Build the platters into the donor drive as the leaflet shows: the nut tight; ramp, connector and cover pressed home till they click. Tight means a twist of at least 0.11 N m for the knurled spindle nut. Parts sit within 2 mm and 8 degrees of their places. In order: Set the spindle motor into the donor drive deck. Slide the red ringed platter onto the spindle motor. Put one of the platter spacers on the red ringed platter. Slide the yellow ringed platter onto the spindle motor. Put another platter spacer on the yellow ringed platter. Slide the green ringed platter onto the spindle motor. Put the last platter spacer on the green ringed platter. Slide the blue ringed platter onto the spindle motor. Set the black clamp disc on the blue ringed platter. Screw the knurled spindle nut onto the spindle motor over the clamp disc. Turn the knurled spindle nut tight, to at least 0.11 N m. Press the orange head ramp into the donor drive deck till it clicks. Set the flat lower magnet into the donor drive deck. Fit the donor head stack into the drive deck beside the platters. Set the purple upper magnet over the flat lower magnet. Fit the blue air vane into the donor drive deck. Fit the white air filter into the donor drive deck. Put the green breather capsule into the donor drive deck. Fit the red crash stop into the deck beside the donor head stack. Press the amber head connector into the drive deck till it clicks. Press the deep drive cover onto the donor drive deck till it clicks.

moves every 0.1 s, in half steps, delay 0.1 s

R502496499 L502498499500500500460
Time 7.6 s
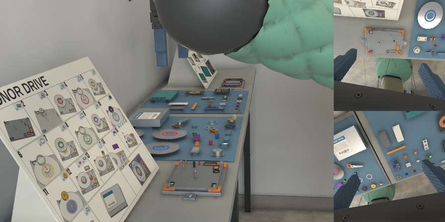C514 R507526649500600500537500593110e631491671 L501533497500600500537500593110e513499373

L510500509500498500460
R502494499 L521502524500496500460
R503490503 L535506546500494500460
R505486507 L545508564500492500460e475480563
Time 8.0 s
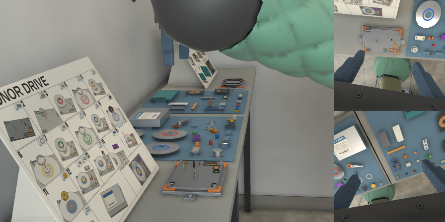C514 R507526649500600500537500593110e631491671 L504534501500600500535500594074e512499375

R508484508 L550510572500492500468e474474572
R508480508 L557510578501494502500e474474581
R506478508 L556510576503494501500e474480583
R506478508 L556512574502492499500e475482585
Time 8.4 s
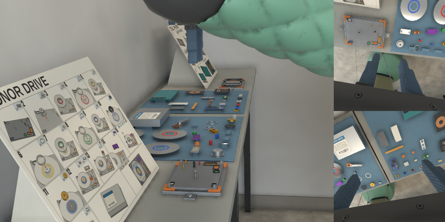C514 R508523651500600500537500593110e631490671 L515537517499600499530501595034e507492390

R506476508 L555512572502492499500e479482587
R506478508 L551510568500494500500e483484581
R504480505 L545508559502494499500e486488574
R506482504 L535506546502492499500e488492559
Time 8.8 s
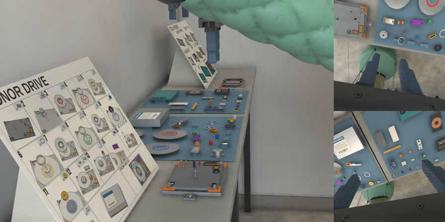C514 R509519654500600500537500593110e632489670 L526540533500600499525501597034e504487407

R505484502 L523502527
R503488501
L501498497
hold
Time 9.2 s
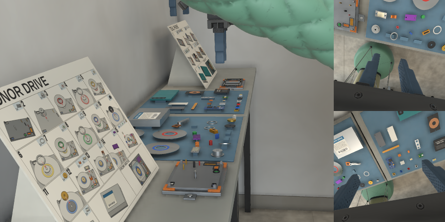C514 R509517655500600500537500593110e632488670 L530541539500600500522500598034e503484415

hold
hold
hold
hold
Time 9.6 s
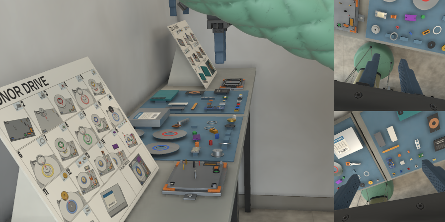C514 R509517655500600500537500593110e633488670 L530541539500600500522500598034e503485415

R502494495 L502496495
R504492494 L502494495
hold
hold
R501496497
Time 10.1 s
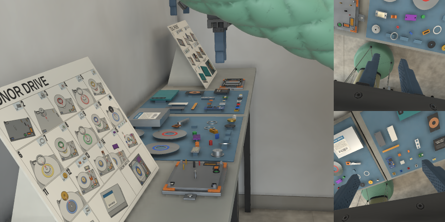C514 R510516654500600500537500593110e633488670 L530540538500600500522500598034e503485415

hold
L499502487
L490514465
L485534450
L485562450500498500500e492542460
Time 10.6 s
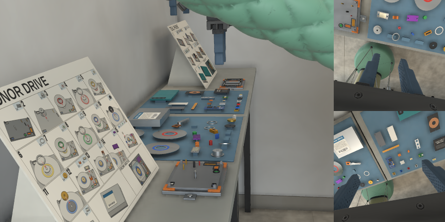C514 R510516655500600500537500593110e633488670 L529542535500600500522500598034e503486412

L489582463e487546475
R502498499 L493592475e483552490
L497594484e481550497
L497596488e479554502
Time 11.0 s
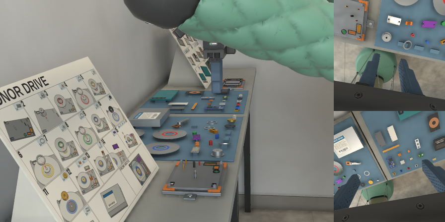C514 R510516654500600500537500593110e633488670 L526559527500600500521500598034e501495404

L498590490e481550506
L501584491e482546510
L502570495e484542513
L501554497e487536514
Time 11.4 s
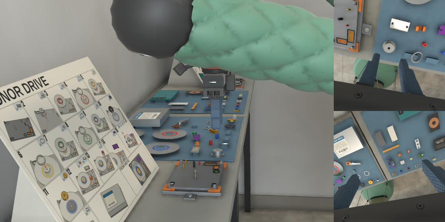C514 R510516654500600500537500593110e633488670 L525578526500600500521500598034e497505404

L501538497500498500500e490528513
L501528497e492520508
L501518497
L501506497
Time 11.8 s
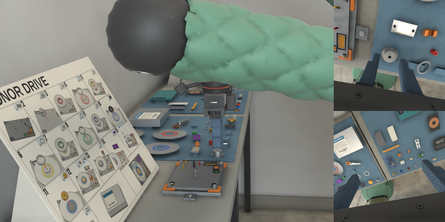C514 R510516654500600500537500593110e633489670 L525590525500600500520500598034e496510406

hold
hold
L502506499
L499514498
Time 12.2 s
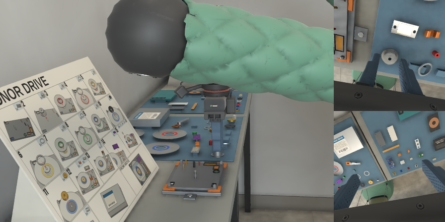C514 R510516654500600500537500593110e633489670 L525591525500600500520500598034e495510406

L499514498
L499510498
L501506497
hold
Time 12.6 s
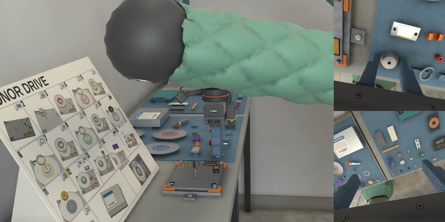C514 R510516654500600500537500593110e633489670 L525594525500600500520500598034e495512406

L501500497
L501498497500502500484
hold
hold
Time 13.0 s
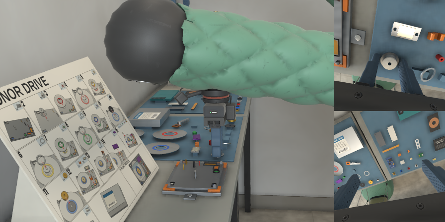C514 R510516654500600500537500593110e633489670 L525595525500600500521500598034e495513406

L502498499
hold
hold
L501498497500500500493
L501498497500500500504
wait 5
L501482497
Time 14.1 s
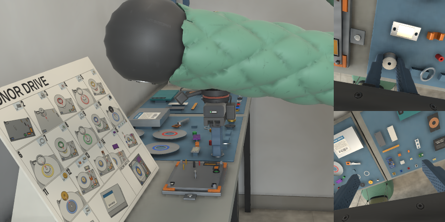C514 R510516654500600500537500593110e633489670 L525595525500600500521500598023e495513406

L500466496
L496454485
L490450465e516484461
L478458433e526492424
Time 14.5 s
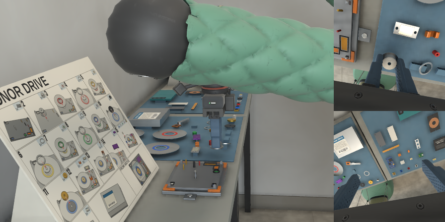C514 R510516654500600500537500593110e633489670 L524588523500600500521500598023e496510404

L468478409e532514397
L463490398e539526392
L461496395e544530390
L465498402e545530402
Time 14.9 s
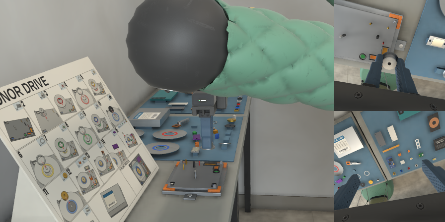C514 R510516654500600500537500593110e633488670 L517583504500600500521500598023e504511382

L467498414e543528417
L475498432e534524438
L484498452e523520457
L491506473e509516481
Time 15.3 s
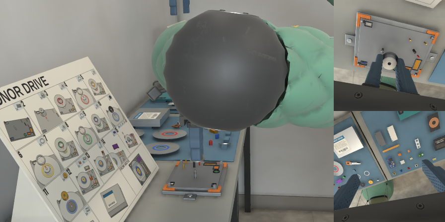C514 R510516654500600500537500593110e633489670 L510584487500600500521500598023e514517362

L499514492e497508499
L503510501
hold
L502498499
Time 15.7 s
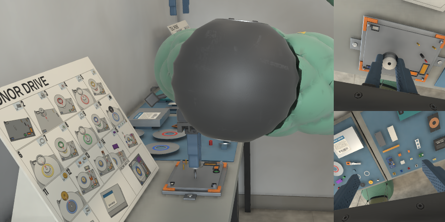C514 R509516654500600500537500593110e632489670 L509586485500600500521500598023e516519359

hold
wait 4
L503498501
hold
hold
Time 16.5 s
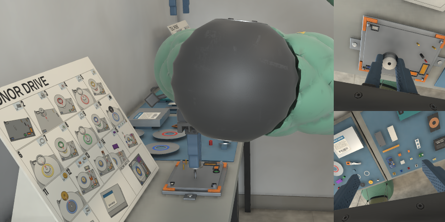C514 R510516654500600500537500593110e633489670 L510586485500600500521500598023e516519359

hold
L500502500
L499506498501498502500
L499506498
L501504497
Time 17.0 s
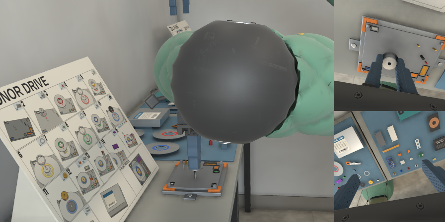C514 R510516654500600500537500593110e633489670 L509587485500600500520500598023e516519359

L502504499
L502504499
hold
hold
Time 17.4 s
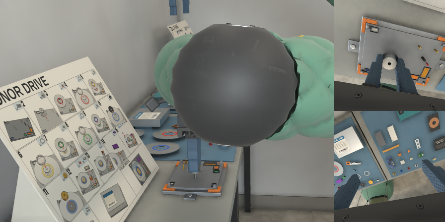C514 R510516654500600500537500593110e633489670 L509589485499600500520500598023e515520359

hold
L502504499
L502512499
L502514499
L502510499
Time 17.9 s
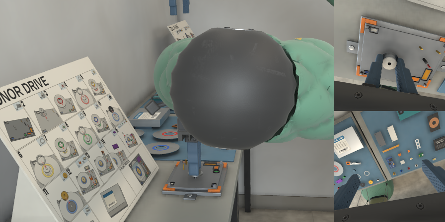C514 R510516654500600500537500593110e633489670 L509591485500600500520500598023e515521359

L502506499
L502504499
hold
L502500499500500500510
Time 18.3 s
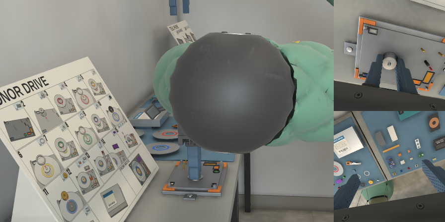C514 R510516654500600500537500593110e633489670 L509593485499600500520500598023e515522360

L502498499500500500509
hold
hold
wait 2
L502482499
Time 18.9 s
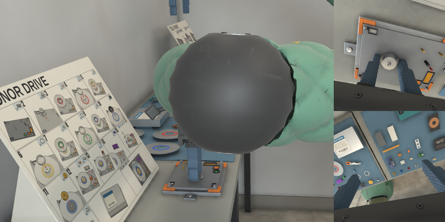C514 R510516654500600500537500593110e633489670 L509593485500600500520500598032e515522360

L500466504
L496470532500504500500e477478538
L493480564500506500500e457472568
L487490591500506500500e443476601
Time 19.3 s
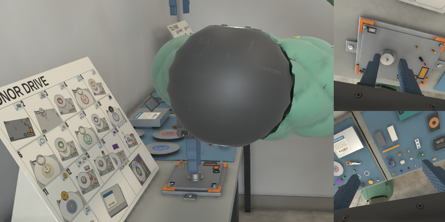C514 R510516654500600500537500593110e633489670 L509588487500600500522500598032e514519362

L485496607500508500540e439480616
L486498610500508500540e442488618
L486496610502506499540e450490617
L486496610503506501540e456492621
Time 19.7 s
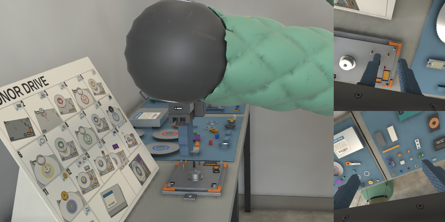C514 R509516654500600500537500593110e632489670 L505587509500600499527501596038e502514385

L485496608501508502540e462496619
L484498609501508502527e466502619
L484498609502506499500e472504618
L485498607502506499500
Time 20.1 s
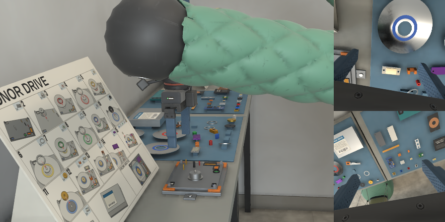C514 R510516654500600500537500593110e633489670 L502587534500600499532501595105e494511410

L485498607501508502500
L485496598501506502500
L487496591503506501500e493510596
L489504566503508501500
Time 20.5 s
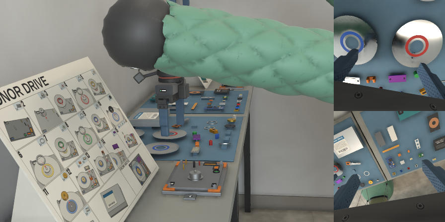C514 R510516654500600500537500593110e633488670 L499587558500600499536501593105e491512434

L493510544
L498514520501504502500
L500516504
L501510497502500499500
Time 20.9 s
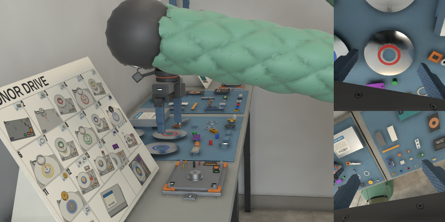C514 R510516654500600500537500593110e633488670 L497589569500600500541500591105e490513444

hold
L501498497500500500500
hold
hold
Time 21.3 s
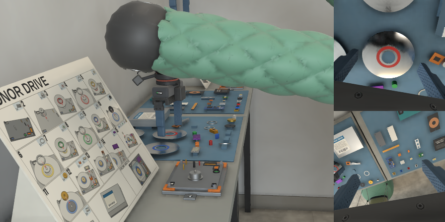C514 R510516654500600500537500593110e633488670 L497591569500600500541500591105e490514444

L501496497
hold
hold
L500496496
hold
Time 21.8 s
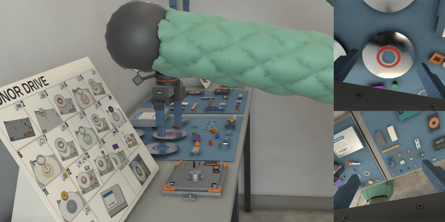C514 R510516654500600500537500593110e633488670 L497591569500600500541500591105e490514444

hold
hold
L499504498
L498512496
L498512496
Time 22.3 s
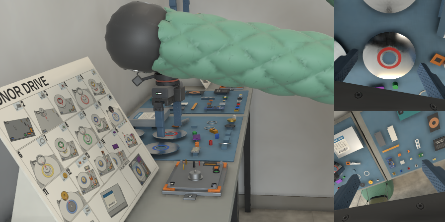C514 R510516654500600500537500593110e633488670 L497592569500600500541500591105e490515444

L501508497
L502504499
L501502497
hold
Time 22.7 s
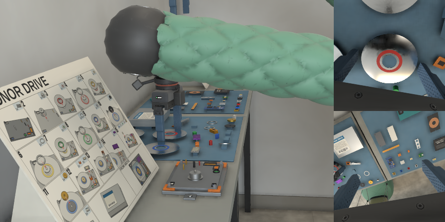C514 R510516654500600500537500593110e633488670 L497594569500600500541500591105e490516444

L501498497500500500482
hold
hold
hold
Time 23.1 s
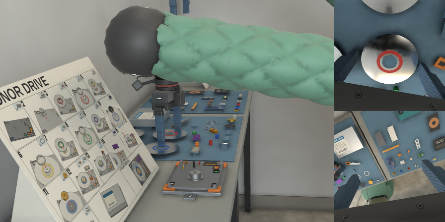C514 R510516654500600500537500593110e633488670 L497595569500600500541500591094e490516444

hold
hold
hold
L501496497500500500490
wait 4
L501488497
L500480496
L504466483
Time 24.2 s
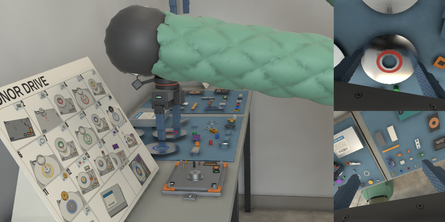C514 R510516654500600500537500593110e633488670 L496594569500600500541500591093e490516444

L507458466e503484477
L512466436e503486446
L514480411e504496422
L515490398e505504411
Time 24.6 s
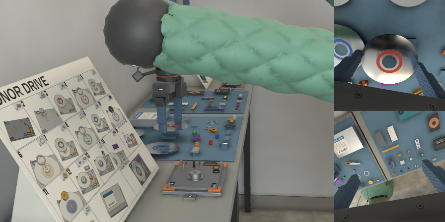C514 R510516654500600500537500593110e633488670 L498587559500600500541500591093e491512436

L517496397e507508410
L519498396500500500500e512510410
L518498399e515512409
L516498395e521512406
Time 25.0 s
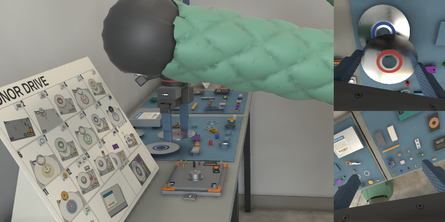C514 R510516654500600500537500593110e633488670 L501586537500600500541500591093e493511414

L518498394e524514405
L519498396e528518408
L517496397e532518408
L517498397e538518405
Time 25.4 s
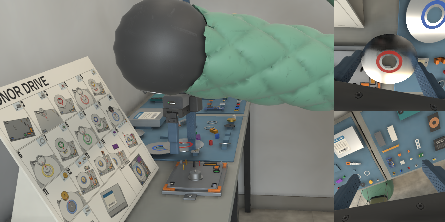C514 R510516654500600500537500593110e633489670 L505586514500600500541500591093e499513391

L516498400e542520410
L515498407e543524417
L513498418e540522426
L511498434
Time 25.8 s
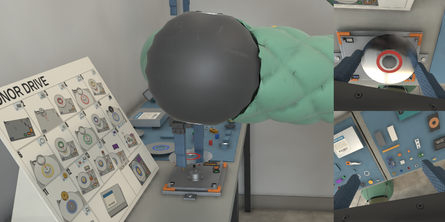C514 R510516654500600500537500593110e633489670 L508586493500600500541500591093e509517369

L508498453
L505506476
L503514492
L502512499
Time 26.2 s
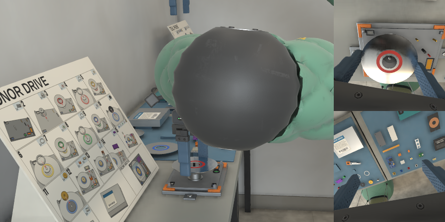C514 R510516654500600500537500593110e633489670 L509588484500600500541500591093e516520359

hold
hold
hold
hold
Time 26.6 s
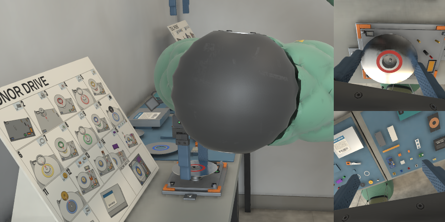C514 R509516654500600500537500593110e633489670 L509589484500600500541500591093e516521359

hold
L502498504
hold
hold
hold
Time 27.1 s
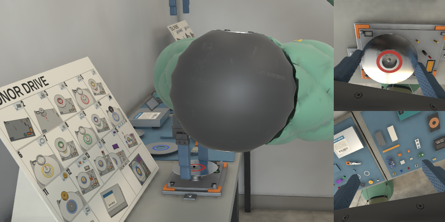C514 R510516654500600500537500593110e633489670 L509589485500600500541500591093e515521359

L502502499
L501506497
L501508497
L502508499
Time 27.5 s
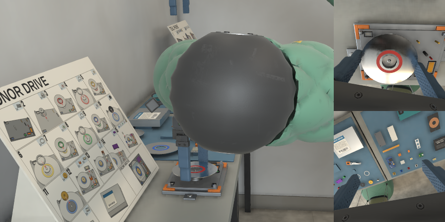C514 R510516654500600500537500593110e633489670 L509590485500600500541500591093e515522359

L502506499
L502504499
hold
hold
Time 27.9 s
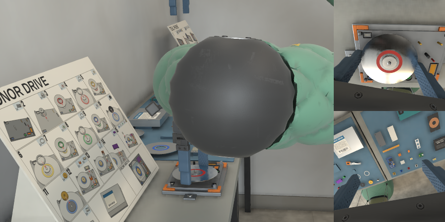C514 R510516654500600500537500593110e633489670 L509592485500600500541500591093e515522359

hold
L502502499
L502506499
L502506499
L502502499
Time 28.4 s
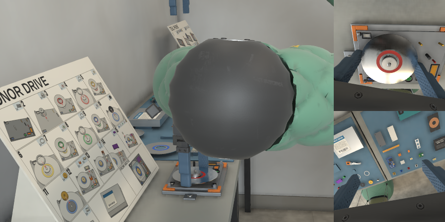C514 R510516654500600500537500593110e633489670 L509593485500600500541500591093e515523359

L502500499
L502498499500500500510
L502498499500500500508
hold
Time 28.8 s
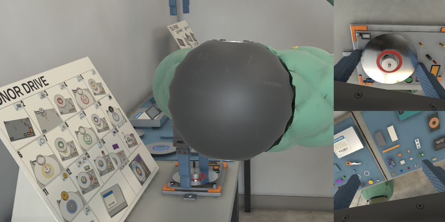C514 R510516654500600500537500593110e633489670 L509594485500600500541500591103e515523359

hold
hold
hold
L502478499e498488505
L503460503e498480510
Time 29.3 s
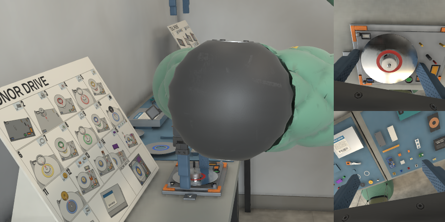C514 R510516654500600500537500593110e633489670 L509593485500600500541500591101e515523359

L507462527e481478536
L511478556e460480565
L512488584500498500500e445478591
L516496598500498500460e442478608
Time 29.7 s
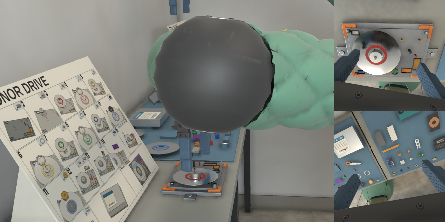C514 R510516654500600500537500593110e633489670 L511587493500600500541500591101e511518366

L519498605500500500460e443480616
L520498602500500500460e449486615
L519498601503498501460e457490618
L518498603503498501471e462490619
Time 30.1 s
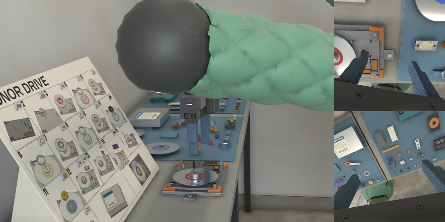C514 R509516654500600500537500593110e632489670 L514587516500600499540501592060e500513389

L517496601e469492616
L519496601e474496618
L518498603e479500618
L517498601e484500616
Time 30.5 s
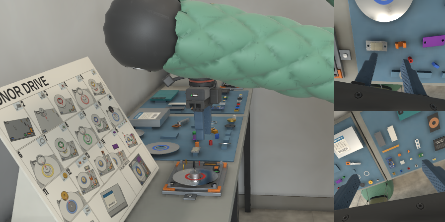C514 R510516655500600500537500593110e633489670 L518587539500600500539500592042e494509415

L518498603500498500500
L518496603
L517498601
L518496599e503508608
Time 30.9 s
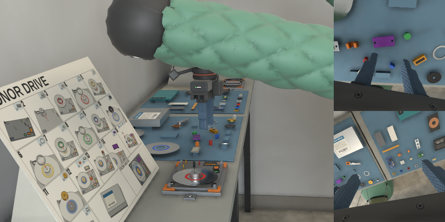C514 R510516654500600500537500593110e633488670 L522587562500600499538501592042e491509439

L518496592e506508600
L515498581503498501500e508510586
L511504561e507514567
L508510538
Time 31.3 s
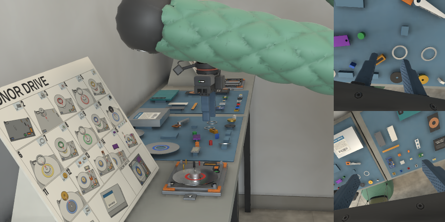C514 R510516654500600500537500593110e633488670 L525587582500600499538501593042e493509460

L503516518
L502518504
L501508497
hold
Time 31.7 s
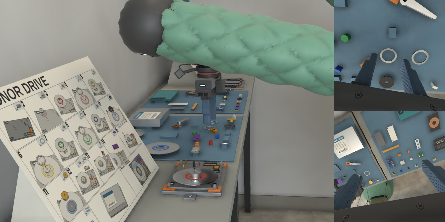C514 R510516654500600500537500593110e633488670 L526591586500600500537500593042e494511466

hold
hold
hold
L500498496
L499498494
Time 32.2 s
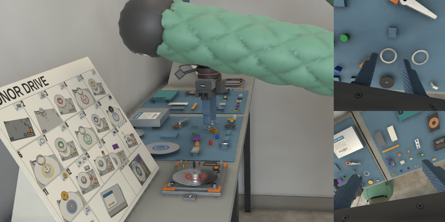C514 R510516654500600500537500593110e633488670 L526591586500600500538500593042e494511466

L500496496
hold
hold
L499508498
L499518498
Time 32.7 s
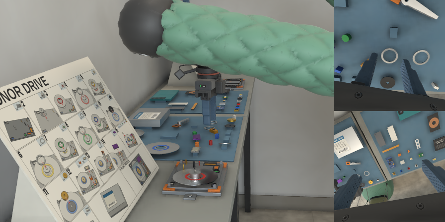C514 R510516654500600500537500593110e633488670 L526591585500600500538500593042e493511465

L499520498
L501516497
L501508497
L501502497
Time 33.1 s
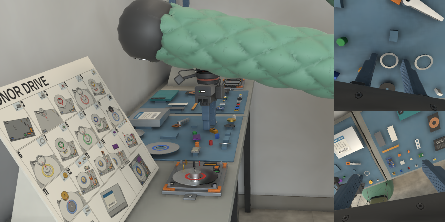C514 R510516654500600500537500593110e633488670 L526595585500600500538500593042e493513466

L501500497
L501500497500500500483
hold
hold
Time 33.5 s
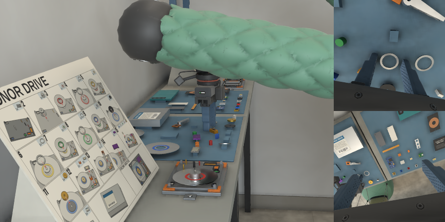C514 R510516654500600500537500593110e633488670 L526596585500600500538500593039e493514466

hold
hold
L501500497500500500492
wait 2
L501482497
L500466496
L498454481500498500500e502484490
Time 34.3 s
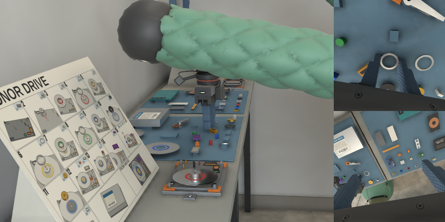C514 R510516654500600500537500593110e633488670 L526595585500600500538500593030e493513466

L497454462500496500500e499480468
L491464432500496500500e494488440
L488480405500494500500e490498415
L485492393e491504402
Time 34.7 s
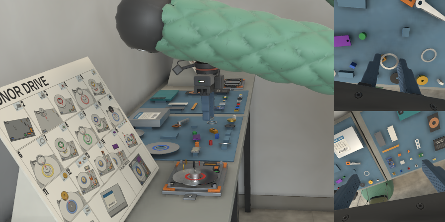C514 R510516654500600500537500593110e633488670 L524586577500600500536500593031e493508457

L484496392499496498500e494506400
L484496392499496498500e499510400
L485498393500494500500e503512401
L485498393e509512398
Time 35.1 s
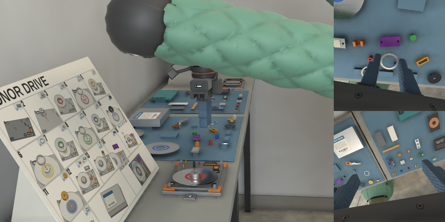C514 R510516654500600500537500593110e633488670 L520585554500600500532499595031e492507432

L483498390498496501500e512514390
L484496392498494501500e516516395
L484496392e522516393
L483498390500496500500e529520390
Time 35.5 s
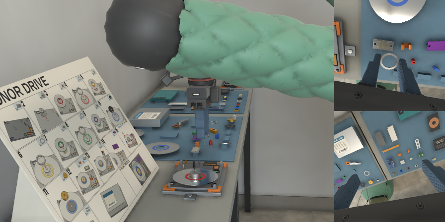C514 R510516654500600500537500593110e633488670 L517585531500600500528500596031e495509408

L484500392499494498500e534522392
L484498392e540524389
L485496393498496501500e543528397
L486498402498496501500e543528408
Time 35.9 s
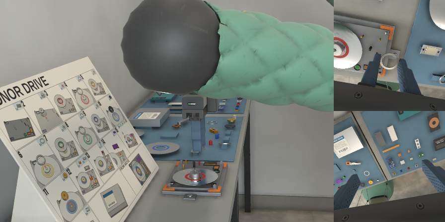C514 R510516654500600500537500593110e633489670 L513586507500600501525499597031e503513382

L486498412500496500500e544524420
L490498430500494500500e537520439
L494500450e526514459
L498508475498498501500e508510483
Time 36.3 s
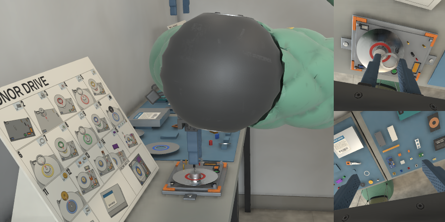C514 R510516654500600500537500593110e633489670 L510586488500600501522499598031e514518362

L501514491
L502510499
hold
hold
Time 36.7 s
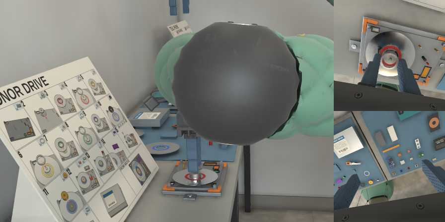C514 R509516654500600500537500593110e632489670 L509588484500600500521500598031e516519359

hold
hold
hold
L501498502
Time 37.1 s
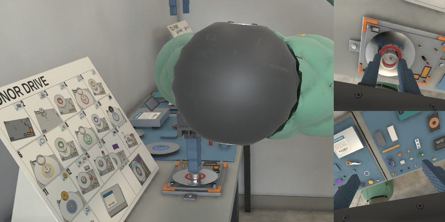C514 R510516654500600500537500593110e633489670 L509588484500600500521500598031e516519359

hold
L503498501
hold
hold
L502502499
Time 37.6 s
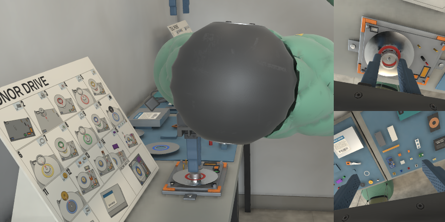C514 R510516654500600500537500593110e633489670 L509588485500600500521500598031e515519360

L502508499
L502510499
L501508497
L501504497
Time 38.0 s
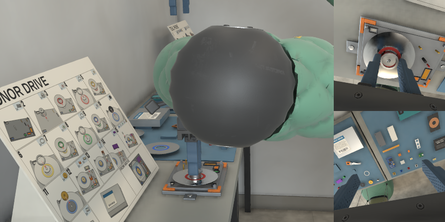C514 R510516654500600500537500593110e633489670 L509590485500600500521500598031e515520360

L502502499
hold
hold
hold
L502502499
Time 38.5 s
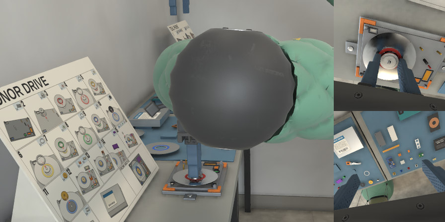C514 R510516654500600500537500593110e633489670 L509591485500600500521500598031e515521360

L502506499
L502506499
L502504499
hold
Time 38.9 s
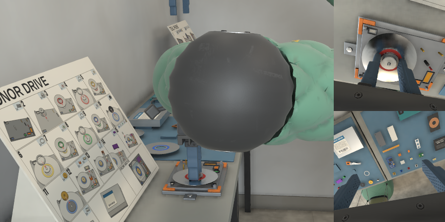C514 R510516654500600500537500593110e633489670 L509593485500600500521500598031e515521360

L502498499500500500510
hold
hold
hold
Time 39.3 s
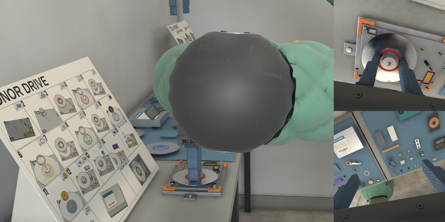C514 R510516654500600500537500593110e633489670 L509593485500600500521500598040e515521360

hold
hold
L502482499
L500466504500498500500
L495468528501494502500
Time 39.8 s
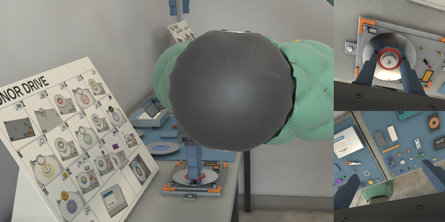C514 R509516654500600500537500593110e633489670 L509590485500600500521500598041e515521360

L488480559502492504500e461476567
L481490588502490506500e447470595
L477494603501490506540e441474610
L473498605501490506540e445482615
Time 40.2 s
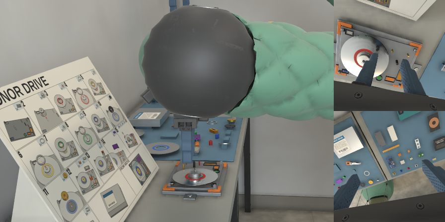C514 R510516654500600500537500593110e633489670 L506587500497600500514500599041e508516371

L468498603502490506540e452488612
L457496599502490506540e459492607
L445496591502490506532e465498602
L433498583501490506500e470502593
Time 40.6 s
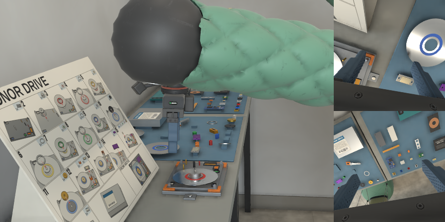C514 R510516654500600500537500593110e633488670 L497587522493600500507500600081e498511395

L421498575501490506500e475504585
L411498562502490506500e481506573
L408496550502490506500
L408496539501490506500
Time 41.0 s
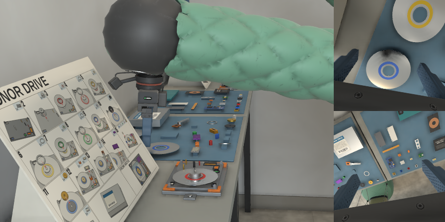C514 R510516654500600500537500593110e633488670 L480587539490600500499500600105e494510412

L415498530501490508500
L433502522501490508500
L455506511501490506500
L477514503
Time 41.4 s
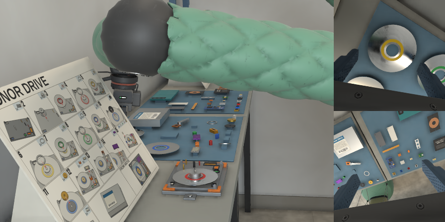C514 R510516654500600500537500593110e633488670 L463588546486599499491500600105e492512422

L493518499e494512518
hold
L501500497
hold
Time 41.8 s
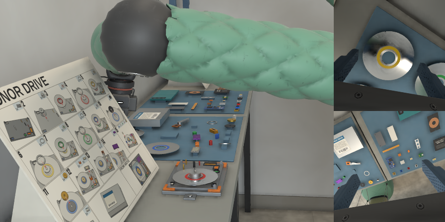C514 R510516654500600500537500593110e633488670 L461591546485599499490500599105e491513424

hold
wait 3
L502496495
hold
hold
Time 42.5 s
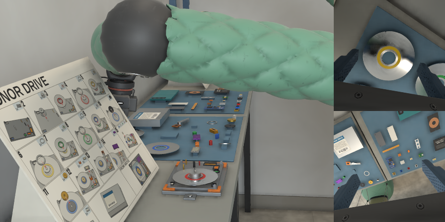C514 R510516654500600500537500593110e633488670 L461591546485599499490500599105e491513423

hold
L499506498
L497514497
L498514496
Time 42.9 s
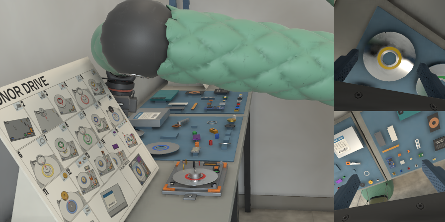C514 R510516654500600500537500593110e633488670 L461592546485599499490500599105e491513423

L499510498
L501506497
hold
hold
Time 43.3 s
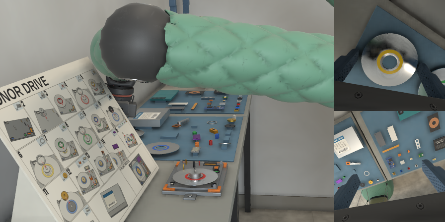C514 R510516654500600500537500593110e633488670 L461595546485599499490500599105e491515423

L502498499500500500482
hold
hold
L501496497
hold
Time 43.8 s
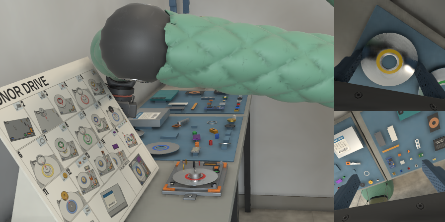C514 R510516654500600500537500593110e633488670 L461595546485599498490500599093e491515424

L501496497501500502492
hold
hold
L501490497
L503480497
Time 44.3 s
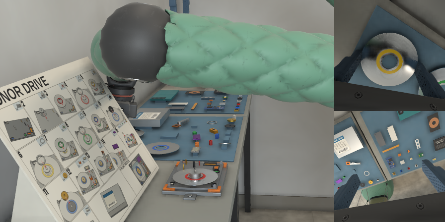C514 R510516654500600500537500593110e633488670 L461595546484599499490500599093e491515423

L515466494500506500500
L531460487500512500500
L559466475500516500500
L582480467499516498500e507492471
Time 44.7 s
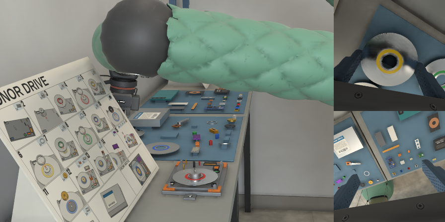C514 R510516654500600500537500593110e633488670 L464589544484599499494500600093e492512421

L591490459499514498500e508492464
L593496454500514500500e509498459
L587498443500516500500e511504450
L581498435499516498500e513506444
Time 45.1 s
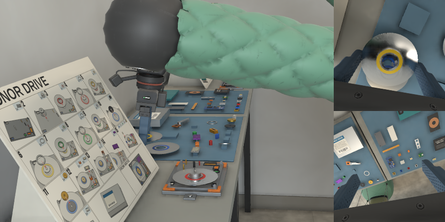C514 R510516654500600500537500593110e633488670 L483586536484599501506500600093e494509411

L573498425499514498500e516512435
L564498416499514498500e521512421
L551498411499516498500e527512417
L544498405499516498500
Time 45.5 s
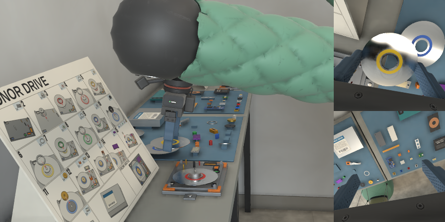C514 R510516654500600500537500593110e633488670 L498586520484599503517500599093e499510394

L536498402499514498500
L527500401500514500500
L522500408500516500500e548526408
L517498419499516498500e547522421
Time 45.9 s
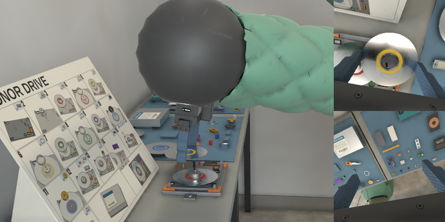C514 R510516654500600500537500593110e633489670 L506586500485599505529500596093e508514372

L514496437498514501500
L513500455498512501500
L508508477500508500500
L503514492
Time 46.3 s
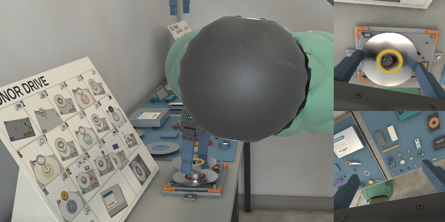C514 R510516654500600500537500593110e633489670 L509587485485599506539500592093e518519357

L500510500
L500502500
hold
hold
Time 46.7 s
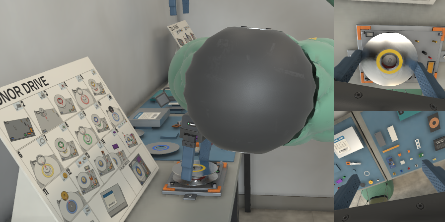C514 R509516654500600500537500593110e632489670 L509589484486599507540500591093e518520355

hold
hold
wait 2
L503498501
hold
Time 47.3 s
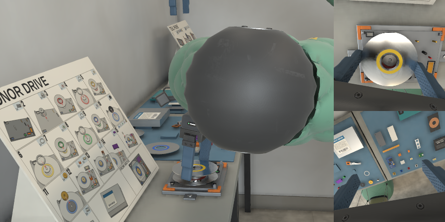C514 R510516654500600500537500593110e632489670 L509589484486599507540500591093e519520355

hold
hold
L502502499
L500506500
L500508500
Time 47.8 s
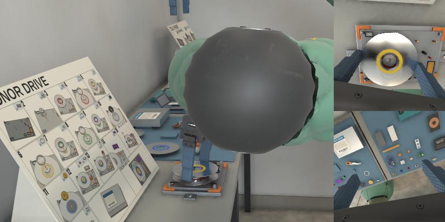C514 R510516654500600500537500593110e633489670 L509590485486599507540500591093e518520356

L502506499
L504506498
L502504499
hold
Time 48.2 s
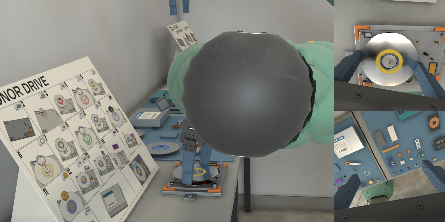C514 R510516654500600500537500593110e632489670 L509592485486599507540500591093e518521356

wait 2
L502500499
L502504499
hold
L502500499500500500510
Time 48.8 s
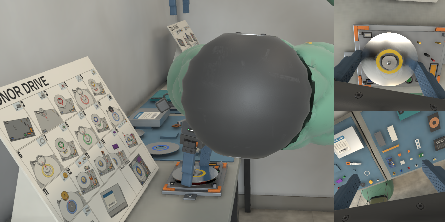C514 R510516654500600500537500593110e633489670 L509592485486599507540500591093e518522356

L502500499500500500508
hold
hold
hold
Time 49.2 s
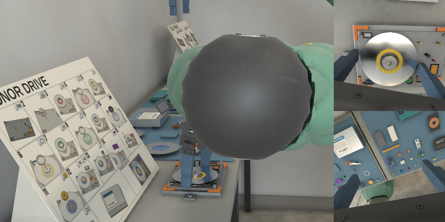C514 R510516654500600500537500593110e632489670 L509593485486599507540500592101e518522356

hold
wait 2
L502480499
L503464503500496500500e497478512
L511468526501472502500
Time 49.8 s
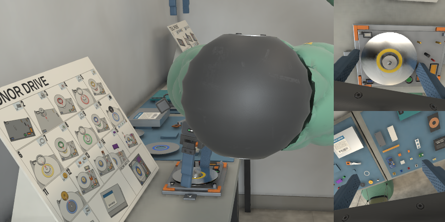C514 R510516654500600500537500593110e633489670 L509593485486599507540500591101e518521356

L521478550500444504500
L529492572500432504500
L534496590501430506460e429456639
L536498593501430506460e436454649
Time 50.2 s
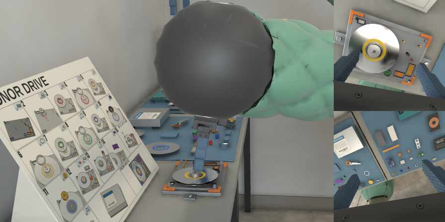C514 R510516654500600500537500593110e632489670 L512587492482598502513500599101e510514370

L538496593500430504460e445460652
L539496590500430504471e455470654
L538496588498430505500e465476652
L537498591498428505500e473480651
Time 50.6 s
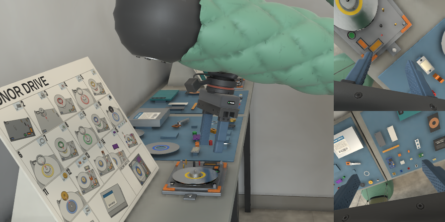C514 R510516654500600500537500593110e633489670 L521587515480597490455500590049e498504403

L535498587498430505500e484484640
L531496578497432503500e492490623
L527498569497430503500e496494604
L523502553497428503500e499502583
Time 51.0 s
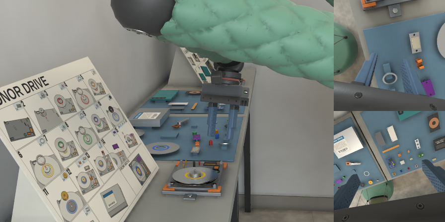C514 R510516655500600500537500593110e633488670 L528587532484596479420500560042e495498433

L516506537496434502500e497510560
L507512517498460501500e496512532
L503516501500486500500
L503510497
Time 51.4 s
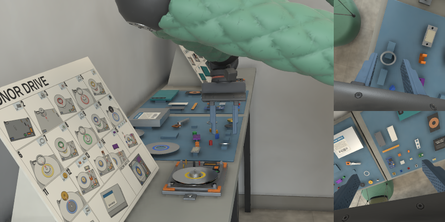C514 R510516654500600500537500593110e633488670 L532589543496595470401500513042e495498446

hold
hold
L501498497
hold
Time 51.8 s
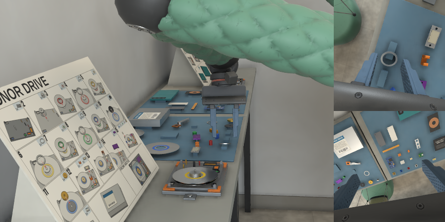C514 R510516654500600500537500593110e633488670 L532590543496595470401500512042e495499446

hold
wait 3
L500498496
hold
hold
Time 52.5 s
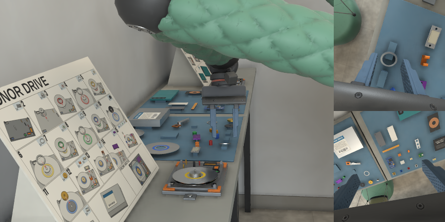C514 R510516654500600500537500593110e633488670 L532590543496595470401500512042e495499446

hold
L504506498
L504516498
L501516497
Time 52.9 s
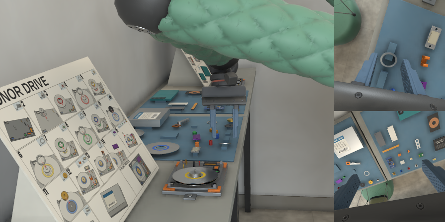C514 R510516654500600500537500593110e633488670 L532591543496595471401500512042e495499446

L499512498
L501508497
L502504499
hold
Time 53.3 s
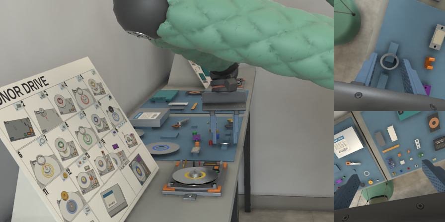C514 R510516654500600500537500593110e633488670 L532595543496595470401500512042e494501446

hold
L501498497498500501483
hold
hold
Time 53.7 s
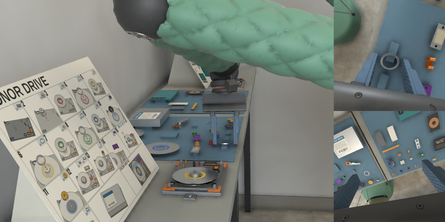C514 R510516654500600500537500593110e633488670 L532595543496595470401500512042e494501447

L501496497
hold
hold
L501498497502500499492
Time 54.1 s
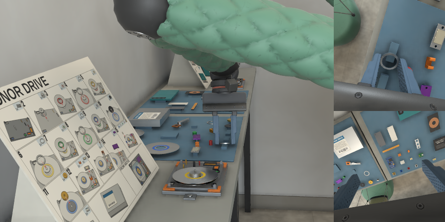C514 R510516654500600500537500593110e633488670 L532595543496595470401500512031e494501447

hold
hold
hold
L501482497
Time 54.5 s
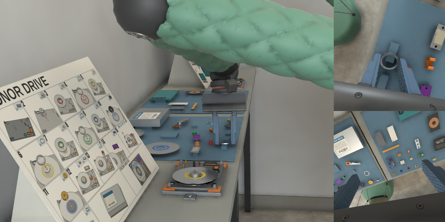C514 R510516654500600500537500593110e633488670 L532595543496595470401500512031e494501447

L500466496501502502500
L497460488504516500500
L493462473508530499500
L482472449510536498500e499502426
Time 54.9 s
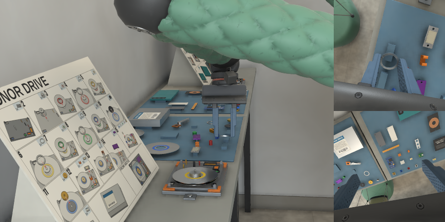C514 R510516654500600500537500593110e633488670 L531589542494596473402500520031e495499444

L474484429509536496500e500512402
L471492417508536494500e502524388
L470498415508536494500e507530384
L471498417507536497500
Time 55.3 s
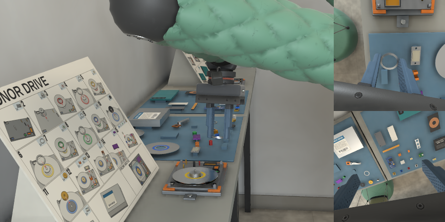C514 R510516654500600500537500593110e633488670 L525586526491598482412500547031e495500422

L470498415507538495500
L469496413508538494500
L467496414508536492500e534538381
L470498415506538493500e539534383
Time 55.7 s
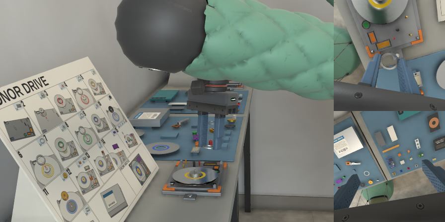C514 R510516654500600500537500593110e633489670 L518586508491599491428500570031e500507394

L472498419506538493500e542540395
L473498427505536491500e541540408
L477498436505536491500e539534424
L483498451503536492500
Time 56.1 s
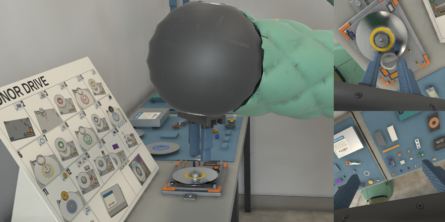C514 R510516654500600500537500593110e633489670 L512586491496600498450500587031e510515369

L489500463503536492500
L494508481502522495500
L499514494
L502510499
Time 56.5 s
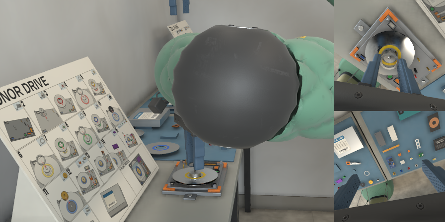C514 R510516654500600500537500593110e633489670 L509587484500600500469500595031e516520359

hold
hold
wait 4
L501498502
hold
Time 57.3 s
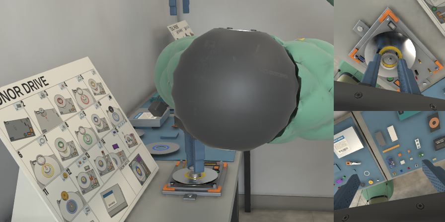C514 R510516654500600500537500593110e633489670 L509588484500600500469500595031e516521359

hold
hold
L502502499
L502508499
L502508499
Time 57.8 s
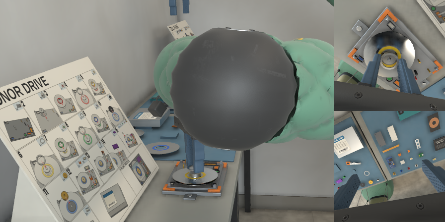C514 R510516654500600500537500593110e633489670 L509589485500600500469500595031e515521359

L502506499
L504506498
L502504499
L502502499
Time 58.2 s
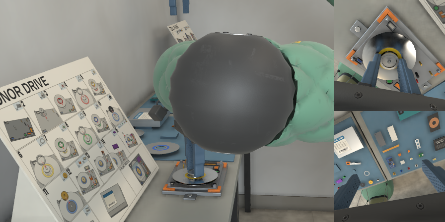C514 R510516654500600500537500593110e633489670 L509591485500600500469500595031e515522359

hold
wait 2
L502498499
L502500499
hold
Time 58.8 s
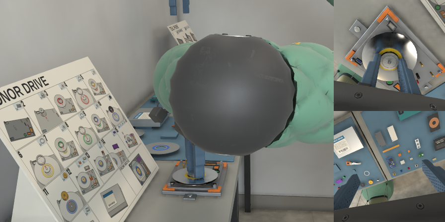C514 R510516654500600500537500593110e633489670 L509592485500600500469500595031e515522359

L502500499500502500510
hold
L502498499500500500500
hold
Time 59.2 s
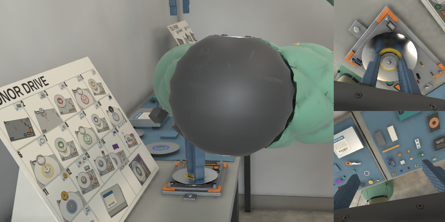C514 R510516654500600500537500593110e633489670 L510592485500600500470500595037e515522359

hold
hold
L502484499
L499472503
L489472524500506500500e481482532
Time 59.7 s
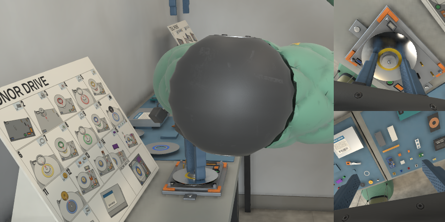C514 R509516654500600500537500593110e633489670 L510591485500600500469500595041e515522359

L478482551500512500500e463478561
L467490575500514500500e450482582
L462494588500514500540e445488595
L460496593500514500540e446490603
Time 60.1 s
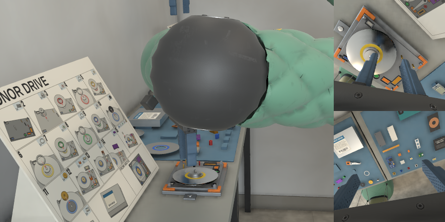C514 R510516654500600500537500593110e632489670 L505587495500600500476500597041e509517370

L461498591501514502540e453492598
L462498590501516502540e457496599
L461496593501516502524e460502600
L459498593502514499500e464504600
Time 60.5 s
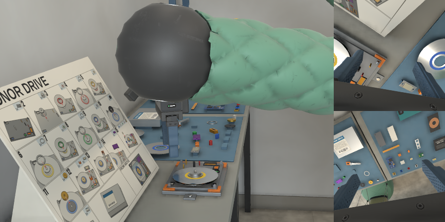C514 R510516654500600500537500593110e633488670 L496587516500600499487501599100e499515391

L459498592502514499500
L457496592501514502500
L458498590501514502500
L458498590503516501500
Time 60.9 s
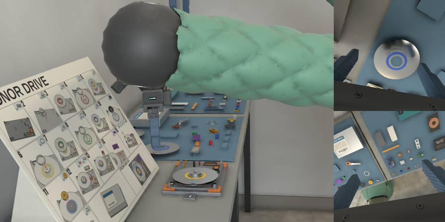C514 R510516654500600500537500593110e633488670 L486587537501600499498501600105e493514411

L457496588503514501500e485510598
L454496587501514502500
L453498588501514502500
L458498579501514502500
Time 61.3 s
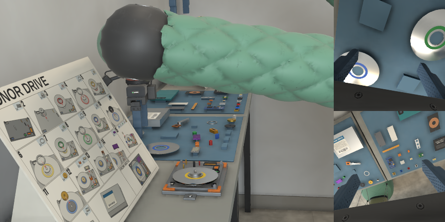C514 R510516654500600500537500593110e633488670 L477587557501600500510500600105e490515432

L462498569501516502500
L472502551501514502500
L481510532501512502500
L490514513503508501500
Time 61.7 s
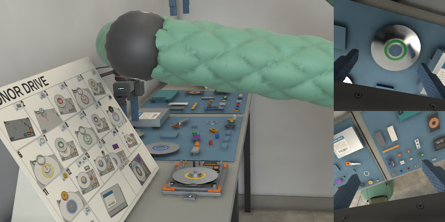C514 R510516654500600500537500593110e633488670 L469588573500600499521501598105e489518448

L498516501
L501510497500500500500
hold
hold
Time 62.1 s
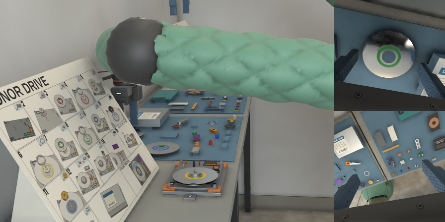C514 R510516654500600500537500593110e633488670 L467591575500600500524500597105e489521450

hold
hold
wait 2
L502496495
hold
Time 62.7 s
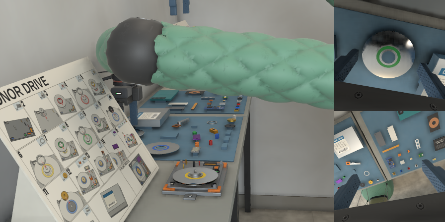C514 R510516654500600500537500593110e633488670 L467591575500600500524500597105e489521451

L500496496
hold
hold
hold
L499500498
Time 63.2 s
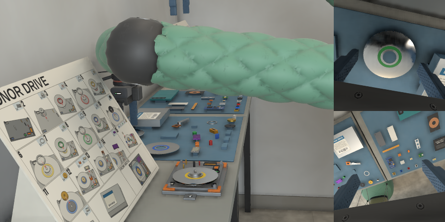C514 R510516654500600500537500593110e633488670 L467591575500600500524500597105e489521450

L497504497
L497508497
L499508498e500510515
L502508499
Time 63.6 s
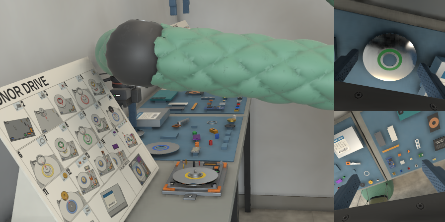C514 R510516654500600500537500593110e633488670 L466593575500600500524500597105e489522450

L504504498
L503504497
hold
hold
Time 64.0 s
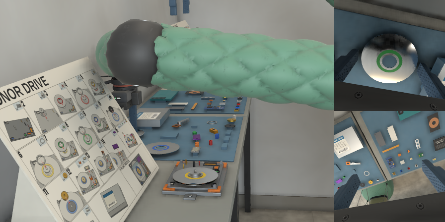C514 R510516654500600500537500593110e633488670 L467594575500600500524500597105e489522450

L501498497500500500482
hold
hold
hold
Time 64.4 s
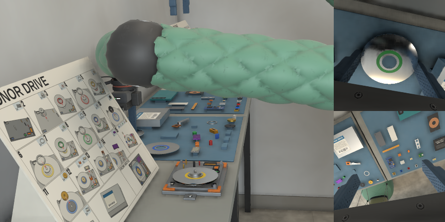C514 R510516654500600500537500593110e633488670 L467595574500600499524500597094e489522450

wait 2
L501488497500500500490
L503478497
L509466485501502502500
L519460468501504502500
L536466441502506499500
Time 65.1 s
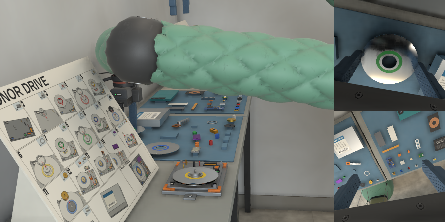C514 R510516654500600500537500593110e633488670 L467591573500600500525501597094e489520449

L550478418
L556490407499504498500e502498419
L558496406499504498500e506496421
L558498408499504498500
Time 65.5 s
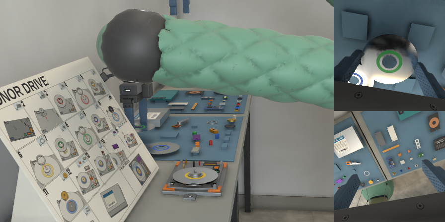C514 R510516654500600500537500593110e633488670 L477586558500600500528500596094e490517432

L558498408499506498500
L559498405
L558498406500504500500e516506421
L558498406500504500500e521502421
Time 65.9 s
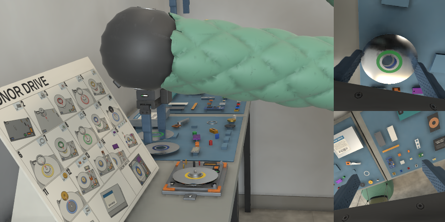C514 R510516654500600500537500593110e633488670 L489586538500600500531500595094e492516412

L555498405499504498500e523506423
L550498404499506498500
L545498402
L542498399497504499500
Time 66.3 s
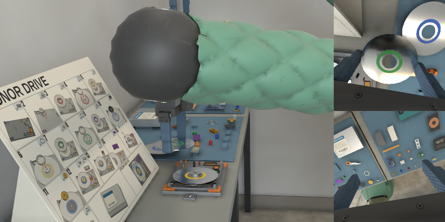C514 R510516654500600500537500593110e633489670 L501586517500600501535500594094e499516391

L536498396497504499500e542516406
L526496404500504500500e546516413
L518498414500506500500e544520420
L510498431e536518441
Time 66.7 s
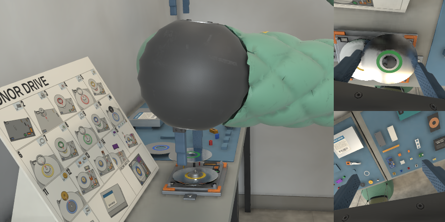C514 R510516654500600500537500593110e633488670 L508586496500600500538500593094e509519370

L505500450499504498500
L503508472
L502514490
L502510499
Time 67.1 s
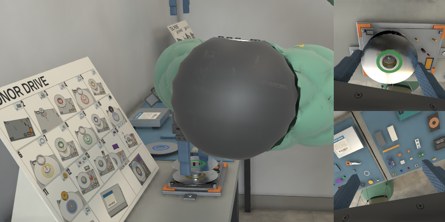C514 R510516654500600500537500593110e633488670 L509587484501600500541499591094e515523358

hold
hold
hold
hold
hold
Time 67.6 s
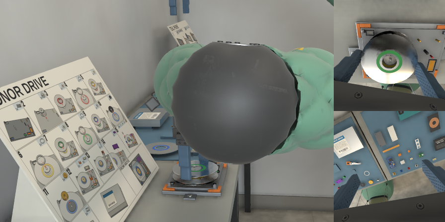C514 R510516654500600500537500593110e633488670 L509589484501600500541500591094e515524358

hold
hold
L501498502
L502498504
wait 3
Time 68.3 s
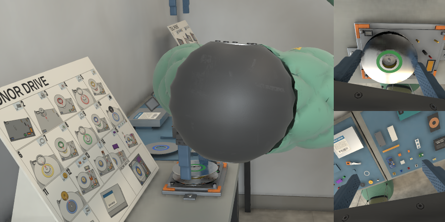C514 R510516654500600500537500593110e633488670 L509589485501600500541500591094e515524359

L501502497
L501508497
L502508499
L502506499
L502504499
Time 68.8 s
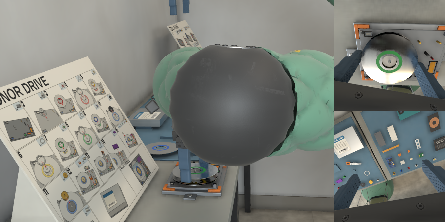C514 R510516654500600500537500593110e633488670 L509590485501600500541500591094e515524359

L502502499
L502500499
hold
hold
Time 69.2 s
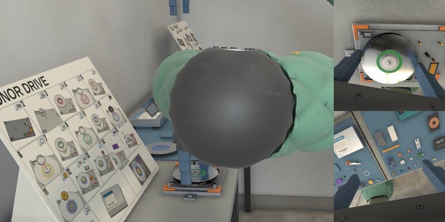C514 R510516654500600500537500593110e633488670 L509592485501600500541500591094e515525359

hold
L502498499501500502510
L502498499501500502507
hold
hold
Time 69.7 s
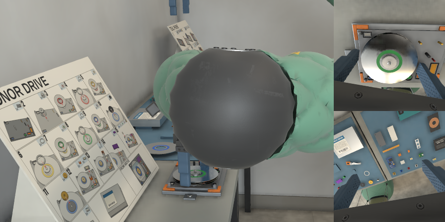C514 R510516654500600500537500593110e633488670 L509592485500600500541500591101e515525359

hold
hold
L502484499
L502470504
L506472530500498500500e477480538
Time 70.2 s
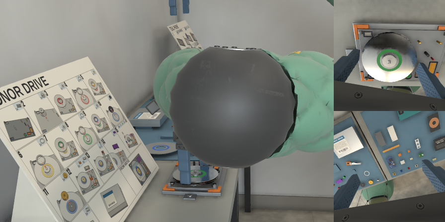C514 R509516654500600500537500593110e633488670 L509590485500600500541500591101e515525359

L513482560498496501500e456474571
L515490587498494501500e442474599
L517494601500494500460e440478613
L519498605502496499460e445482615
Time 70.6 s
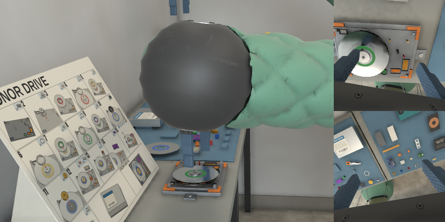C514 R509516654500600500537500593110e633489670 L512587499500600499538501593101e507519372

L520498607502496499460e449486620
L520496602500496500465e455490619
L520496602500494500500e461492617
L519498605e467494621
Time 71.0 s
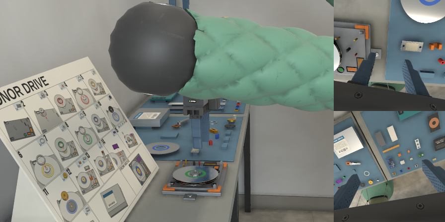C514 R510516654500600500537500593110e633489670 L516587523500600499535501594042e497514396

L518498603503496501500e475498619
L518498603503494501500e480498617
L519498605e485500617
L518496603502496499500e490504615
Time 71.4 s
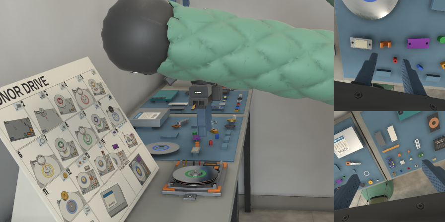C514 R510516654500600500537500593110e633488670 L520587546500600499531501595042e492512423

L519496605502494499500e495506615
L519498601501494502500e500508613
L519498601501496502500e505510613
L518496603503496501500e510510609
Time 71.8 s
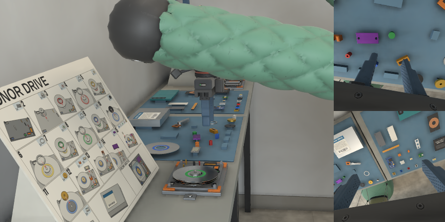C514 R510516654500600500537500593110e633488670 L524587570500600499527501596042e491511447

L517496601503494501500e513512607
L517498595e516516604
L515498585500496500500e518516592
L512504563502494499500e515518570
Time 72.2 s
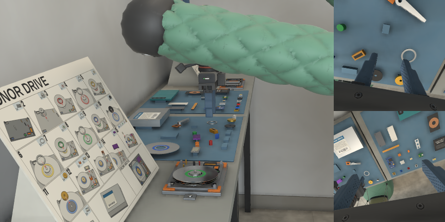C514 R510516654500600500537500593110e633488670 L528587592500600499524501597042e494511470

L508510540
L505514517503498501500
L502516504
L501510497
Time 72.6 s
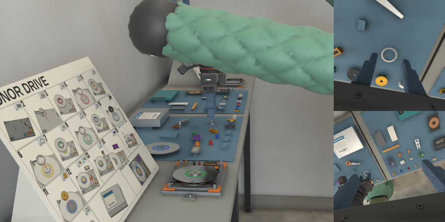C514 R510516654500600500537500593110e632488670 L529590600500600500521500598042e497513480

L501500497500500500500
hold
hold
hold
hold
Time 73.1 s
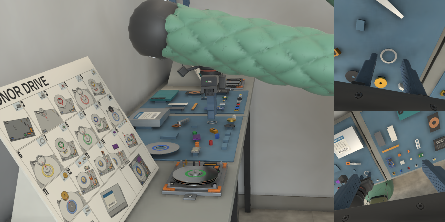C514 R510516654500600500537500593110e633488670 L529591600500600500521500598042e496514480

hold
hold
L500496496
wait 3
L501508497
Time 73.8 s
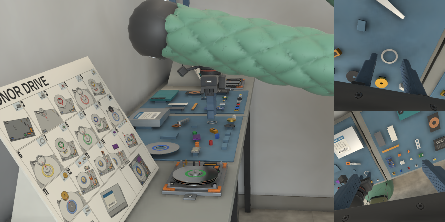C514 R510516654500600500537500593110e633488670 L529591600500600500521500598042e496514480

L501518497
L501520497
L501516497
L501510497
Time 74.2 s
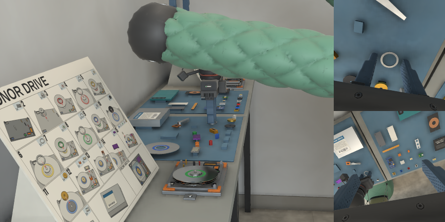C514 R510516654500600500537500593110e633488670 L529595600500600500521500598042e496516480

hold
L501500497
L501500497500500500483
hold
hold
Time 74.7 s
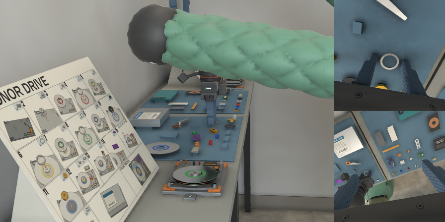C514 R510516654500600500537500593110e633488670 L529596600500600500521500598041e496517480

hold
hold
L501500497500500500492
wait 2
L501482497
L502466495
L498454481
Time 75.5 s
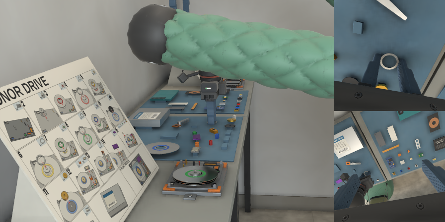C514 R510516654500600500537500593110e633488670 L529595600500600500521500598031e496516480

L496452460
L489464429e487484440
L484478402
L483490390
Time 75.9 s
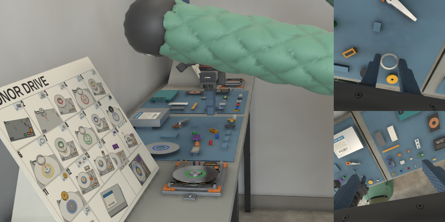C514 R510516654500600500537500593110e632488670 L527586592500600500521500598030e495511471

L483496390
L483498390e491504402
L483498390e494506400
L484496392e498508399
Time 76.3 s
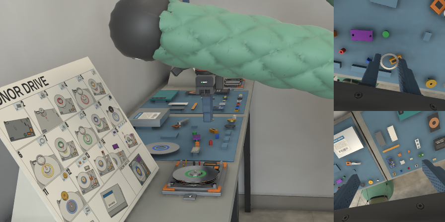C514 R510516654500600500537500593110e633488670 L523586568500600500521500598030e491510447

L483498390e502510397
L484498387e506514393
L483498390e512516395
L484498392e517516393
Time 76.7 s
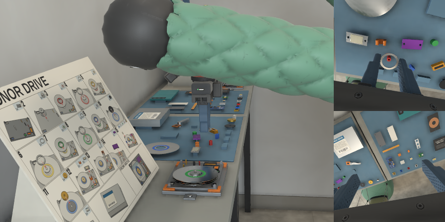C514 R510516654500600500537500593110e633488670 L519585543500600500521500598030e492511421

L483496390e523516392
L482498388e529520390
L483498390e534520392
L483498390
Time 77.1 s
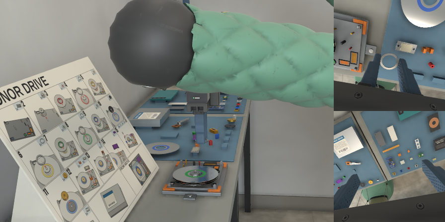C514 R510516654500600500537500593110e633489670 L515585520500600500521500598030e498513395

L483496390
L485498398
L485498409e546522415
L489498429e538514440
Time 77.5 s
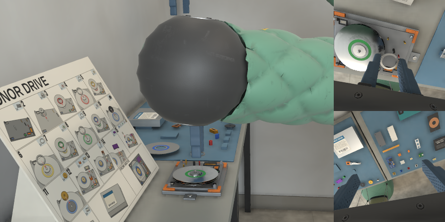C514 R510516654500600500537500593110e633489670 L511585496500600500521500598030e508519370

L492498447
L496508471
L501514491
L502512499
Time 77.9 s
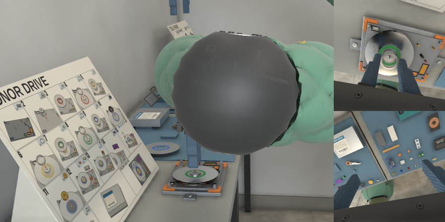C514 R510516654500600500537500593110e633489670 L509586484500600500521500598030e516522359

hold
hold
hold
hold
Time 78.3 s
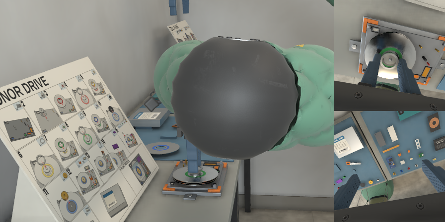C514 R509516654500600500537500593110e632489670 L509588484500600500521500598030e515523358

hold
L502498504
hold
hold
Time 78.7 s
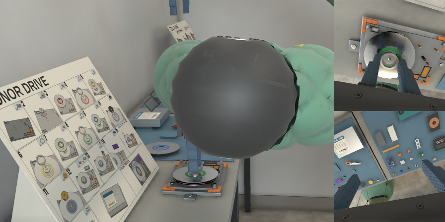C514 R510516654500600500537500593110e633489670 L509588485500600500521500598030e515522359

hold
L502502499
L502506499
L502508499
L502508499
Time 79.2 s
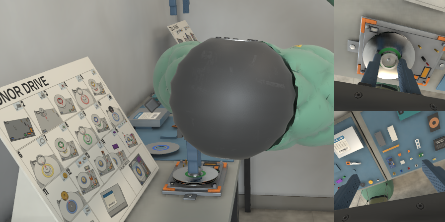C514 R510516654500600500537500593110e633489670 L509589485500600500521500598030e515523359

L502506499
L502504499
hold
hold
hold
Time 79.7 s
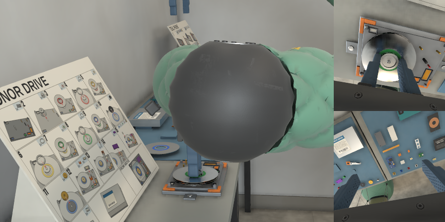C514 R510516654500600500537500593110e633489670 L509591485500600500521500598030e515524359

L503498497
L503496497
hold
L501498497
L501500497
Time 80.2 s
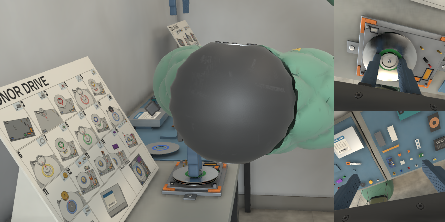C514 R510516654500600500537500593110e633489670 L509590484500600500521500598030e515524359

L502502499
hold
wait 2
L501500502
L502498504
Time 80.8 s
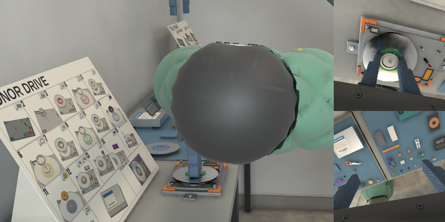C514 R510516654500600500537500593110e632489670 L509591484500600500521500598030e515524359

hold
hold
hold
L504498498
L503498497
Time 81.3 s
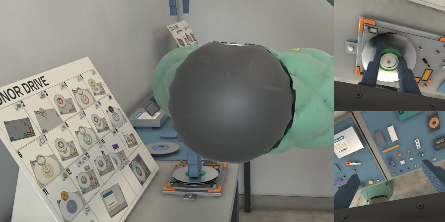C514 R510516654500600500537500593110e633489670 L509591485500600500521500598030e515524359

hold
L499498498
hold
L500496500
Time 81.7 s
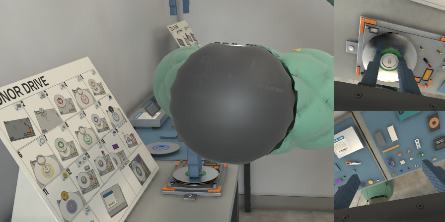C514 R510516654500600500537500593110e633489670 L509591485500600500521500598030e515524359

hold
L503498501
L502500499
L502500499
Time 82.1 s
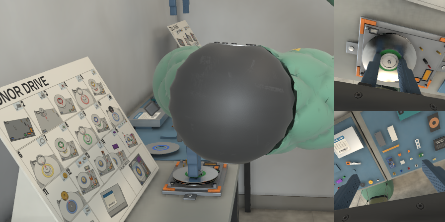C514 R510516654500600500537500593110e633489670 L509591485500600500521500598030e515524359

hold
hold
L502498499
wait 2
L502498499500498500510
hold
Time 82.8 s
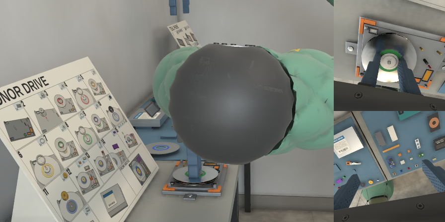C514 R510516654500600500537500593110e633489670 L509591485500600500521500598030e515524359

hold
hold
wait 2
L502488499
L502478504500502500500e495486509
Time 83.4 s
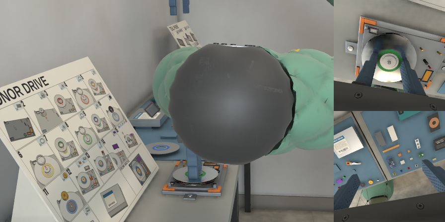C514 R510516654500600500537500593110e633489670 L509591485500600500520500598040e515524359

L495476528500504500500
L488482559500508500500
L481490582500508500500
L476496597500508500540e443482605
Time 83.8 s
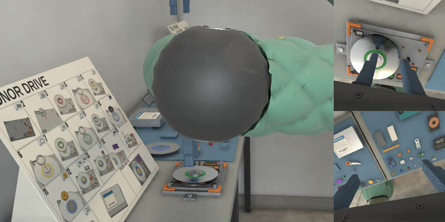C514 R510516654500600500537500593110e633489670 L507587494500600500525500597040e511520366

L474498602501510502540e446480612
L471498600501510502540
L468496598500510500535
L465498596500508500500
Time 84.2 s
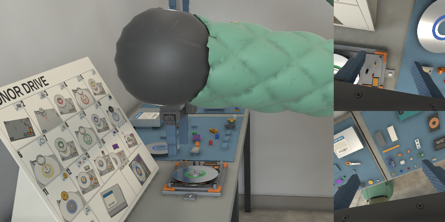C514 R510516654500600500537500593110e633489670 L501587516500600499531501595089e500516388

L464498589503508501500
L466498578503510501500e476504582
L472502556501510502500e483504566
L481508536501508502500e487510547
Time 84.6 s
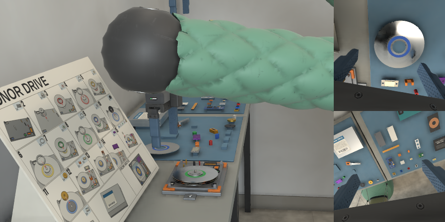C514 R510516654500600500537500593110e633489670 L493587535500600499538500593105e493516408

L492514517
L497516503
L499510498
hold
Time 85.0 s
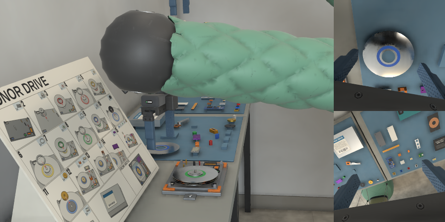C514 R510516654500600500537500593110e633488670 L491591539500600499540501592105e492517414

hold
hold
hold
L502498495
hold
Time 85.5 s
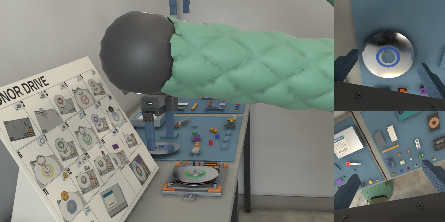C514 R510516654500600500537500593110e633488670 L491591539500600500540500592105e492517414

hold
hold
L499504498
L497512497500502500500
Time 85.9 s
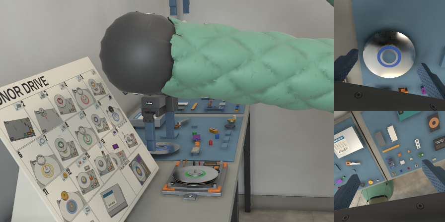C514 R510516654500600500537500593110e633488670 L491591539500600500540500592105e492518413

L498512496
L499508498
L501504497
L501502497
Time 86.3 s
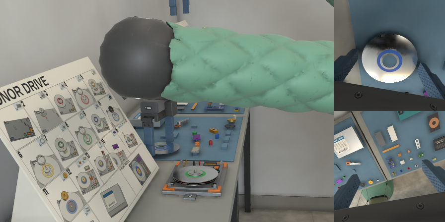C514 R510516654500600500537500593110e633488670 L491594539500600500541500591105e491519414

hold
L501498497500500500482
hold
hold
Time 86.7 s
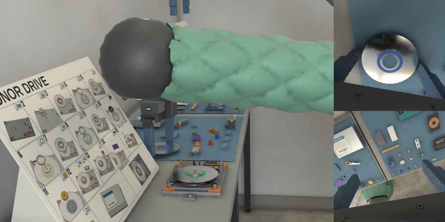C514 R510516654500600500537500593110e633488670 L491594538500600499541501591094e491520414

L502496499
hold
L501496497502500499491
hold
L501498497
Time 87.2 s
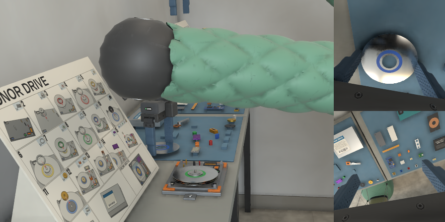C514 R510516654500600500537500593110e633488670 L491594539500600500541500591093e491520413

hold
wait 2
L501490497
L502480495
L510464483
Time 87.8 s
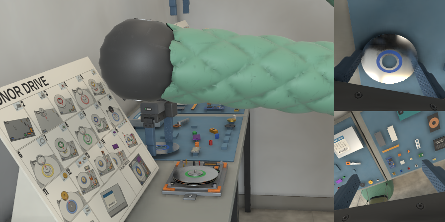C514 R510516654500600500537500593110e633488670 L491594539500600500541500591093e491520413

L519456464e510482472
L532466432
L543482408
L543492397
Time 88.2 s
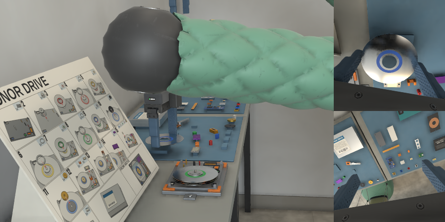C514 R510516654500600500537500593110e633488670 L495587530500600500541500591093e494516404

L543498392e533510405
L540500389e541508402
L536498391
L530498398
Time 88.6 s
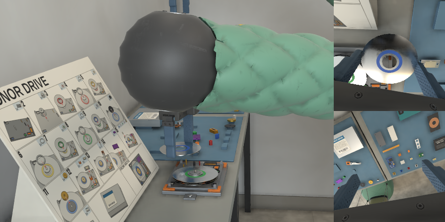C514 R510516654500600500537500593110e633489670 L503586508500600501541499591093e503517382

L524498405
L518498425
L512500447
L506506473498500501500
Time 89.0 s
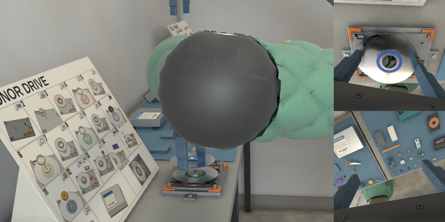C514 R510516654500600500537500593110e633489670 L509586488500600501541499591093e513522362

L503514492
L503510501
Le494496507
L502498499
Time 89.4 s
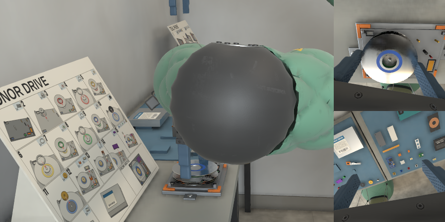C514 R509516654500600500537500593110e632489670 L509589484500600500541500591093e515524359

hold
hold
hold
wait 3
L503498501
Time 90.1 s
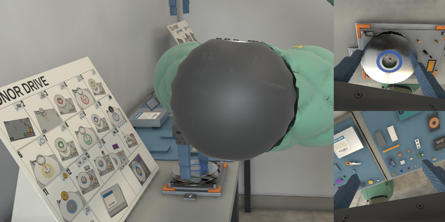C514 R510516654500600500537500593110e633488670 L509589484500600500541500591093e515523359

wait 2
L502496499
hold
L502500499
L502504499
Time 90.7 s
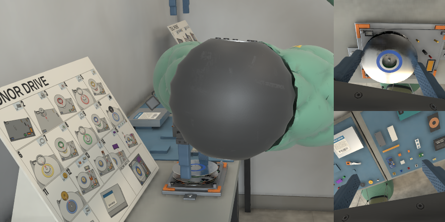C514 R510516654500600500537500593110e633488670 L509589485500600500541500591093e515523359

L502506499
L502506499
L502506499
L502504499
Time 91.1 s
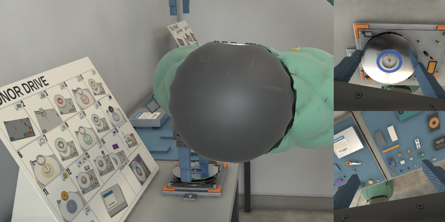C514 R510516654500600500537500593110e633488670 L509590485500600500541500591093e515524359

L502502499
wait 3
L502498499500500500510
L502498499500500500508
hold
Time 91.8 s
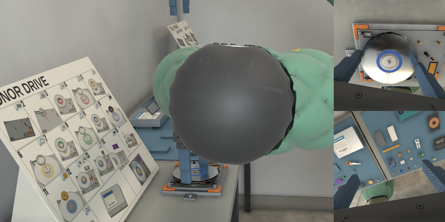C514 R510516654500600500537500593110e633488670 L509591485500600500541500591093e515524359

hold
hold
hold
L502486499
L503476503500502500500
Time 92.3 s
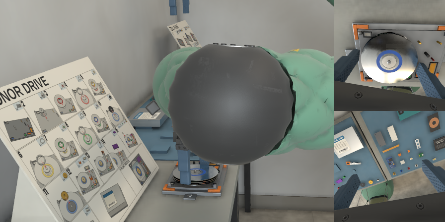C514 R510516654500600500537500593110e633488670 L509591485500600500541500591101e515524359

L509476527500510500500
L519484555500520500500e461480562
L526490580500526500500e447476590
L529494594500526500460e443480605
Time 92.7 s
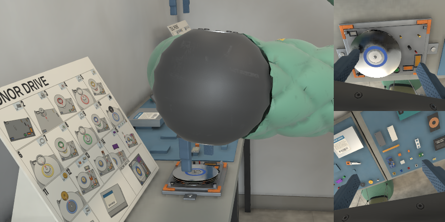C514 R510516654500600500537500593110e633489670 L511587491500600500548500588101e511521365

L533496601500526500460e442482614
L534498599500526500460e448488618
L534498601502528499462e453492620
L534498599502528499500e460496615
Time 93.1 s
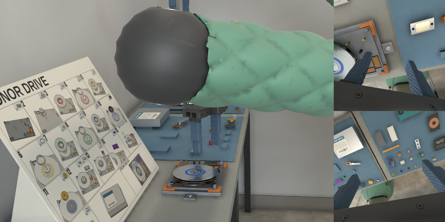C514 R509516654500600500537500593110e633489670 L518587512500600499564501576061e500516389

L533496597503526501500e468496618
L534496599503526501500e472498618
L533498597502526499500e478502616
L534500599500526500500e481506619
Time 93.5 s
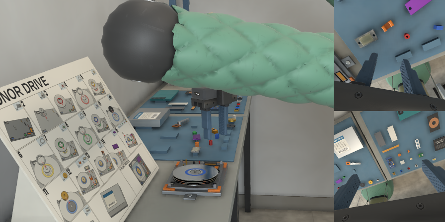C514 R510516654500600500537500593110e633488670 L526587537500600500580500560042e493513414

L532498600501526502500e488506618
L531496598503526501500e494508613
L532496595502526499500e498510607
L531498593502526499500e503512608
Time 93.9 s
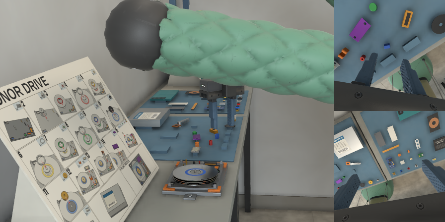C514 R510516655500600500537500593110e633488670 L533587559500600500591500542042e490513440

L530498591500526500500
L527498578500526500500
L521502559503526501500
L512508538503524501500
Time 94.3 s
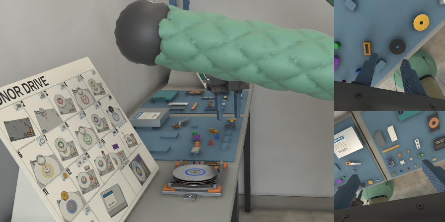C514 R510516655500600500537500593110e633488670 L539587578500600499597500523042e492514461

L507516517502516499500
L503518503
L501510497
L501500497
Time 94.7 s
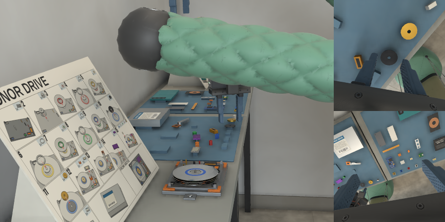C514 R510516654500600500537500593110e632488670 L540591582500600500599500514042e492517467

hold
hold
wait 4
L500498496
hold
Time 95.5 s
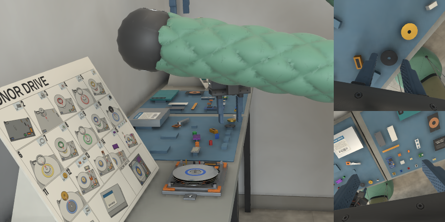C514 R510516654500600500537500593110e633488670 L540591582500600500599500514042e492518467

hold
hold
L502504499
L502510499
L501512497
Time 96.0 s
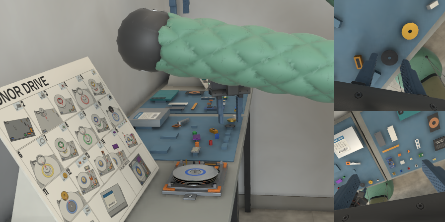C514 R510516654500600500537500593110e633488670 L540592582500600500599500514042e492518467

L499510498
hold
L502502499
hold
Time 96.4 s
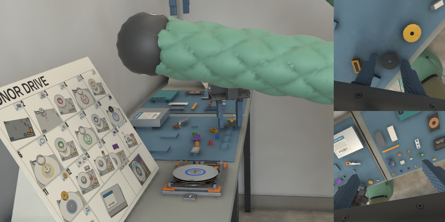C514 R510516654500600500537500593110e633488670 L540594582500600500599500514042e492520467

hold
L501496497501500502483
hold
L501496497500500500500
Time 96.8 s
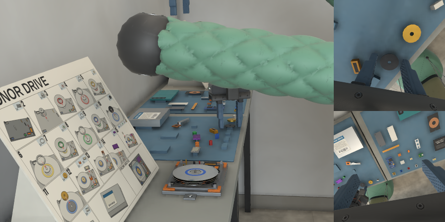C514 R510516654500600500537500593110e633488670 L540595582500600500599500514042e492520467

hold
hold
L501498497500500500492
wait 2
L501490497
L500478496500498500500
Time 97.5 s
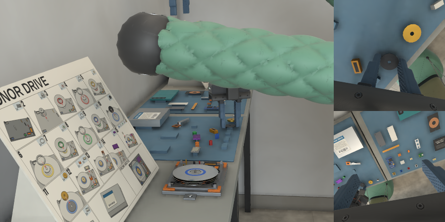C514 R510516654500600500537500593110e633488670 L540595582500600500599500514031e492520467

L497464484500486500500e502482488
L492454466500474500500
L483460435500470500500
L474476409500468500500
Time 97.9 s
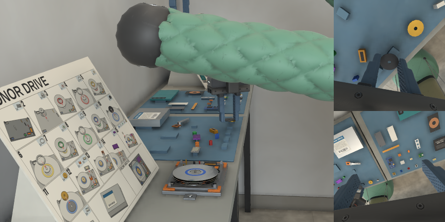C514 R510516654500600500537500593110e633488670 L539588579500600500597500524031e492515463

L468488394500466500500e490498395
L468496394500468500500e496496395
L470498395500468500500e500502393
L470496395497470499500e503506390
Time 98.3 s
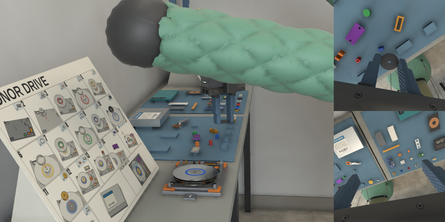C514 R509516654500600500537500593110e633488670 L532585558500600501588500547031e491512440

L469496396497470499500e509508394
L469498396500468500500e514512390
L470498395500468500500e519514387
L469496396498468501500e523516392
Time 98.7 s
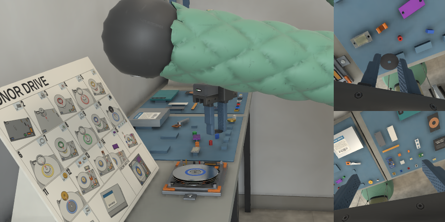C514 R510516654500600500537500593110e633488670 L525585535500600500574500567031e493512414

L469498396498468501500e530516392
L469498396500468500500e537516388
L469498396500470500500e542520395
L469498396498468501500e545524396
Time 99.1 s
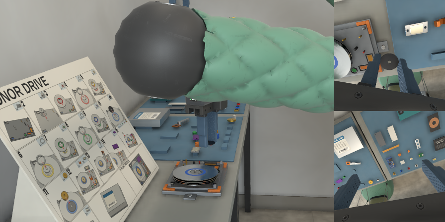C514 R510516654500600500537500593110e633489670 L518585512500600500556500583031e500515388

L471498402500468500500e548524403
L476496413500470500500e546522419
L482496432498468501500e536516441
L487500454498470501500
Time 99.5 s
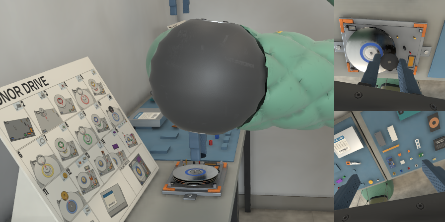C514 R510516654500600500537500593110e633489670 L511585491500600501534500594031e512519365

L492508475500482500500
L499514492
L502510499
hold
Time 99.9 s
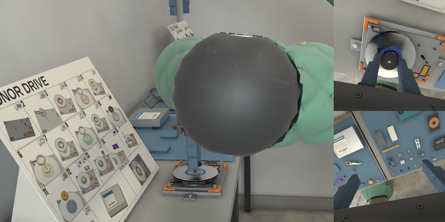C514 R510516654500600500537500593110e633489670 L509587484500600500520500598031e516522359

hold
hold
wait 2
L503498503
hold
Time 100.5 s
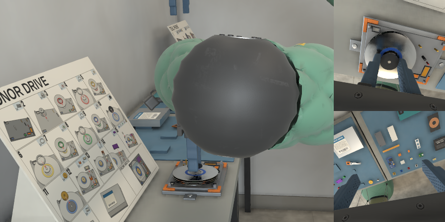C514 R510516654500600500537500593110e633489670 L509587484500600500521500598031e516522358

hold
hold
L502502499
L500506500
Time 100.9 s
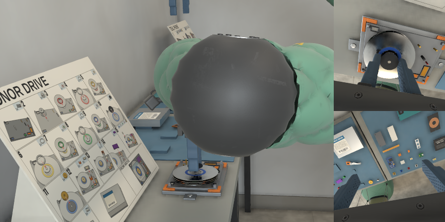C514 R510516654500600500537500593110e633489670 L509588485500600500521500598031e515522359

L500508500
L502506499
L504504498
L501502497
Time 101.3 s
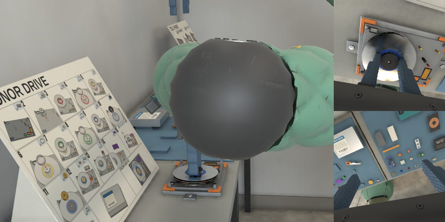C514 R510516654500600500537500593110e633489670 L509590485500600500521500598031e515523359

hold
L502498499
hold
hold
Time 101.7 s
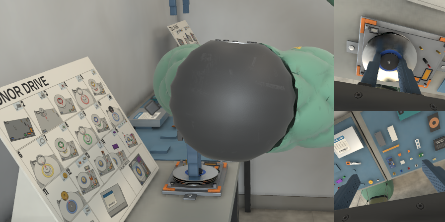C514 R510516654500600500537500593110e633489670 L509590485500600500521500598031e515523359

hold
L502498499
L502500499
hold
L502500499500500500510
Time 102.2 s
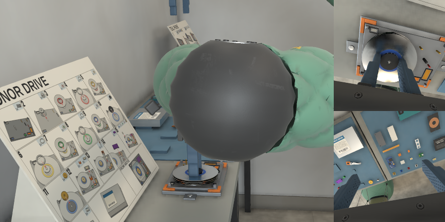C514 R510516654500600500537500593110e633489670 L509590485500600500521500598031e515523359

hold
hold
hold
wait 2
L502490499
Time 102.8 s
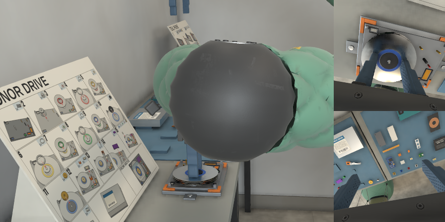C514 R510516654500600500537500593110e633489670 L509590485500600500521500598041e515523359

L502482504500498500500
L510480528500484500500e478480535
L520484557500470500500e460472565
L527490584500462500500e446472593
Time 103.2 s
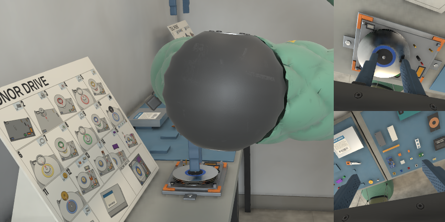C514 R510516654500600500537500593110e633489670 L511587489500600500513500599041e513521362

L529496598500462500495e441476610
L531496602500464500500e444478618
L533496603500462500500e449476620
L534498599502462499500e459482618
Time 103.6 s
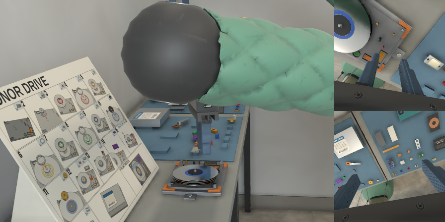C514 R509516654500600500537500593110e633489670 L517587510500600499484501599036e502514384

L534496601502462499500e463484622
L531498598501464502500e470486617
L532498600501464502500e476488621
L532498601502462499500e482490621
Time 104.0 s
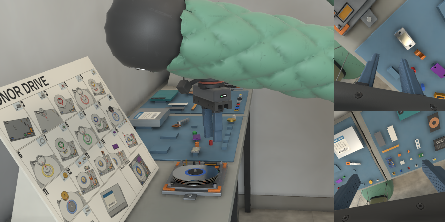C514 R510516654500600500537500593110e633488670 L523587530500600499460501592036e495509409

L532496601502462499500e488490618
L532496601503464501500e493496621
L532496600503464501500e499494616
L532498600500462500500
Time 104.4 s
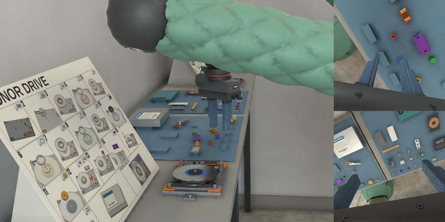C514 R510516654500600500537500593110e633488670 L531587556500600500433500575036e492505435

L532496600500462500500
L532498600503464501500
L531498598503464501500e518500608
L528498590502462499500e522498602
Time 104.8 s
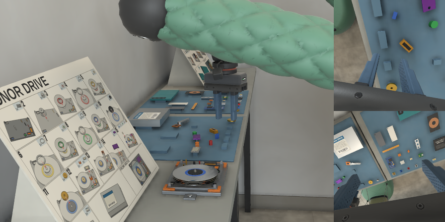C514 R510516655500600500537500593110e633488670 L538587578500600499415500553036e495503460

L526496580502464499500
L520498561501464502500
L514504542501466502500
L509510520502478499500
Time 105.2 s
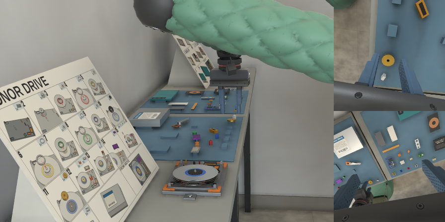C514 R510516654500600500537500593110e633488670 L543587595500600499404500527036e500501479

L504516505
hold
hold
L501498497501500502500
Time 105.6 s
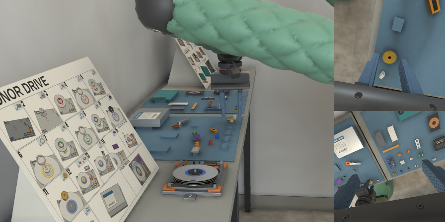C514 R510516654500600500537500593110e632488670 L543590597501600500402501521036e501502482

hold
hold
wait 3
L500496496
hold
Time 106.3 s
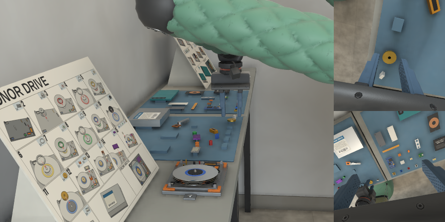C514 R510516654500600500537500593110e633488670 L543590597500600500402500521036e501502482

L500496496
hold
hold
hold
L504504498
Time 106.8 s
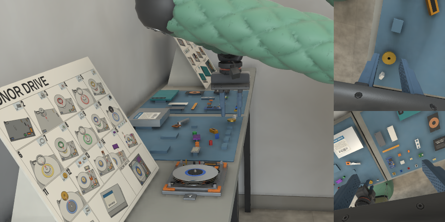C514 R510516654500600500537500593110e633488670 L543590596500600500402500521036e501502481

L504512498
L501512497
L501510497
hold
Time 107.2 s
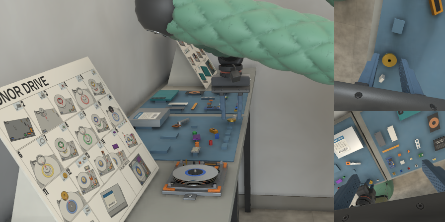C514 R510516654500600500537500593110e633488670 L543593596500600500402500521036e500503482

L503502497
hold
L501498497
L499496498500500500485
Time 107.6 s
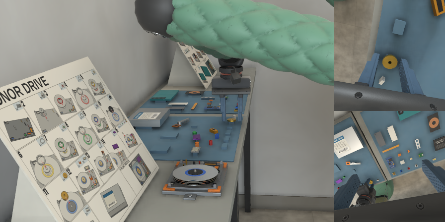C514 R510516654500600500537500593110e633488670 L543594596500600500402500521036e500504482

hold
hold
hold
hold
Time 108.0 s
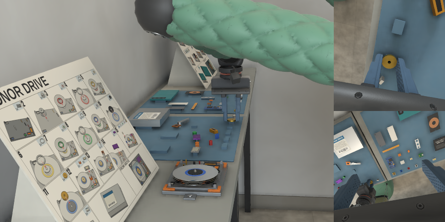C514 R510516654500600500537500593110e633488670 L543594596500600500402500521025e500504482

hold
L502490499500500500494
L502480495500496500500
L497464482500474500500
L491452465500450500500
L481460434500440500500e497462442
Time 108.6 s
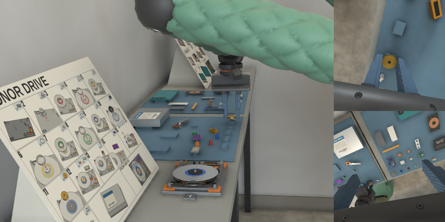C514 R510516655500600500537500593110e632488670 L543590595500600500401500512024e500501480

L475476406500438500500
L470486393500438500500
L469494392500438500500
L469498392500438500500e496482404
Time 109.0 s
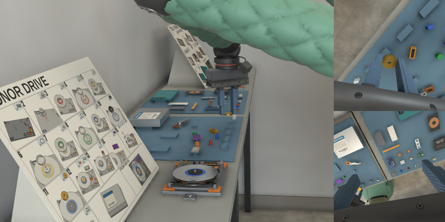C514 R510516654500600500537500593110e632488670 L538584577500600500406500466024e499492462

L470498395500438500500e501482406
L470496393497438499500e503484401
L470496393497438499500
L469496392498438501500
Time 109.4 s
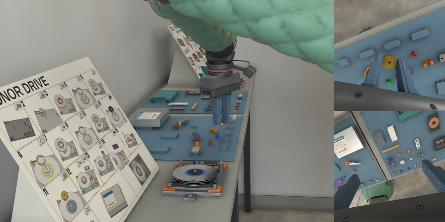C514 R510516654500600500537500593110e633488670 L531584554500600501432501427024e500486438

L468498390500436500500
L469498392500438500500e518498394
L469498392498438501500e523498397
L470496395498440501500e527504399
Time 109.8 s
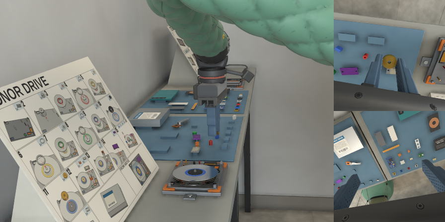C514 R510516654500600500537500593110e633488670 L523584530500600501474501404024e503484413

L470498395500438500500e530510398
L469498392500436500500e535516394
L470498395498440501500e528542392
L470496400498440501500e527562395
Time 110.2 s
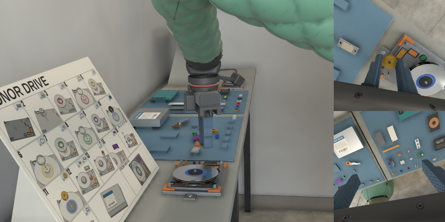C514 R510516654500600500537500593110e633488670 L516584507500600501521501402024e511485388

L474498409500438500500e530556407
L480498428499438498500e521560426
L486498452497444499500e509548455
L493508473498464501500e502526484
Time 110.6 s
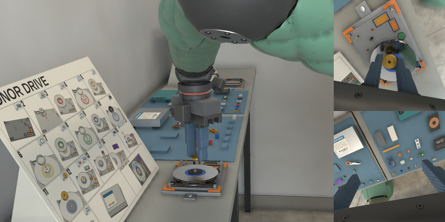C514 R510516654500600500537500593110e633489670 L511584488500600501563501422024e518498365

L499514492
L503510501
L503502501500500500500
L502498499
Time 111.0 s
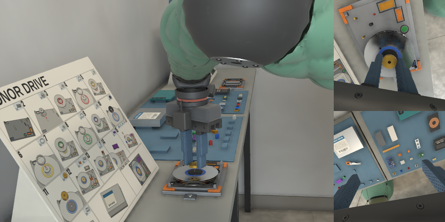C514 R509516654500600500537500593110e633489670 L509587485500600500574500433024e519502362

hold
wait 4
L503498501
hold
hold
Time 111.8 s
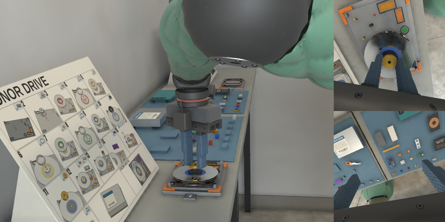C514 R510516654500600500537500593110e633489670 L509587485500600500574500433024e519502362

hold
L502502499
L502506499
L501508497
L501506497
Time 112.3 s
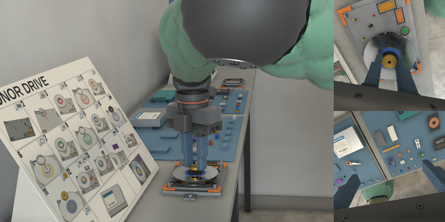C514 R510516654500600500537500593110e633489670 L509588485500600500574500433024e519502363

L502504499
L502504499
hold
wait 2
L502500499500546500492e493504509
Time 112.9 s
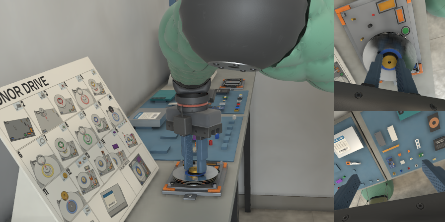C514 R510516654500600500537500593110e633489670 L509589485500600500574500433024e518503363

L502500499500592500500
L502500499500606500500e490514507
L502500499500608500500
L502500499500608500500e491512508
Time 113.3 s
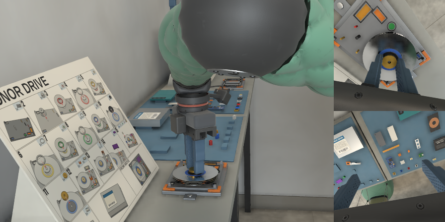C514 R510516654500600500537500593110e632489670 L509589485500600500530500405024e518504362

L502500499500608500500
L503500501500610500500e490514507
L503500501500608500500
L503500501500610500500e491510508
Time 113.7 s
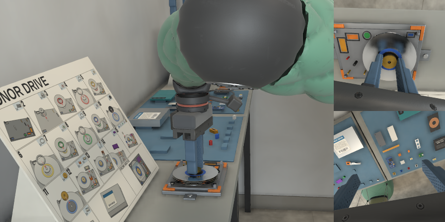C514 R510516654500600500537500593110e632489670 L509589485500600500451500413024e518507362

L503500501500608500500
L503500501500610500500e492512506
L503500501500608500500
L503500501500610500500e492512506
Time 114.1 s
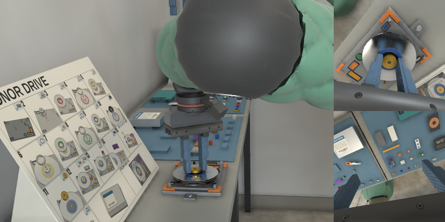C514 R509516654500600500537500593110e633489670 L509589485500600499403500476024e517509361

L503500501500610500500
L503500501500608500500e492510506
L503500501502608499500
L503500501502610499500e493512505
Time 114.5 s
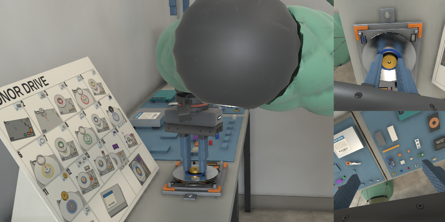C514 R510516654500600500537500593110e633489670 L509589485499600499416500555024e517511361

L503500501500610500500
L503500501500608500500e492510508
L503500501500606500500
L503500501500608500500e492510508
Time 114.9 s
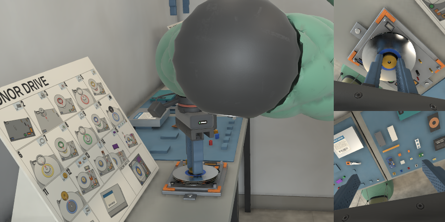C514 R510516654500600500537500593110e633489670 L509589485499600500484500599024e516513360

L503500501499610498500
L503500501499608498500e492510506
L503500501500608500500
L503500501500610500500e492508508
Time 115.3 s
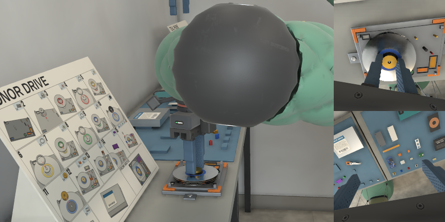C514 R509516654500600500537500593110e633489670 L509589485500600500561500580024e516515360

L502500499500602500500
L502500499500564500500
hold
hold
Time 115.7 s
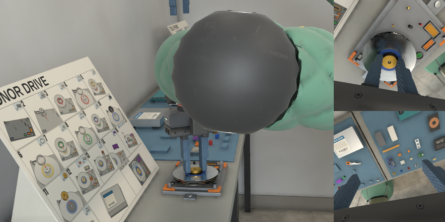C514 R510516654500600500537500593110e633489670 L509589485500600500597500524024e516517360

hold
L502500499500500500510
L502500499500500500507
hold
hold
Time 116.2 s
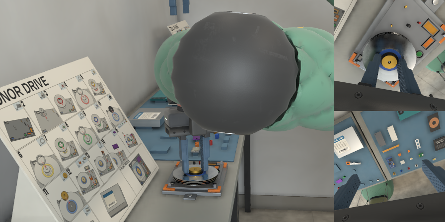C514 R510516654500600500537500593110e633489670 L509590485500600500598500522034e516517360

L502498499501476502500e496496506
L502498499501434502500
L502496499500406500500e495492509
L502496499502398499500
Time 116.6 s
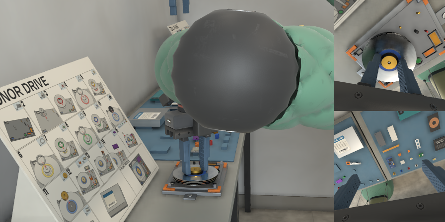C514 R510516654500600500537500593110e633489670 L509590485499600500590501544031e516517360

L502496499500398500500e496492506
L502498499500396500500
L500496500500396500500e495492509
L502498499500394500500
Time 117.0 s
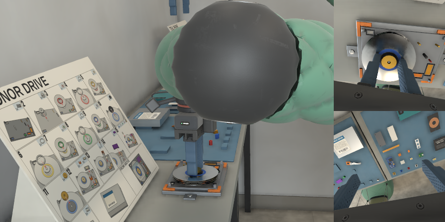C514 R510516654500600500537500593110e633489670 L509590485500600500524500597031e516515360

L502498499501396502500e496490511
L502498499501396502500
L502496499500398500500e495494509
L502498499502396499500e497492508
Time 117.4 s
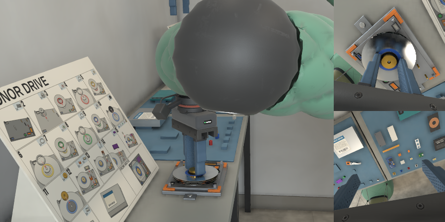C514 R510516654500600500537500593110e633489670 L509590485499600500447500585031e516513361

L502496499501398502500
L502496499500394500500e496490511
L502498499500396500500
L502498499500398500500e495492509
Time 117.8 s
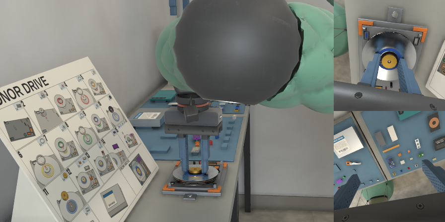C514 R510516654500600500537500593110e633489670 L509590485500600500402500522031e517511361

L502496499500398500500
L502496499501396502500e497490508
L502498499501396502500
L502496499500396500500e496492506
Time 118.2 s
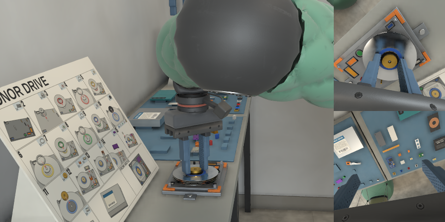C514 R510516654500600500537500593110e633489670 L509589485499600500415499447031e517509362

L502496499500394500500e496488511
L502498499500398500500
L502498499500398500500e496490511
L501498497500394500500
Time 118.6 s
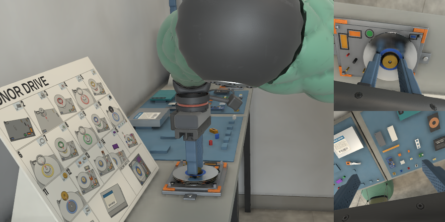C514 R510516654500600500537500593110e633489670 L509589485500600500477500403031e517507362

L502496499501394502500e498486510
L502496499501396502500
L502496499500420500500
L502498499500464500500e494494511
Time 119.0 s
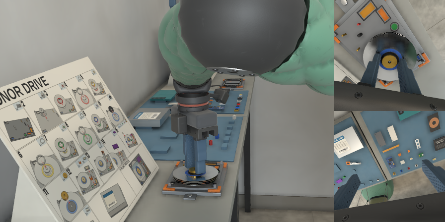C514 R510516654500600500537500593110e633489670 L509589485500600500552500415031e518504362

hold
L502498499500500500500
hold
L501498497500500500487
hold
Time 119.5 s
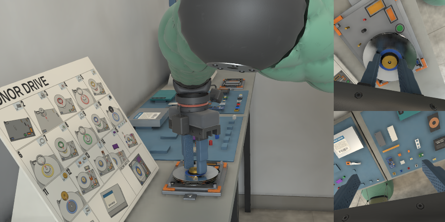C514 R510516654500600500537500593110e633488670 L509589485500600500560500420031e518503363

hold
hold
hold
hold
L502496499500524500492
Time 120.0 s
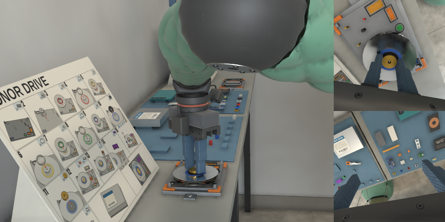C514 R510516654500600500537500593110e633488670 L509589485500600500560500420025e518503363

L502498499500566500500
L502498499500594500500e492510506
L502498499500602500500
L502498499500604500500e492512506
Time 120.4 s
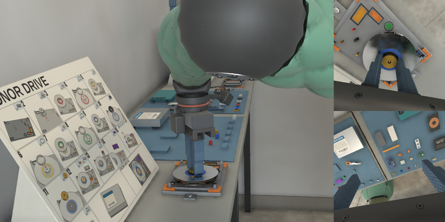C514 R510516654500600500537500593110e633488670 L509589485500600500522500402025e518505362

L502498499500602500500
L502498499500604500500e491512510
L502498499500604500500
L502498499500604500500e491512510
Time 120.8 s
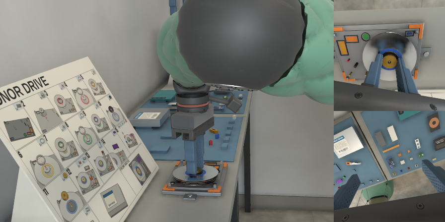C514 R510516654500600500537500593110e633489670 L509589485500600500446500416025e518507361

L502498499500604500500
L502498499500604500500e492510508
L502498499500602500500
L502498499500602500500e491510510
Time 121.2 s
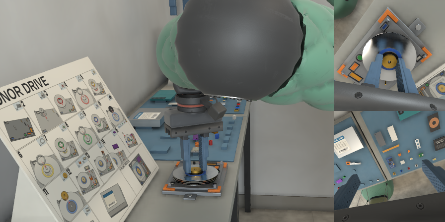C514 R510516654500600500537500593110e633489670 L509589485500600500402500480025e517509361

L502498499500604500500
L502498499500606500500e492508508
L502498499500606500500
L503498501500604500500e492510506
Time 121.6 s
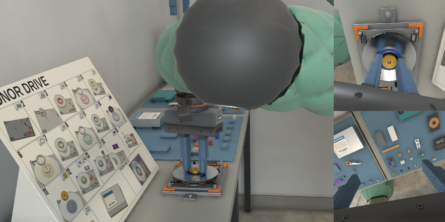C514 R510516654500600500537500593110e633489670 L509589485500600500416500555025e517511361

L502498499500604500500
L502498499500604500500e492510508
L503498501500602500500
L503498501500602500500e492508508
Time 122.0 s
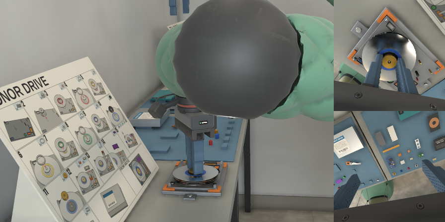C514 R510516654500600500537500593110e633488670 L509589485499600500480500598025e516514360

L502498499500606500500
L502498499500604500500e494508507
L502498499500604500500
L502498499500604500500e493508509
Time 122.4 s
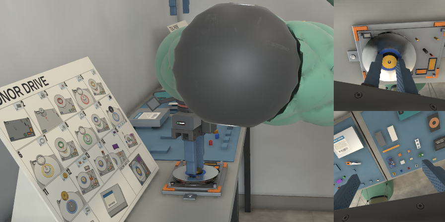C514 R510516654500600500537500593110e633489670 L509589485500600500556500583025e516515360

L502498499500604500500
L502498499500580500500
L502498499500538500500
L502496499500510500500
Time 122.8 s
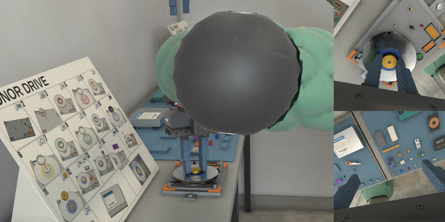C514 R510516654500600500537500593110e633489670 L509589485500600500597500526025e516517359

hold
hold
L502496499500500500510
L502496499500500500507
hold
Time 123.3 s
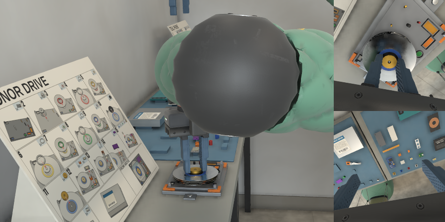C514 R510516654500600500537500593110e633489670 L509589485500600500598500522025e516518359

hold
hold
hold
L502498499500476500500e495494509
L502498499500434500500
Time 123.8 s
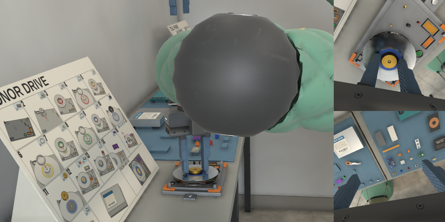C514 R510516654500600500537500593110e633489670 L509589485500600500598500522032e516518359

L502498499500406500500e495492513
L502498499500396500500
L500496500500394500500e495492509
L502498499500396500500
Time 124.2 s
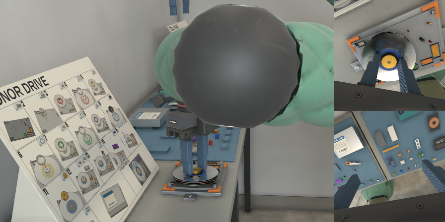C514 R510516654500600500537500593110e633489670 L509589485500600500567500575032e516516360

L502498499500398500500e495492509
L502498499500396500500
L502496499501394502500e496494511
L502498499501394502500
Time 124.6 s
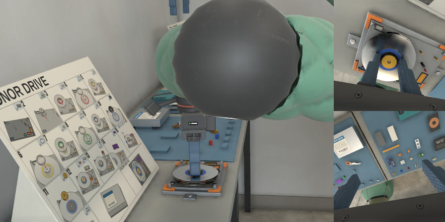C514 R510516654500600500537500593110e633488670 L509589485500600500495500600032e516514360

L502498499500396500500e496490511
L502498499500396500500
L502496499500396500500e495490509
L502496499500396500500
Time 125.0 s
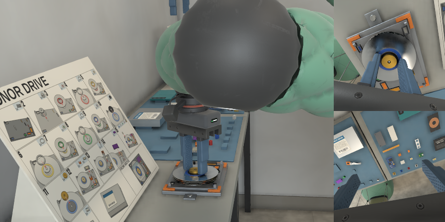C514 R510516654500600500537500593110e633489670 L509590485499600500425500566032e516512361

L502498499501398502500e496492506
L502500499501396502500
L502498499500394500500e496490511
L502496499502396499500
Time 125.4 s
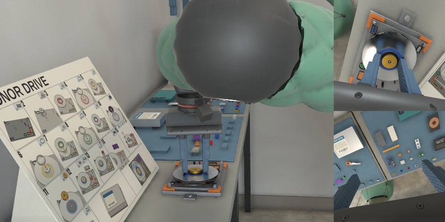C514 R510516654500600500537500593110e633489670 L509590485499600500400499493032e517510361

L502496499501396502500e497490508
L501498497500394500500
L502498499500396500500e496488511
L502498499500396500500
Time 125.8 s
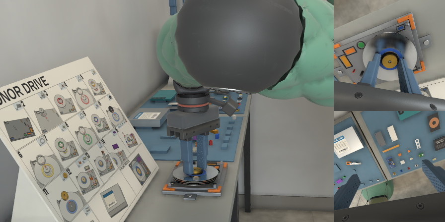C514 R510516654500600500537500593110e633489670 L509589485500600500435500424032e517508362

L502496499500396500500e496488511
L502498499500396500500
L502498499501396502500e497488512
L502498499501398502500
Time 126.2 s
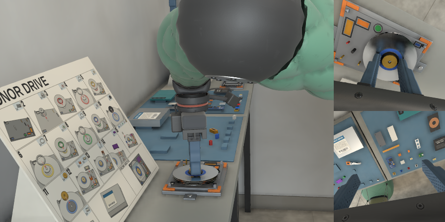C514 R510516654500600500537500593110e633488670 L509589485500600500509500400032e518505362

L502496499500420500500
L502498499500462500500e494494511
L502498499500490500500
hold
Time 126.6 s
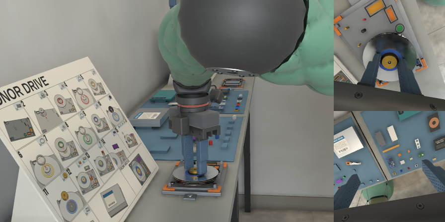C514 R510516654500600500537500593110e633489670 L509590485500600500560500420032e518504363

hold
L501498497500500500487
hold
hold
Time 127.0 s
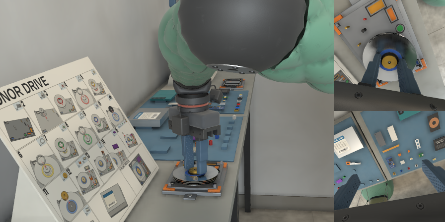C514 R510516654500600500537500593110e633489670 L509590485500600500561500421025e518503363

hold
L502498499500524500500
L502498499500566500492
L500498500500596500500e492510506
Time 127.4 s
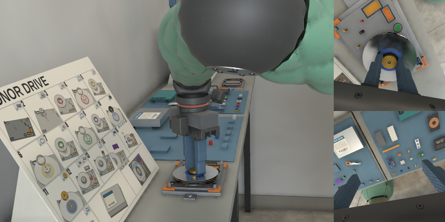C514 R510516654500600500537500593110e633489670 L509590485500600500549500413025e518504362

L500498500500602500500
L502498499500604500500e492510506
L502498499500606500500
L502498499500602500500e492512506
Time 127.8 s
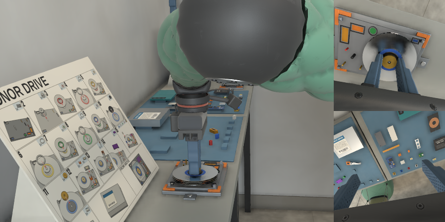C514 R509516654500600500537500593110e633489670 L509590485500600500474500403025e518506362

L502498499500606500500
L503498501500606500500e492510506
L503498501500606500500
L503498501500604500500e492510506
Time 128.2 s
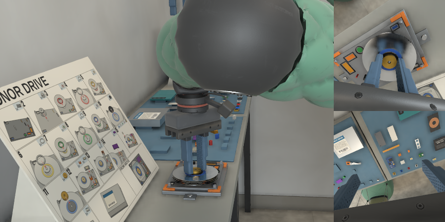C514 R509516654500600500537500593110e633489670 L509590485500600500413500451025e517508361

L503498501500604500500
L503498501500604500500e492510506
L503498501500604500500
L503498501500604500500e493510503
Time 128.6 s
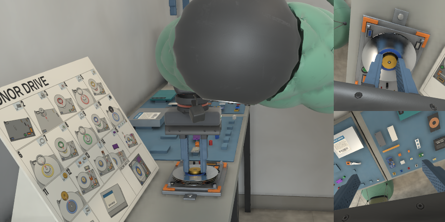C514 R509516654500600500537500593110e633489670 L509590485499600499404500527025e517511361

L503498501502606499500
L503498501500604500500e493510505
L503498501500602500500
L503498501500606500500e493508505
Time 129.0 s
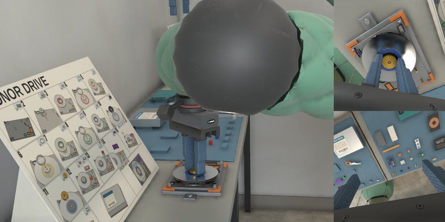C514 R510516654500600500537500593110e633489670 L509590485499600500452500588025e516513361

L503498501499604498500
L503498501499604498500e492508506
L503498501500606500500
L503498501500602500500e493512503
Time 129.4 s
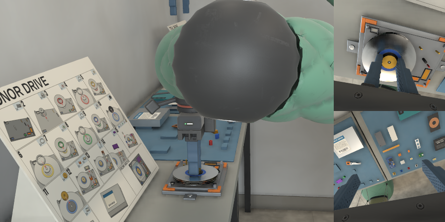C514 R510516654500600500537500593110e633489670 L509590485500600500529500596025e516514360

L502498499500604500500e494508507
L502498499500604500500
L502498499500604500500e493506509
L502498499500582500500
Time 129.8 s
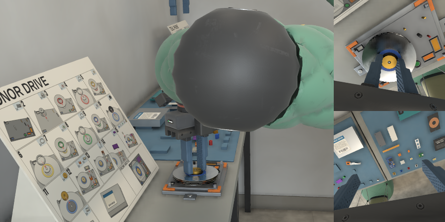C514 R510516654500600500537500593110e633489670 L509590485500600500588500547025e516516360

L502498499500540500500
hold
hold
L502498499500500500510
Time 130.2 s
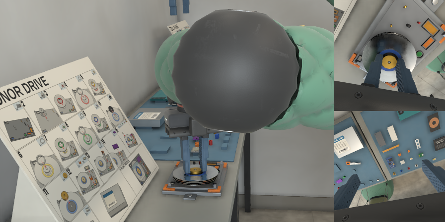C514 R510516654500600500537500593110e633489670 L509590485500600500598500521025e516517360

L502498499500500500507
hold
hold
L502496499500492500500
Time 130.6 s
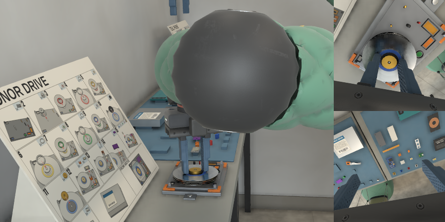C514 R510516654500600500537500593110e633489670 L509590485500600500598500521032e516517360

L502496499500456500500
L502498499500416500500e495496509
L502498499500398500500
L502496499500396500500e495492509
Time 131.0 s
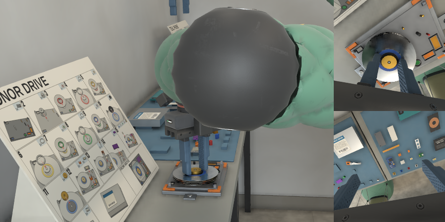C514 R510516654500600500537500593110e633489670 L509590485500600500580500560032e516516360

L502498499500396500500
L502498499501396502500e496492511
L502498499501396502500
L502496499500398500500e495492509
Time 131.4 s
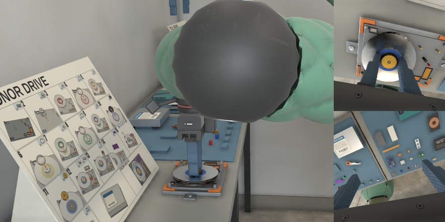C514 R510516654500600500537500593110e633489670 L509590485499600500514500599032e516514360

L502496499500394500500
L502498499500394500500e495492509
L502500499502394499500
L500498500501396502500e496492506
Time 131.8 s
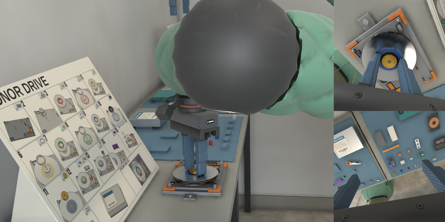C514 R510516654500600500537500593110e633489670 L509590485500600500439500579032e516513361

L502496499501394502500
L502496499500398500500e496488511
L501498497500398500500
L502498499500396500500e495492509
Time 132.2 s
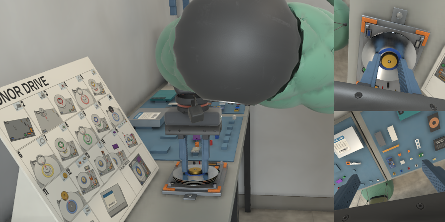C514 R510516654500600500537500593110e633489670 L509590485500600499401500512032e517511361

L502498499500396500500
L502496499501394502500e497490508
L502496499501396502500
L502496499500396500500e496490511
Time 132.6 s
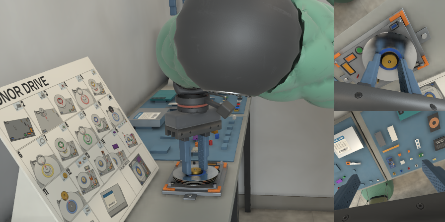C514 R509516654500600500537500593110e633489670 L509590485499600500421499438032e517509362

L502498499502394499500
L502498499500396500500e497486508
L502498499500394500500
L502496499501396502500e498486510
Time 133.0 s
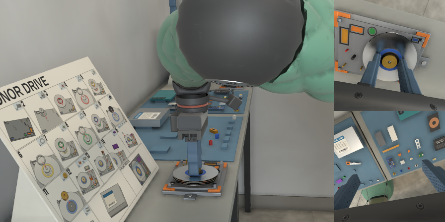C514 R510516654500600500537500593110e633489670 L509590485500600500489500401032e518506362

L502498499500394500500
L502498499500404500500
L502498499500438500500e494494511
hold
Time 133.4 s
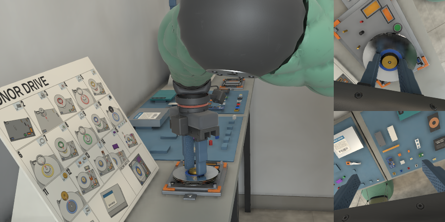C514 R510516654500600500537500593110e633489670 L509590485500600500558500419032e518504362

hold
L502498499500500500500
hold
L501498497500500500468
hold
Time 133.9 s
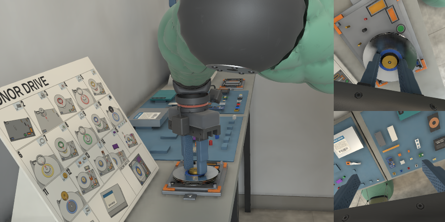C514 R510516654500600500537500593110e633488670 L509590485500600500562500421032e518503363

L502498499
hold
L502498499500508500500
L502498499500544500500
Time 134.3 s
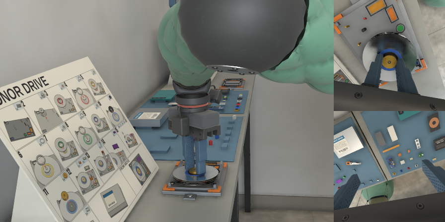C514 R510516654500600500537500593110e633488670 L509590485500600500561500421024e518503362

L502498499500580500500e492508508
L502498499500598500500
L502498499500600500500
L502498499500600500500e492512506
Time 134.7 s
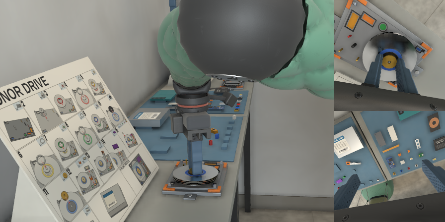C514 R510516654500600500537500593110e633489670 L509590485500600500506500400024e518505362

L500498500500602500500
L500498500500602500500e492508508
L502498499500600500500
L503498501500600500500e491512504
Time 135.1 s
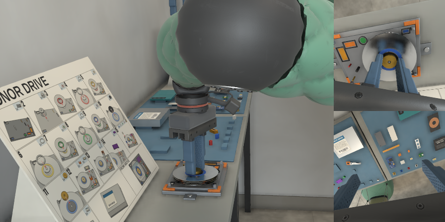C514 R510516654500600500537500593110e633489670 L509590485500600500435500424024e517508362

L503498501500600500500
L501498502500604500500e491510504
L501498502501600502500
L503498501500600500500e493508503
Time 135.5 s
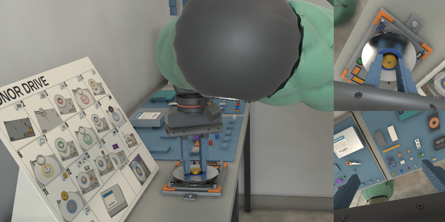C514 R510516654500600500537500593110e633489670 L509590485500600499400500491024e517510361

L503498501500600500500
L503498501500602500500e493510503
L503498501502598499500
L503498501502582499500e495508504
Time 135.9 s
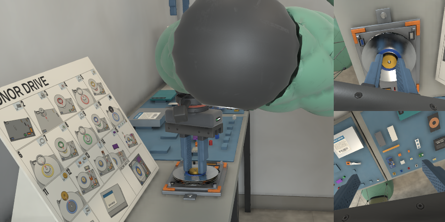C514 R509516654500600500537500593110e633489670 L509590485499600499422500562024e516512361

L503498501500562500500
L503498501500554500500
L503498501500554500500
L503498501500552500500e493504505
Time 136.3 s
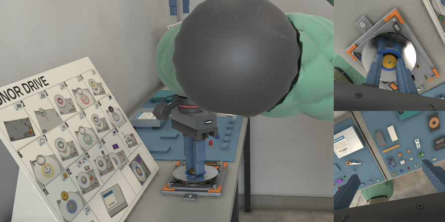C514 R510516654500600500537500593110e633489670 L509590485499600500454500589024e516513361

L502498499500554500500
L500498500500554500500
L500498500500550500500e494502507
L501498502500530500500
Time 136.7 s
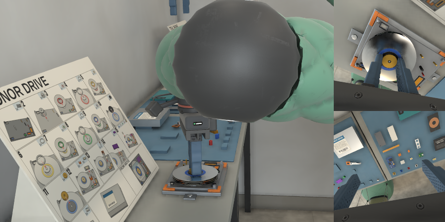C514 R510516654500600500537500593110e633489670 L509590485499600500497500600025e516514360

L503498501500510500500
hold
hold
L503498501500522500500
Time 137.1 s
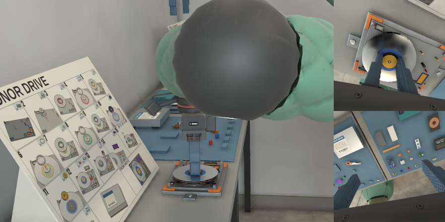C514 R509516654500600500537500593110e632489670 L509590485499600500505500600024e516514360

L503498501500544500500
L501498502502554499500
L501498502502554499500e495504504
L503498501500554500500
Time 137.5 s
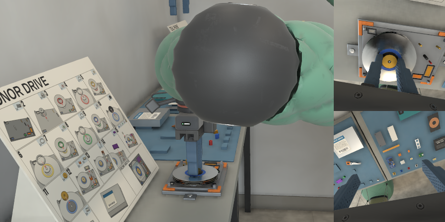C514 R509516654500600500537500593110e632489670 L509590485500600500535500594025e516515360

L503496501500550500500
L503496501500532500500
hold
hold
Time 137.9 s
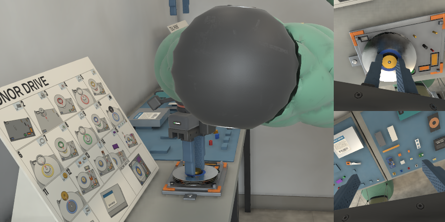C514 R509516654500600500537500593110e633489670 L509590485500600500560500580024e516516360

L503498501500502500510
hold
hold
hold
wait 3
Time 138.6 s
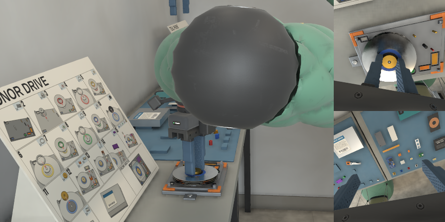C514 R510516654500600500537500593110e633489670 L509590485500600500561500580030e516516360

hold
hold
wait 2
L502492499
L502486504500498500500
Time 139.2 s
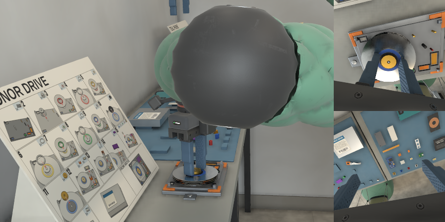C514 R510516654500600500537500593110e633489670 L509590485500600500561500579034e516516360

L504484529500488500500e478482535
L506486560500478500500e459474567
L509490587500474500500e448466596
L509496603500474500490e443470611
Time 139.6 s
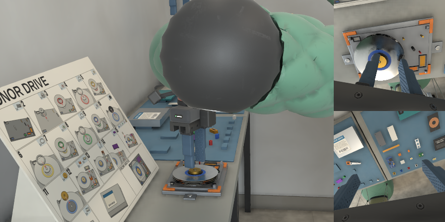C514 R510516654500600500537500593110e633489670 L510587491500600500554500584034e512512367

L510496605501474502500e447476616
L511498606503474501500e453480618
L511496606502474499500e459482622
L510496605500474500500e464484620
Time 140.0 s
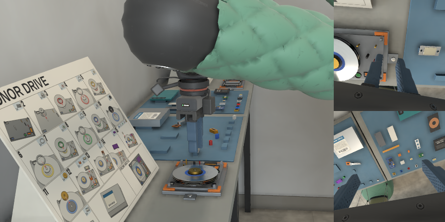C514 R509516654500600500537500593110e633489670 L512587514500600500536500593024e502505391

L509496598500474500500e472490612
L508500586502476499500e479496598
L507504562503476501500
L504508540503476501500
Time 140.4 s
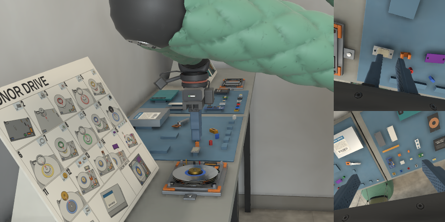C514 R510516655500600500537500593110e633489670 L514587536500600499517501599024e496501415

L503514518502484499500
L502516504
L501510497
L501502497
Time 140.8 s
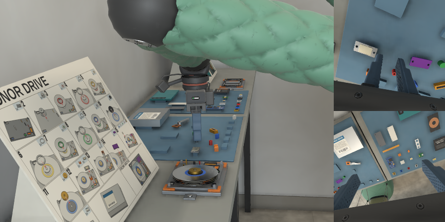C514 R510516654500600500537500593110e633488670 L514590542500600500505500600024e495502422

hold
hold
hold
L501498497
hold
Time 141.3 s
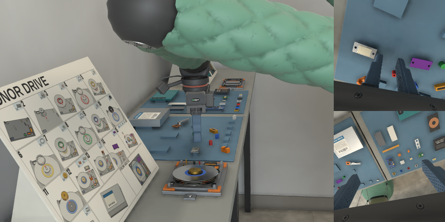C514 R510516654500600500537500593110e633488670 L514591542500600500505500600024e494502422

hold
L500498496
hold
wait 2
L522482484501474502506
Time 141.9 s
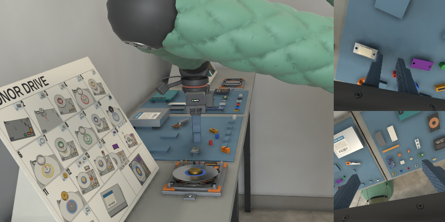C514 R510516654500600500537500593110e633488670 L514591542500600500505500600024e494502421

L545468468501448502500e513470486
L560474457500438500500e516466480
L565490455500438500500
L553500462500438500500
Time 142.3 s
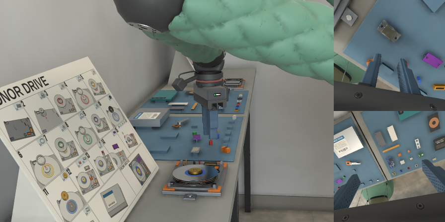C514 R510516654500600500537500593110e633488670 L524587535500600500469500595030e497496417

L538506471500444500500
L520512485499466498500e500500504
L507516495499488498500
hold
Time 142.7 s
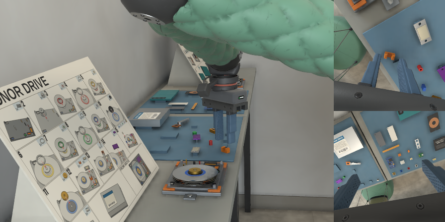C514 R510516654500600500537500593110e633489670 L531589530500600500439500580030e499493415

L501502497
hold
hold
hold
L501506497
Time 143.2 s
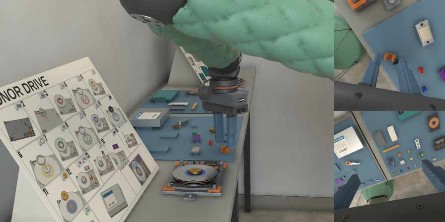C514 R510516654500600500537500593110e633489670 L531590530500600500439500579030e499494416

L501512497
L501512497500498500500
L502508499
L502506499
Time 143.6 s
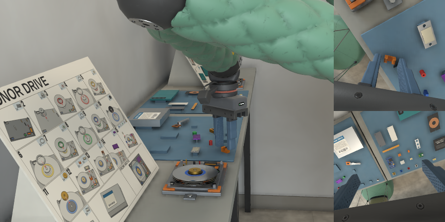C514 R510516654500600500537500593110e633489670 L531593530500600499439501579030e498495416

hold
hold
L501498497501500502480
hold
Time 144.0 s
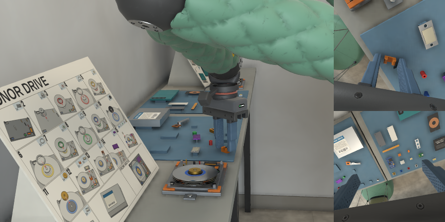C514 R510516654500600500537500593110e633489670 L531594530500600499439500579030e498496417

hold
hold
hold
hold
L501482497
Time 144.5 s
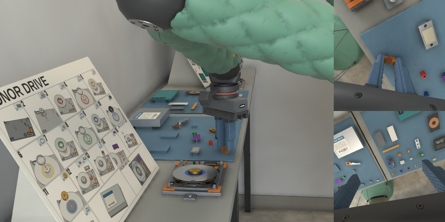C514 R510516654500600500537500593110e633489670 L531594530499600500439500579019e498496417

L501468497502504499500
L498462490502516499500
L495466478500530500500e506500478
L492474460500538500500e508506457
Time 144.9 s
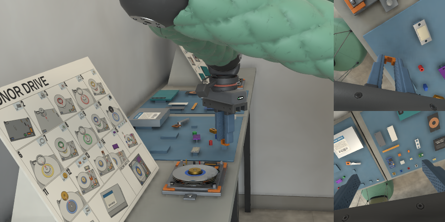C514 R510516654500600500537500593110e633489670 L530589530500600500443500582019e499494414

L486482441500538500500e511516434
L483490429500538500500
L481494425500538500500
L480498428498538501500
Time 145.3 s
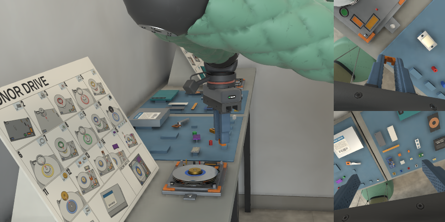C514 R510516654500600500537500593110e633489670 L527585516500600501472499596019e502496399

L482498432498538501500e520526430
L486498441500536500500e521522437
L489498448500538500500
L492506462498538501500
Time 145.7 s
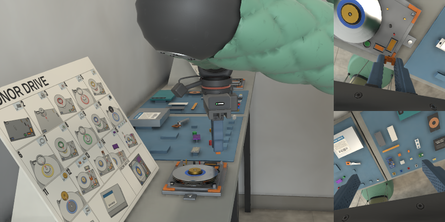C514 R510516654500600500537500593110e633489670 L523585503500600501500499600019e507502381

L494512476498536501500
L497516488500522500500
L500518496
L502510499
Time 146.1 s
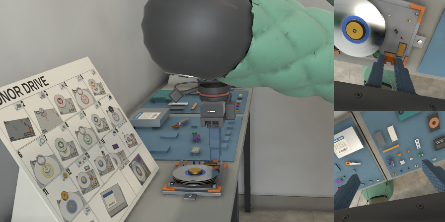C514 R510516654500600500537500593110e633489670 L522588498500600500522500598019e509507375

L502502499
hold
hold
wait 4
L501496502
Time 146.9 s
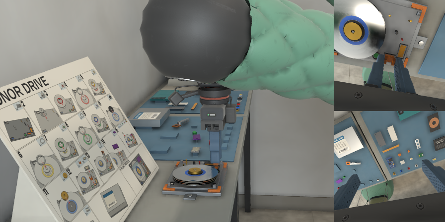C514 R510516654500600500537500593110e633489670 L522589498500600500521500598019e508508375

hold
L502498499
hold
hold
L501502497
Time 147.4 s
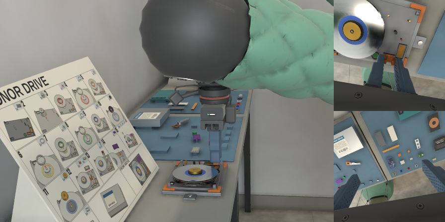C514 R510516654500600500537500593110e633489670 L522589499500600500521500598019e508507376

L501506497e495502509
L501508497
L501506497
L502504499
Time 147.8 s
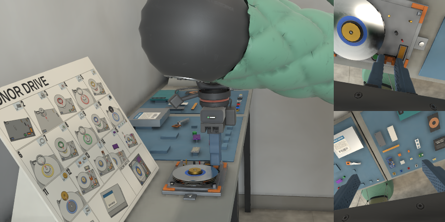C514 R510516654500600500537500593110e633488670 L522591498500600500521500598019e508507376

L502502499
hold
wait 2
L501504497
L501506497
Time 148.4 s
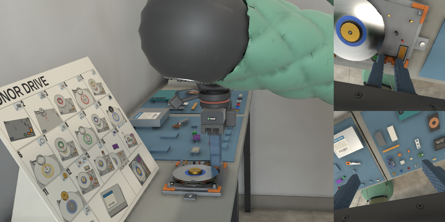C514 R510516654500600500537500593110e633488670 L522591498500600500521500598019e508508376

L502510499
L502512499
L502514499
L502516499
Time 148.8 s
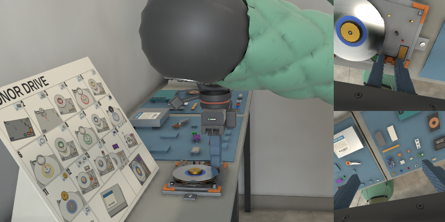C514 R510516654500600500537500593110e633488670 L522592498499600500521500598019e508508376

hold
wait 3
L502508499
L502504499
L502500499
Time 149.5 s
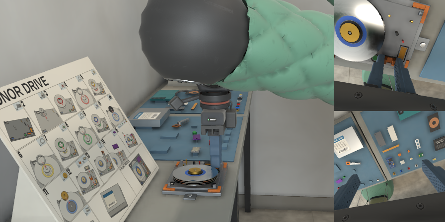C514 R510516654500600500537500593110e632489670 L522592498499600500521500598019e508508376

L502498499
hold
hold
hold
hold
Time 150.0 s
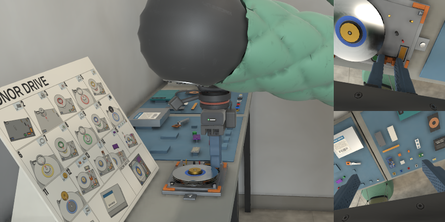C514 R510516654500600500537500593110e633488670 L522592498500600500521500598019e508508376

L502498499500500500510
L502498499500500500505
hold
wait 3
L501484497
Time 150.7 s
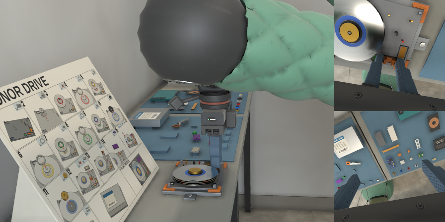C514 R510516654500600500537500593110e633488670 L522592498500600500521500598024e508508376

L500472500500494500500
L496474517500470500500e494480522
L493482534500446500500e486474548
L488490553500434500500e476476565
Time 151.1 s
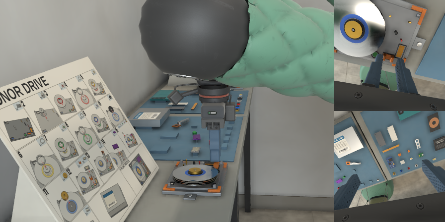C514 R510516654500600500537500593110e633489670 L521588500500600500512500599024e508506378

L484496565500432500506e470480578
L484498570500432500500e471482584
L485498572502430499500e474482583
L484496570502430499500e478482581
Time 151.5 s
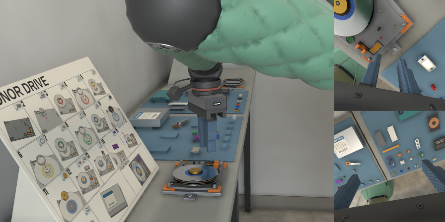C514 R509516654500600500537500593110e633489670 L518587513500600499462501592030e503500393

L484496565501430502500e481484578
L486498554501432502500e487488566
L489498546503432501500e491488556
L493502534502432499500e494490546
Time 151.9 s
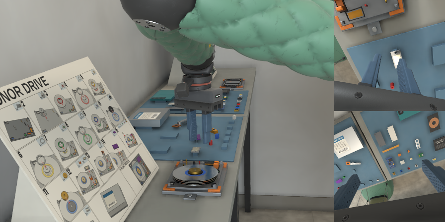C514 R510516654500600500537500593110e633489670 L514587528500600499420500560030e500495408

L494506522500436500500
L498514510501460502500
L501516502
L501510497
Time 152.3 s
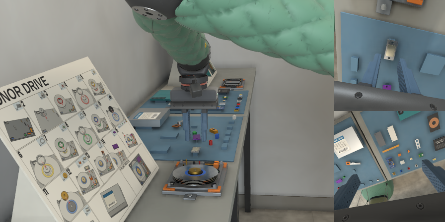C514 R510516654500600500537500593110e633488670 L513589534500600500402500521030e500492415

hold
L501498497500500500500
hold
hold
L501504497
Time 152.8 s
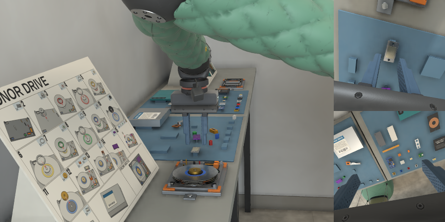C514 R510516654500600500537500593110e633488670 L513591534500600500402500520030e499493416

L501512497
L503514497
L501510497
L501506497
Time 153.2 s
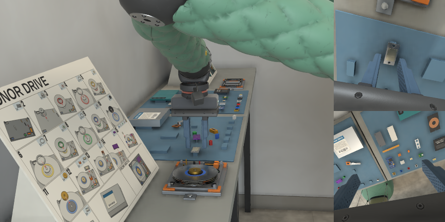C514 R510516654500600500537500593110e633489670 L513593534500600500402500520030e499494416

hold
hold
L501498497500500500483
hold
hold
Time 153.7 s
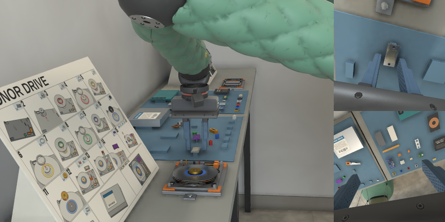C514 R510516654500600500537500593110e633489670 L513594534500600500402500520030e498494416

hold
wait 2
L502490499
L500480496500500500490
L497468482
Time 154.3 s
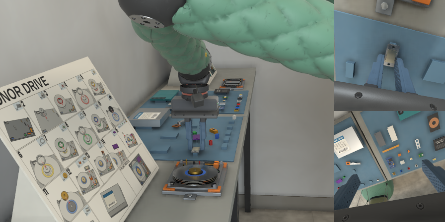C514 R510516654500600500537500593110e633489670 L513594534500600500402500520019e498494416

L492462462e511492460
L484470433e517500432
L479482409e519514412
L475492406e521522411
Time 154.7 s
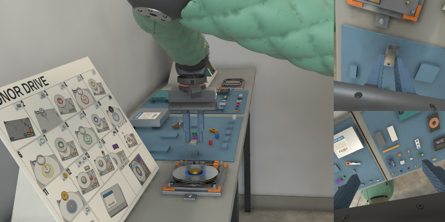C514 R510516654500600500537500593110e633488670 L511587526500600500402500520019e502492406

L478496414e522522419
L485500435e516522441
L489500455e509516461
L494506476
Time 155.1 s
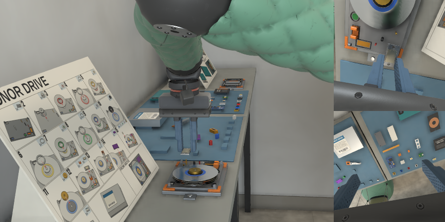C514 R510516654500600500537500593110e633489670 L506587508500600500402500520019e507496386

L499514492
hold
L502502499
hold
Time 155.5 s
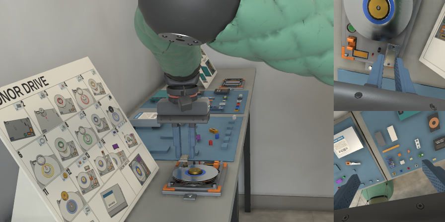C514 R510516654500600500537500593110e633489670 L505589505500600500402500520019e508498384

hold
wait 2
L501502497
L501506497
L501508497
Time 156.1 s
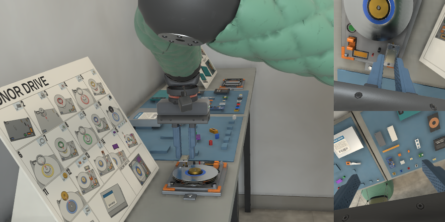C514 R510516654500600500537500593110e633488670 L505589505500600500402500520019e508498384

L501506497
L501504497
L501502497
hold
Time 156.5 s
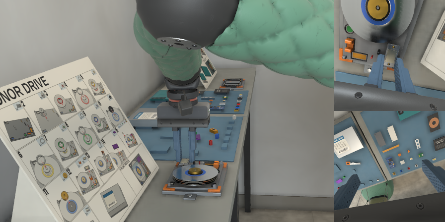C514 R510516654500600500537500593110e633488670 L505591505500600500402500520019e507499384

hold
L502498499
hold
L501498497
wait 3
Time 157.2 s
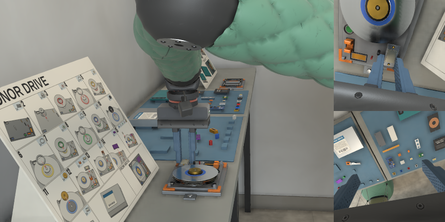C514 R510516654500600500537500593110e633488670 L505592505500600500402500520019e507499384

L502502499
L502508499
L501508497
L501504497
hold
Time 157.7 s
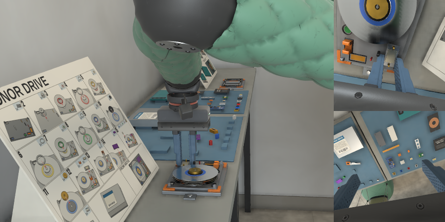C514 R510516654500600500537500593110e633488670 L505593505500600500402500520019e506500384

L501498497500500500510
L501498497500500500503
hold
hold
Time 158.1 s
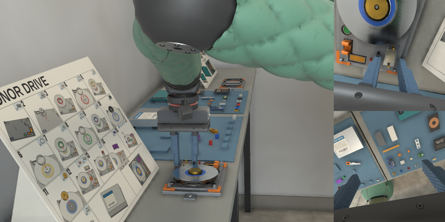C514 R510516654500600500537500593110e633488670 L505594505500600500402500520029e506500384

hold
hold
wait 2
L502490499
L502482499
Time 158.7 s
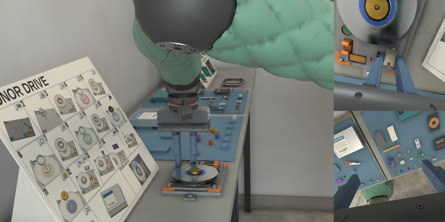C514 R510516654500600500537500593110e633488670 L505594505500600500402500520022e506500384

L501474497e502490504
L501472502e501488508
L501474528502506499500e490490533
L500482556500510500500e475490563
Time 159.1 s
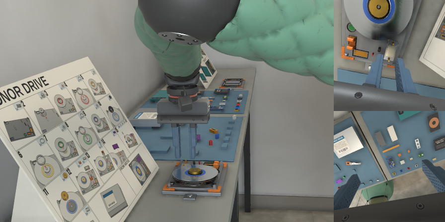C514 R510516654500600500537500593110e633489670 L505588506500600500402500521022e508498384

L500490581500512500500e466490593
L500498596500512500500e464492609
L499498600500512500500e467496610
L500496602501512502500e469502611
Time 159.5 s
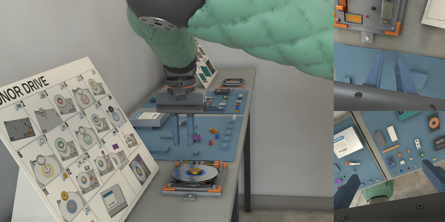C514 R509516654500600500537500593110e633489670 L505587525500600499404501530022e502494401

L501498600503512501500e475506609
L500496598502512499500e480508606
L499496600502512499500e483512607
L498498601501512502500
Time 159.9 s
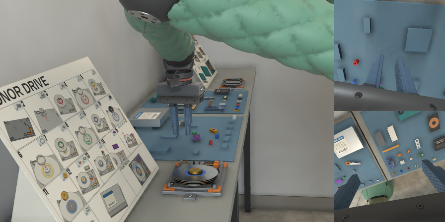C514 R510516654500600500537500593110e633488670 L505587547501600500408501538022e498493424

L499498598501512502500
L499498598502510499500
L499496598502510499500e498520603
L500496598501512502500
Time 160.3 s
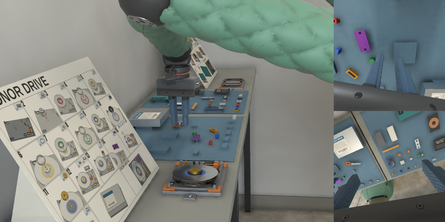C514 R510516655500600500537500593110e633488670 L504587570501600500411501546022e496496446

L501498593501512502500
L500498581503512501500
L499500559503512501500
L499502539501510502500
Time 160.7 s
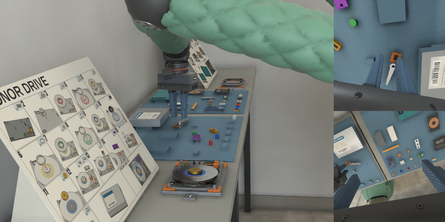C514 R510516655500600500537500593110e633488670 L504587590500600500416500554022e497499465

L500510520500506500500
L502514504
L501510497
hold
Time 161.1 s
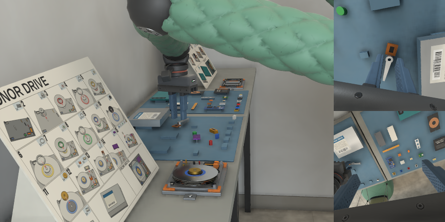C514 R510516654500600500537500593110e633488670 L504590594501600499418501557022e498502471

hold
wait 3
L500496496
hold
hold
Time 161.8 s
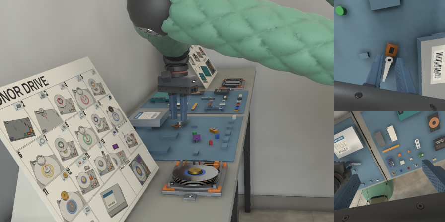C514 R510516654500600500537500593110e633488670 L504590594500600500418501557022e497502471

hold
L501504497
L499512498503502501500
L499514498
L501508497500500500500e500512515
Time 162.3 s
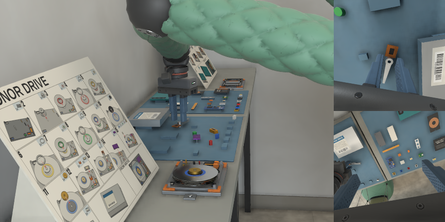C514 R510516654500600500537500593110e633488670 L504592594500600500418500558022e497503471

L503504497
hold
L501498497
L501498497500500500486
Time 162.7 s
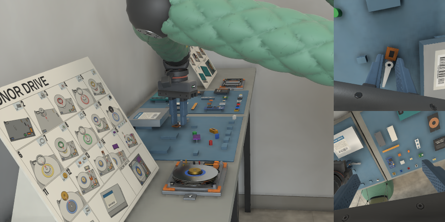C514 R510516654500600500537500593110e633488670 L504594593500600500418500558022e497503471

hold
L502496499
hold
hold
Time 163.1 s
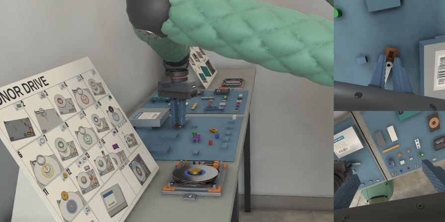C514 R510516654500600500537500593110e633488670 L504594593500600500418500558013e497503471

L501496497500500500495
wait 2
L501482497
L500466496500502500500
L500454480500514500500
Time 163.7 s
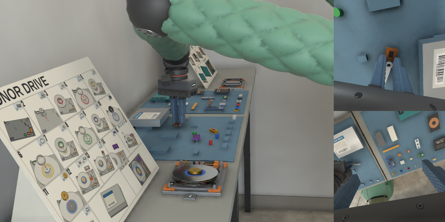C514 R510516654500600500537500593110e633488670 L504591593500600500418500558013e497502471

L504456459500528500500
L506468428502534499500
L506482402502534499500e486502417
L506492387500534500500e488502405
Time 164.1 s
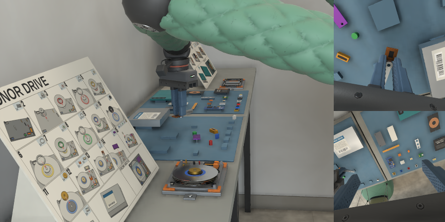C514 R510516654500600500537500593110e633488670 L504584585500600500430500571013e496499461

L508496386498534501500e490508404
L508498386497534499500e491516402
L507498390499534498500e495518402
L508498388499534498500e501518400
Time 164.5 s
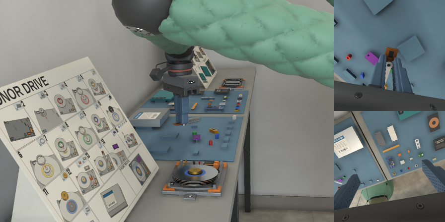C514 R510516654500600500537500593110e633488670 L506584558500600500453500589013e495499438

L508498388500534500500e505520400
L508496386500534500500e511522398
L508496386498534501500e515522398
L507498390497534499500e519524396
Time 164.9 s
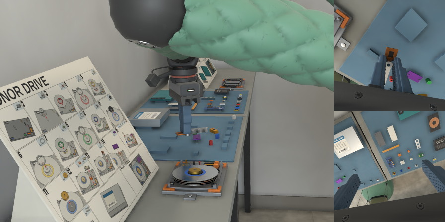C514 R510516654500600500537500593110e633488670 L507583533500600501478499597013e497501412

L507498390499534498500e525528396
L507498395500534500500e529528400
L505498404500534500500e529528411
L505498426498534501500e523524431
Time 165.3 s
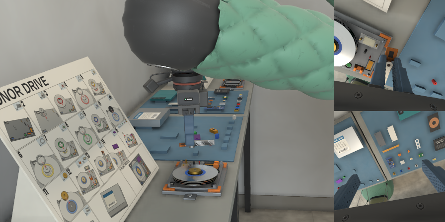C514 R510516654500600500537500593110e633489670 L508583510500600501504499600013e503506388

L503500446498532501500e516520456
L503508472497520499500
L501514491
L502512499500500500500
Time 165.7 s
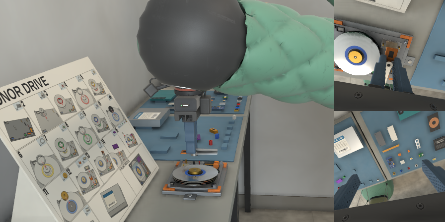C514 R510516654500600500537500593110e633489670 L509585501500600500523500597013e507509376

L502502499
hold
hold
hold
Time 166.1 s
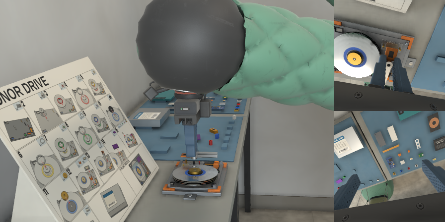C514 R510516654500600500537500593110e633489670 L509586501500600500522500597013e507510376

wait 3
L502498499
hold
hold
L500502500
L500506500
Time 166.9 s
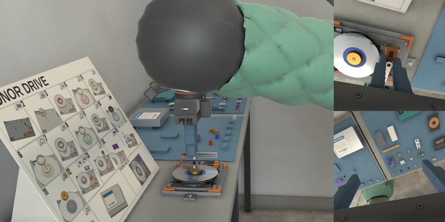C514 R510516654500600500537500593110e633489670 L509586501500600500522500598013e507510376

L502508499
L502506499
L501504497
L501502497
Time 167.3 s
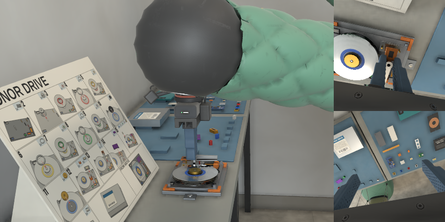C514 R510516654500600500537500593110e633489670 L509588501500600500522500598013e506511377

L502502499
hold
hold
hold
L501502497
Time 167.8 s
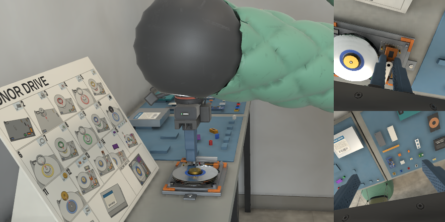C514 R510516654500600500537500593110e633489670 L508589501500600500522500598013e506512377

L501506497
L502508499
L502506499
L501504497
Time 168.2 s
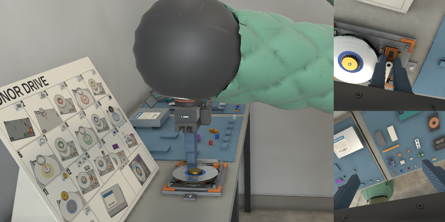C514 R510516654500600500537500593110e633489670 L509591501500600500522500598013e506512377

L501502497
hold
L502498499500500500510
L502498499500500500503
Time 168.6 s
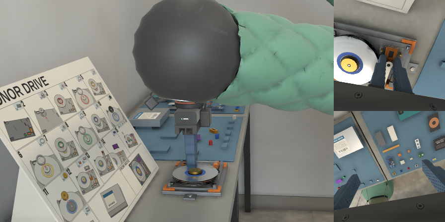C514 R510516654500600500537500593110e633489670 L508591501500600500522500598013e506513377

hold
hold
hold
hold
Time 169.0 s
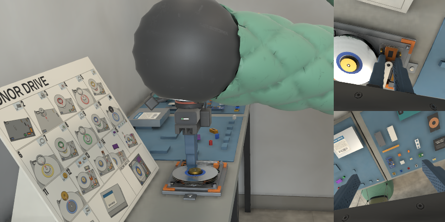C514 R510516654500600500537500593110e633489670 L509592501500600500522500598016e506513377

hold
hold
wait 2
L501486497
L502474504
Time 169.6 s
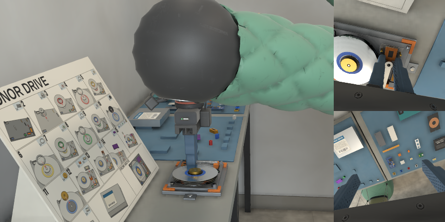C514 R510516654500600500537500593110e633489670 L509592501500600500522500598016e506513377

L504474529500496500500e485482537
L505482559500494500500e473476568
L504490585500492500500e462480595
L506496600500492500534e458486611
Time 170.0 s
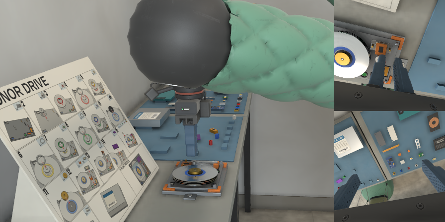C514 R510516654500600500537500593110e633488670 L509587508500600500520500598016e504509384

L507498608501492502500e461488617
L507498603501492502500e467494616
L508496605502494499500e473496620
L507496603502494499500
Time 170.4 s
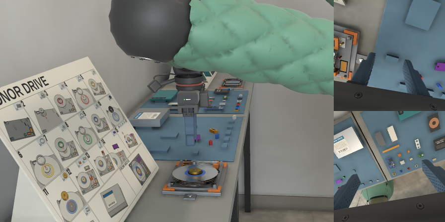C514 R509516655500600500537500593110e633489670 L510587530500600499514501599050e496505408

L507498593501492502500
L506500585501492502500
L503502564503492501500e493508575
L503508542502494499500e494510553
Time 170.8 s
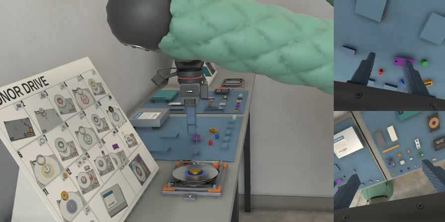C514 R510516654500600500537500593110e633488670 L511587552500600499508501600050e493504430

L503514518502496499500
L502518504
L501510497
L501502497
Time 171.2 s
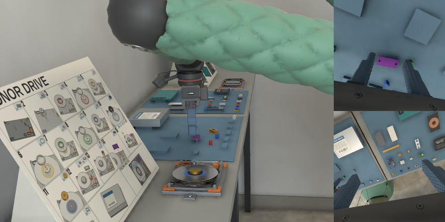C514 R510516654500600500537500593110e633488670 L512591558500600500505500600050e492505436

hold
hold
hold
hold
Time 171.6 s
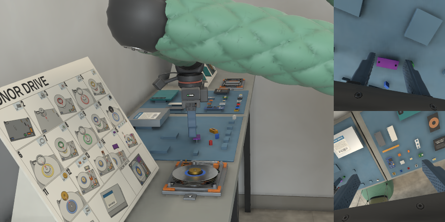C514 R510516654500600500537500593110e633488670 L512591558500600500505500600050e492505437

hold
hold
L500496496
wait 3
L502504499
L502512499
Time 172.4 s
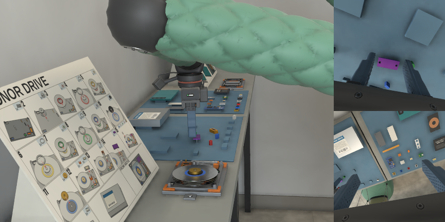C514 R510516654500600500537500593110e633488670 L512591558500600500505500600050e492505436

L501512497
L501510497
L501506497
hold
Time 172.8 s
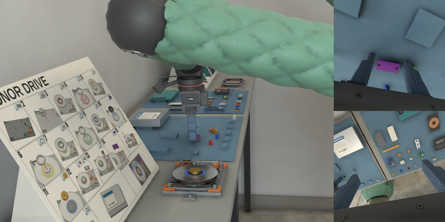C514 R510516654500600500537500593110e633488670 L512594558500600500505500600050e492507437

hold
L501498497500500500480
hold
hold
hold
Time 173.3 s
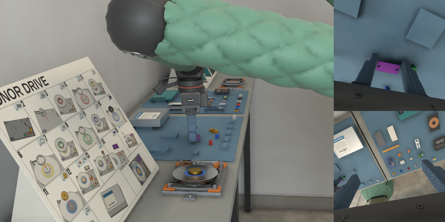C514 R510516654500600500537500593110e633488670 L512594558500600500505500600039e492507437

hold
hold
L501482497
L500466496
L498456481501502502500e505486487
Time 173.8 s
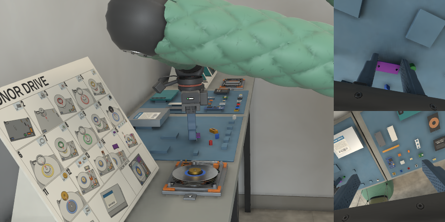C514 R510516654500600500537500593110e633488670 L512592558500600500505500600039e492507436

L495456459501506502500e507486465
L489466429500508500500e507496434
L484482402499508498500e508508407
L481492390499506498500e511516398
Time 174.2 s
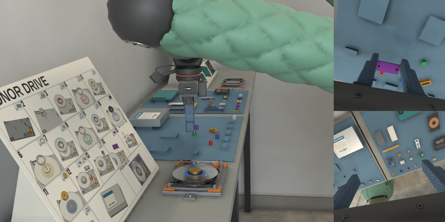C514 R510516654500600500537500593110e633488670 L510585546500600500510500600039e494503426

L481496389500506500500e516518395
L482498388500506500500e521520397
L483500390498508501500e525524400
L484498400498508501500e526524408
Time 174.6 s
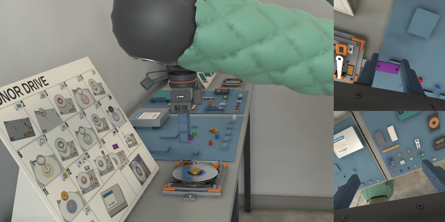C514 R510516654500600500537500593110e633488670 L505585522500600500515500599039e498505401

L486498410500506500500e528522418
L487496425500506500500
L492498447500506500500
L497508473498504501500
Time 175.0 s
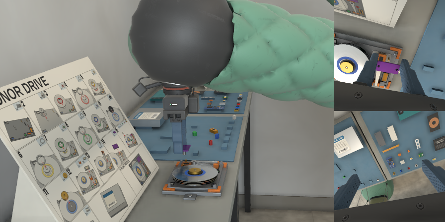C514 R510516654500600500537500593110e633489670 L502584504500600501520499598039e505509381

L501516491
L500510500
hold
hold
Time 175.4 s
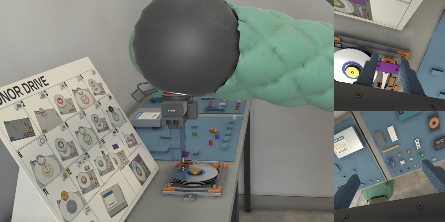C514 R509516654500600500537500593110e633489670 L502587502500600500521500598039e506511378

hold
L504502498
L502508499
L502508499
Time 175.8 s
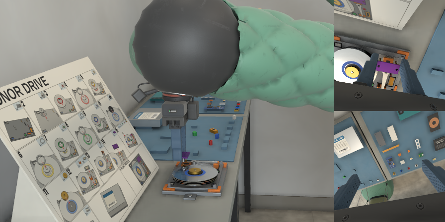C514 R510516654500600500537500593110e633489670 L502588502499600500521500598039e506511378

L502506499502500499500
L502504499
L501502497
hold
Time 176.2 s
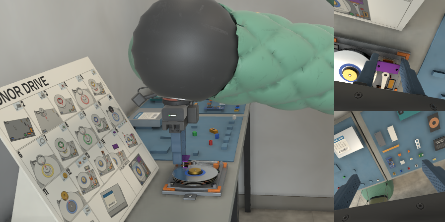C514 R510516654500600500537500593110e633489670 L502590503500600500521500598039e506513378

hold
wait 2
L502502499
L502506499
L502506499
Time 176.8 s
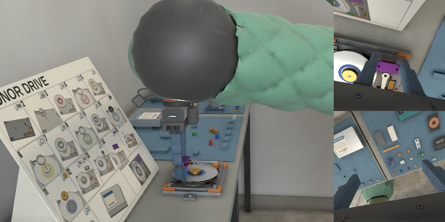C514 R510516654500600500537500593110e633489670 L502590503500600500521500598039e505513378

L501504497
hold
L502500499500500500510
L502498499500500500503
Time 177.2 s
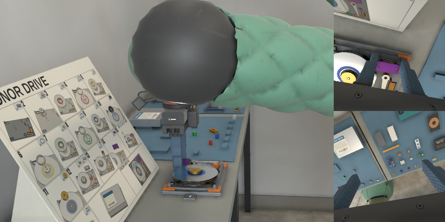C514 R510516654500600500537500593110e633489670 L502592502500600500521500598039e505514378

hold
hold
hold
hold
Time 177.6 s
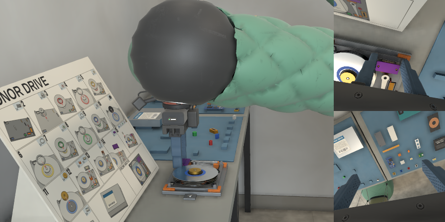C514 R510516654500600500537500593110e633489670 L502592502500600500521500598042e505514378

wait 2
L502484499e498492510
L503474503500498500500e497486514
L514474527500480500500e487482536
L528482555500462500500e474478567
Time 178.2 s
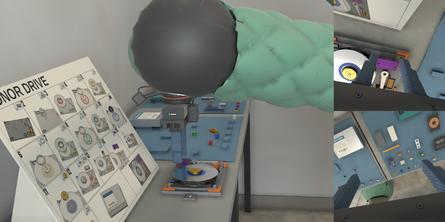C514 R510516654500600500537500593110e633488670 L502588503500600500518500598042e506512378

L538488584500454500500e465474596
L544496597500452500474e462478614
L548498601500452500500e465478622
L550498601500452500500e471476621
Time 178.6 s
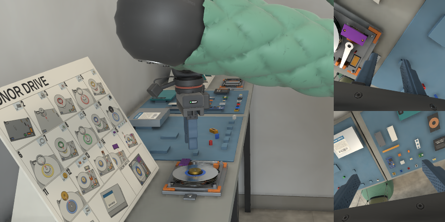C514 R510516654500600500537500593110e633489670 L511587522500600500484500599040e500505396

L549496599502452499500e478484621
L547496600502452499500e484484620
L544498592501452502500e489488616
L538498579501454502500e495488600
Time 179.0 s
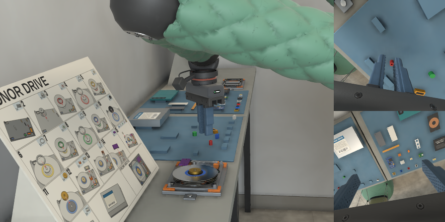C514 R510516654500600500537500593110e633488670 L521587544500600499450501586016e496499423

L532500565502452499500e499490583
L521504543502454499500
L511512521502472499500
L504516505
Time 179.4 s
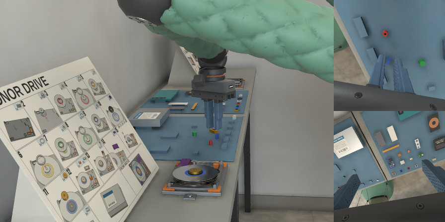C514 R510516654500600500537500593110e633488670 L527588557500600500424501565016e496495440

L501510497
L501502497501500502500
hold
hold
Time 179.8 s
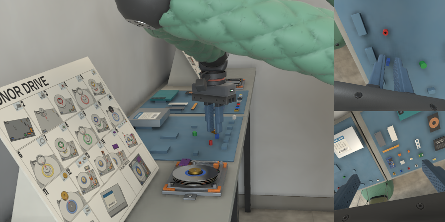C514 R510516654500600500537500593110e633488670 L527590558500600500423500564016e495496441

hold
hold
L500504496500498500500
L499512494
L500512496
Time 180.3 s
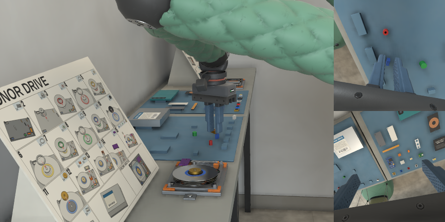C514 R510516654500600500537500593110e633488670 L527591557500600500423500563016e495497441

L501508497
L501504497
L501502497
hold
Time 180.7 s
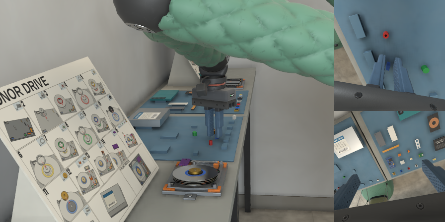C514 R510516654500600500537500593110e633488670 L527594557500600500422500563016e495498442

hold
L502498499500500500484
hold
L501496497
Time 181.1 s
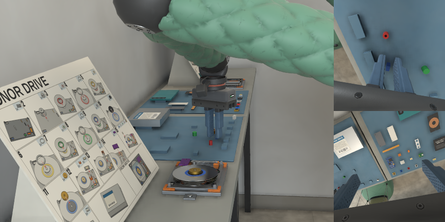C514 R510516654500600500537500593110e633488670 L527594557500600500422500563010e495498442

hold
hold
hold
L501482497
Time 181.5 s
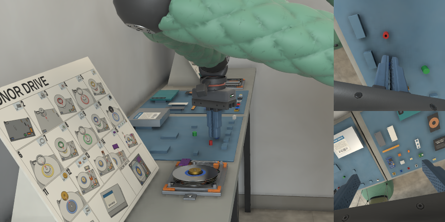C514 R510516654500600500537500593110e633488670 L527594557500600500422500563005e495498442

L500466496502498499500
L500458480502494499500e507484480
L498460460500488500500
L494472431500486500500
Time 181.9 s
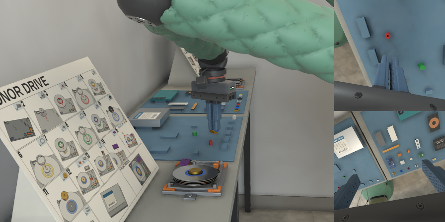C514 R510516654500600500537500593110e633488670 L526587554500600500420500561005e496495438

L490486406500486500500
L490496395499488498500e510506400
L490498391497486499500
L490496395498486501500
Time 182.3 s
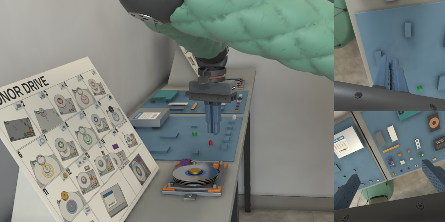C514 R509516654500600500537500593110e633488670 L524585534501600501415500552005e498493418

L490498395500486500500
L491498393500486500500e528520392
L490498391498486501500e535518394
L489496394498488501500e539526394
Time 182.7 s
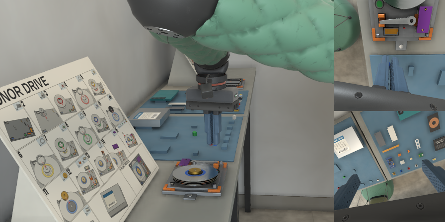C514 R510516654500600500537500593110e633488670 L522585511500600501409500542005e504496393

L489498394500488500500e545534392
L490498395500486500500e549538392
L490498395498486501500e554542397
L491498402497486499500e553546405
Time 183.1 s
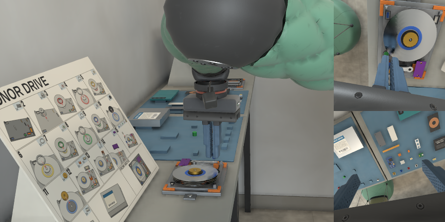C514 R510516654500600500537500593110e633489670 L519585488500600501406500533005e515503368

L493498414499486498500e552542419
L495504437500486500500
L497512458498488501500
L500516480498492501500
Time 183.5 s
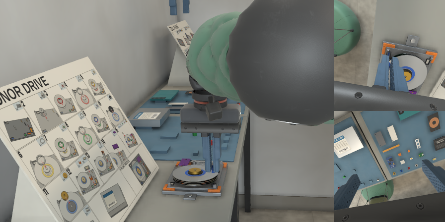C514 R510516654500600500537500593110e633489670 L517586472500600501403500523005e527512348

L499518494
L502510499
L503502501
hold
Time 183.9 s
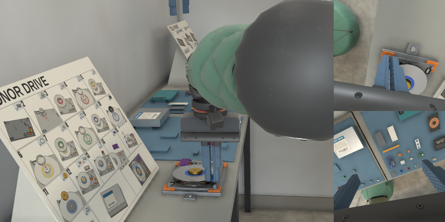C514 R509516654500600500537500593110e632489670 L517589470500600500402500520005e528515346

hold
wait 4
L503498501
hold
hold
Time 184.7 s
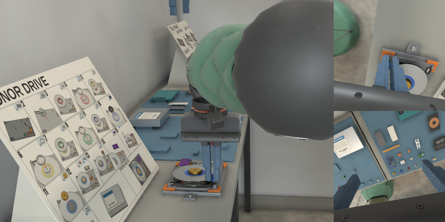C514 R510516654500600500537500593110e632489670 L517589470500600500402500521005e528515346

hold
L503502501
L503506501
L502508499
L502506499
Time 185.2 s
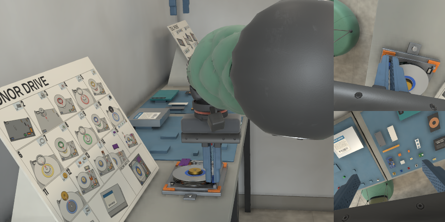C514 R510516654500600500537500593110e632489670 L517590471500600500402500521005e528515346

L502504499
L502502499
hold
hold
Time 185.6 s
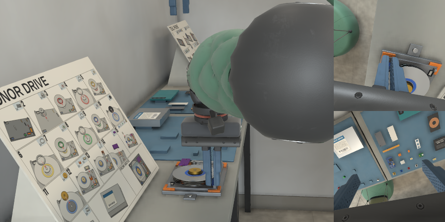C514 R510516654500600500537500593110e632489670 L517592471500600500402500521005e528516346

hold
L502498499500500500510
L501498497500500500504
hold
hold
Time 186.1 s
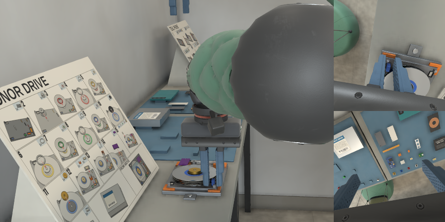C514 R510516654500600500537500593110e632489670 L517592470500600500402500521014e528516346

hold
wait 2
L502484499
L503472503500502500500
L508474529500504500500e476468534
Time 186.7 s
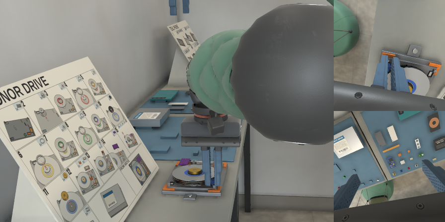C514 R509516654500600500537500593110e632489670 L517591470500600500402500521007e528516346

L514482557500506500500e453454568
L518490582500508500500e437452597
L521496600500510500509e428452616
L523496603500508500500e430458621
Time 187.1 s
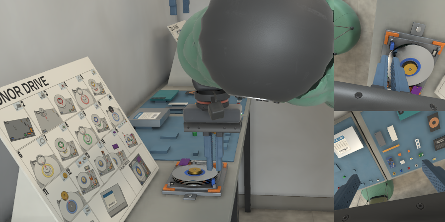C514 R510516654500600500537500593110e632489670 L519587479500600500403500524007e520507358

L524496603500508500500e436464625
L524498601501508502500e443474622
L522498603503508501500e451476625
L523498599502510499500e459480618
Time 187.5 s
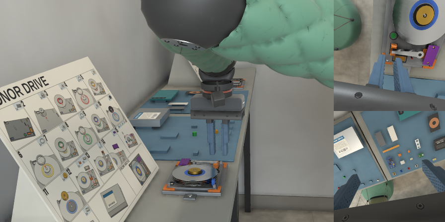C514 R510516654500600500537500593110e633489670 L524587504500600499405500531016e507498385

L522496602502510499500e463486622
L521496600502508499500e470490619
L523498599501508502500
L524498601501508502500
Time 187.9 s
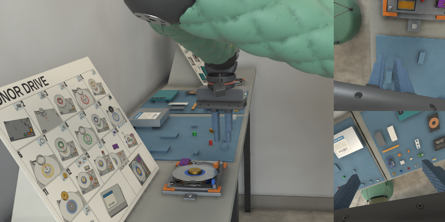C514 R510516655500600500537500593110e633488670 L529587527500600499407501538016e500493411

L521496600502508499500
L521498600502508499500e489506611
L521498600503508501500e496504613
L521498600503508501500e500510611
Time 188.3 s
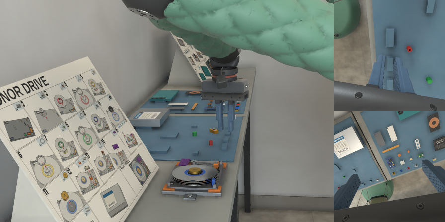C514 R510516654500600500537500593110e633488670 L534587550500600499410501543016e497492436

L522498602502510499500e501516610
L524496601500510500500
L524496601500508500500
L522498602503508501500
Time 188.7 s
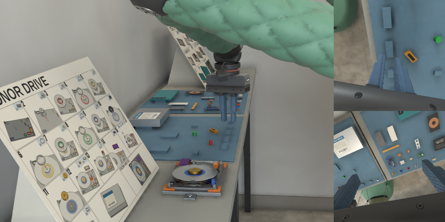C514 R510516654500600500537500593110e633488670 L539587573500600499413501549016e499492460

L521498600503508501500e517522601
L519496590502508499500e520520592
L518496577502508499500
L513500562501508502500
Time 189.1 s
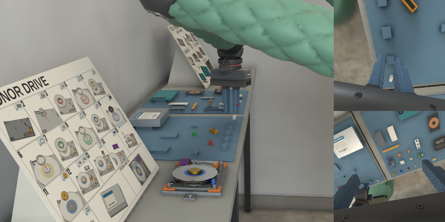C514 R510516655500600500537500593110e632488670 L543587595500600499416501555016e503495480

L509504542501508502500
L507510521
L502516504
L501510497
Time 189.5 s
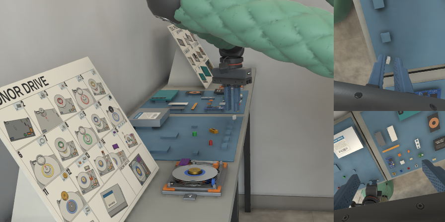C514 R510516654500600500537500593110e632488670 L545589605500600499419500559016e505498490

hold
hold
hold
hold
hold
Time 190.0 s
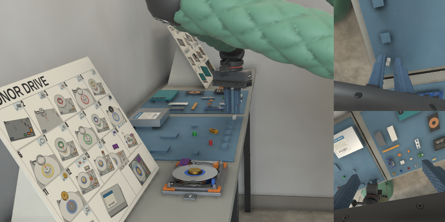C514 R510516654500600500537500593110e633488670 L545590605500600500419500559016e505499491

L500498496
hold
L500496496
L501496497
hold
L501500497500502500500
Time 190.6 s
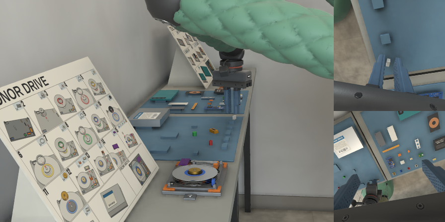C514 R510516654500600500537500593110e632488670 L545590605500600500419500559016e505499490

L501508497
L501512497502502499500
L501512497
L499508498
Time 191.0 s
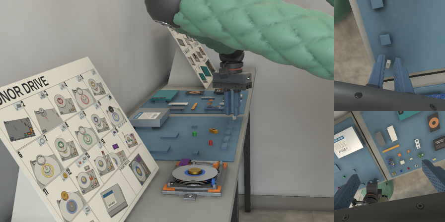C514 R510516654500600500537500593110e632488670 L545592605500600500420500560016e505500490

L501502497
hold
L501498497
L501498497500500500484
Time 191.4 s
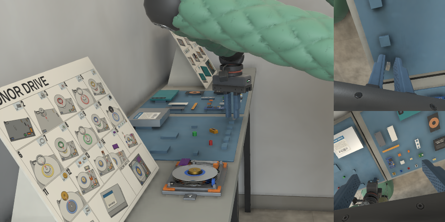C514 R510516654500600500537500593110e632488670 L545594605500600500420500560016e504501490

hold
hold
hold
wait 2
L501482497
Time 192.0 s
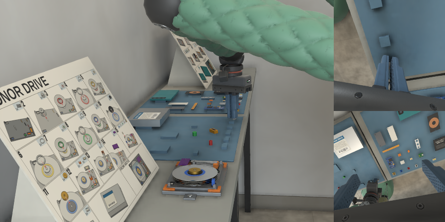C514 R510516654500600500537500593110e632488670 L545594605500600500420500560005e504501490

L500466496
L494456481500496500500
L487458460500492500500
L477470431500492500500e486482441
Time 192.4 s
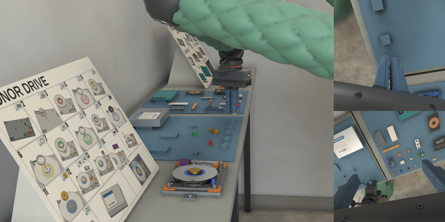C514 R510516654500600500537500593110e632488670 L545590604500600500420500560005e504498488

L467486408500492500500
L463494398500492500500
L463496398500492500500
L464498396498490501500e481502406
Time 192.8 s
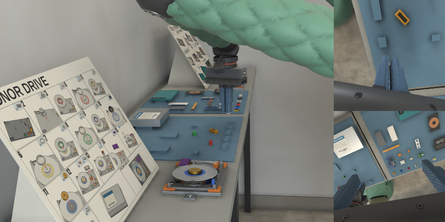C514 R510516654500600500537500593110e632488670 L538585585500600501416500554005e500494469

L464498396498490501500e486502406
L465496398498492501500e487508403
L462498397499492498500e492508399
L461498395499492498500
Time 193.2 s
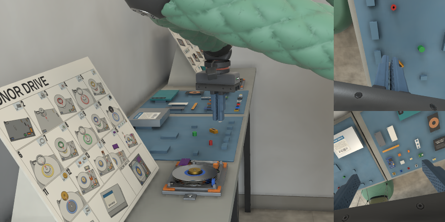C514 R510516654500600500537500593110e633488670 L529585563499600500412499548005e497493446

L463496394500490500500
L464498396498490501500
L463498398498492501500e510514400
L463498398500492500500e515516398
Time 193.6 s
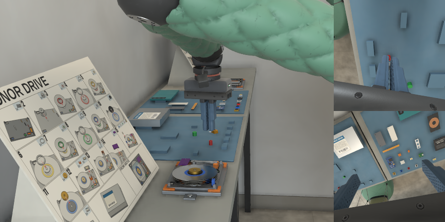C514 R510516654500600500537500593110e633488670 L521585540500600500409500542005e497495421

L464496396500492500500e519520392
L464498396500492500500e523524397
L461498395498492501500e528526399
L463498394498490501500e533530399
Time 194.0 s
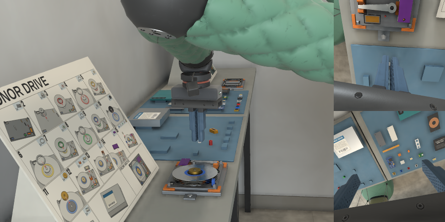C514 R510516654500600500537500593110e633488670 L512585518500600501407500536005e502497396

L463496398500490500500e537530404
L464498400500492500500e540532405
L466498399498492501500e542536410
L467498403498492501500e542536421
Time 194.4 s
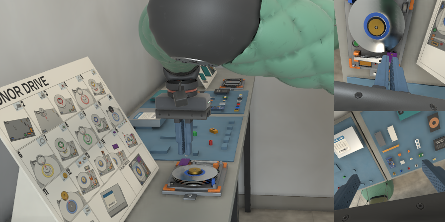C514 R510516654500600500537500593110e633489670 L504585496500600501405500530005e512504372

L468498416500492500500e539532433
L478504438500492500500
L486512458498492501500
L494516481498494501500
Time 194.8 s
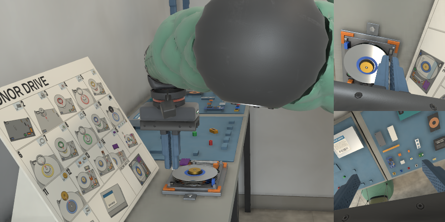C514 R510516654500600500537500593110e633489670 L497585478500600501403500524005e522511355

L498516494
L502510499
hold
hold
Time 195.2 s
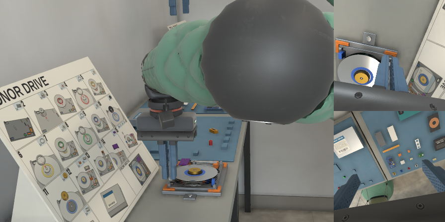C514 R509516654500600500537500593110e632489670 L496589475500600500402500521005e522513353

hold
hold
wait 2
L501498502
hold
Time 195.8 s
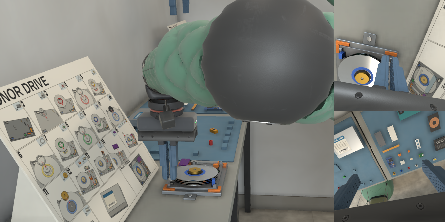C514 R509516654500600500537500593110e633489670 L496589475500600500402500521005e522513353

L503498501
hold
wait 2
L502502499
L502508499
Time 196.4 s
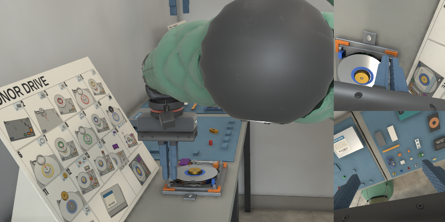C514 R510516654500600500537500593110e633489670 L496589475500600500402500521005e522513353

L502510499
L502508499
L502504499
L502504499
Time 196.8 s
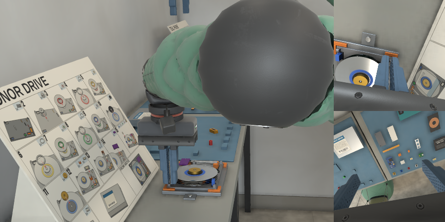C514 R510516654500600500537500593110e633489670 L496592475500600500402500521005e522514353

hold
hold
hold
L501500497500500500510
L501498497500500500504
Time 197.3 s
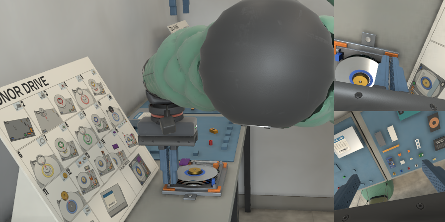C514 R510516654500600500537500593110e632489670 L496592475500600500402500521005e522514353

hold
hold
hold
hold
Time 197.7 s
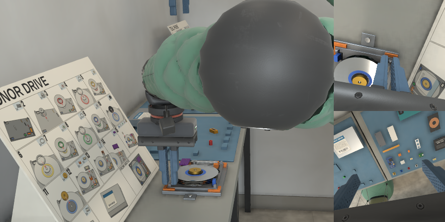C514 R510516654500600500537500593110e633489670 L496592475500600500402500521007e522515353

L502496499
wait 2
L502484499
L502474504502502499500e496486511
L506472530510508498500
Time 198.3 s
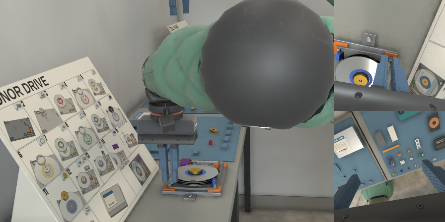C514 R509516654500600500537500593110e633489670 L496590475500600500402500521007e522514353

L515480561517512495500
L520490587519514494500
L522496602522516495515e454490565
L523496610523516492500e452490571
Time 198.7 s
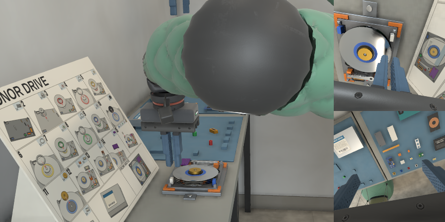C514 R510516654500600500537500593110e633488670 L499587490504599512405500530007e518512358

L523496610523516492500e450504571
L523496610523516492500e450510576
L525498609522516491500e451514578
L524498607522516491500e453518579
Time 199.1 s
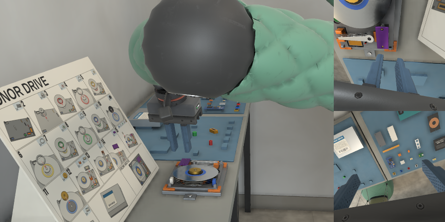C514 R510516654500600500537500593110e633489670 L504586514513595527409500542022e509511373

L522498608521516489500e454522581
L522498608521516489500e455532582
L524498612523516488500e456542584
L524498607520516487500e460542585
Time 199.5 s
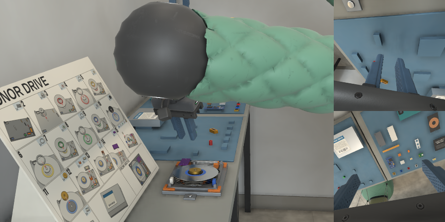C514 R510516654500600500537500593110e633489670 L508586535523590537414500552022e499515390

L523498603520516487500
L521498600520516487500
L519498590520514487500
L515496570520514485500e479562559
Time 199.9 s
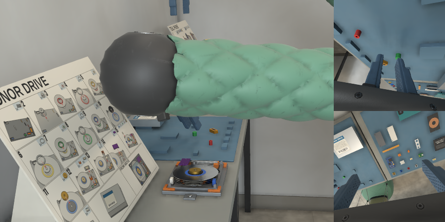C514 R510516655500600500537500593110e633489670 L513587561539579547422500563022e492524408

L510498548518514486500e485566541
L507506525511510491500e490554528
L504516505
L501510497
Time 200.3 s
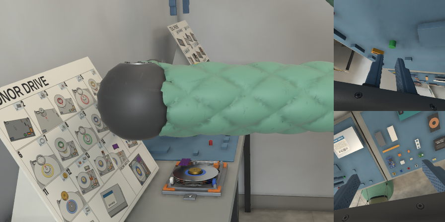C514 R510516654500600500537500593110e633489670 L515588571549571551428500570022e489535417

hold
hold
hold
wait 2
L500496496
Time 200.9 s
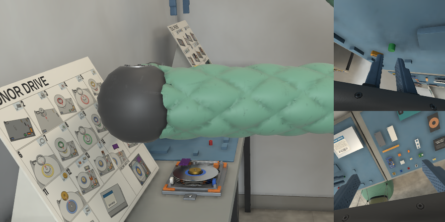C514 R510516654500600500537500593110e633489670 L515589571549571551428500569022e489536417

hold
hold
hold
L503506497
L503512497
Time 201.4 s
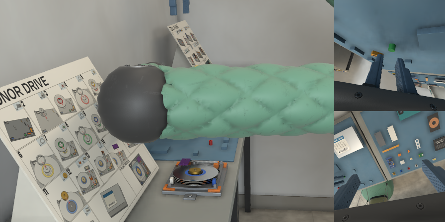C514 R510516654500600500537500593110e633489670 L515589570549571551428500569022e489536416

L501512497
L501508497
L501504497
L501502497
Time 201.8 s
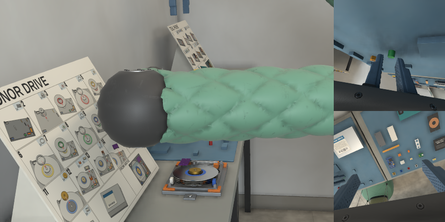C514 R510516654500600500537500593110e633489670 L515592570549571551428500569022e489537416

hold
L501498497500500500487
hold
hold
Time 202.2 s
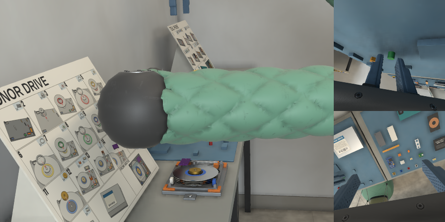C514 R510516654500600500537500593110e633489670 L515592570549571551428500569013e489538416

L502498499500500500497
hold
hold
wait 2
L501482497
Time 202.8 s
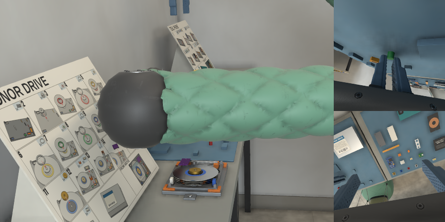C514 R510516654500600500537500593110e633489670 L515592570549571551428500569011e489538417

L502468495
L504458479
L504460459
L507472430e513492440
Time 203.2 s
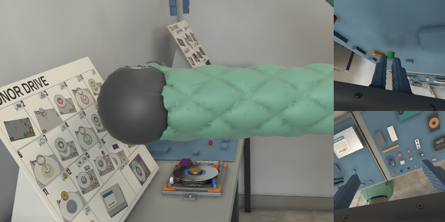C514 R510516654500600500537500593110e633489670 L516587568549571551428500569011e489535414

L511486404e521500413
L511494393e527510406
L511498393e532514406
L512498395e536514406
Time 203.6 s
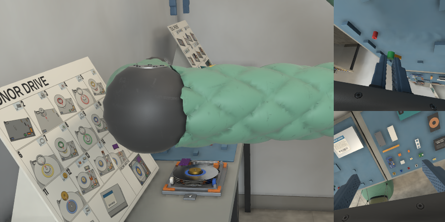C514 R510516654500600500537500593110e633488670 L517584550549571551428500569011e494534395

L513498392e543514401
L512498390500500500500e549512405
L513498392
L513496392
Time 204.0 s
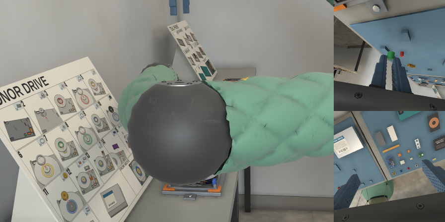C514 R510516654500600500537500593110e633489670 L519584526549571551428500569011e504535373

L511496393
L510498402
L510500411e558508432
L507504436
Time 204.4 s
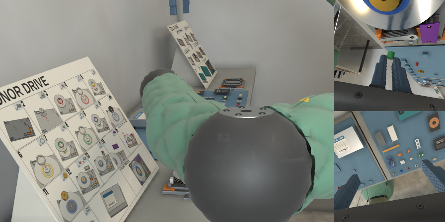C514 R510516654500600500537500593110e633489670 L521584503549571552427500569011e519539351

L504510459
L504518479
L504518494
L502510499
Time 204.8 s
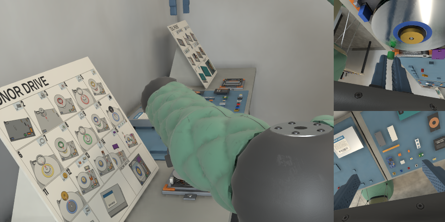C514 R510516654500600500537500593110e633489670 L522585493549571551428500569011e527540343

hold
hold
hold
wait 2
L502498504
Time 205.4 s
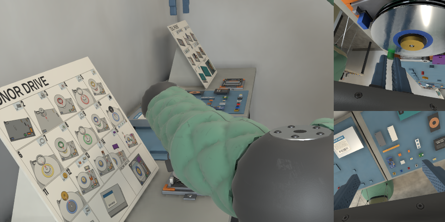C514 R509516654500600500537500593110e632488670 L522588493549571551428500569011e527541343

hold
hold
hold
L502502499
L503506501
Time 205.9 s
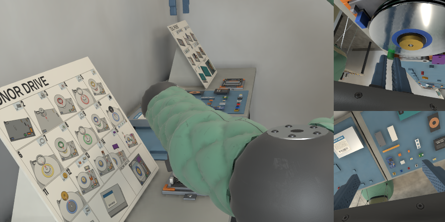C514 R509516654500600500537500593110e633488670 L522588493549571551428500569011e527541343

L503506501
L502504499
L502504499
L502504499
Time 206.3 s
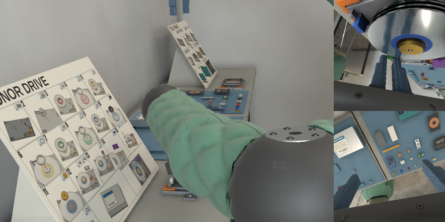C514 R509516654500600500537500593110e633488670 L522589493549571551428500569011e527541343

hold
hold
hold
L503498501500500500503
hold
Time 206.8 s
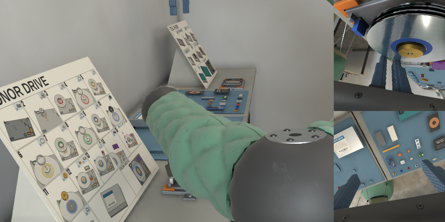C514 R510516654500600500537500593110e633488670 L522590493549571551428500569011e527542343

hold
hold
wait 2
L502490499
L502482504499498503500
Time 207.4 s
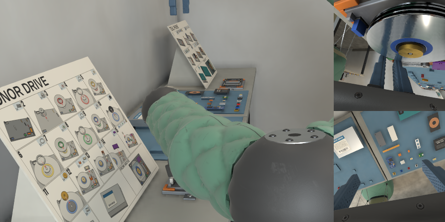C514 R509516654500600500537500593110e633488670 L523590494549571551428500569014e526542343

L502480525489480509500
L503484553477462517500e460460543
L503488579471456519500e434442578
L503492594469452520505e416434610
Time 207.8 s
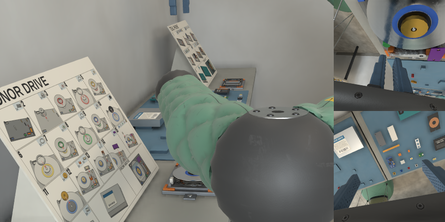C514 R510516654500600500537500593110e633488670 L523587501534580550416501555014e523537347

L504496601468452516500
L503496599468452512500e409458652
L502498597466452508500e411498662
L503498594467452505500e421520671
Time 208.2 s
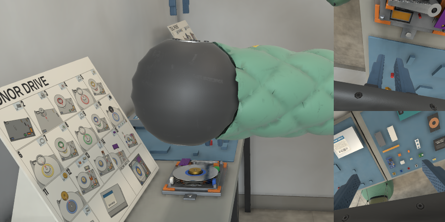C514 R509516654500600500537500593110e632489670 L523587523509593536402501522019e505524375

L504498590467452503500e436500671
L504498575468452501500
L504502555466452497500
L502508536469456494500
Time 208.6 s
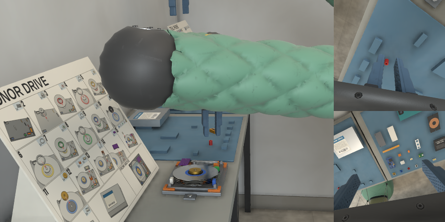C514 R509516654500600500537500593110e633488670 L523587541499599512401500485019e492522410

L500514515481472497500
L501516502
L500510496
hold
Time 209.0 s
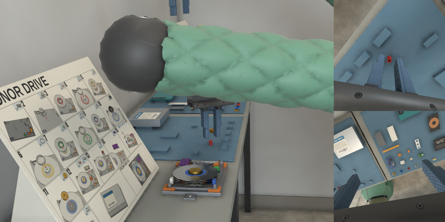C514 R510516654500600500537500593110e633488670 L524590545500600499405499469019e490519425

hold
hold
hold
hold
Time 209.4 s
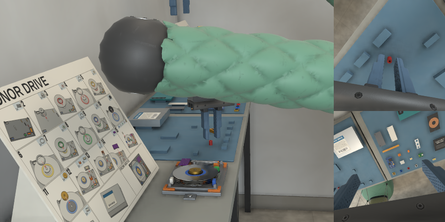C514 R510516655500600500537500593110e633488670 L524591545500600500405499469019e490519425

hold
hold
L500498496
L499498494
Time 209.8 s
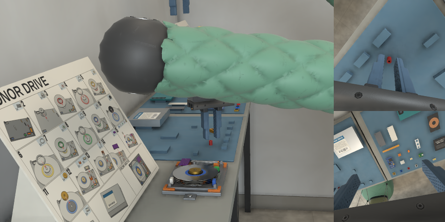C514 R510516654500600500537500593110e633488670 L524591545500600500405500469019e490519425

hold
hold
hold
L502504499
L502512499
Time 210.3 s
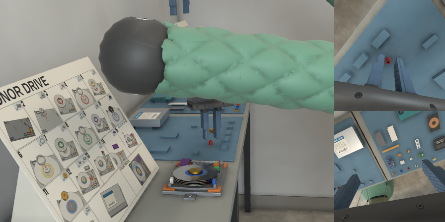C514 R510516654500600500537500593110e633488670 L523591545500600500405500469019e490520424

L502512499499500498500
L502508499
L501504497
L501502497
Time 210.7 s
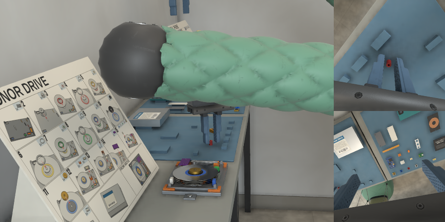C514 R510516654500600500537500593110e633488670 L524594545501600499405500469019e489521425

hold
hold
L501498497503500501488
hold
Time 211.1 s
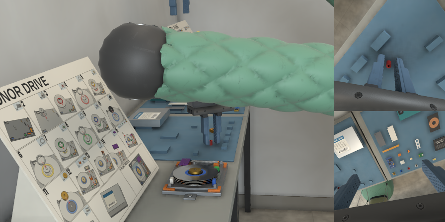C514 R510516654500600500537500593110e633488670 L523594545500600499405500469019e489522425

L501498497500500500500
hold
hold
hold
L502498499500500500497
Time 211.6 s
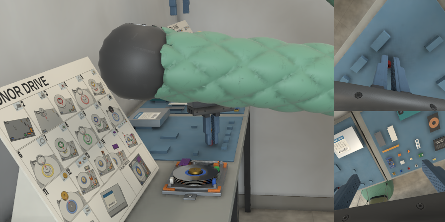C514 R510516654500600500537500593110e633488670 L524594545500600500405500469008e489522425

hold
hold
hold
L501482497
L501466497500494500500e503484501
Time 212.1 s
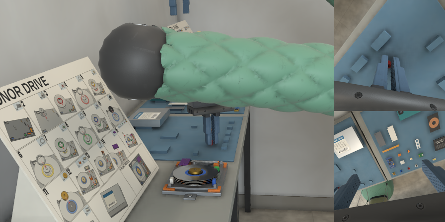C514 R510516654500600500537500593110e633488670 L524594545500600500405500469008e489522425

L499464494500470500500e504480500
L500472489500446500500e504484494
L496476480500434500500e504488485
L494478470500432500500e506488473
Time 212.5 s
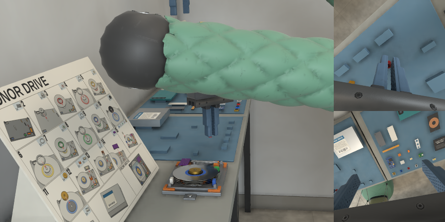C514 R510516654500600500537500593110e633488670 L523589544500600500411500455008e490517423

L492486460500432500500e508490462
L490492452500432500500
L489492448500432500500
L489496448500432500500
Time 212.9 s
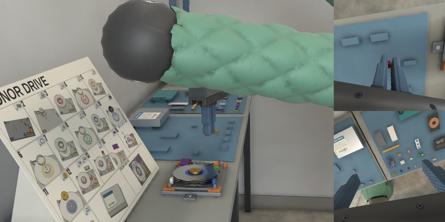C514 R510516654500600500537500593110e633489670 L521585536501600500451500413008e493513414

L489498448500432500500
L489498448500430500500e514496452
L489496448500432500500e516492452
L489496448500432500500
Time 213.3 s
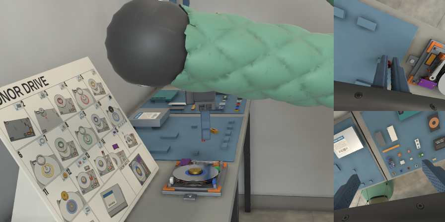C514 R510516654500600500537500593110e633489670 L518585525501600500501500400008e496512402

L490498450498432501500
L490498452498432501500
L490498456500430500500
L491498463500432500500e514498466
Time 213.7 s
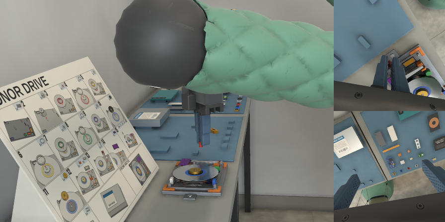C514 R510516654500600500537500593110e633489670 L516585515500600500551500414008e500512391

L492498466500432500500e513494475
L495496472500436500500
L499498483500458500500
L501498493500480500500
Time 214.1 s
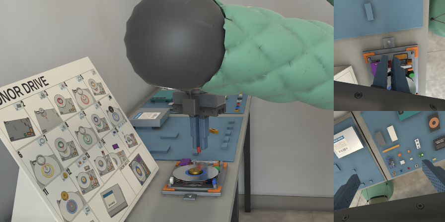C514 R510516654500600500537500593110e633488670 L514585507500600500586500450008e504511383

L501498497500490500500
L498498496500492500500
L500498496500494500500
L500496496500494500500
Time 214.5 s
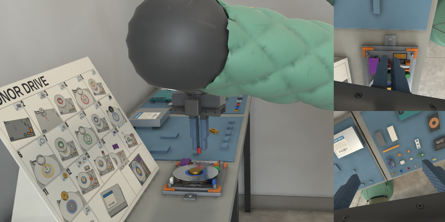C514 R510516654500600500537500593110e633489670 L513585507500600500592500460008e504511382

L501496497500492500500
L501498497500492500500
L501498497500492500500e499496507
L500498496500492500500e501486508
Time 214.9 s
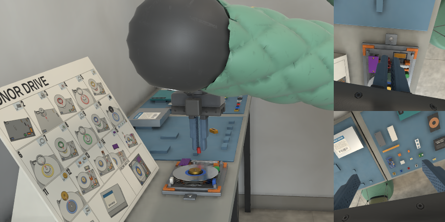C514 R510516654500600500537500593110e633488670 L513585506500600500594500465008e504511382

L503498497500492500500e501480508
L503498497500492500500e501480508
L504498498500494500500e504466515
L509500507500496500500e512424534
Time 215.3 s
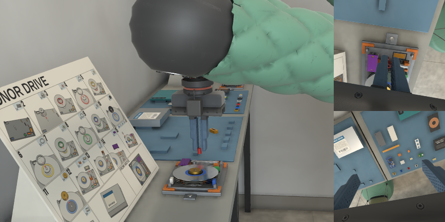C514 R510516654500600500537500593110e633488670 L513585506500600500596500471008e505506382

L509500507499496498500e525384548
L502496499500492500500e540372548
L493494488501488502500e549378542
L492502486501492502500e529430531
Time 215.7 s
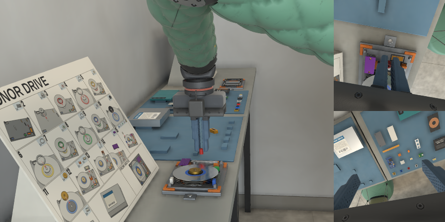C514 R510516654500600500537500593110e633489670 L514586507501600500597499476008e512483389

L496510491e502482519
L498512496
hold
hold
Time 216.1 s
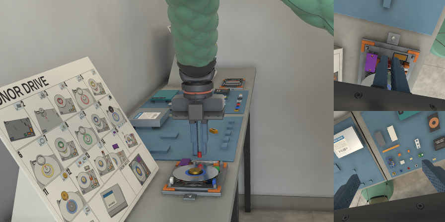C514 R510516654500600500537500593110e632488670 L513588505500600500598500479008e516474393

hold
hold
hold
hold
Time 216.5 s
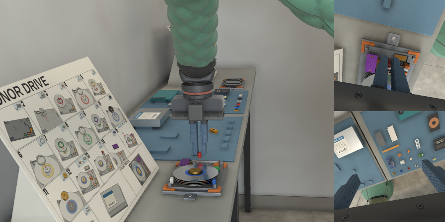C514 R510516654500600500537500593110e633488670 L513587505500600500598500479008e516474393

L501502497
L501506497
L501508497
L501508497
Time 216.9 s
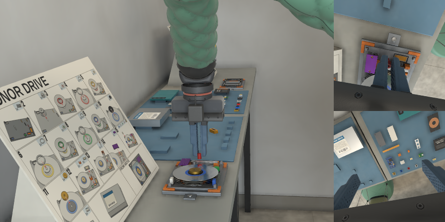C514 R510516654500600500537500593110e633489670 L513588505500600500598500479008e516474393

L501506497
L501504497
hold
hold
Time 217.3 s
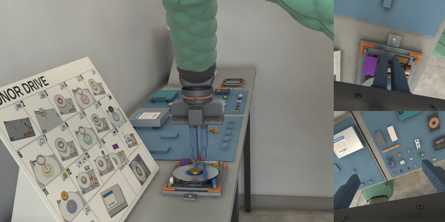C514 R510516654500600500537500593110e633489670 L513590505500600500598500479008e515475393

hold
L501502497
L501506497
L501506497
L501504497e494500516
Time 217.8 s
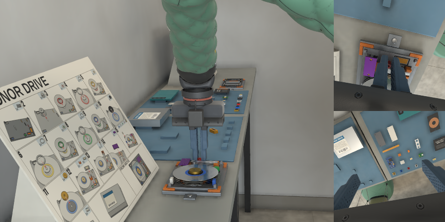C514 R510516654500600500537500593110e633489670 L513591505500600500598500479008e515476394

hold
L502498499500500500504
hold
hold
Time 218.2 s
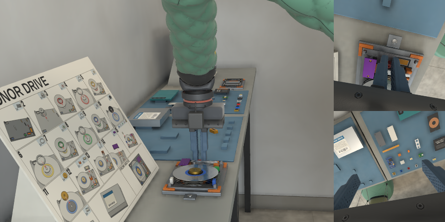C514 R510516654500600500537500593110e633488670 L513592505500600500598500479008e515475395

hold
hold
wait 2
L501484497
L501470502500504500500
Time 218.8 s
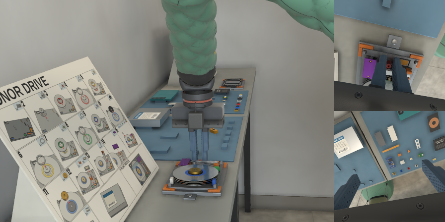C514 R510516654500600500537500593110e633488670 L513592505500600500598500479012e515475395

L505470517500530500500
L510482539500558500500
L513492562500570500500
L517496575500572500510e465514580
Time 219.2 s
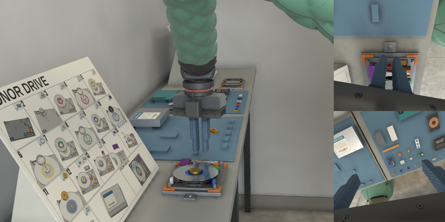C514 R510516654500600500537500593110e633488670 L515587512500600500587500451012e514475397

L519498579503570501500e468514583
L519496581503570501500e467520581
L519496579500572500500e466526584
L518498577500572500500e468528583
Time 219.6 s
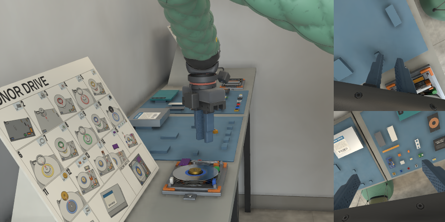C514 R510516654500600500537500593110e633489670 L518587530500600500549500413022e508477414

L519498579502570499500e472530582
L518498582502572499500e474532583
L519498579502570499500
L519498581502572499500
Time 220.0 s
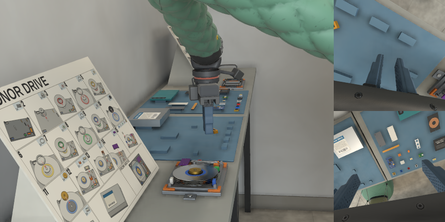C514 R510516654500600500537500593110e633488670 L522587548500600500497500400022e503481431

L519498579503572501500
L517498575501572502500
L516496567500570500500e488536575
L513498555502570499500e490534559
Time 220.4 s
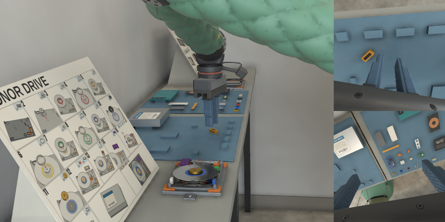C514 R510516654500600500537500593110e633488670 L525587563500600500451500413022e499488448

L508504540502572499500
L507510525503568501500
L505516511503542501500
L503518501500514500500
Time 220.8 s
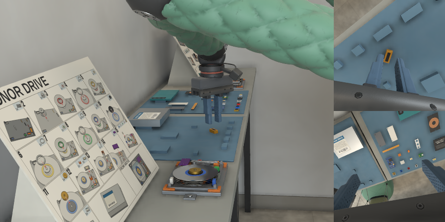C514 R510516654500600500537500593110e633488670 L528589574500600500412500453022e498494456

L502510499500502500500
hold
L501498497
hold
hold
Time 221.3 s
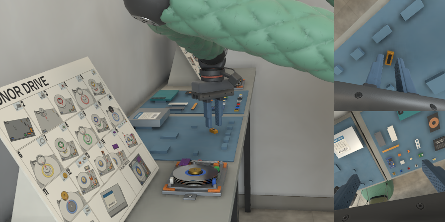C514 R510516654500600500537500593110e633488670 L528591574500600500411500455022e497496457

hold
L502504499
L502512499
L501512497
L501510497
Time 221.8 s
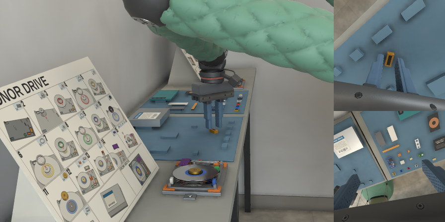C514 R510516654500600500537500593110e633488670 L528593574500600500411500455022e497497458

L501506497
L501502497
hold
L501498497500502500478
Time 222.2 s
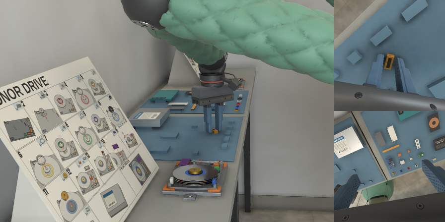C514 R510516654500600500537500593110e633488670 L528595574500600500411500455022e496498458

hold
L501496497500500500500
hold
hold
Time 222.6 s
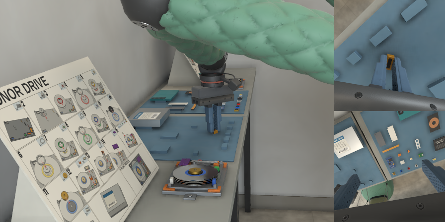C514 R510516654500600500537500593110e633488670 L528595574500600500410500455011e496498458

L502498499
hold
hold
hold
L501482497
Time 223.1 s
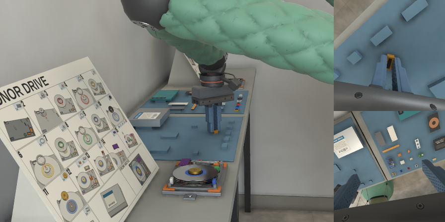C514 R510516654500600500537500593110e633488670 L528595574500600500411500455011e496498458

L500466496500504500500
L500460485500528500500
L499462472500552500500e495504472
L495472448500562500500e490512452
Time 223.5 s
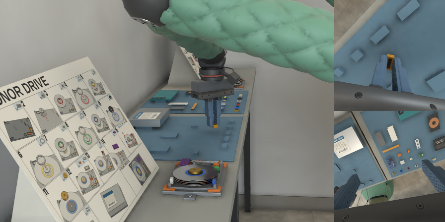C514 R510516654500600500537500593110e633488670 L528589573500600500407500464011e496497456

L492484425500564500500e487520429
L489492413500564500500e486526417
L488494411500566500500e490528415
L490496411500566500500e493530414
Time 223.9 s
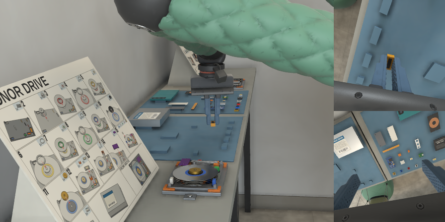C514 R510516654500600500537500593110e633488670 L526586559500600500401500511011e495498440

L490500411499564498500e498530414
L488498411497564499500
L488498411500564500500
L490498411500566500500
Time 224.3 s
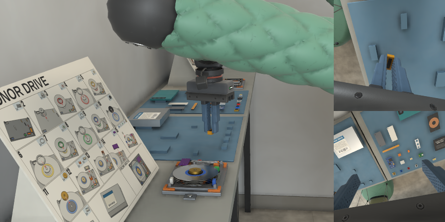C514 R510516654500600500537500593110e633489670 L523586539500600500418500557011e495503419

L490498411500566500500e514528411
L490496411500566500500e519526413
L490496415498564501500e521526417
L491498423498564501500e521528426
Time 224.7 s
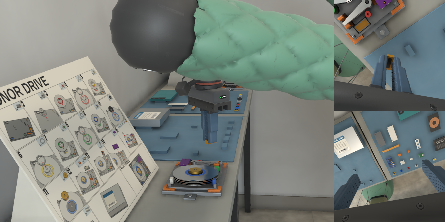C514 R510516654500600500537500593110e633489670 L520586520500600501456500590011e498509397

L494500435500564500500e520528435
L495504452500564500500e514526457
L497512468498560501500e505524476
L497516484500538500500e501518491
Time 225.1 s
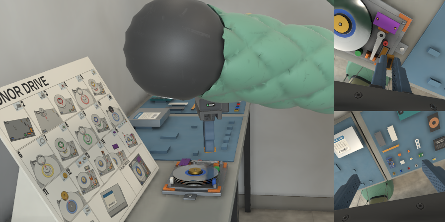C514 R510516654500600500537500593110e633489670 L519586506500600500503500600011e503514382

L500518496500512500500e494516502
L502510499
L502502499
L502498499500500500500
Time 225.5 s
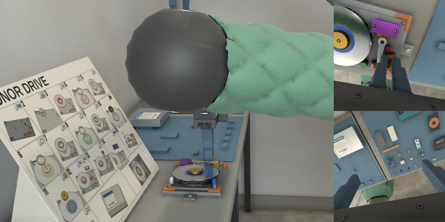C514 R510516654500600500537500593110e633489670 L518590504500600500520500598011e503516380

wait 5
L502498499
hold
hold
L502498499
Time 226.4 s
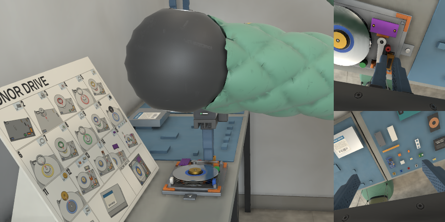C514 R510516654500600500537500593110e633489670 L518590504500600500520500598011e503516381

hold
L502500499
L501504497500502500500
L503508497
L503508497
L501506497
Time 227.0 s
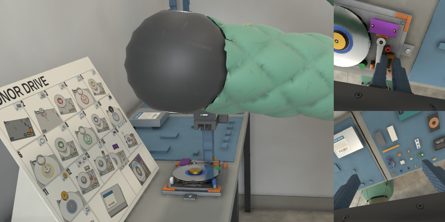C514 R510516654500600500537500593110e633489670 L518591504500600499521501598011e503517381

L501504497
L502502499
hold
hold
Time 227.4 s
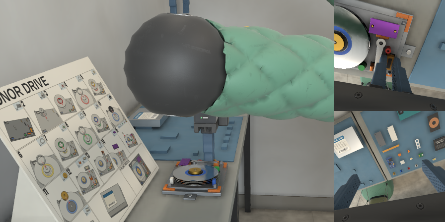C514 R510516654500600500537500593110e633488670 L518592504500600499521501598011e503518381

hold
L501504497
L501508497
L502512499
L502516499
L502516499
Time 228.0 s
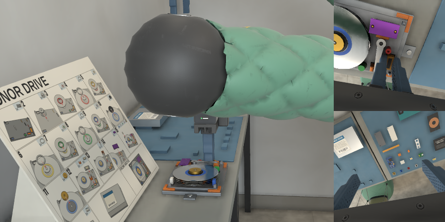C514 R510516654500600500537500593110e633488670 L518593504500600499521501598011e503518381

L502518499502500499500
hold
hold
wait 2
L502512499
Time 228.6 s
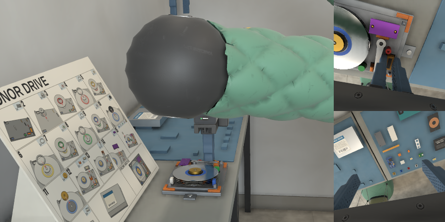C514 R510516654500600500537500593110e632489670 L518593504500600500521500598011e503518381

L502506499
L502502499
L502500499
L502498499
hold
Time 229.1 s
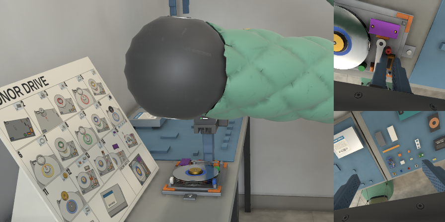C514 R509516654500600500537500593110e632489670 L518593504500600500521500598011e503518381

hold
L502498499500500500510
hold
hold
hold
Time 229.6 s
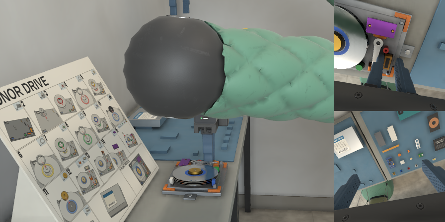C514 R510516655500600500537500593110e633488670 L518593505500600500521500598020e503518381

hold
L502498495500500500493
hold
hold
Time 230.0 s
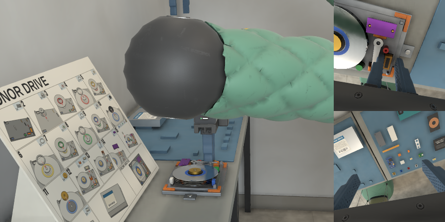C514 R510516654500600500537500593110e633488670 L518593505500600500521500598020e503518381

hold
hold
hold
L499482498
L499466503500496500500e501482506
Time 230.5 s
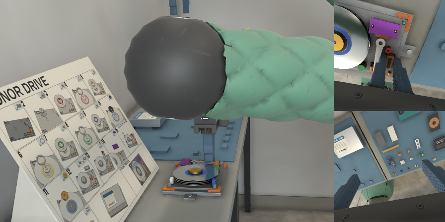C514 R510516654500600500537500593110e633489670 L518593504500600500521500598013e503518380

L492462523500484500500
L484470548500470500500
L475484574500464500500
L469494590500462500540e466486597
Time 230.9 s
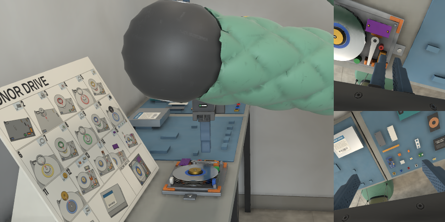C514 R510516654500600500537500593110e633489670 L517586508500600500513500599013e501514386

L467498597500462500540e467486601
L466496597501462502540e471492604
L467496595501462502540e475496604
L467498595503462501540e480498600
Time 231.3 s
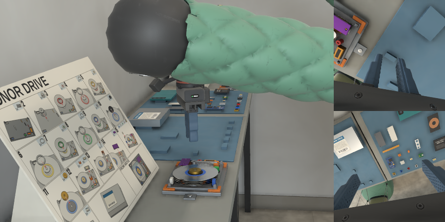C514 R509516655500600500537500593110e633489670 L509585530500600499481501598036e495510407

L465498596503464501540e483502603
L465498596500464500535e486504600
L466498597500462500500e490504604
L467498595501462502500
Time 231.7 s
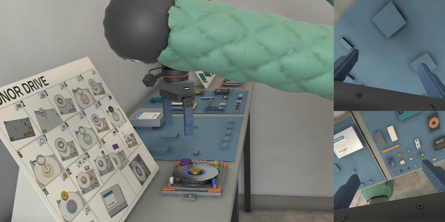C514 R510516654500600500537500593110e633488670 L501585552501600499454501589110e492508428

L467496595503464501500
L467496595503464501500
L466498593501462502500
L465498596501462502500e510510609
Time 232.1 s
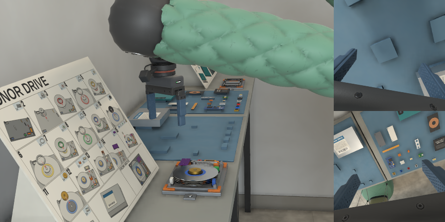C514 R510516654500600500537500593110e633488670 L494585574501600499431501572110e492508449

L466498597501462502500
L467496595501462502500
L470496587503464501500
L471496575503464501500
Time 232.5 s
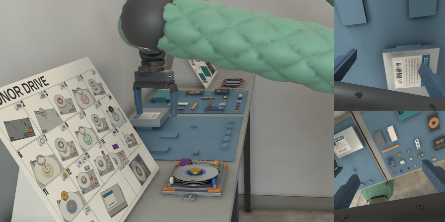C514 R510516655500600500537500593110e633488670 L486586595501600499413501549110e495509470

L477496558501464502500
L485498541501466502500
L493506520501478502500
L499514503
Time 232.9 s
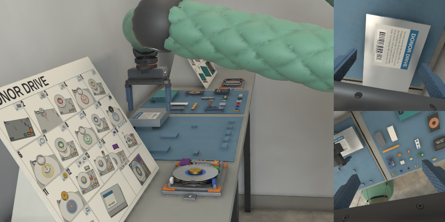C514 R510516654500600500537500593110e633488670 L481586609501600499403501524110e499511484

L500510496
hold
hold
L502496499
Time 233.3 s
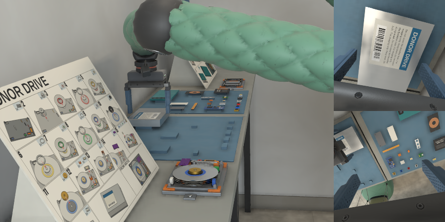C514 R510516654500600500537500593110e633488670 L481588610500600499402500521110e499512485

hold
L501500497
L500508496
L500512496502500499500
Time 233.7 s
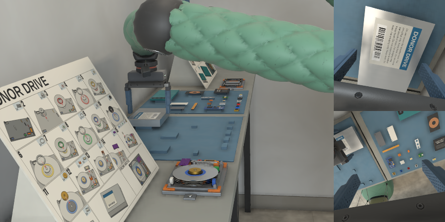C514 R510516654500600500537500593110e633488670 L481589610500600499402500521110e499512486

L501510497
L501506497
hold
L501498497
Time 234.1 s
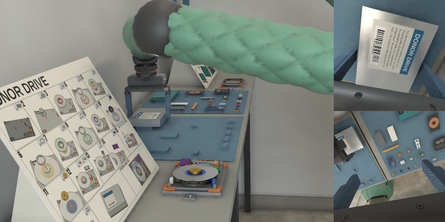C514 R510516654500600500537500593110e633488670 L481591610500600500402500521110e498514485

hold
L501498497500500500482
hold
hold
hold
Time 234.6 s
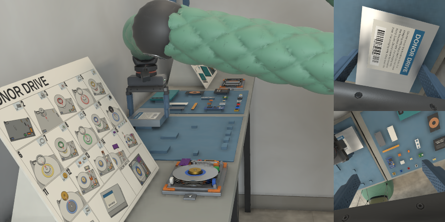C514 R510516654500600500537500593110e633488670 L481592610501600500402500521101e498514485

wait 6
L503494497
hold
hold
hold
L501488497
L502478495
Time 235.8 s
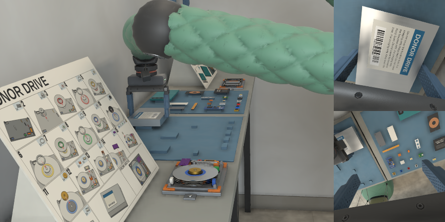C514 R510516654500600500537500593110e633488670 L481591610500600500402500521101e498514485

L506466482
L511458465e498480481
L520464435
L529478409
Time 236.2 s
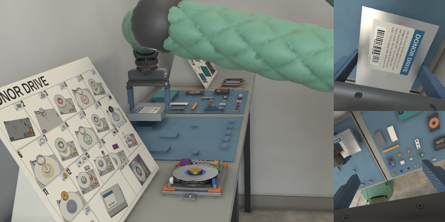C514 R510516654500600500537500593110e633488670 L482585606500600500402500521101e498510481

L530490398
L531494395
L533498394
L532498397e492494416
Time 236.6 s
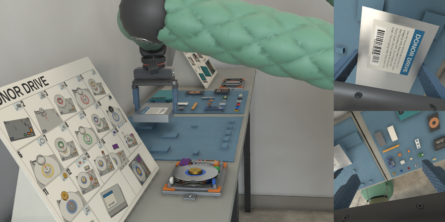C514 R510516654500600500537500593110e633488670 L488583586500600501402500521101e494504460

L531496395
L533496394
L533498394
L533498394
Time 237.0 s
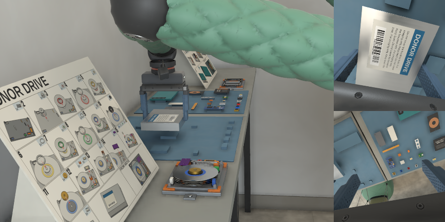C514 R510516654500600500537500593110e633488670 L495583564500600501402500521101e494501439

L531498395e509500414
L532498397
L531496395
L530498396
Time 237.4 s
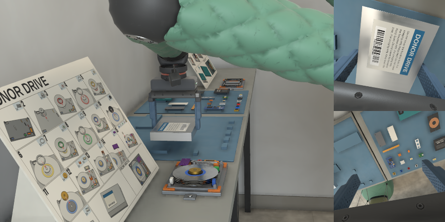C514 R510516654500600500537500593110e633489670 L502583541500600500402500521101e496500417

L526498393e522512404
L524498394e527512406
L521496391e532518402
L518498394e534524403
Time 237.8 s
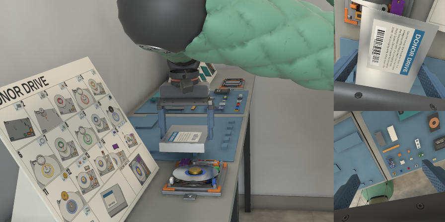C514 R510516654500600500537500593110e633489670 L508583518500600501402500521101e502502394

L512498401e537524408
L509498414
L504496429
L501498447
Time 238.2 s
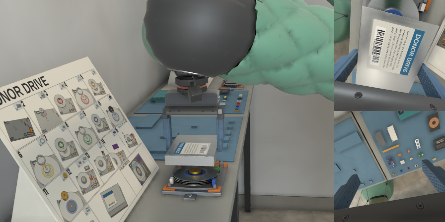C514 R510516654500600500537500593110e633489670 L510583497500600500402500521101e511506372

L502508473
L501514493
L500510500
hold
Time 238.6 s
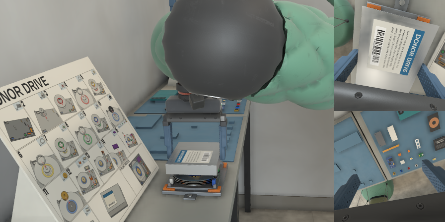C514 R510516654500600500537500593110e633489670 L510585490500600500402500521101e514510365

hold
hold
hold
hold
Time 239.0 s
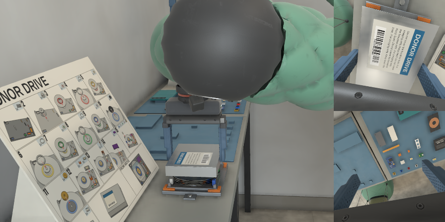C514 R510516654500600500537500593110e633489670 L510585490500600500402500521101e514510365

hold
hold
L503498501
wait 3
L502506499
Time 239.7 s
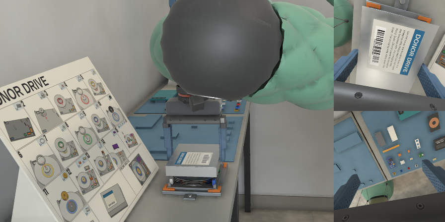C514 R510516654500600500537500593110e633489670 L510585490500600500402500521101e514510366

L502512499
L501514497e493502509
L499512498
L500508500
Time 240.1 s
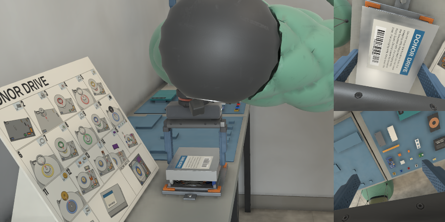C514 R510516654500600500537500593110e633489670 L510588490501600500402501521101e513511366

L502506499
hold
hold
L502500499
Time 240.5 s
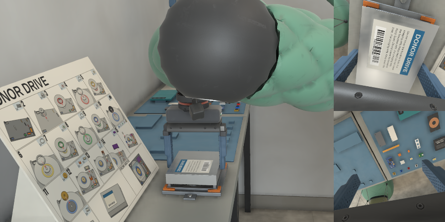C514 R510516654500600500537500593110e633489670 L510590490500600500402500521101e513511366

hold
hold
L501498497
L503498497
L504498498
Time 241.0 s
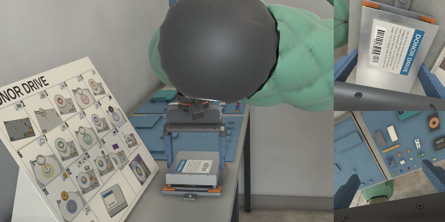C514 R510516654500600500537500593110e633489670 L510590490501600500402501521101e513511366

L503496501
L501496502
L499496503
L498496501
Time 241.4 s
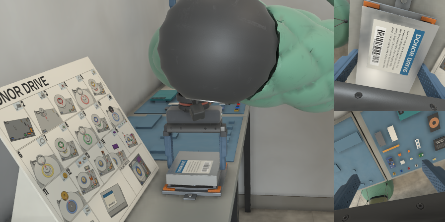C514 R510516654500600500537500593110e633489670 L510590490501600500402501521101e513511366

L499496498501500502500
L501498497
L502498499
hold
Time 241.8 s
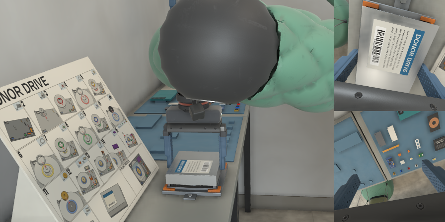C514 R510516654500600500537500593110e633489670 L510590490500600500402500521101e513511366

L502498499
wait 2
L502500499
L502502499
L502502499
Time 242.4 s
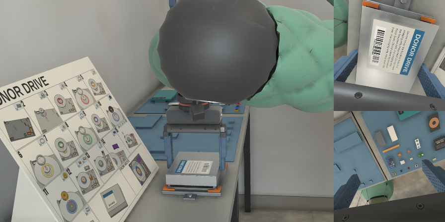C514 R510516654500600500537500593110e633489670 L510590490500600500402500521101e513511366

L502500499
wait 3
L502504499
L502510499
L502514499
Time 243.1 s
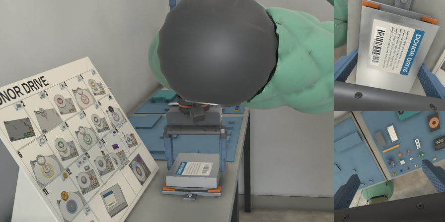C514 R510516654500600500537500593110e633488670 L510591490500600500402500521101e513512366

L502518499
L502520499
L502522499
hold
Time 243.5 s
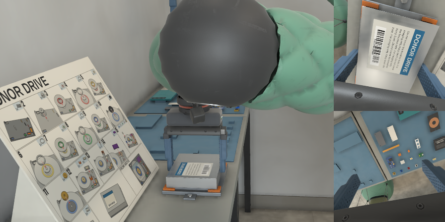C514 R510516654500600500537500593110e632488670 L510591490500600500402500521101e512512366

hold
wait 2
L502514499
L502506499
L502500499
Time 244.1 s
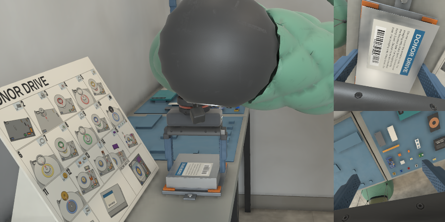C514 R510516654500600500537500593110e632489670 L510592490500600500402500521101e512512366

L502496499
hold
hold
hold
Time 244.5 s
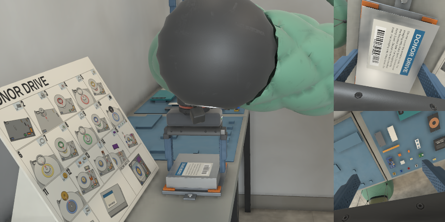C514 R509516654500600500537500593110e632489670 L510592490500600500402500521101e512513366

hold
L503496501500500500510
hold
hold
L502498499
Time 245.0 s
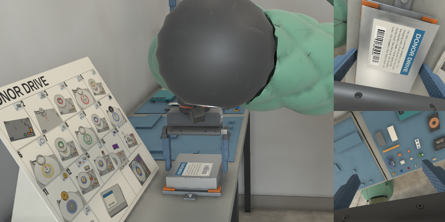C514 R510516654500600500537500593110e633488670 L510591490500600500402500521110e512512366

hold
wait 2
L502486499e498492505
L502472499e501488502
L502462499e502488504
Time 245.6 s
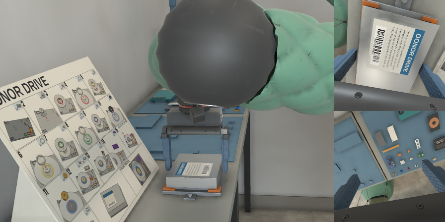C514 R510516654500600500537500593110e633489670 L510591490500600500402500521110e513512366

L504458498e503486501
L514440496e506482499
L527422493e513474494
L535410491e517466493
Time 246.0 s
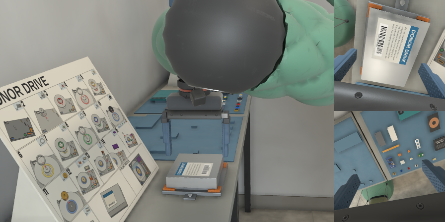C514 R510516654500600500537500593110e633489670 L511581490500600500402500521110e515508365

L538408492e515466496
L533422495e512472497
L522446495e506482499
L512470497
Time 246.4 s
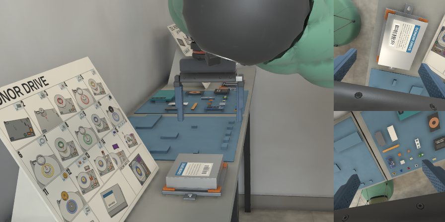C514 R510516654500600500537500593110e633489670 L519562489499600500402500521110e519500362

hold
hold
hold
hold
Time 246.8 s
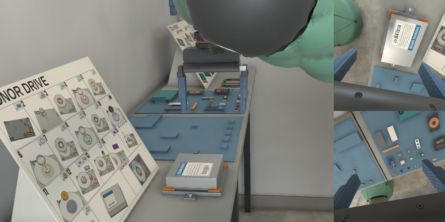C514 R509516654500600500537500593110e632489670 L520559488500600500402500521110e520499362

hold
hold
hold
hold
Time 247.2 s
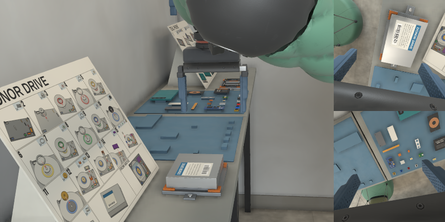C514 R510516654500600500537500593110e633489670 L520559488500600500402500521110e520499362

hold
hold
hold
hold
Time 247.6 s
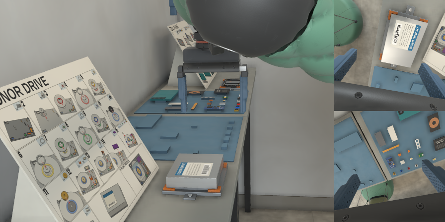C514 R510516654500600500537500593110e633489670 L520559488500600500402500521110e520499362

done
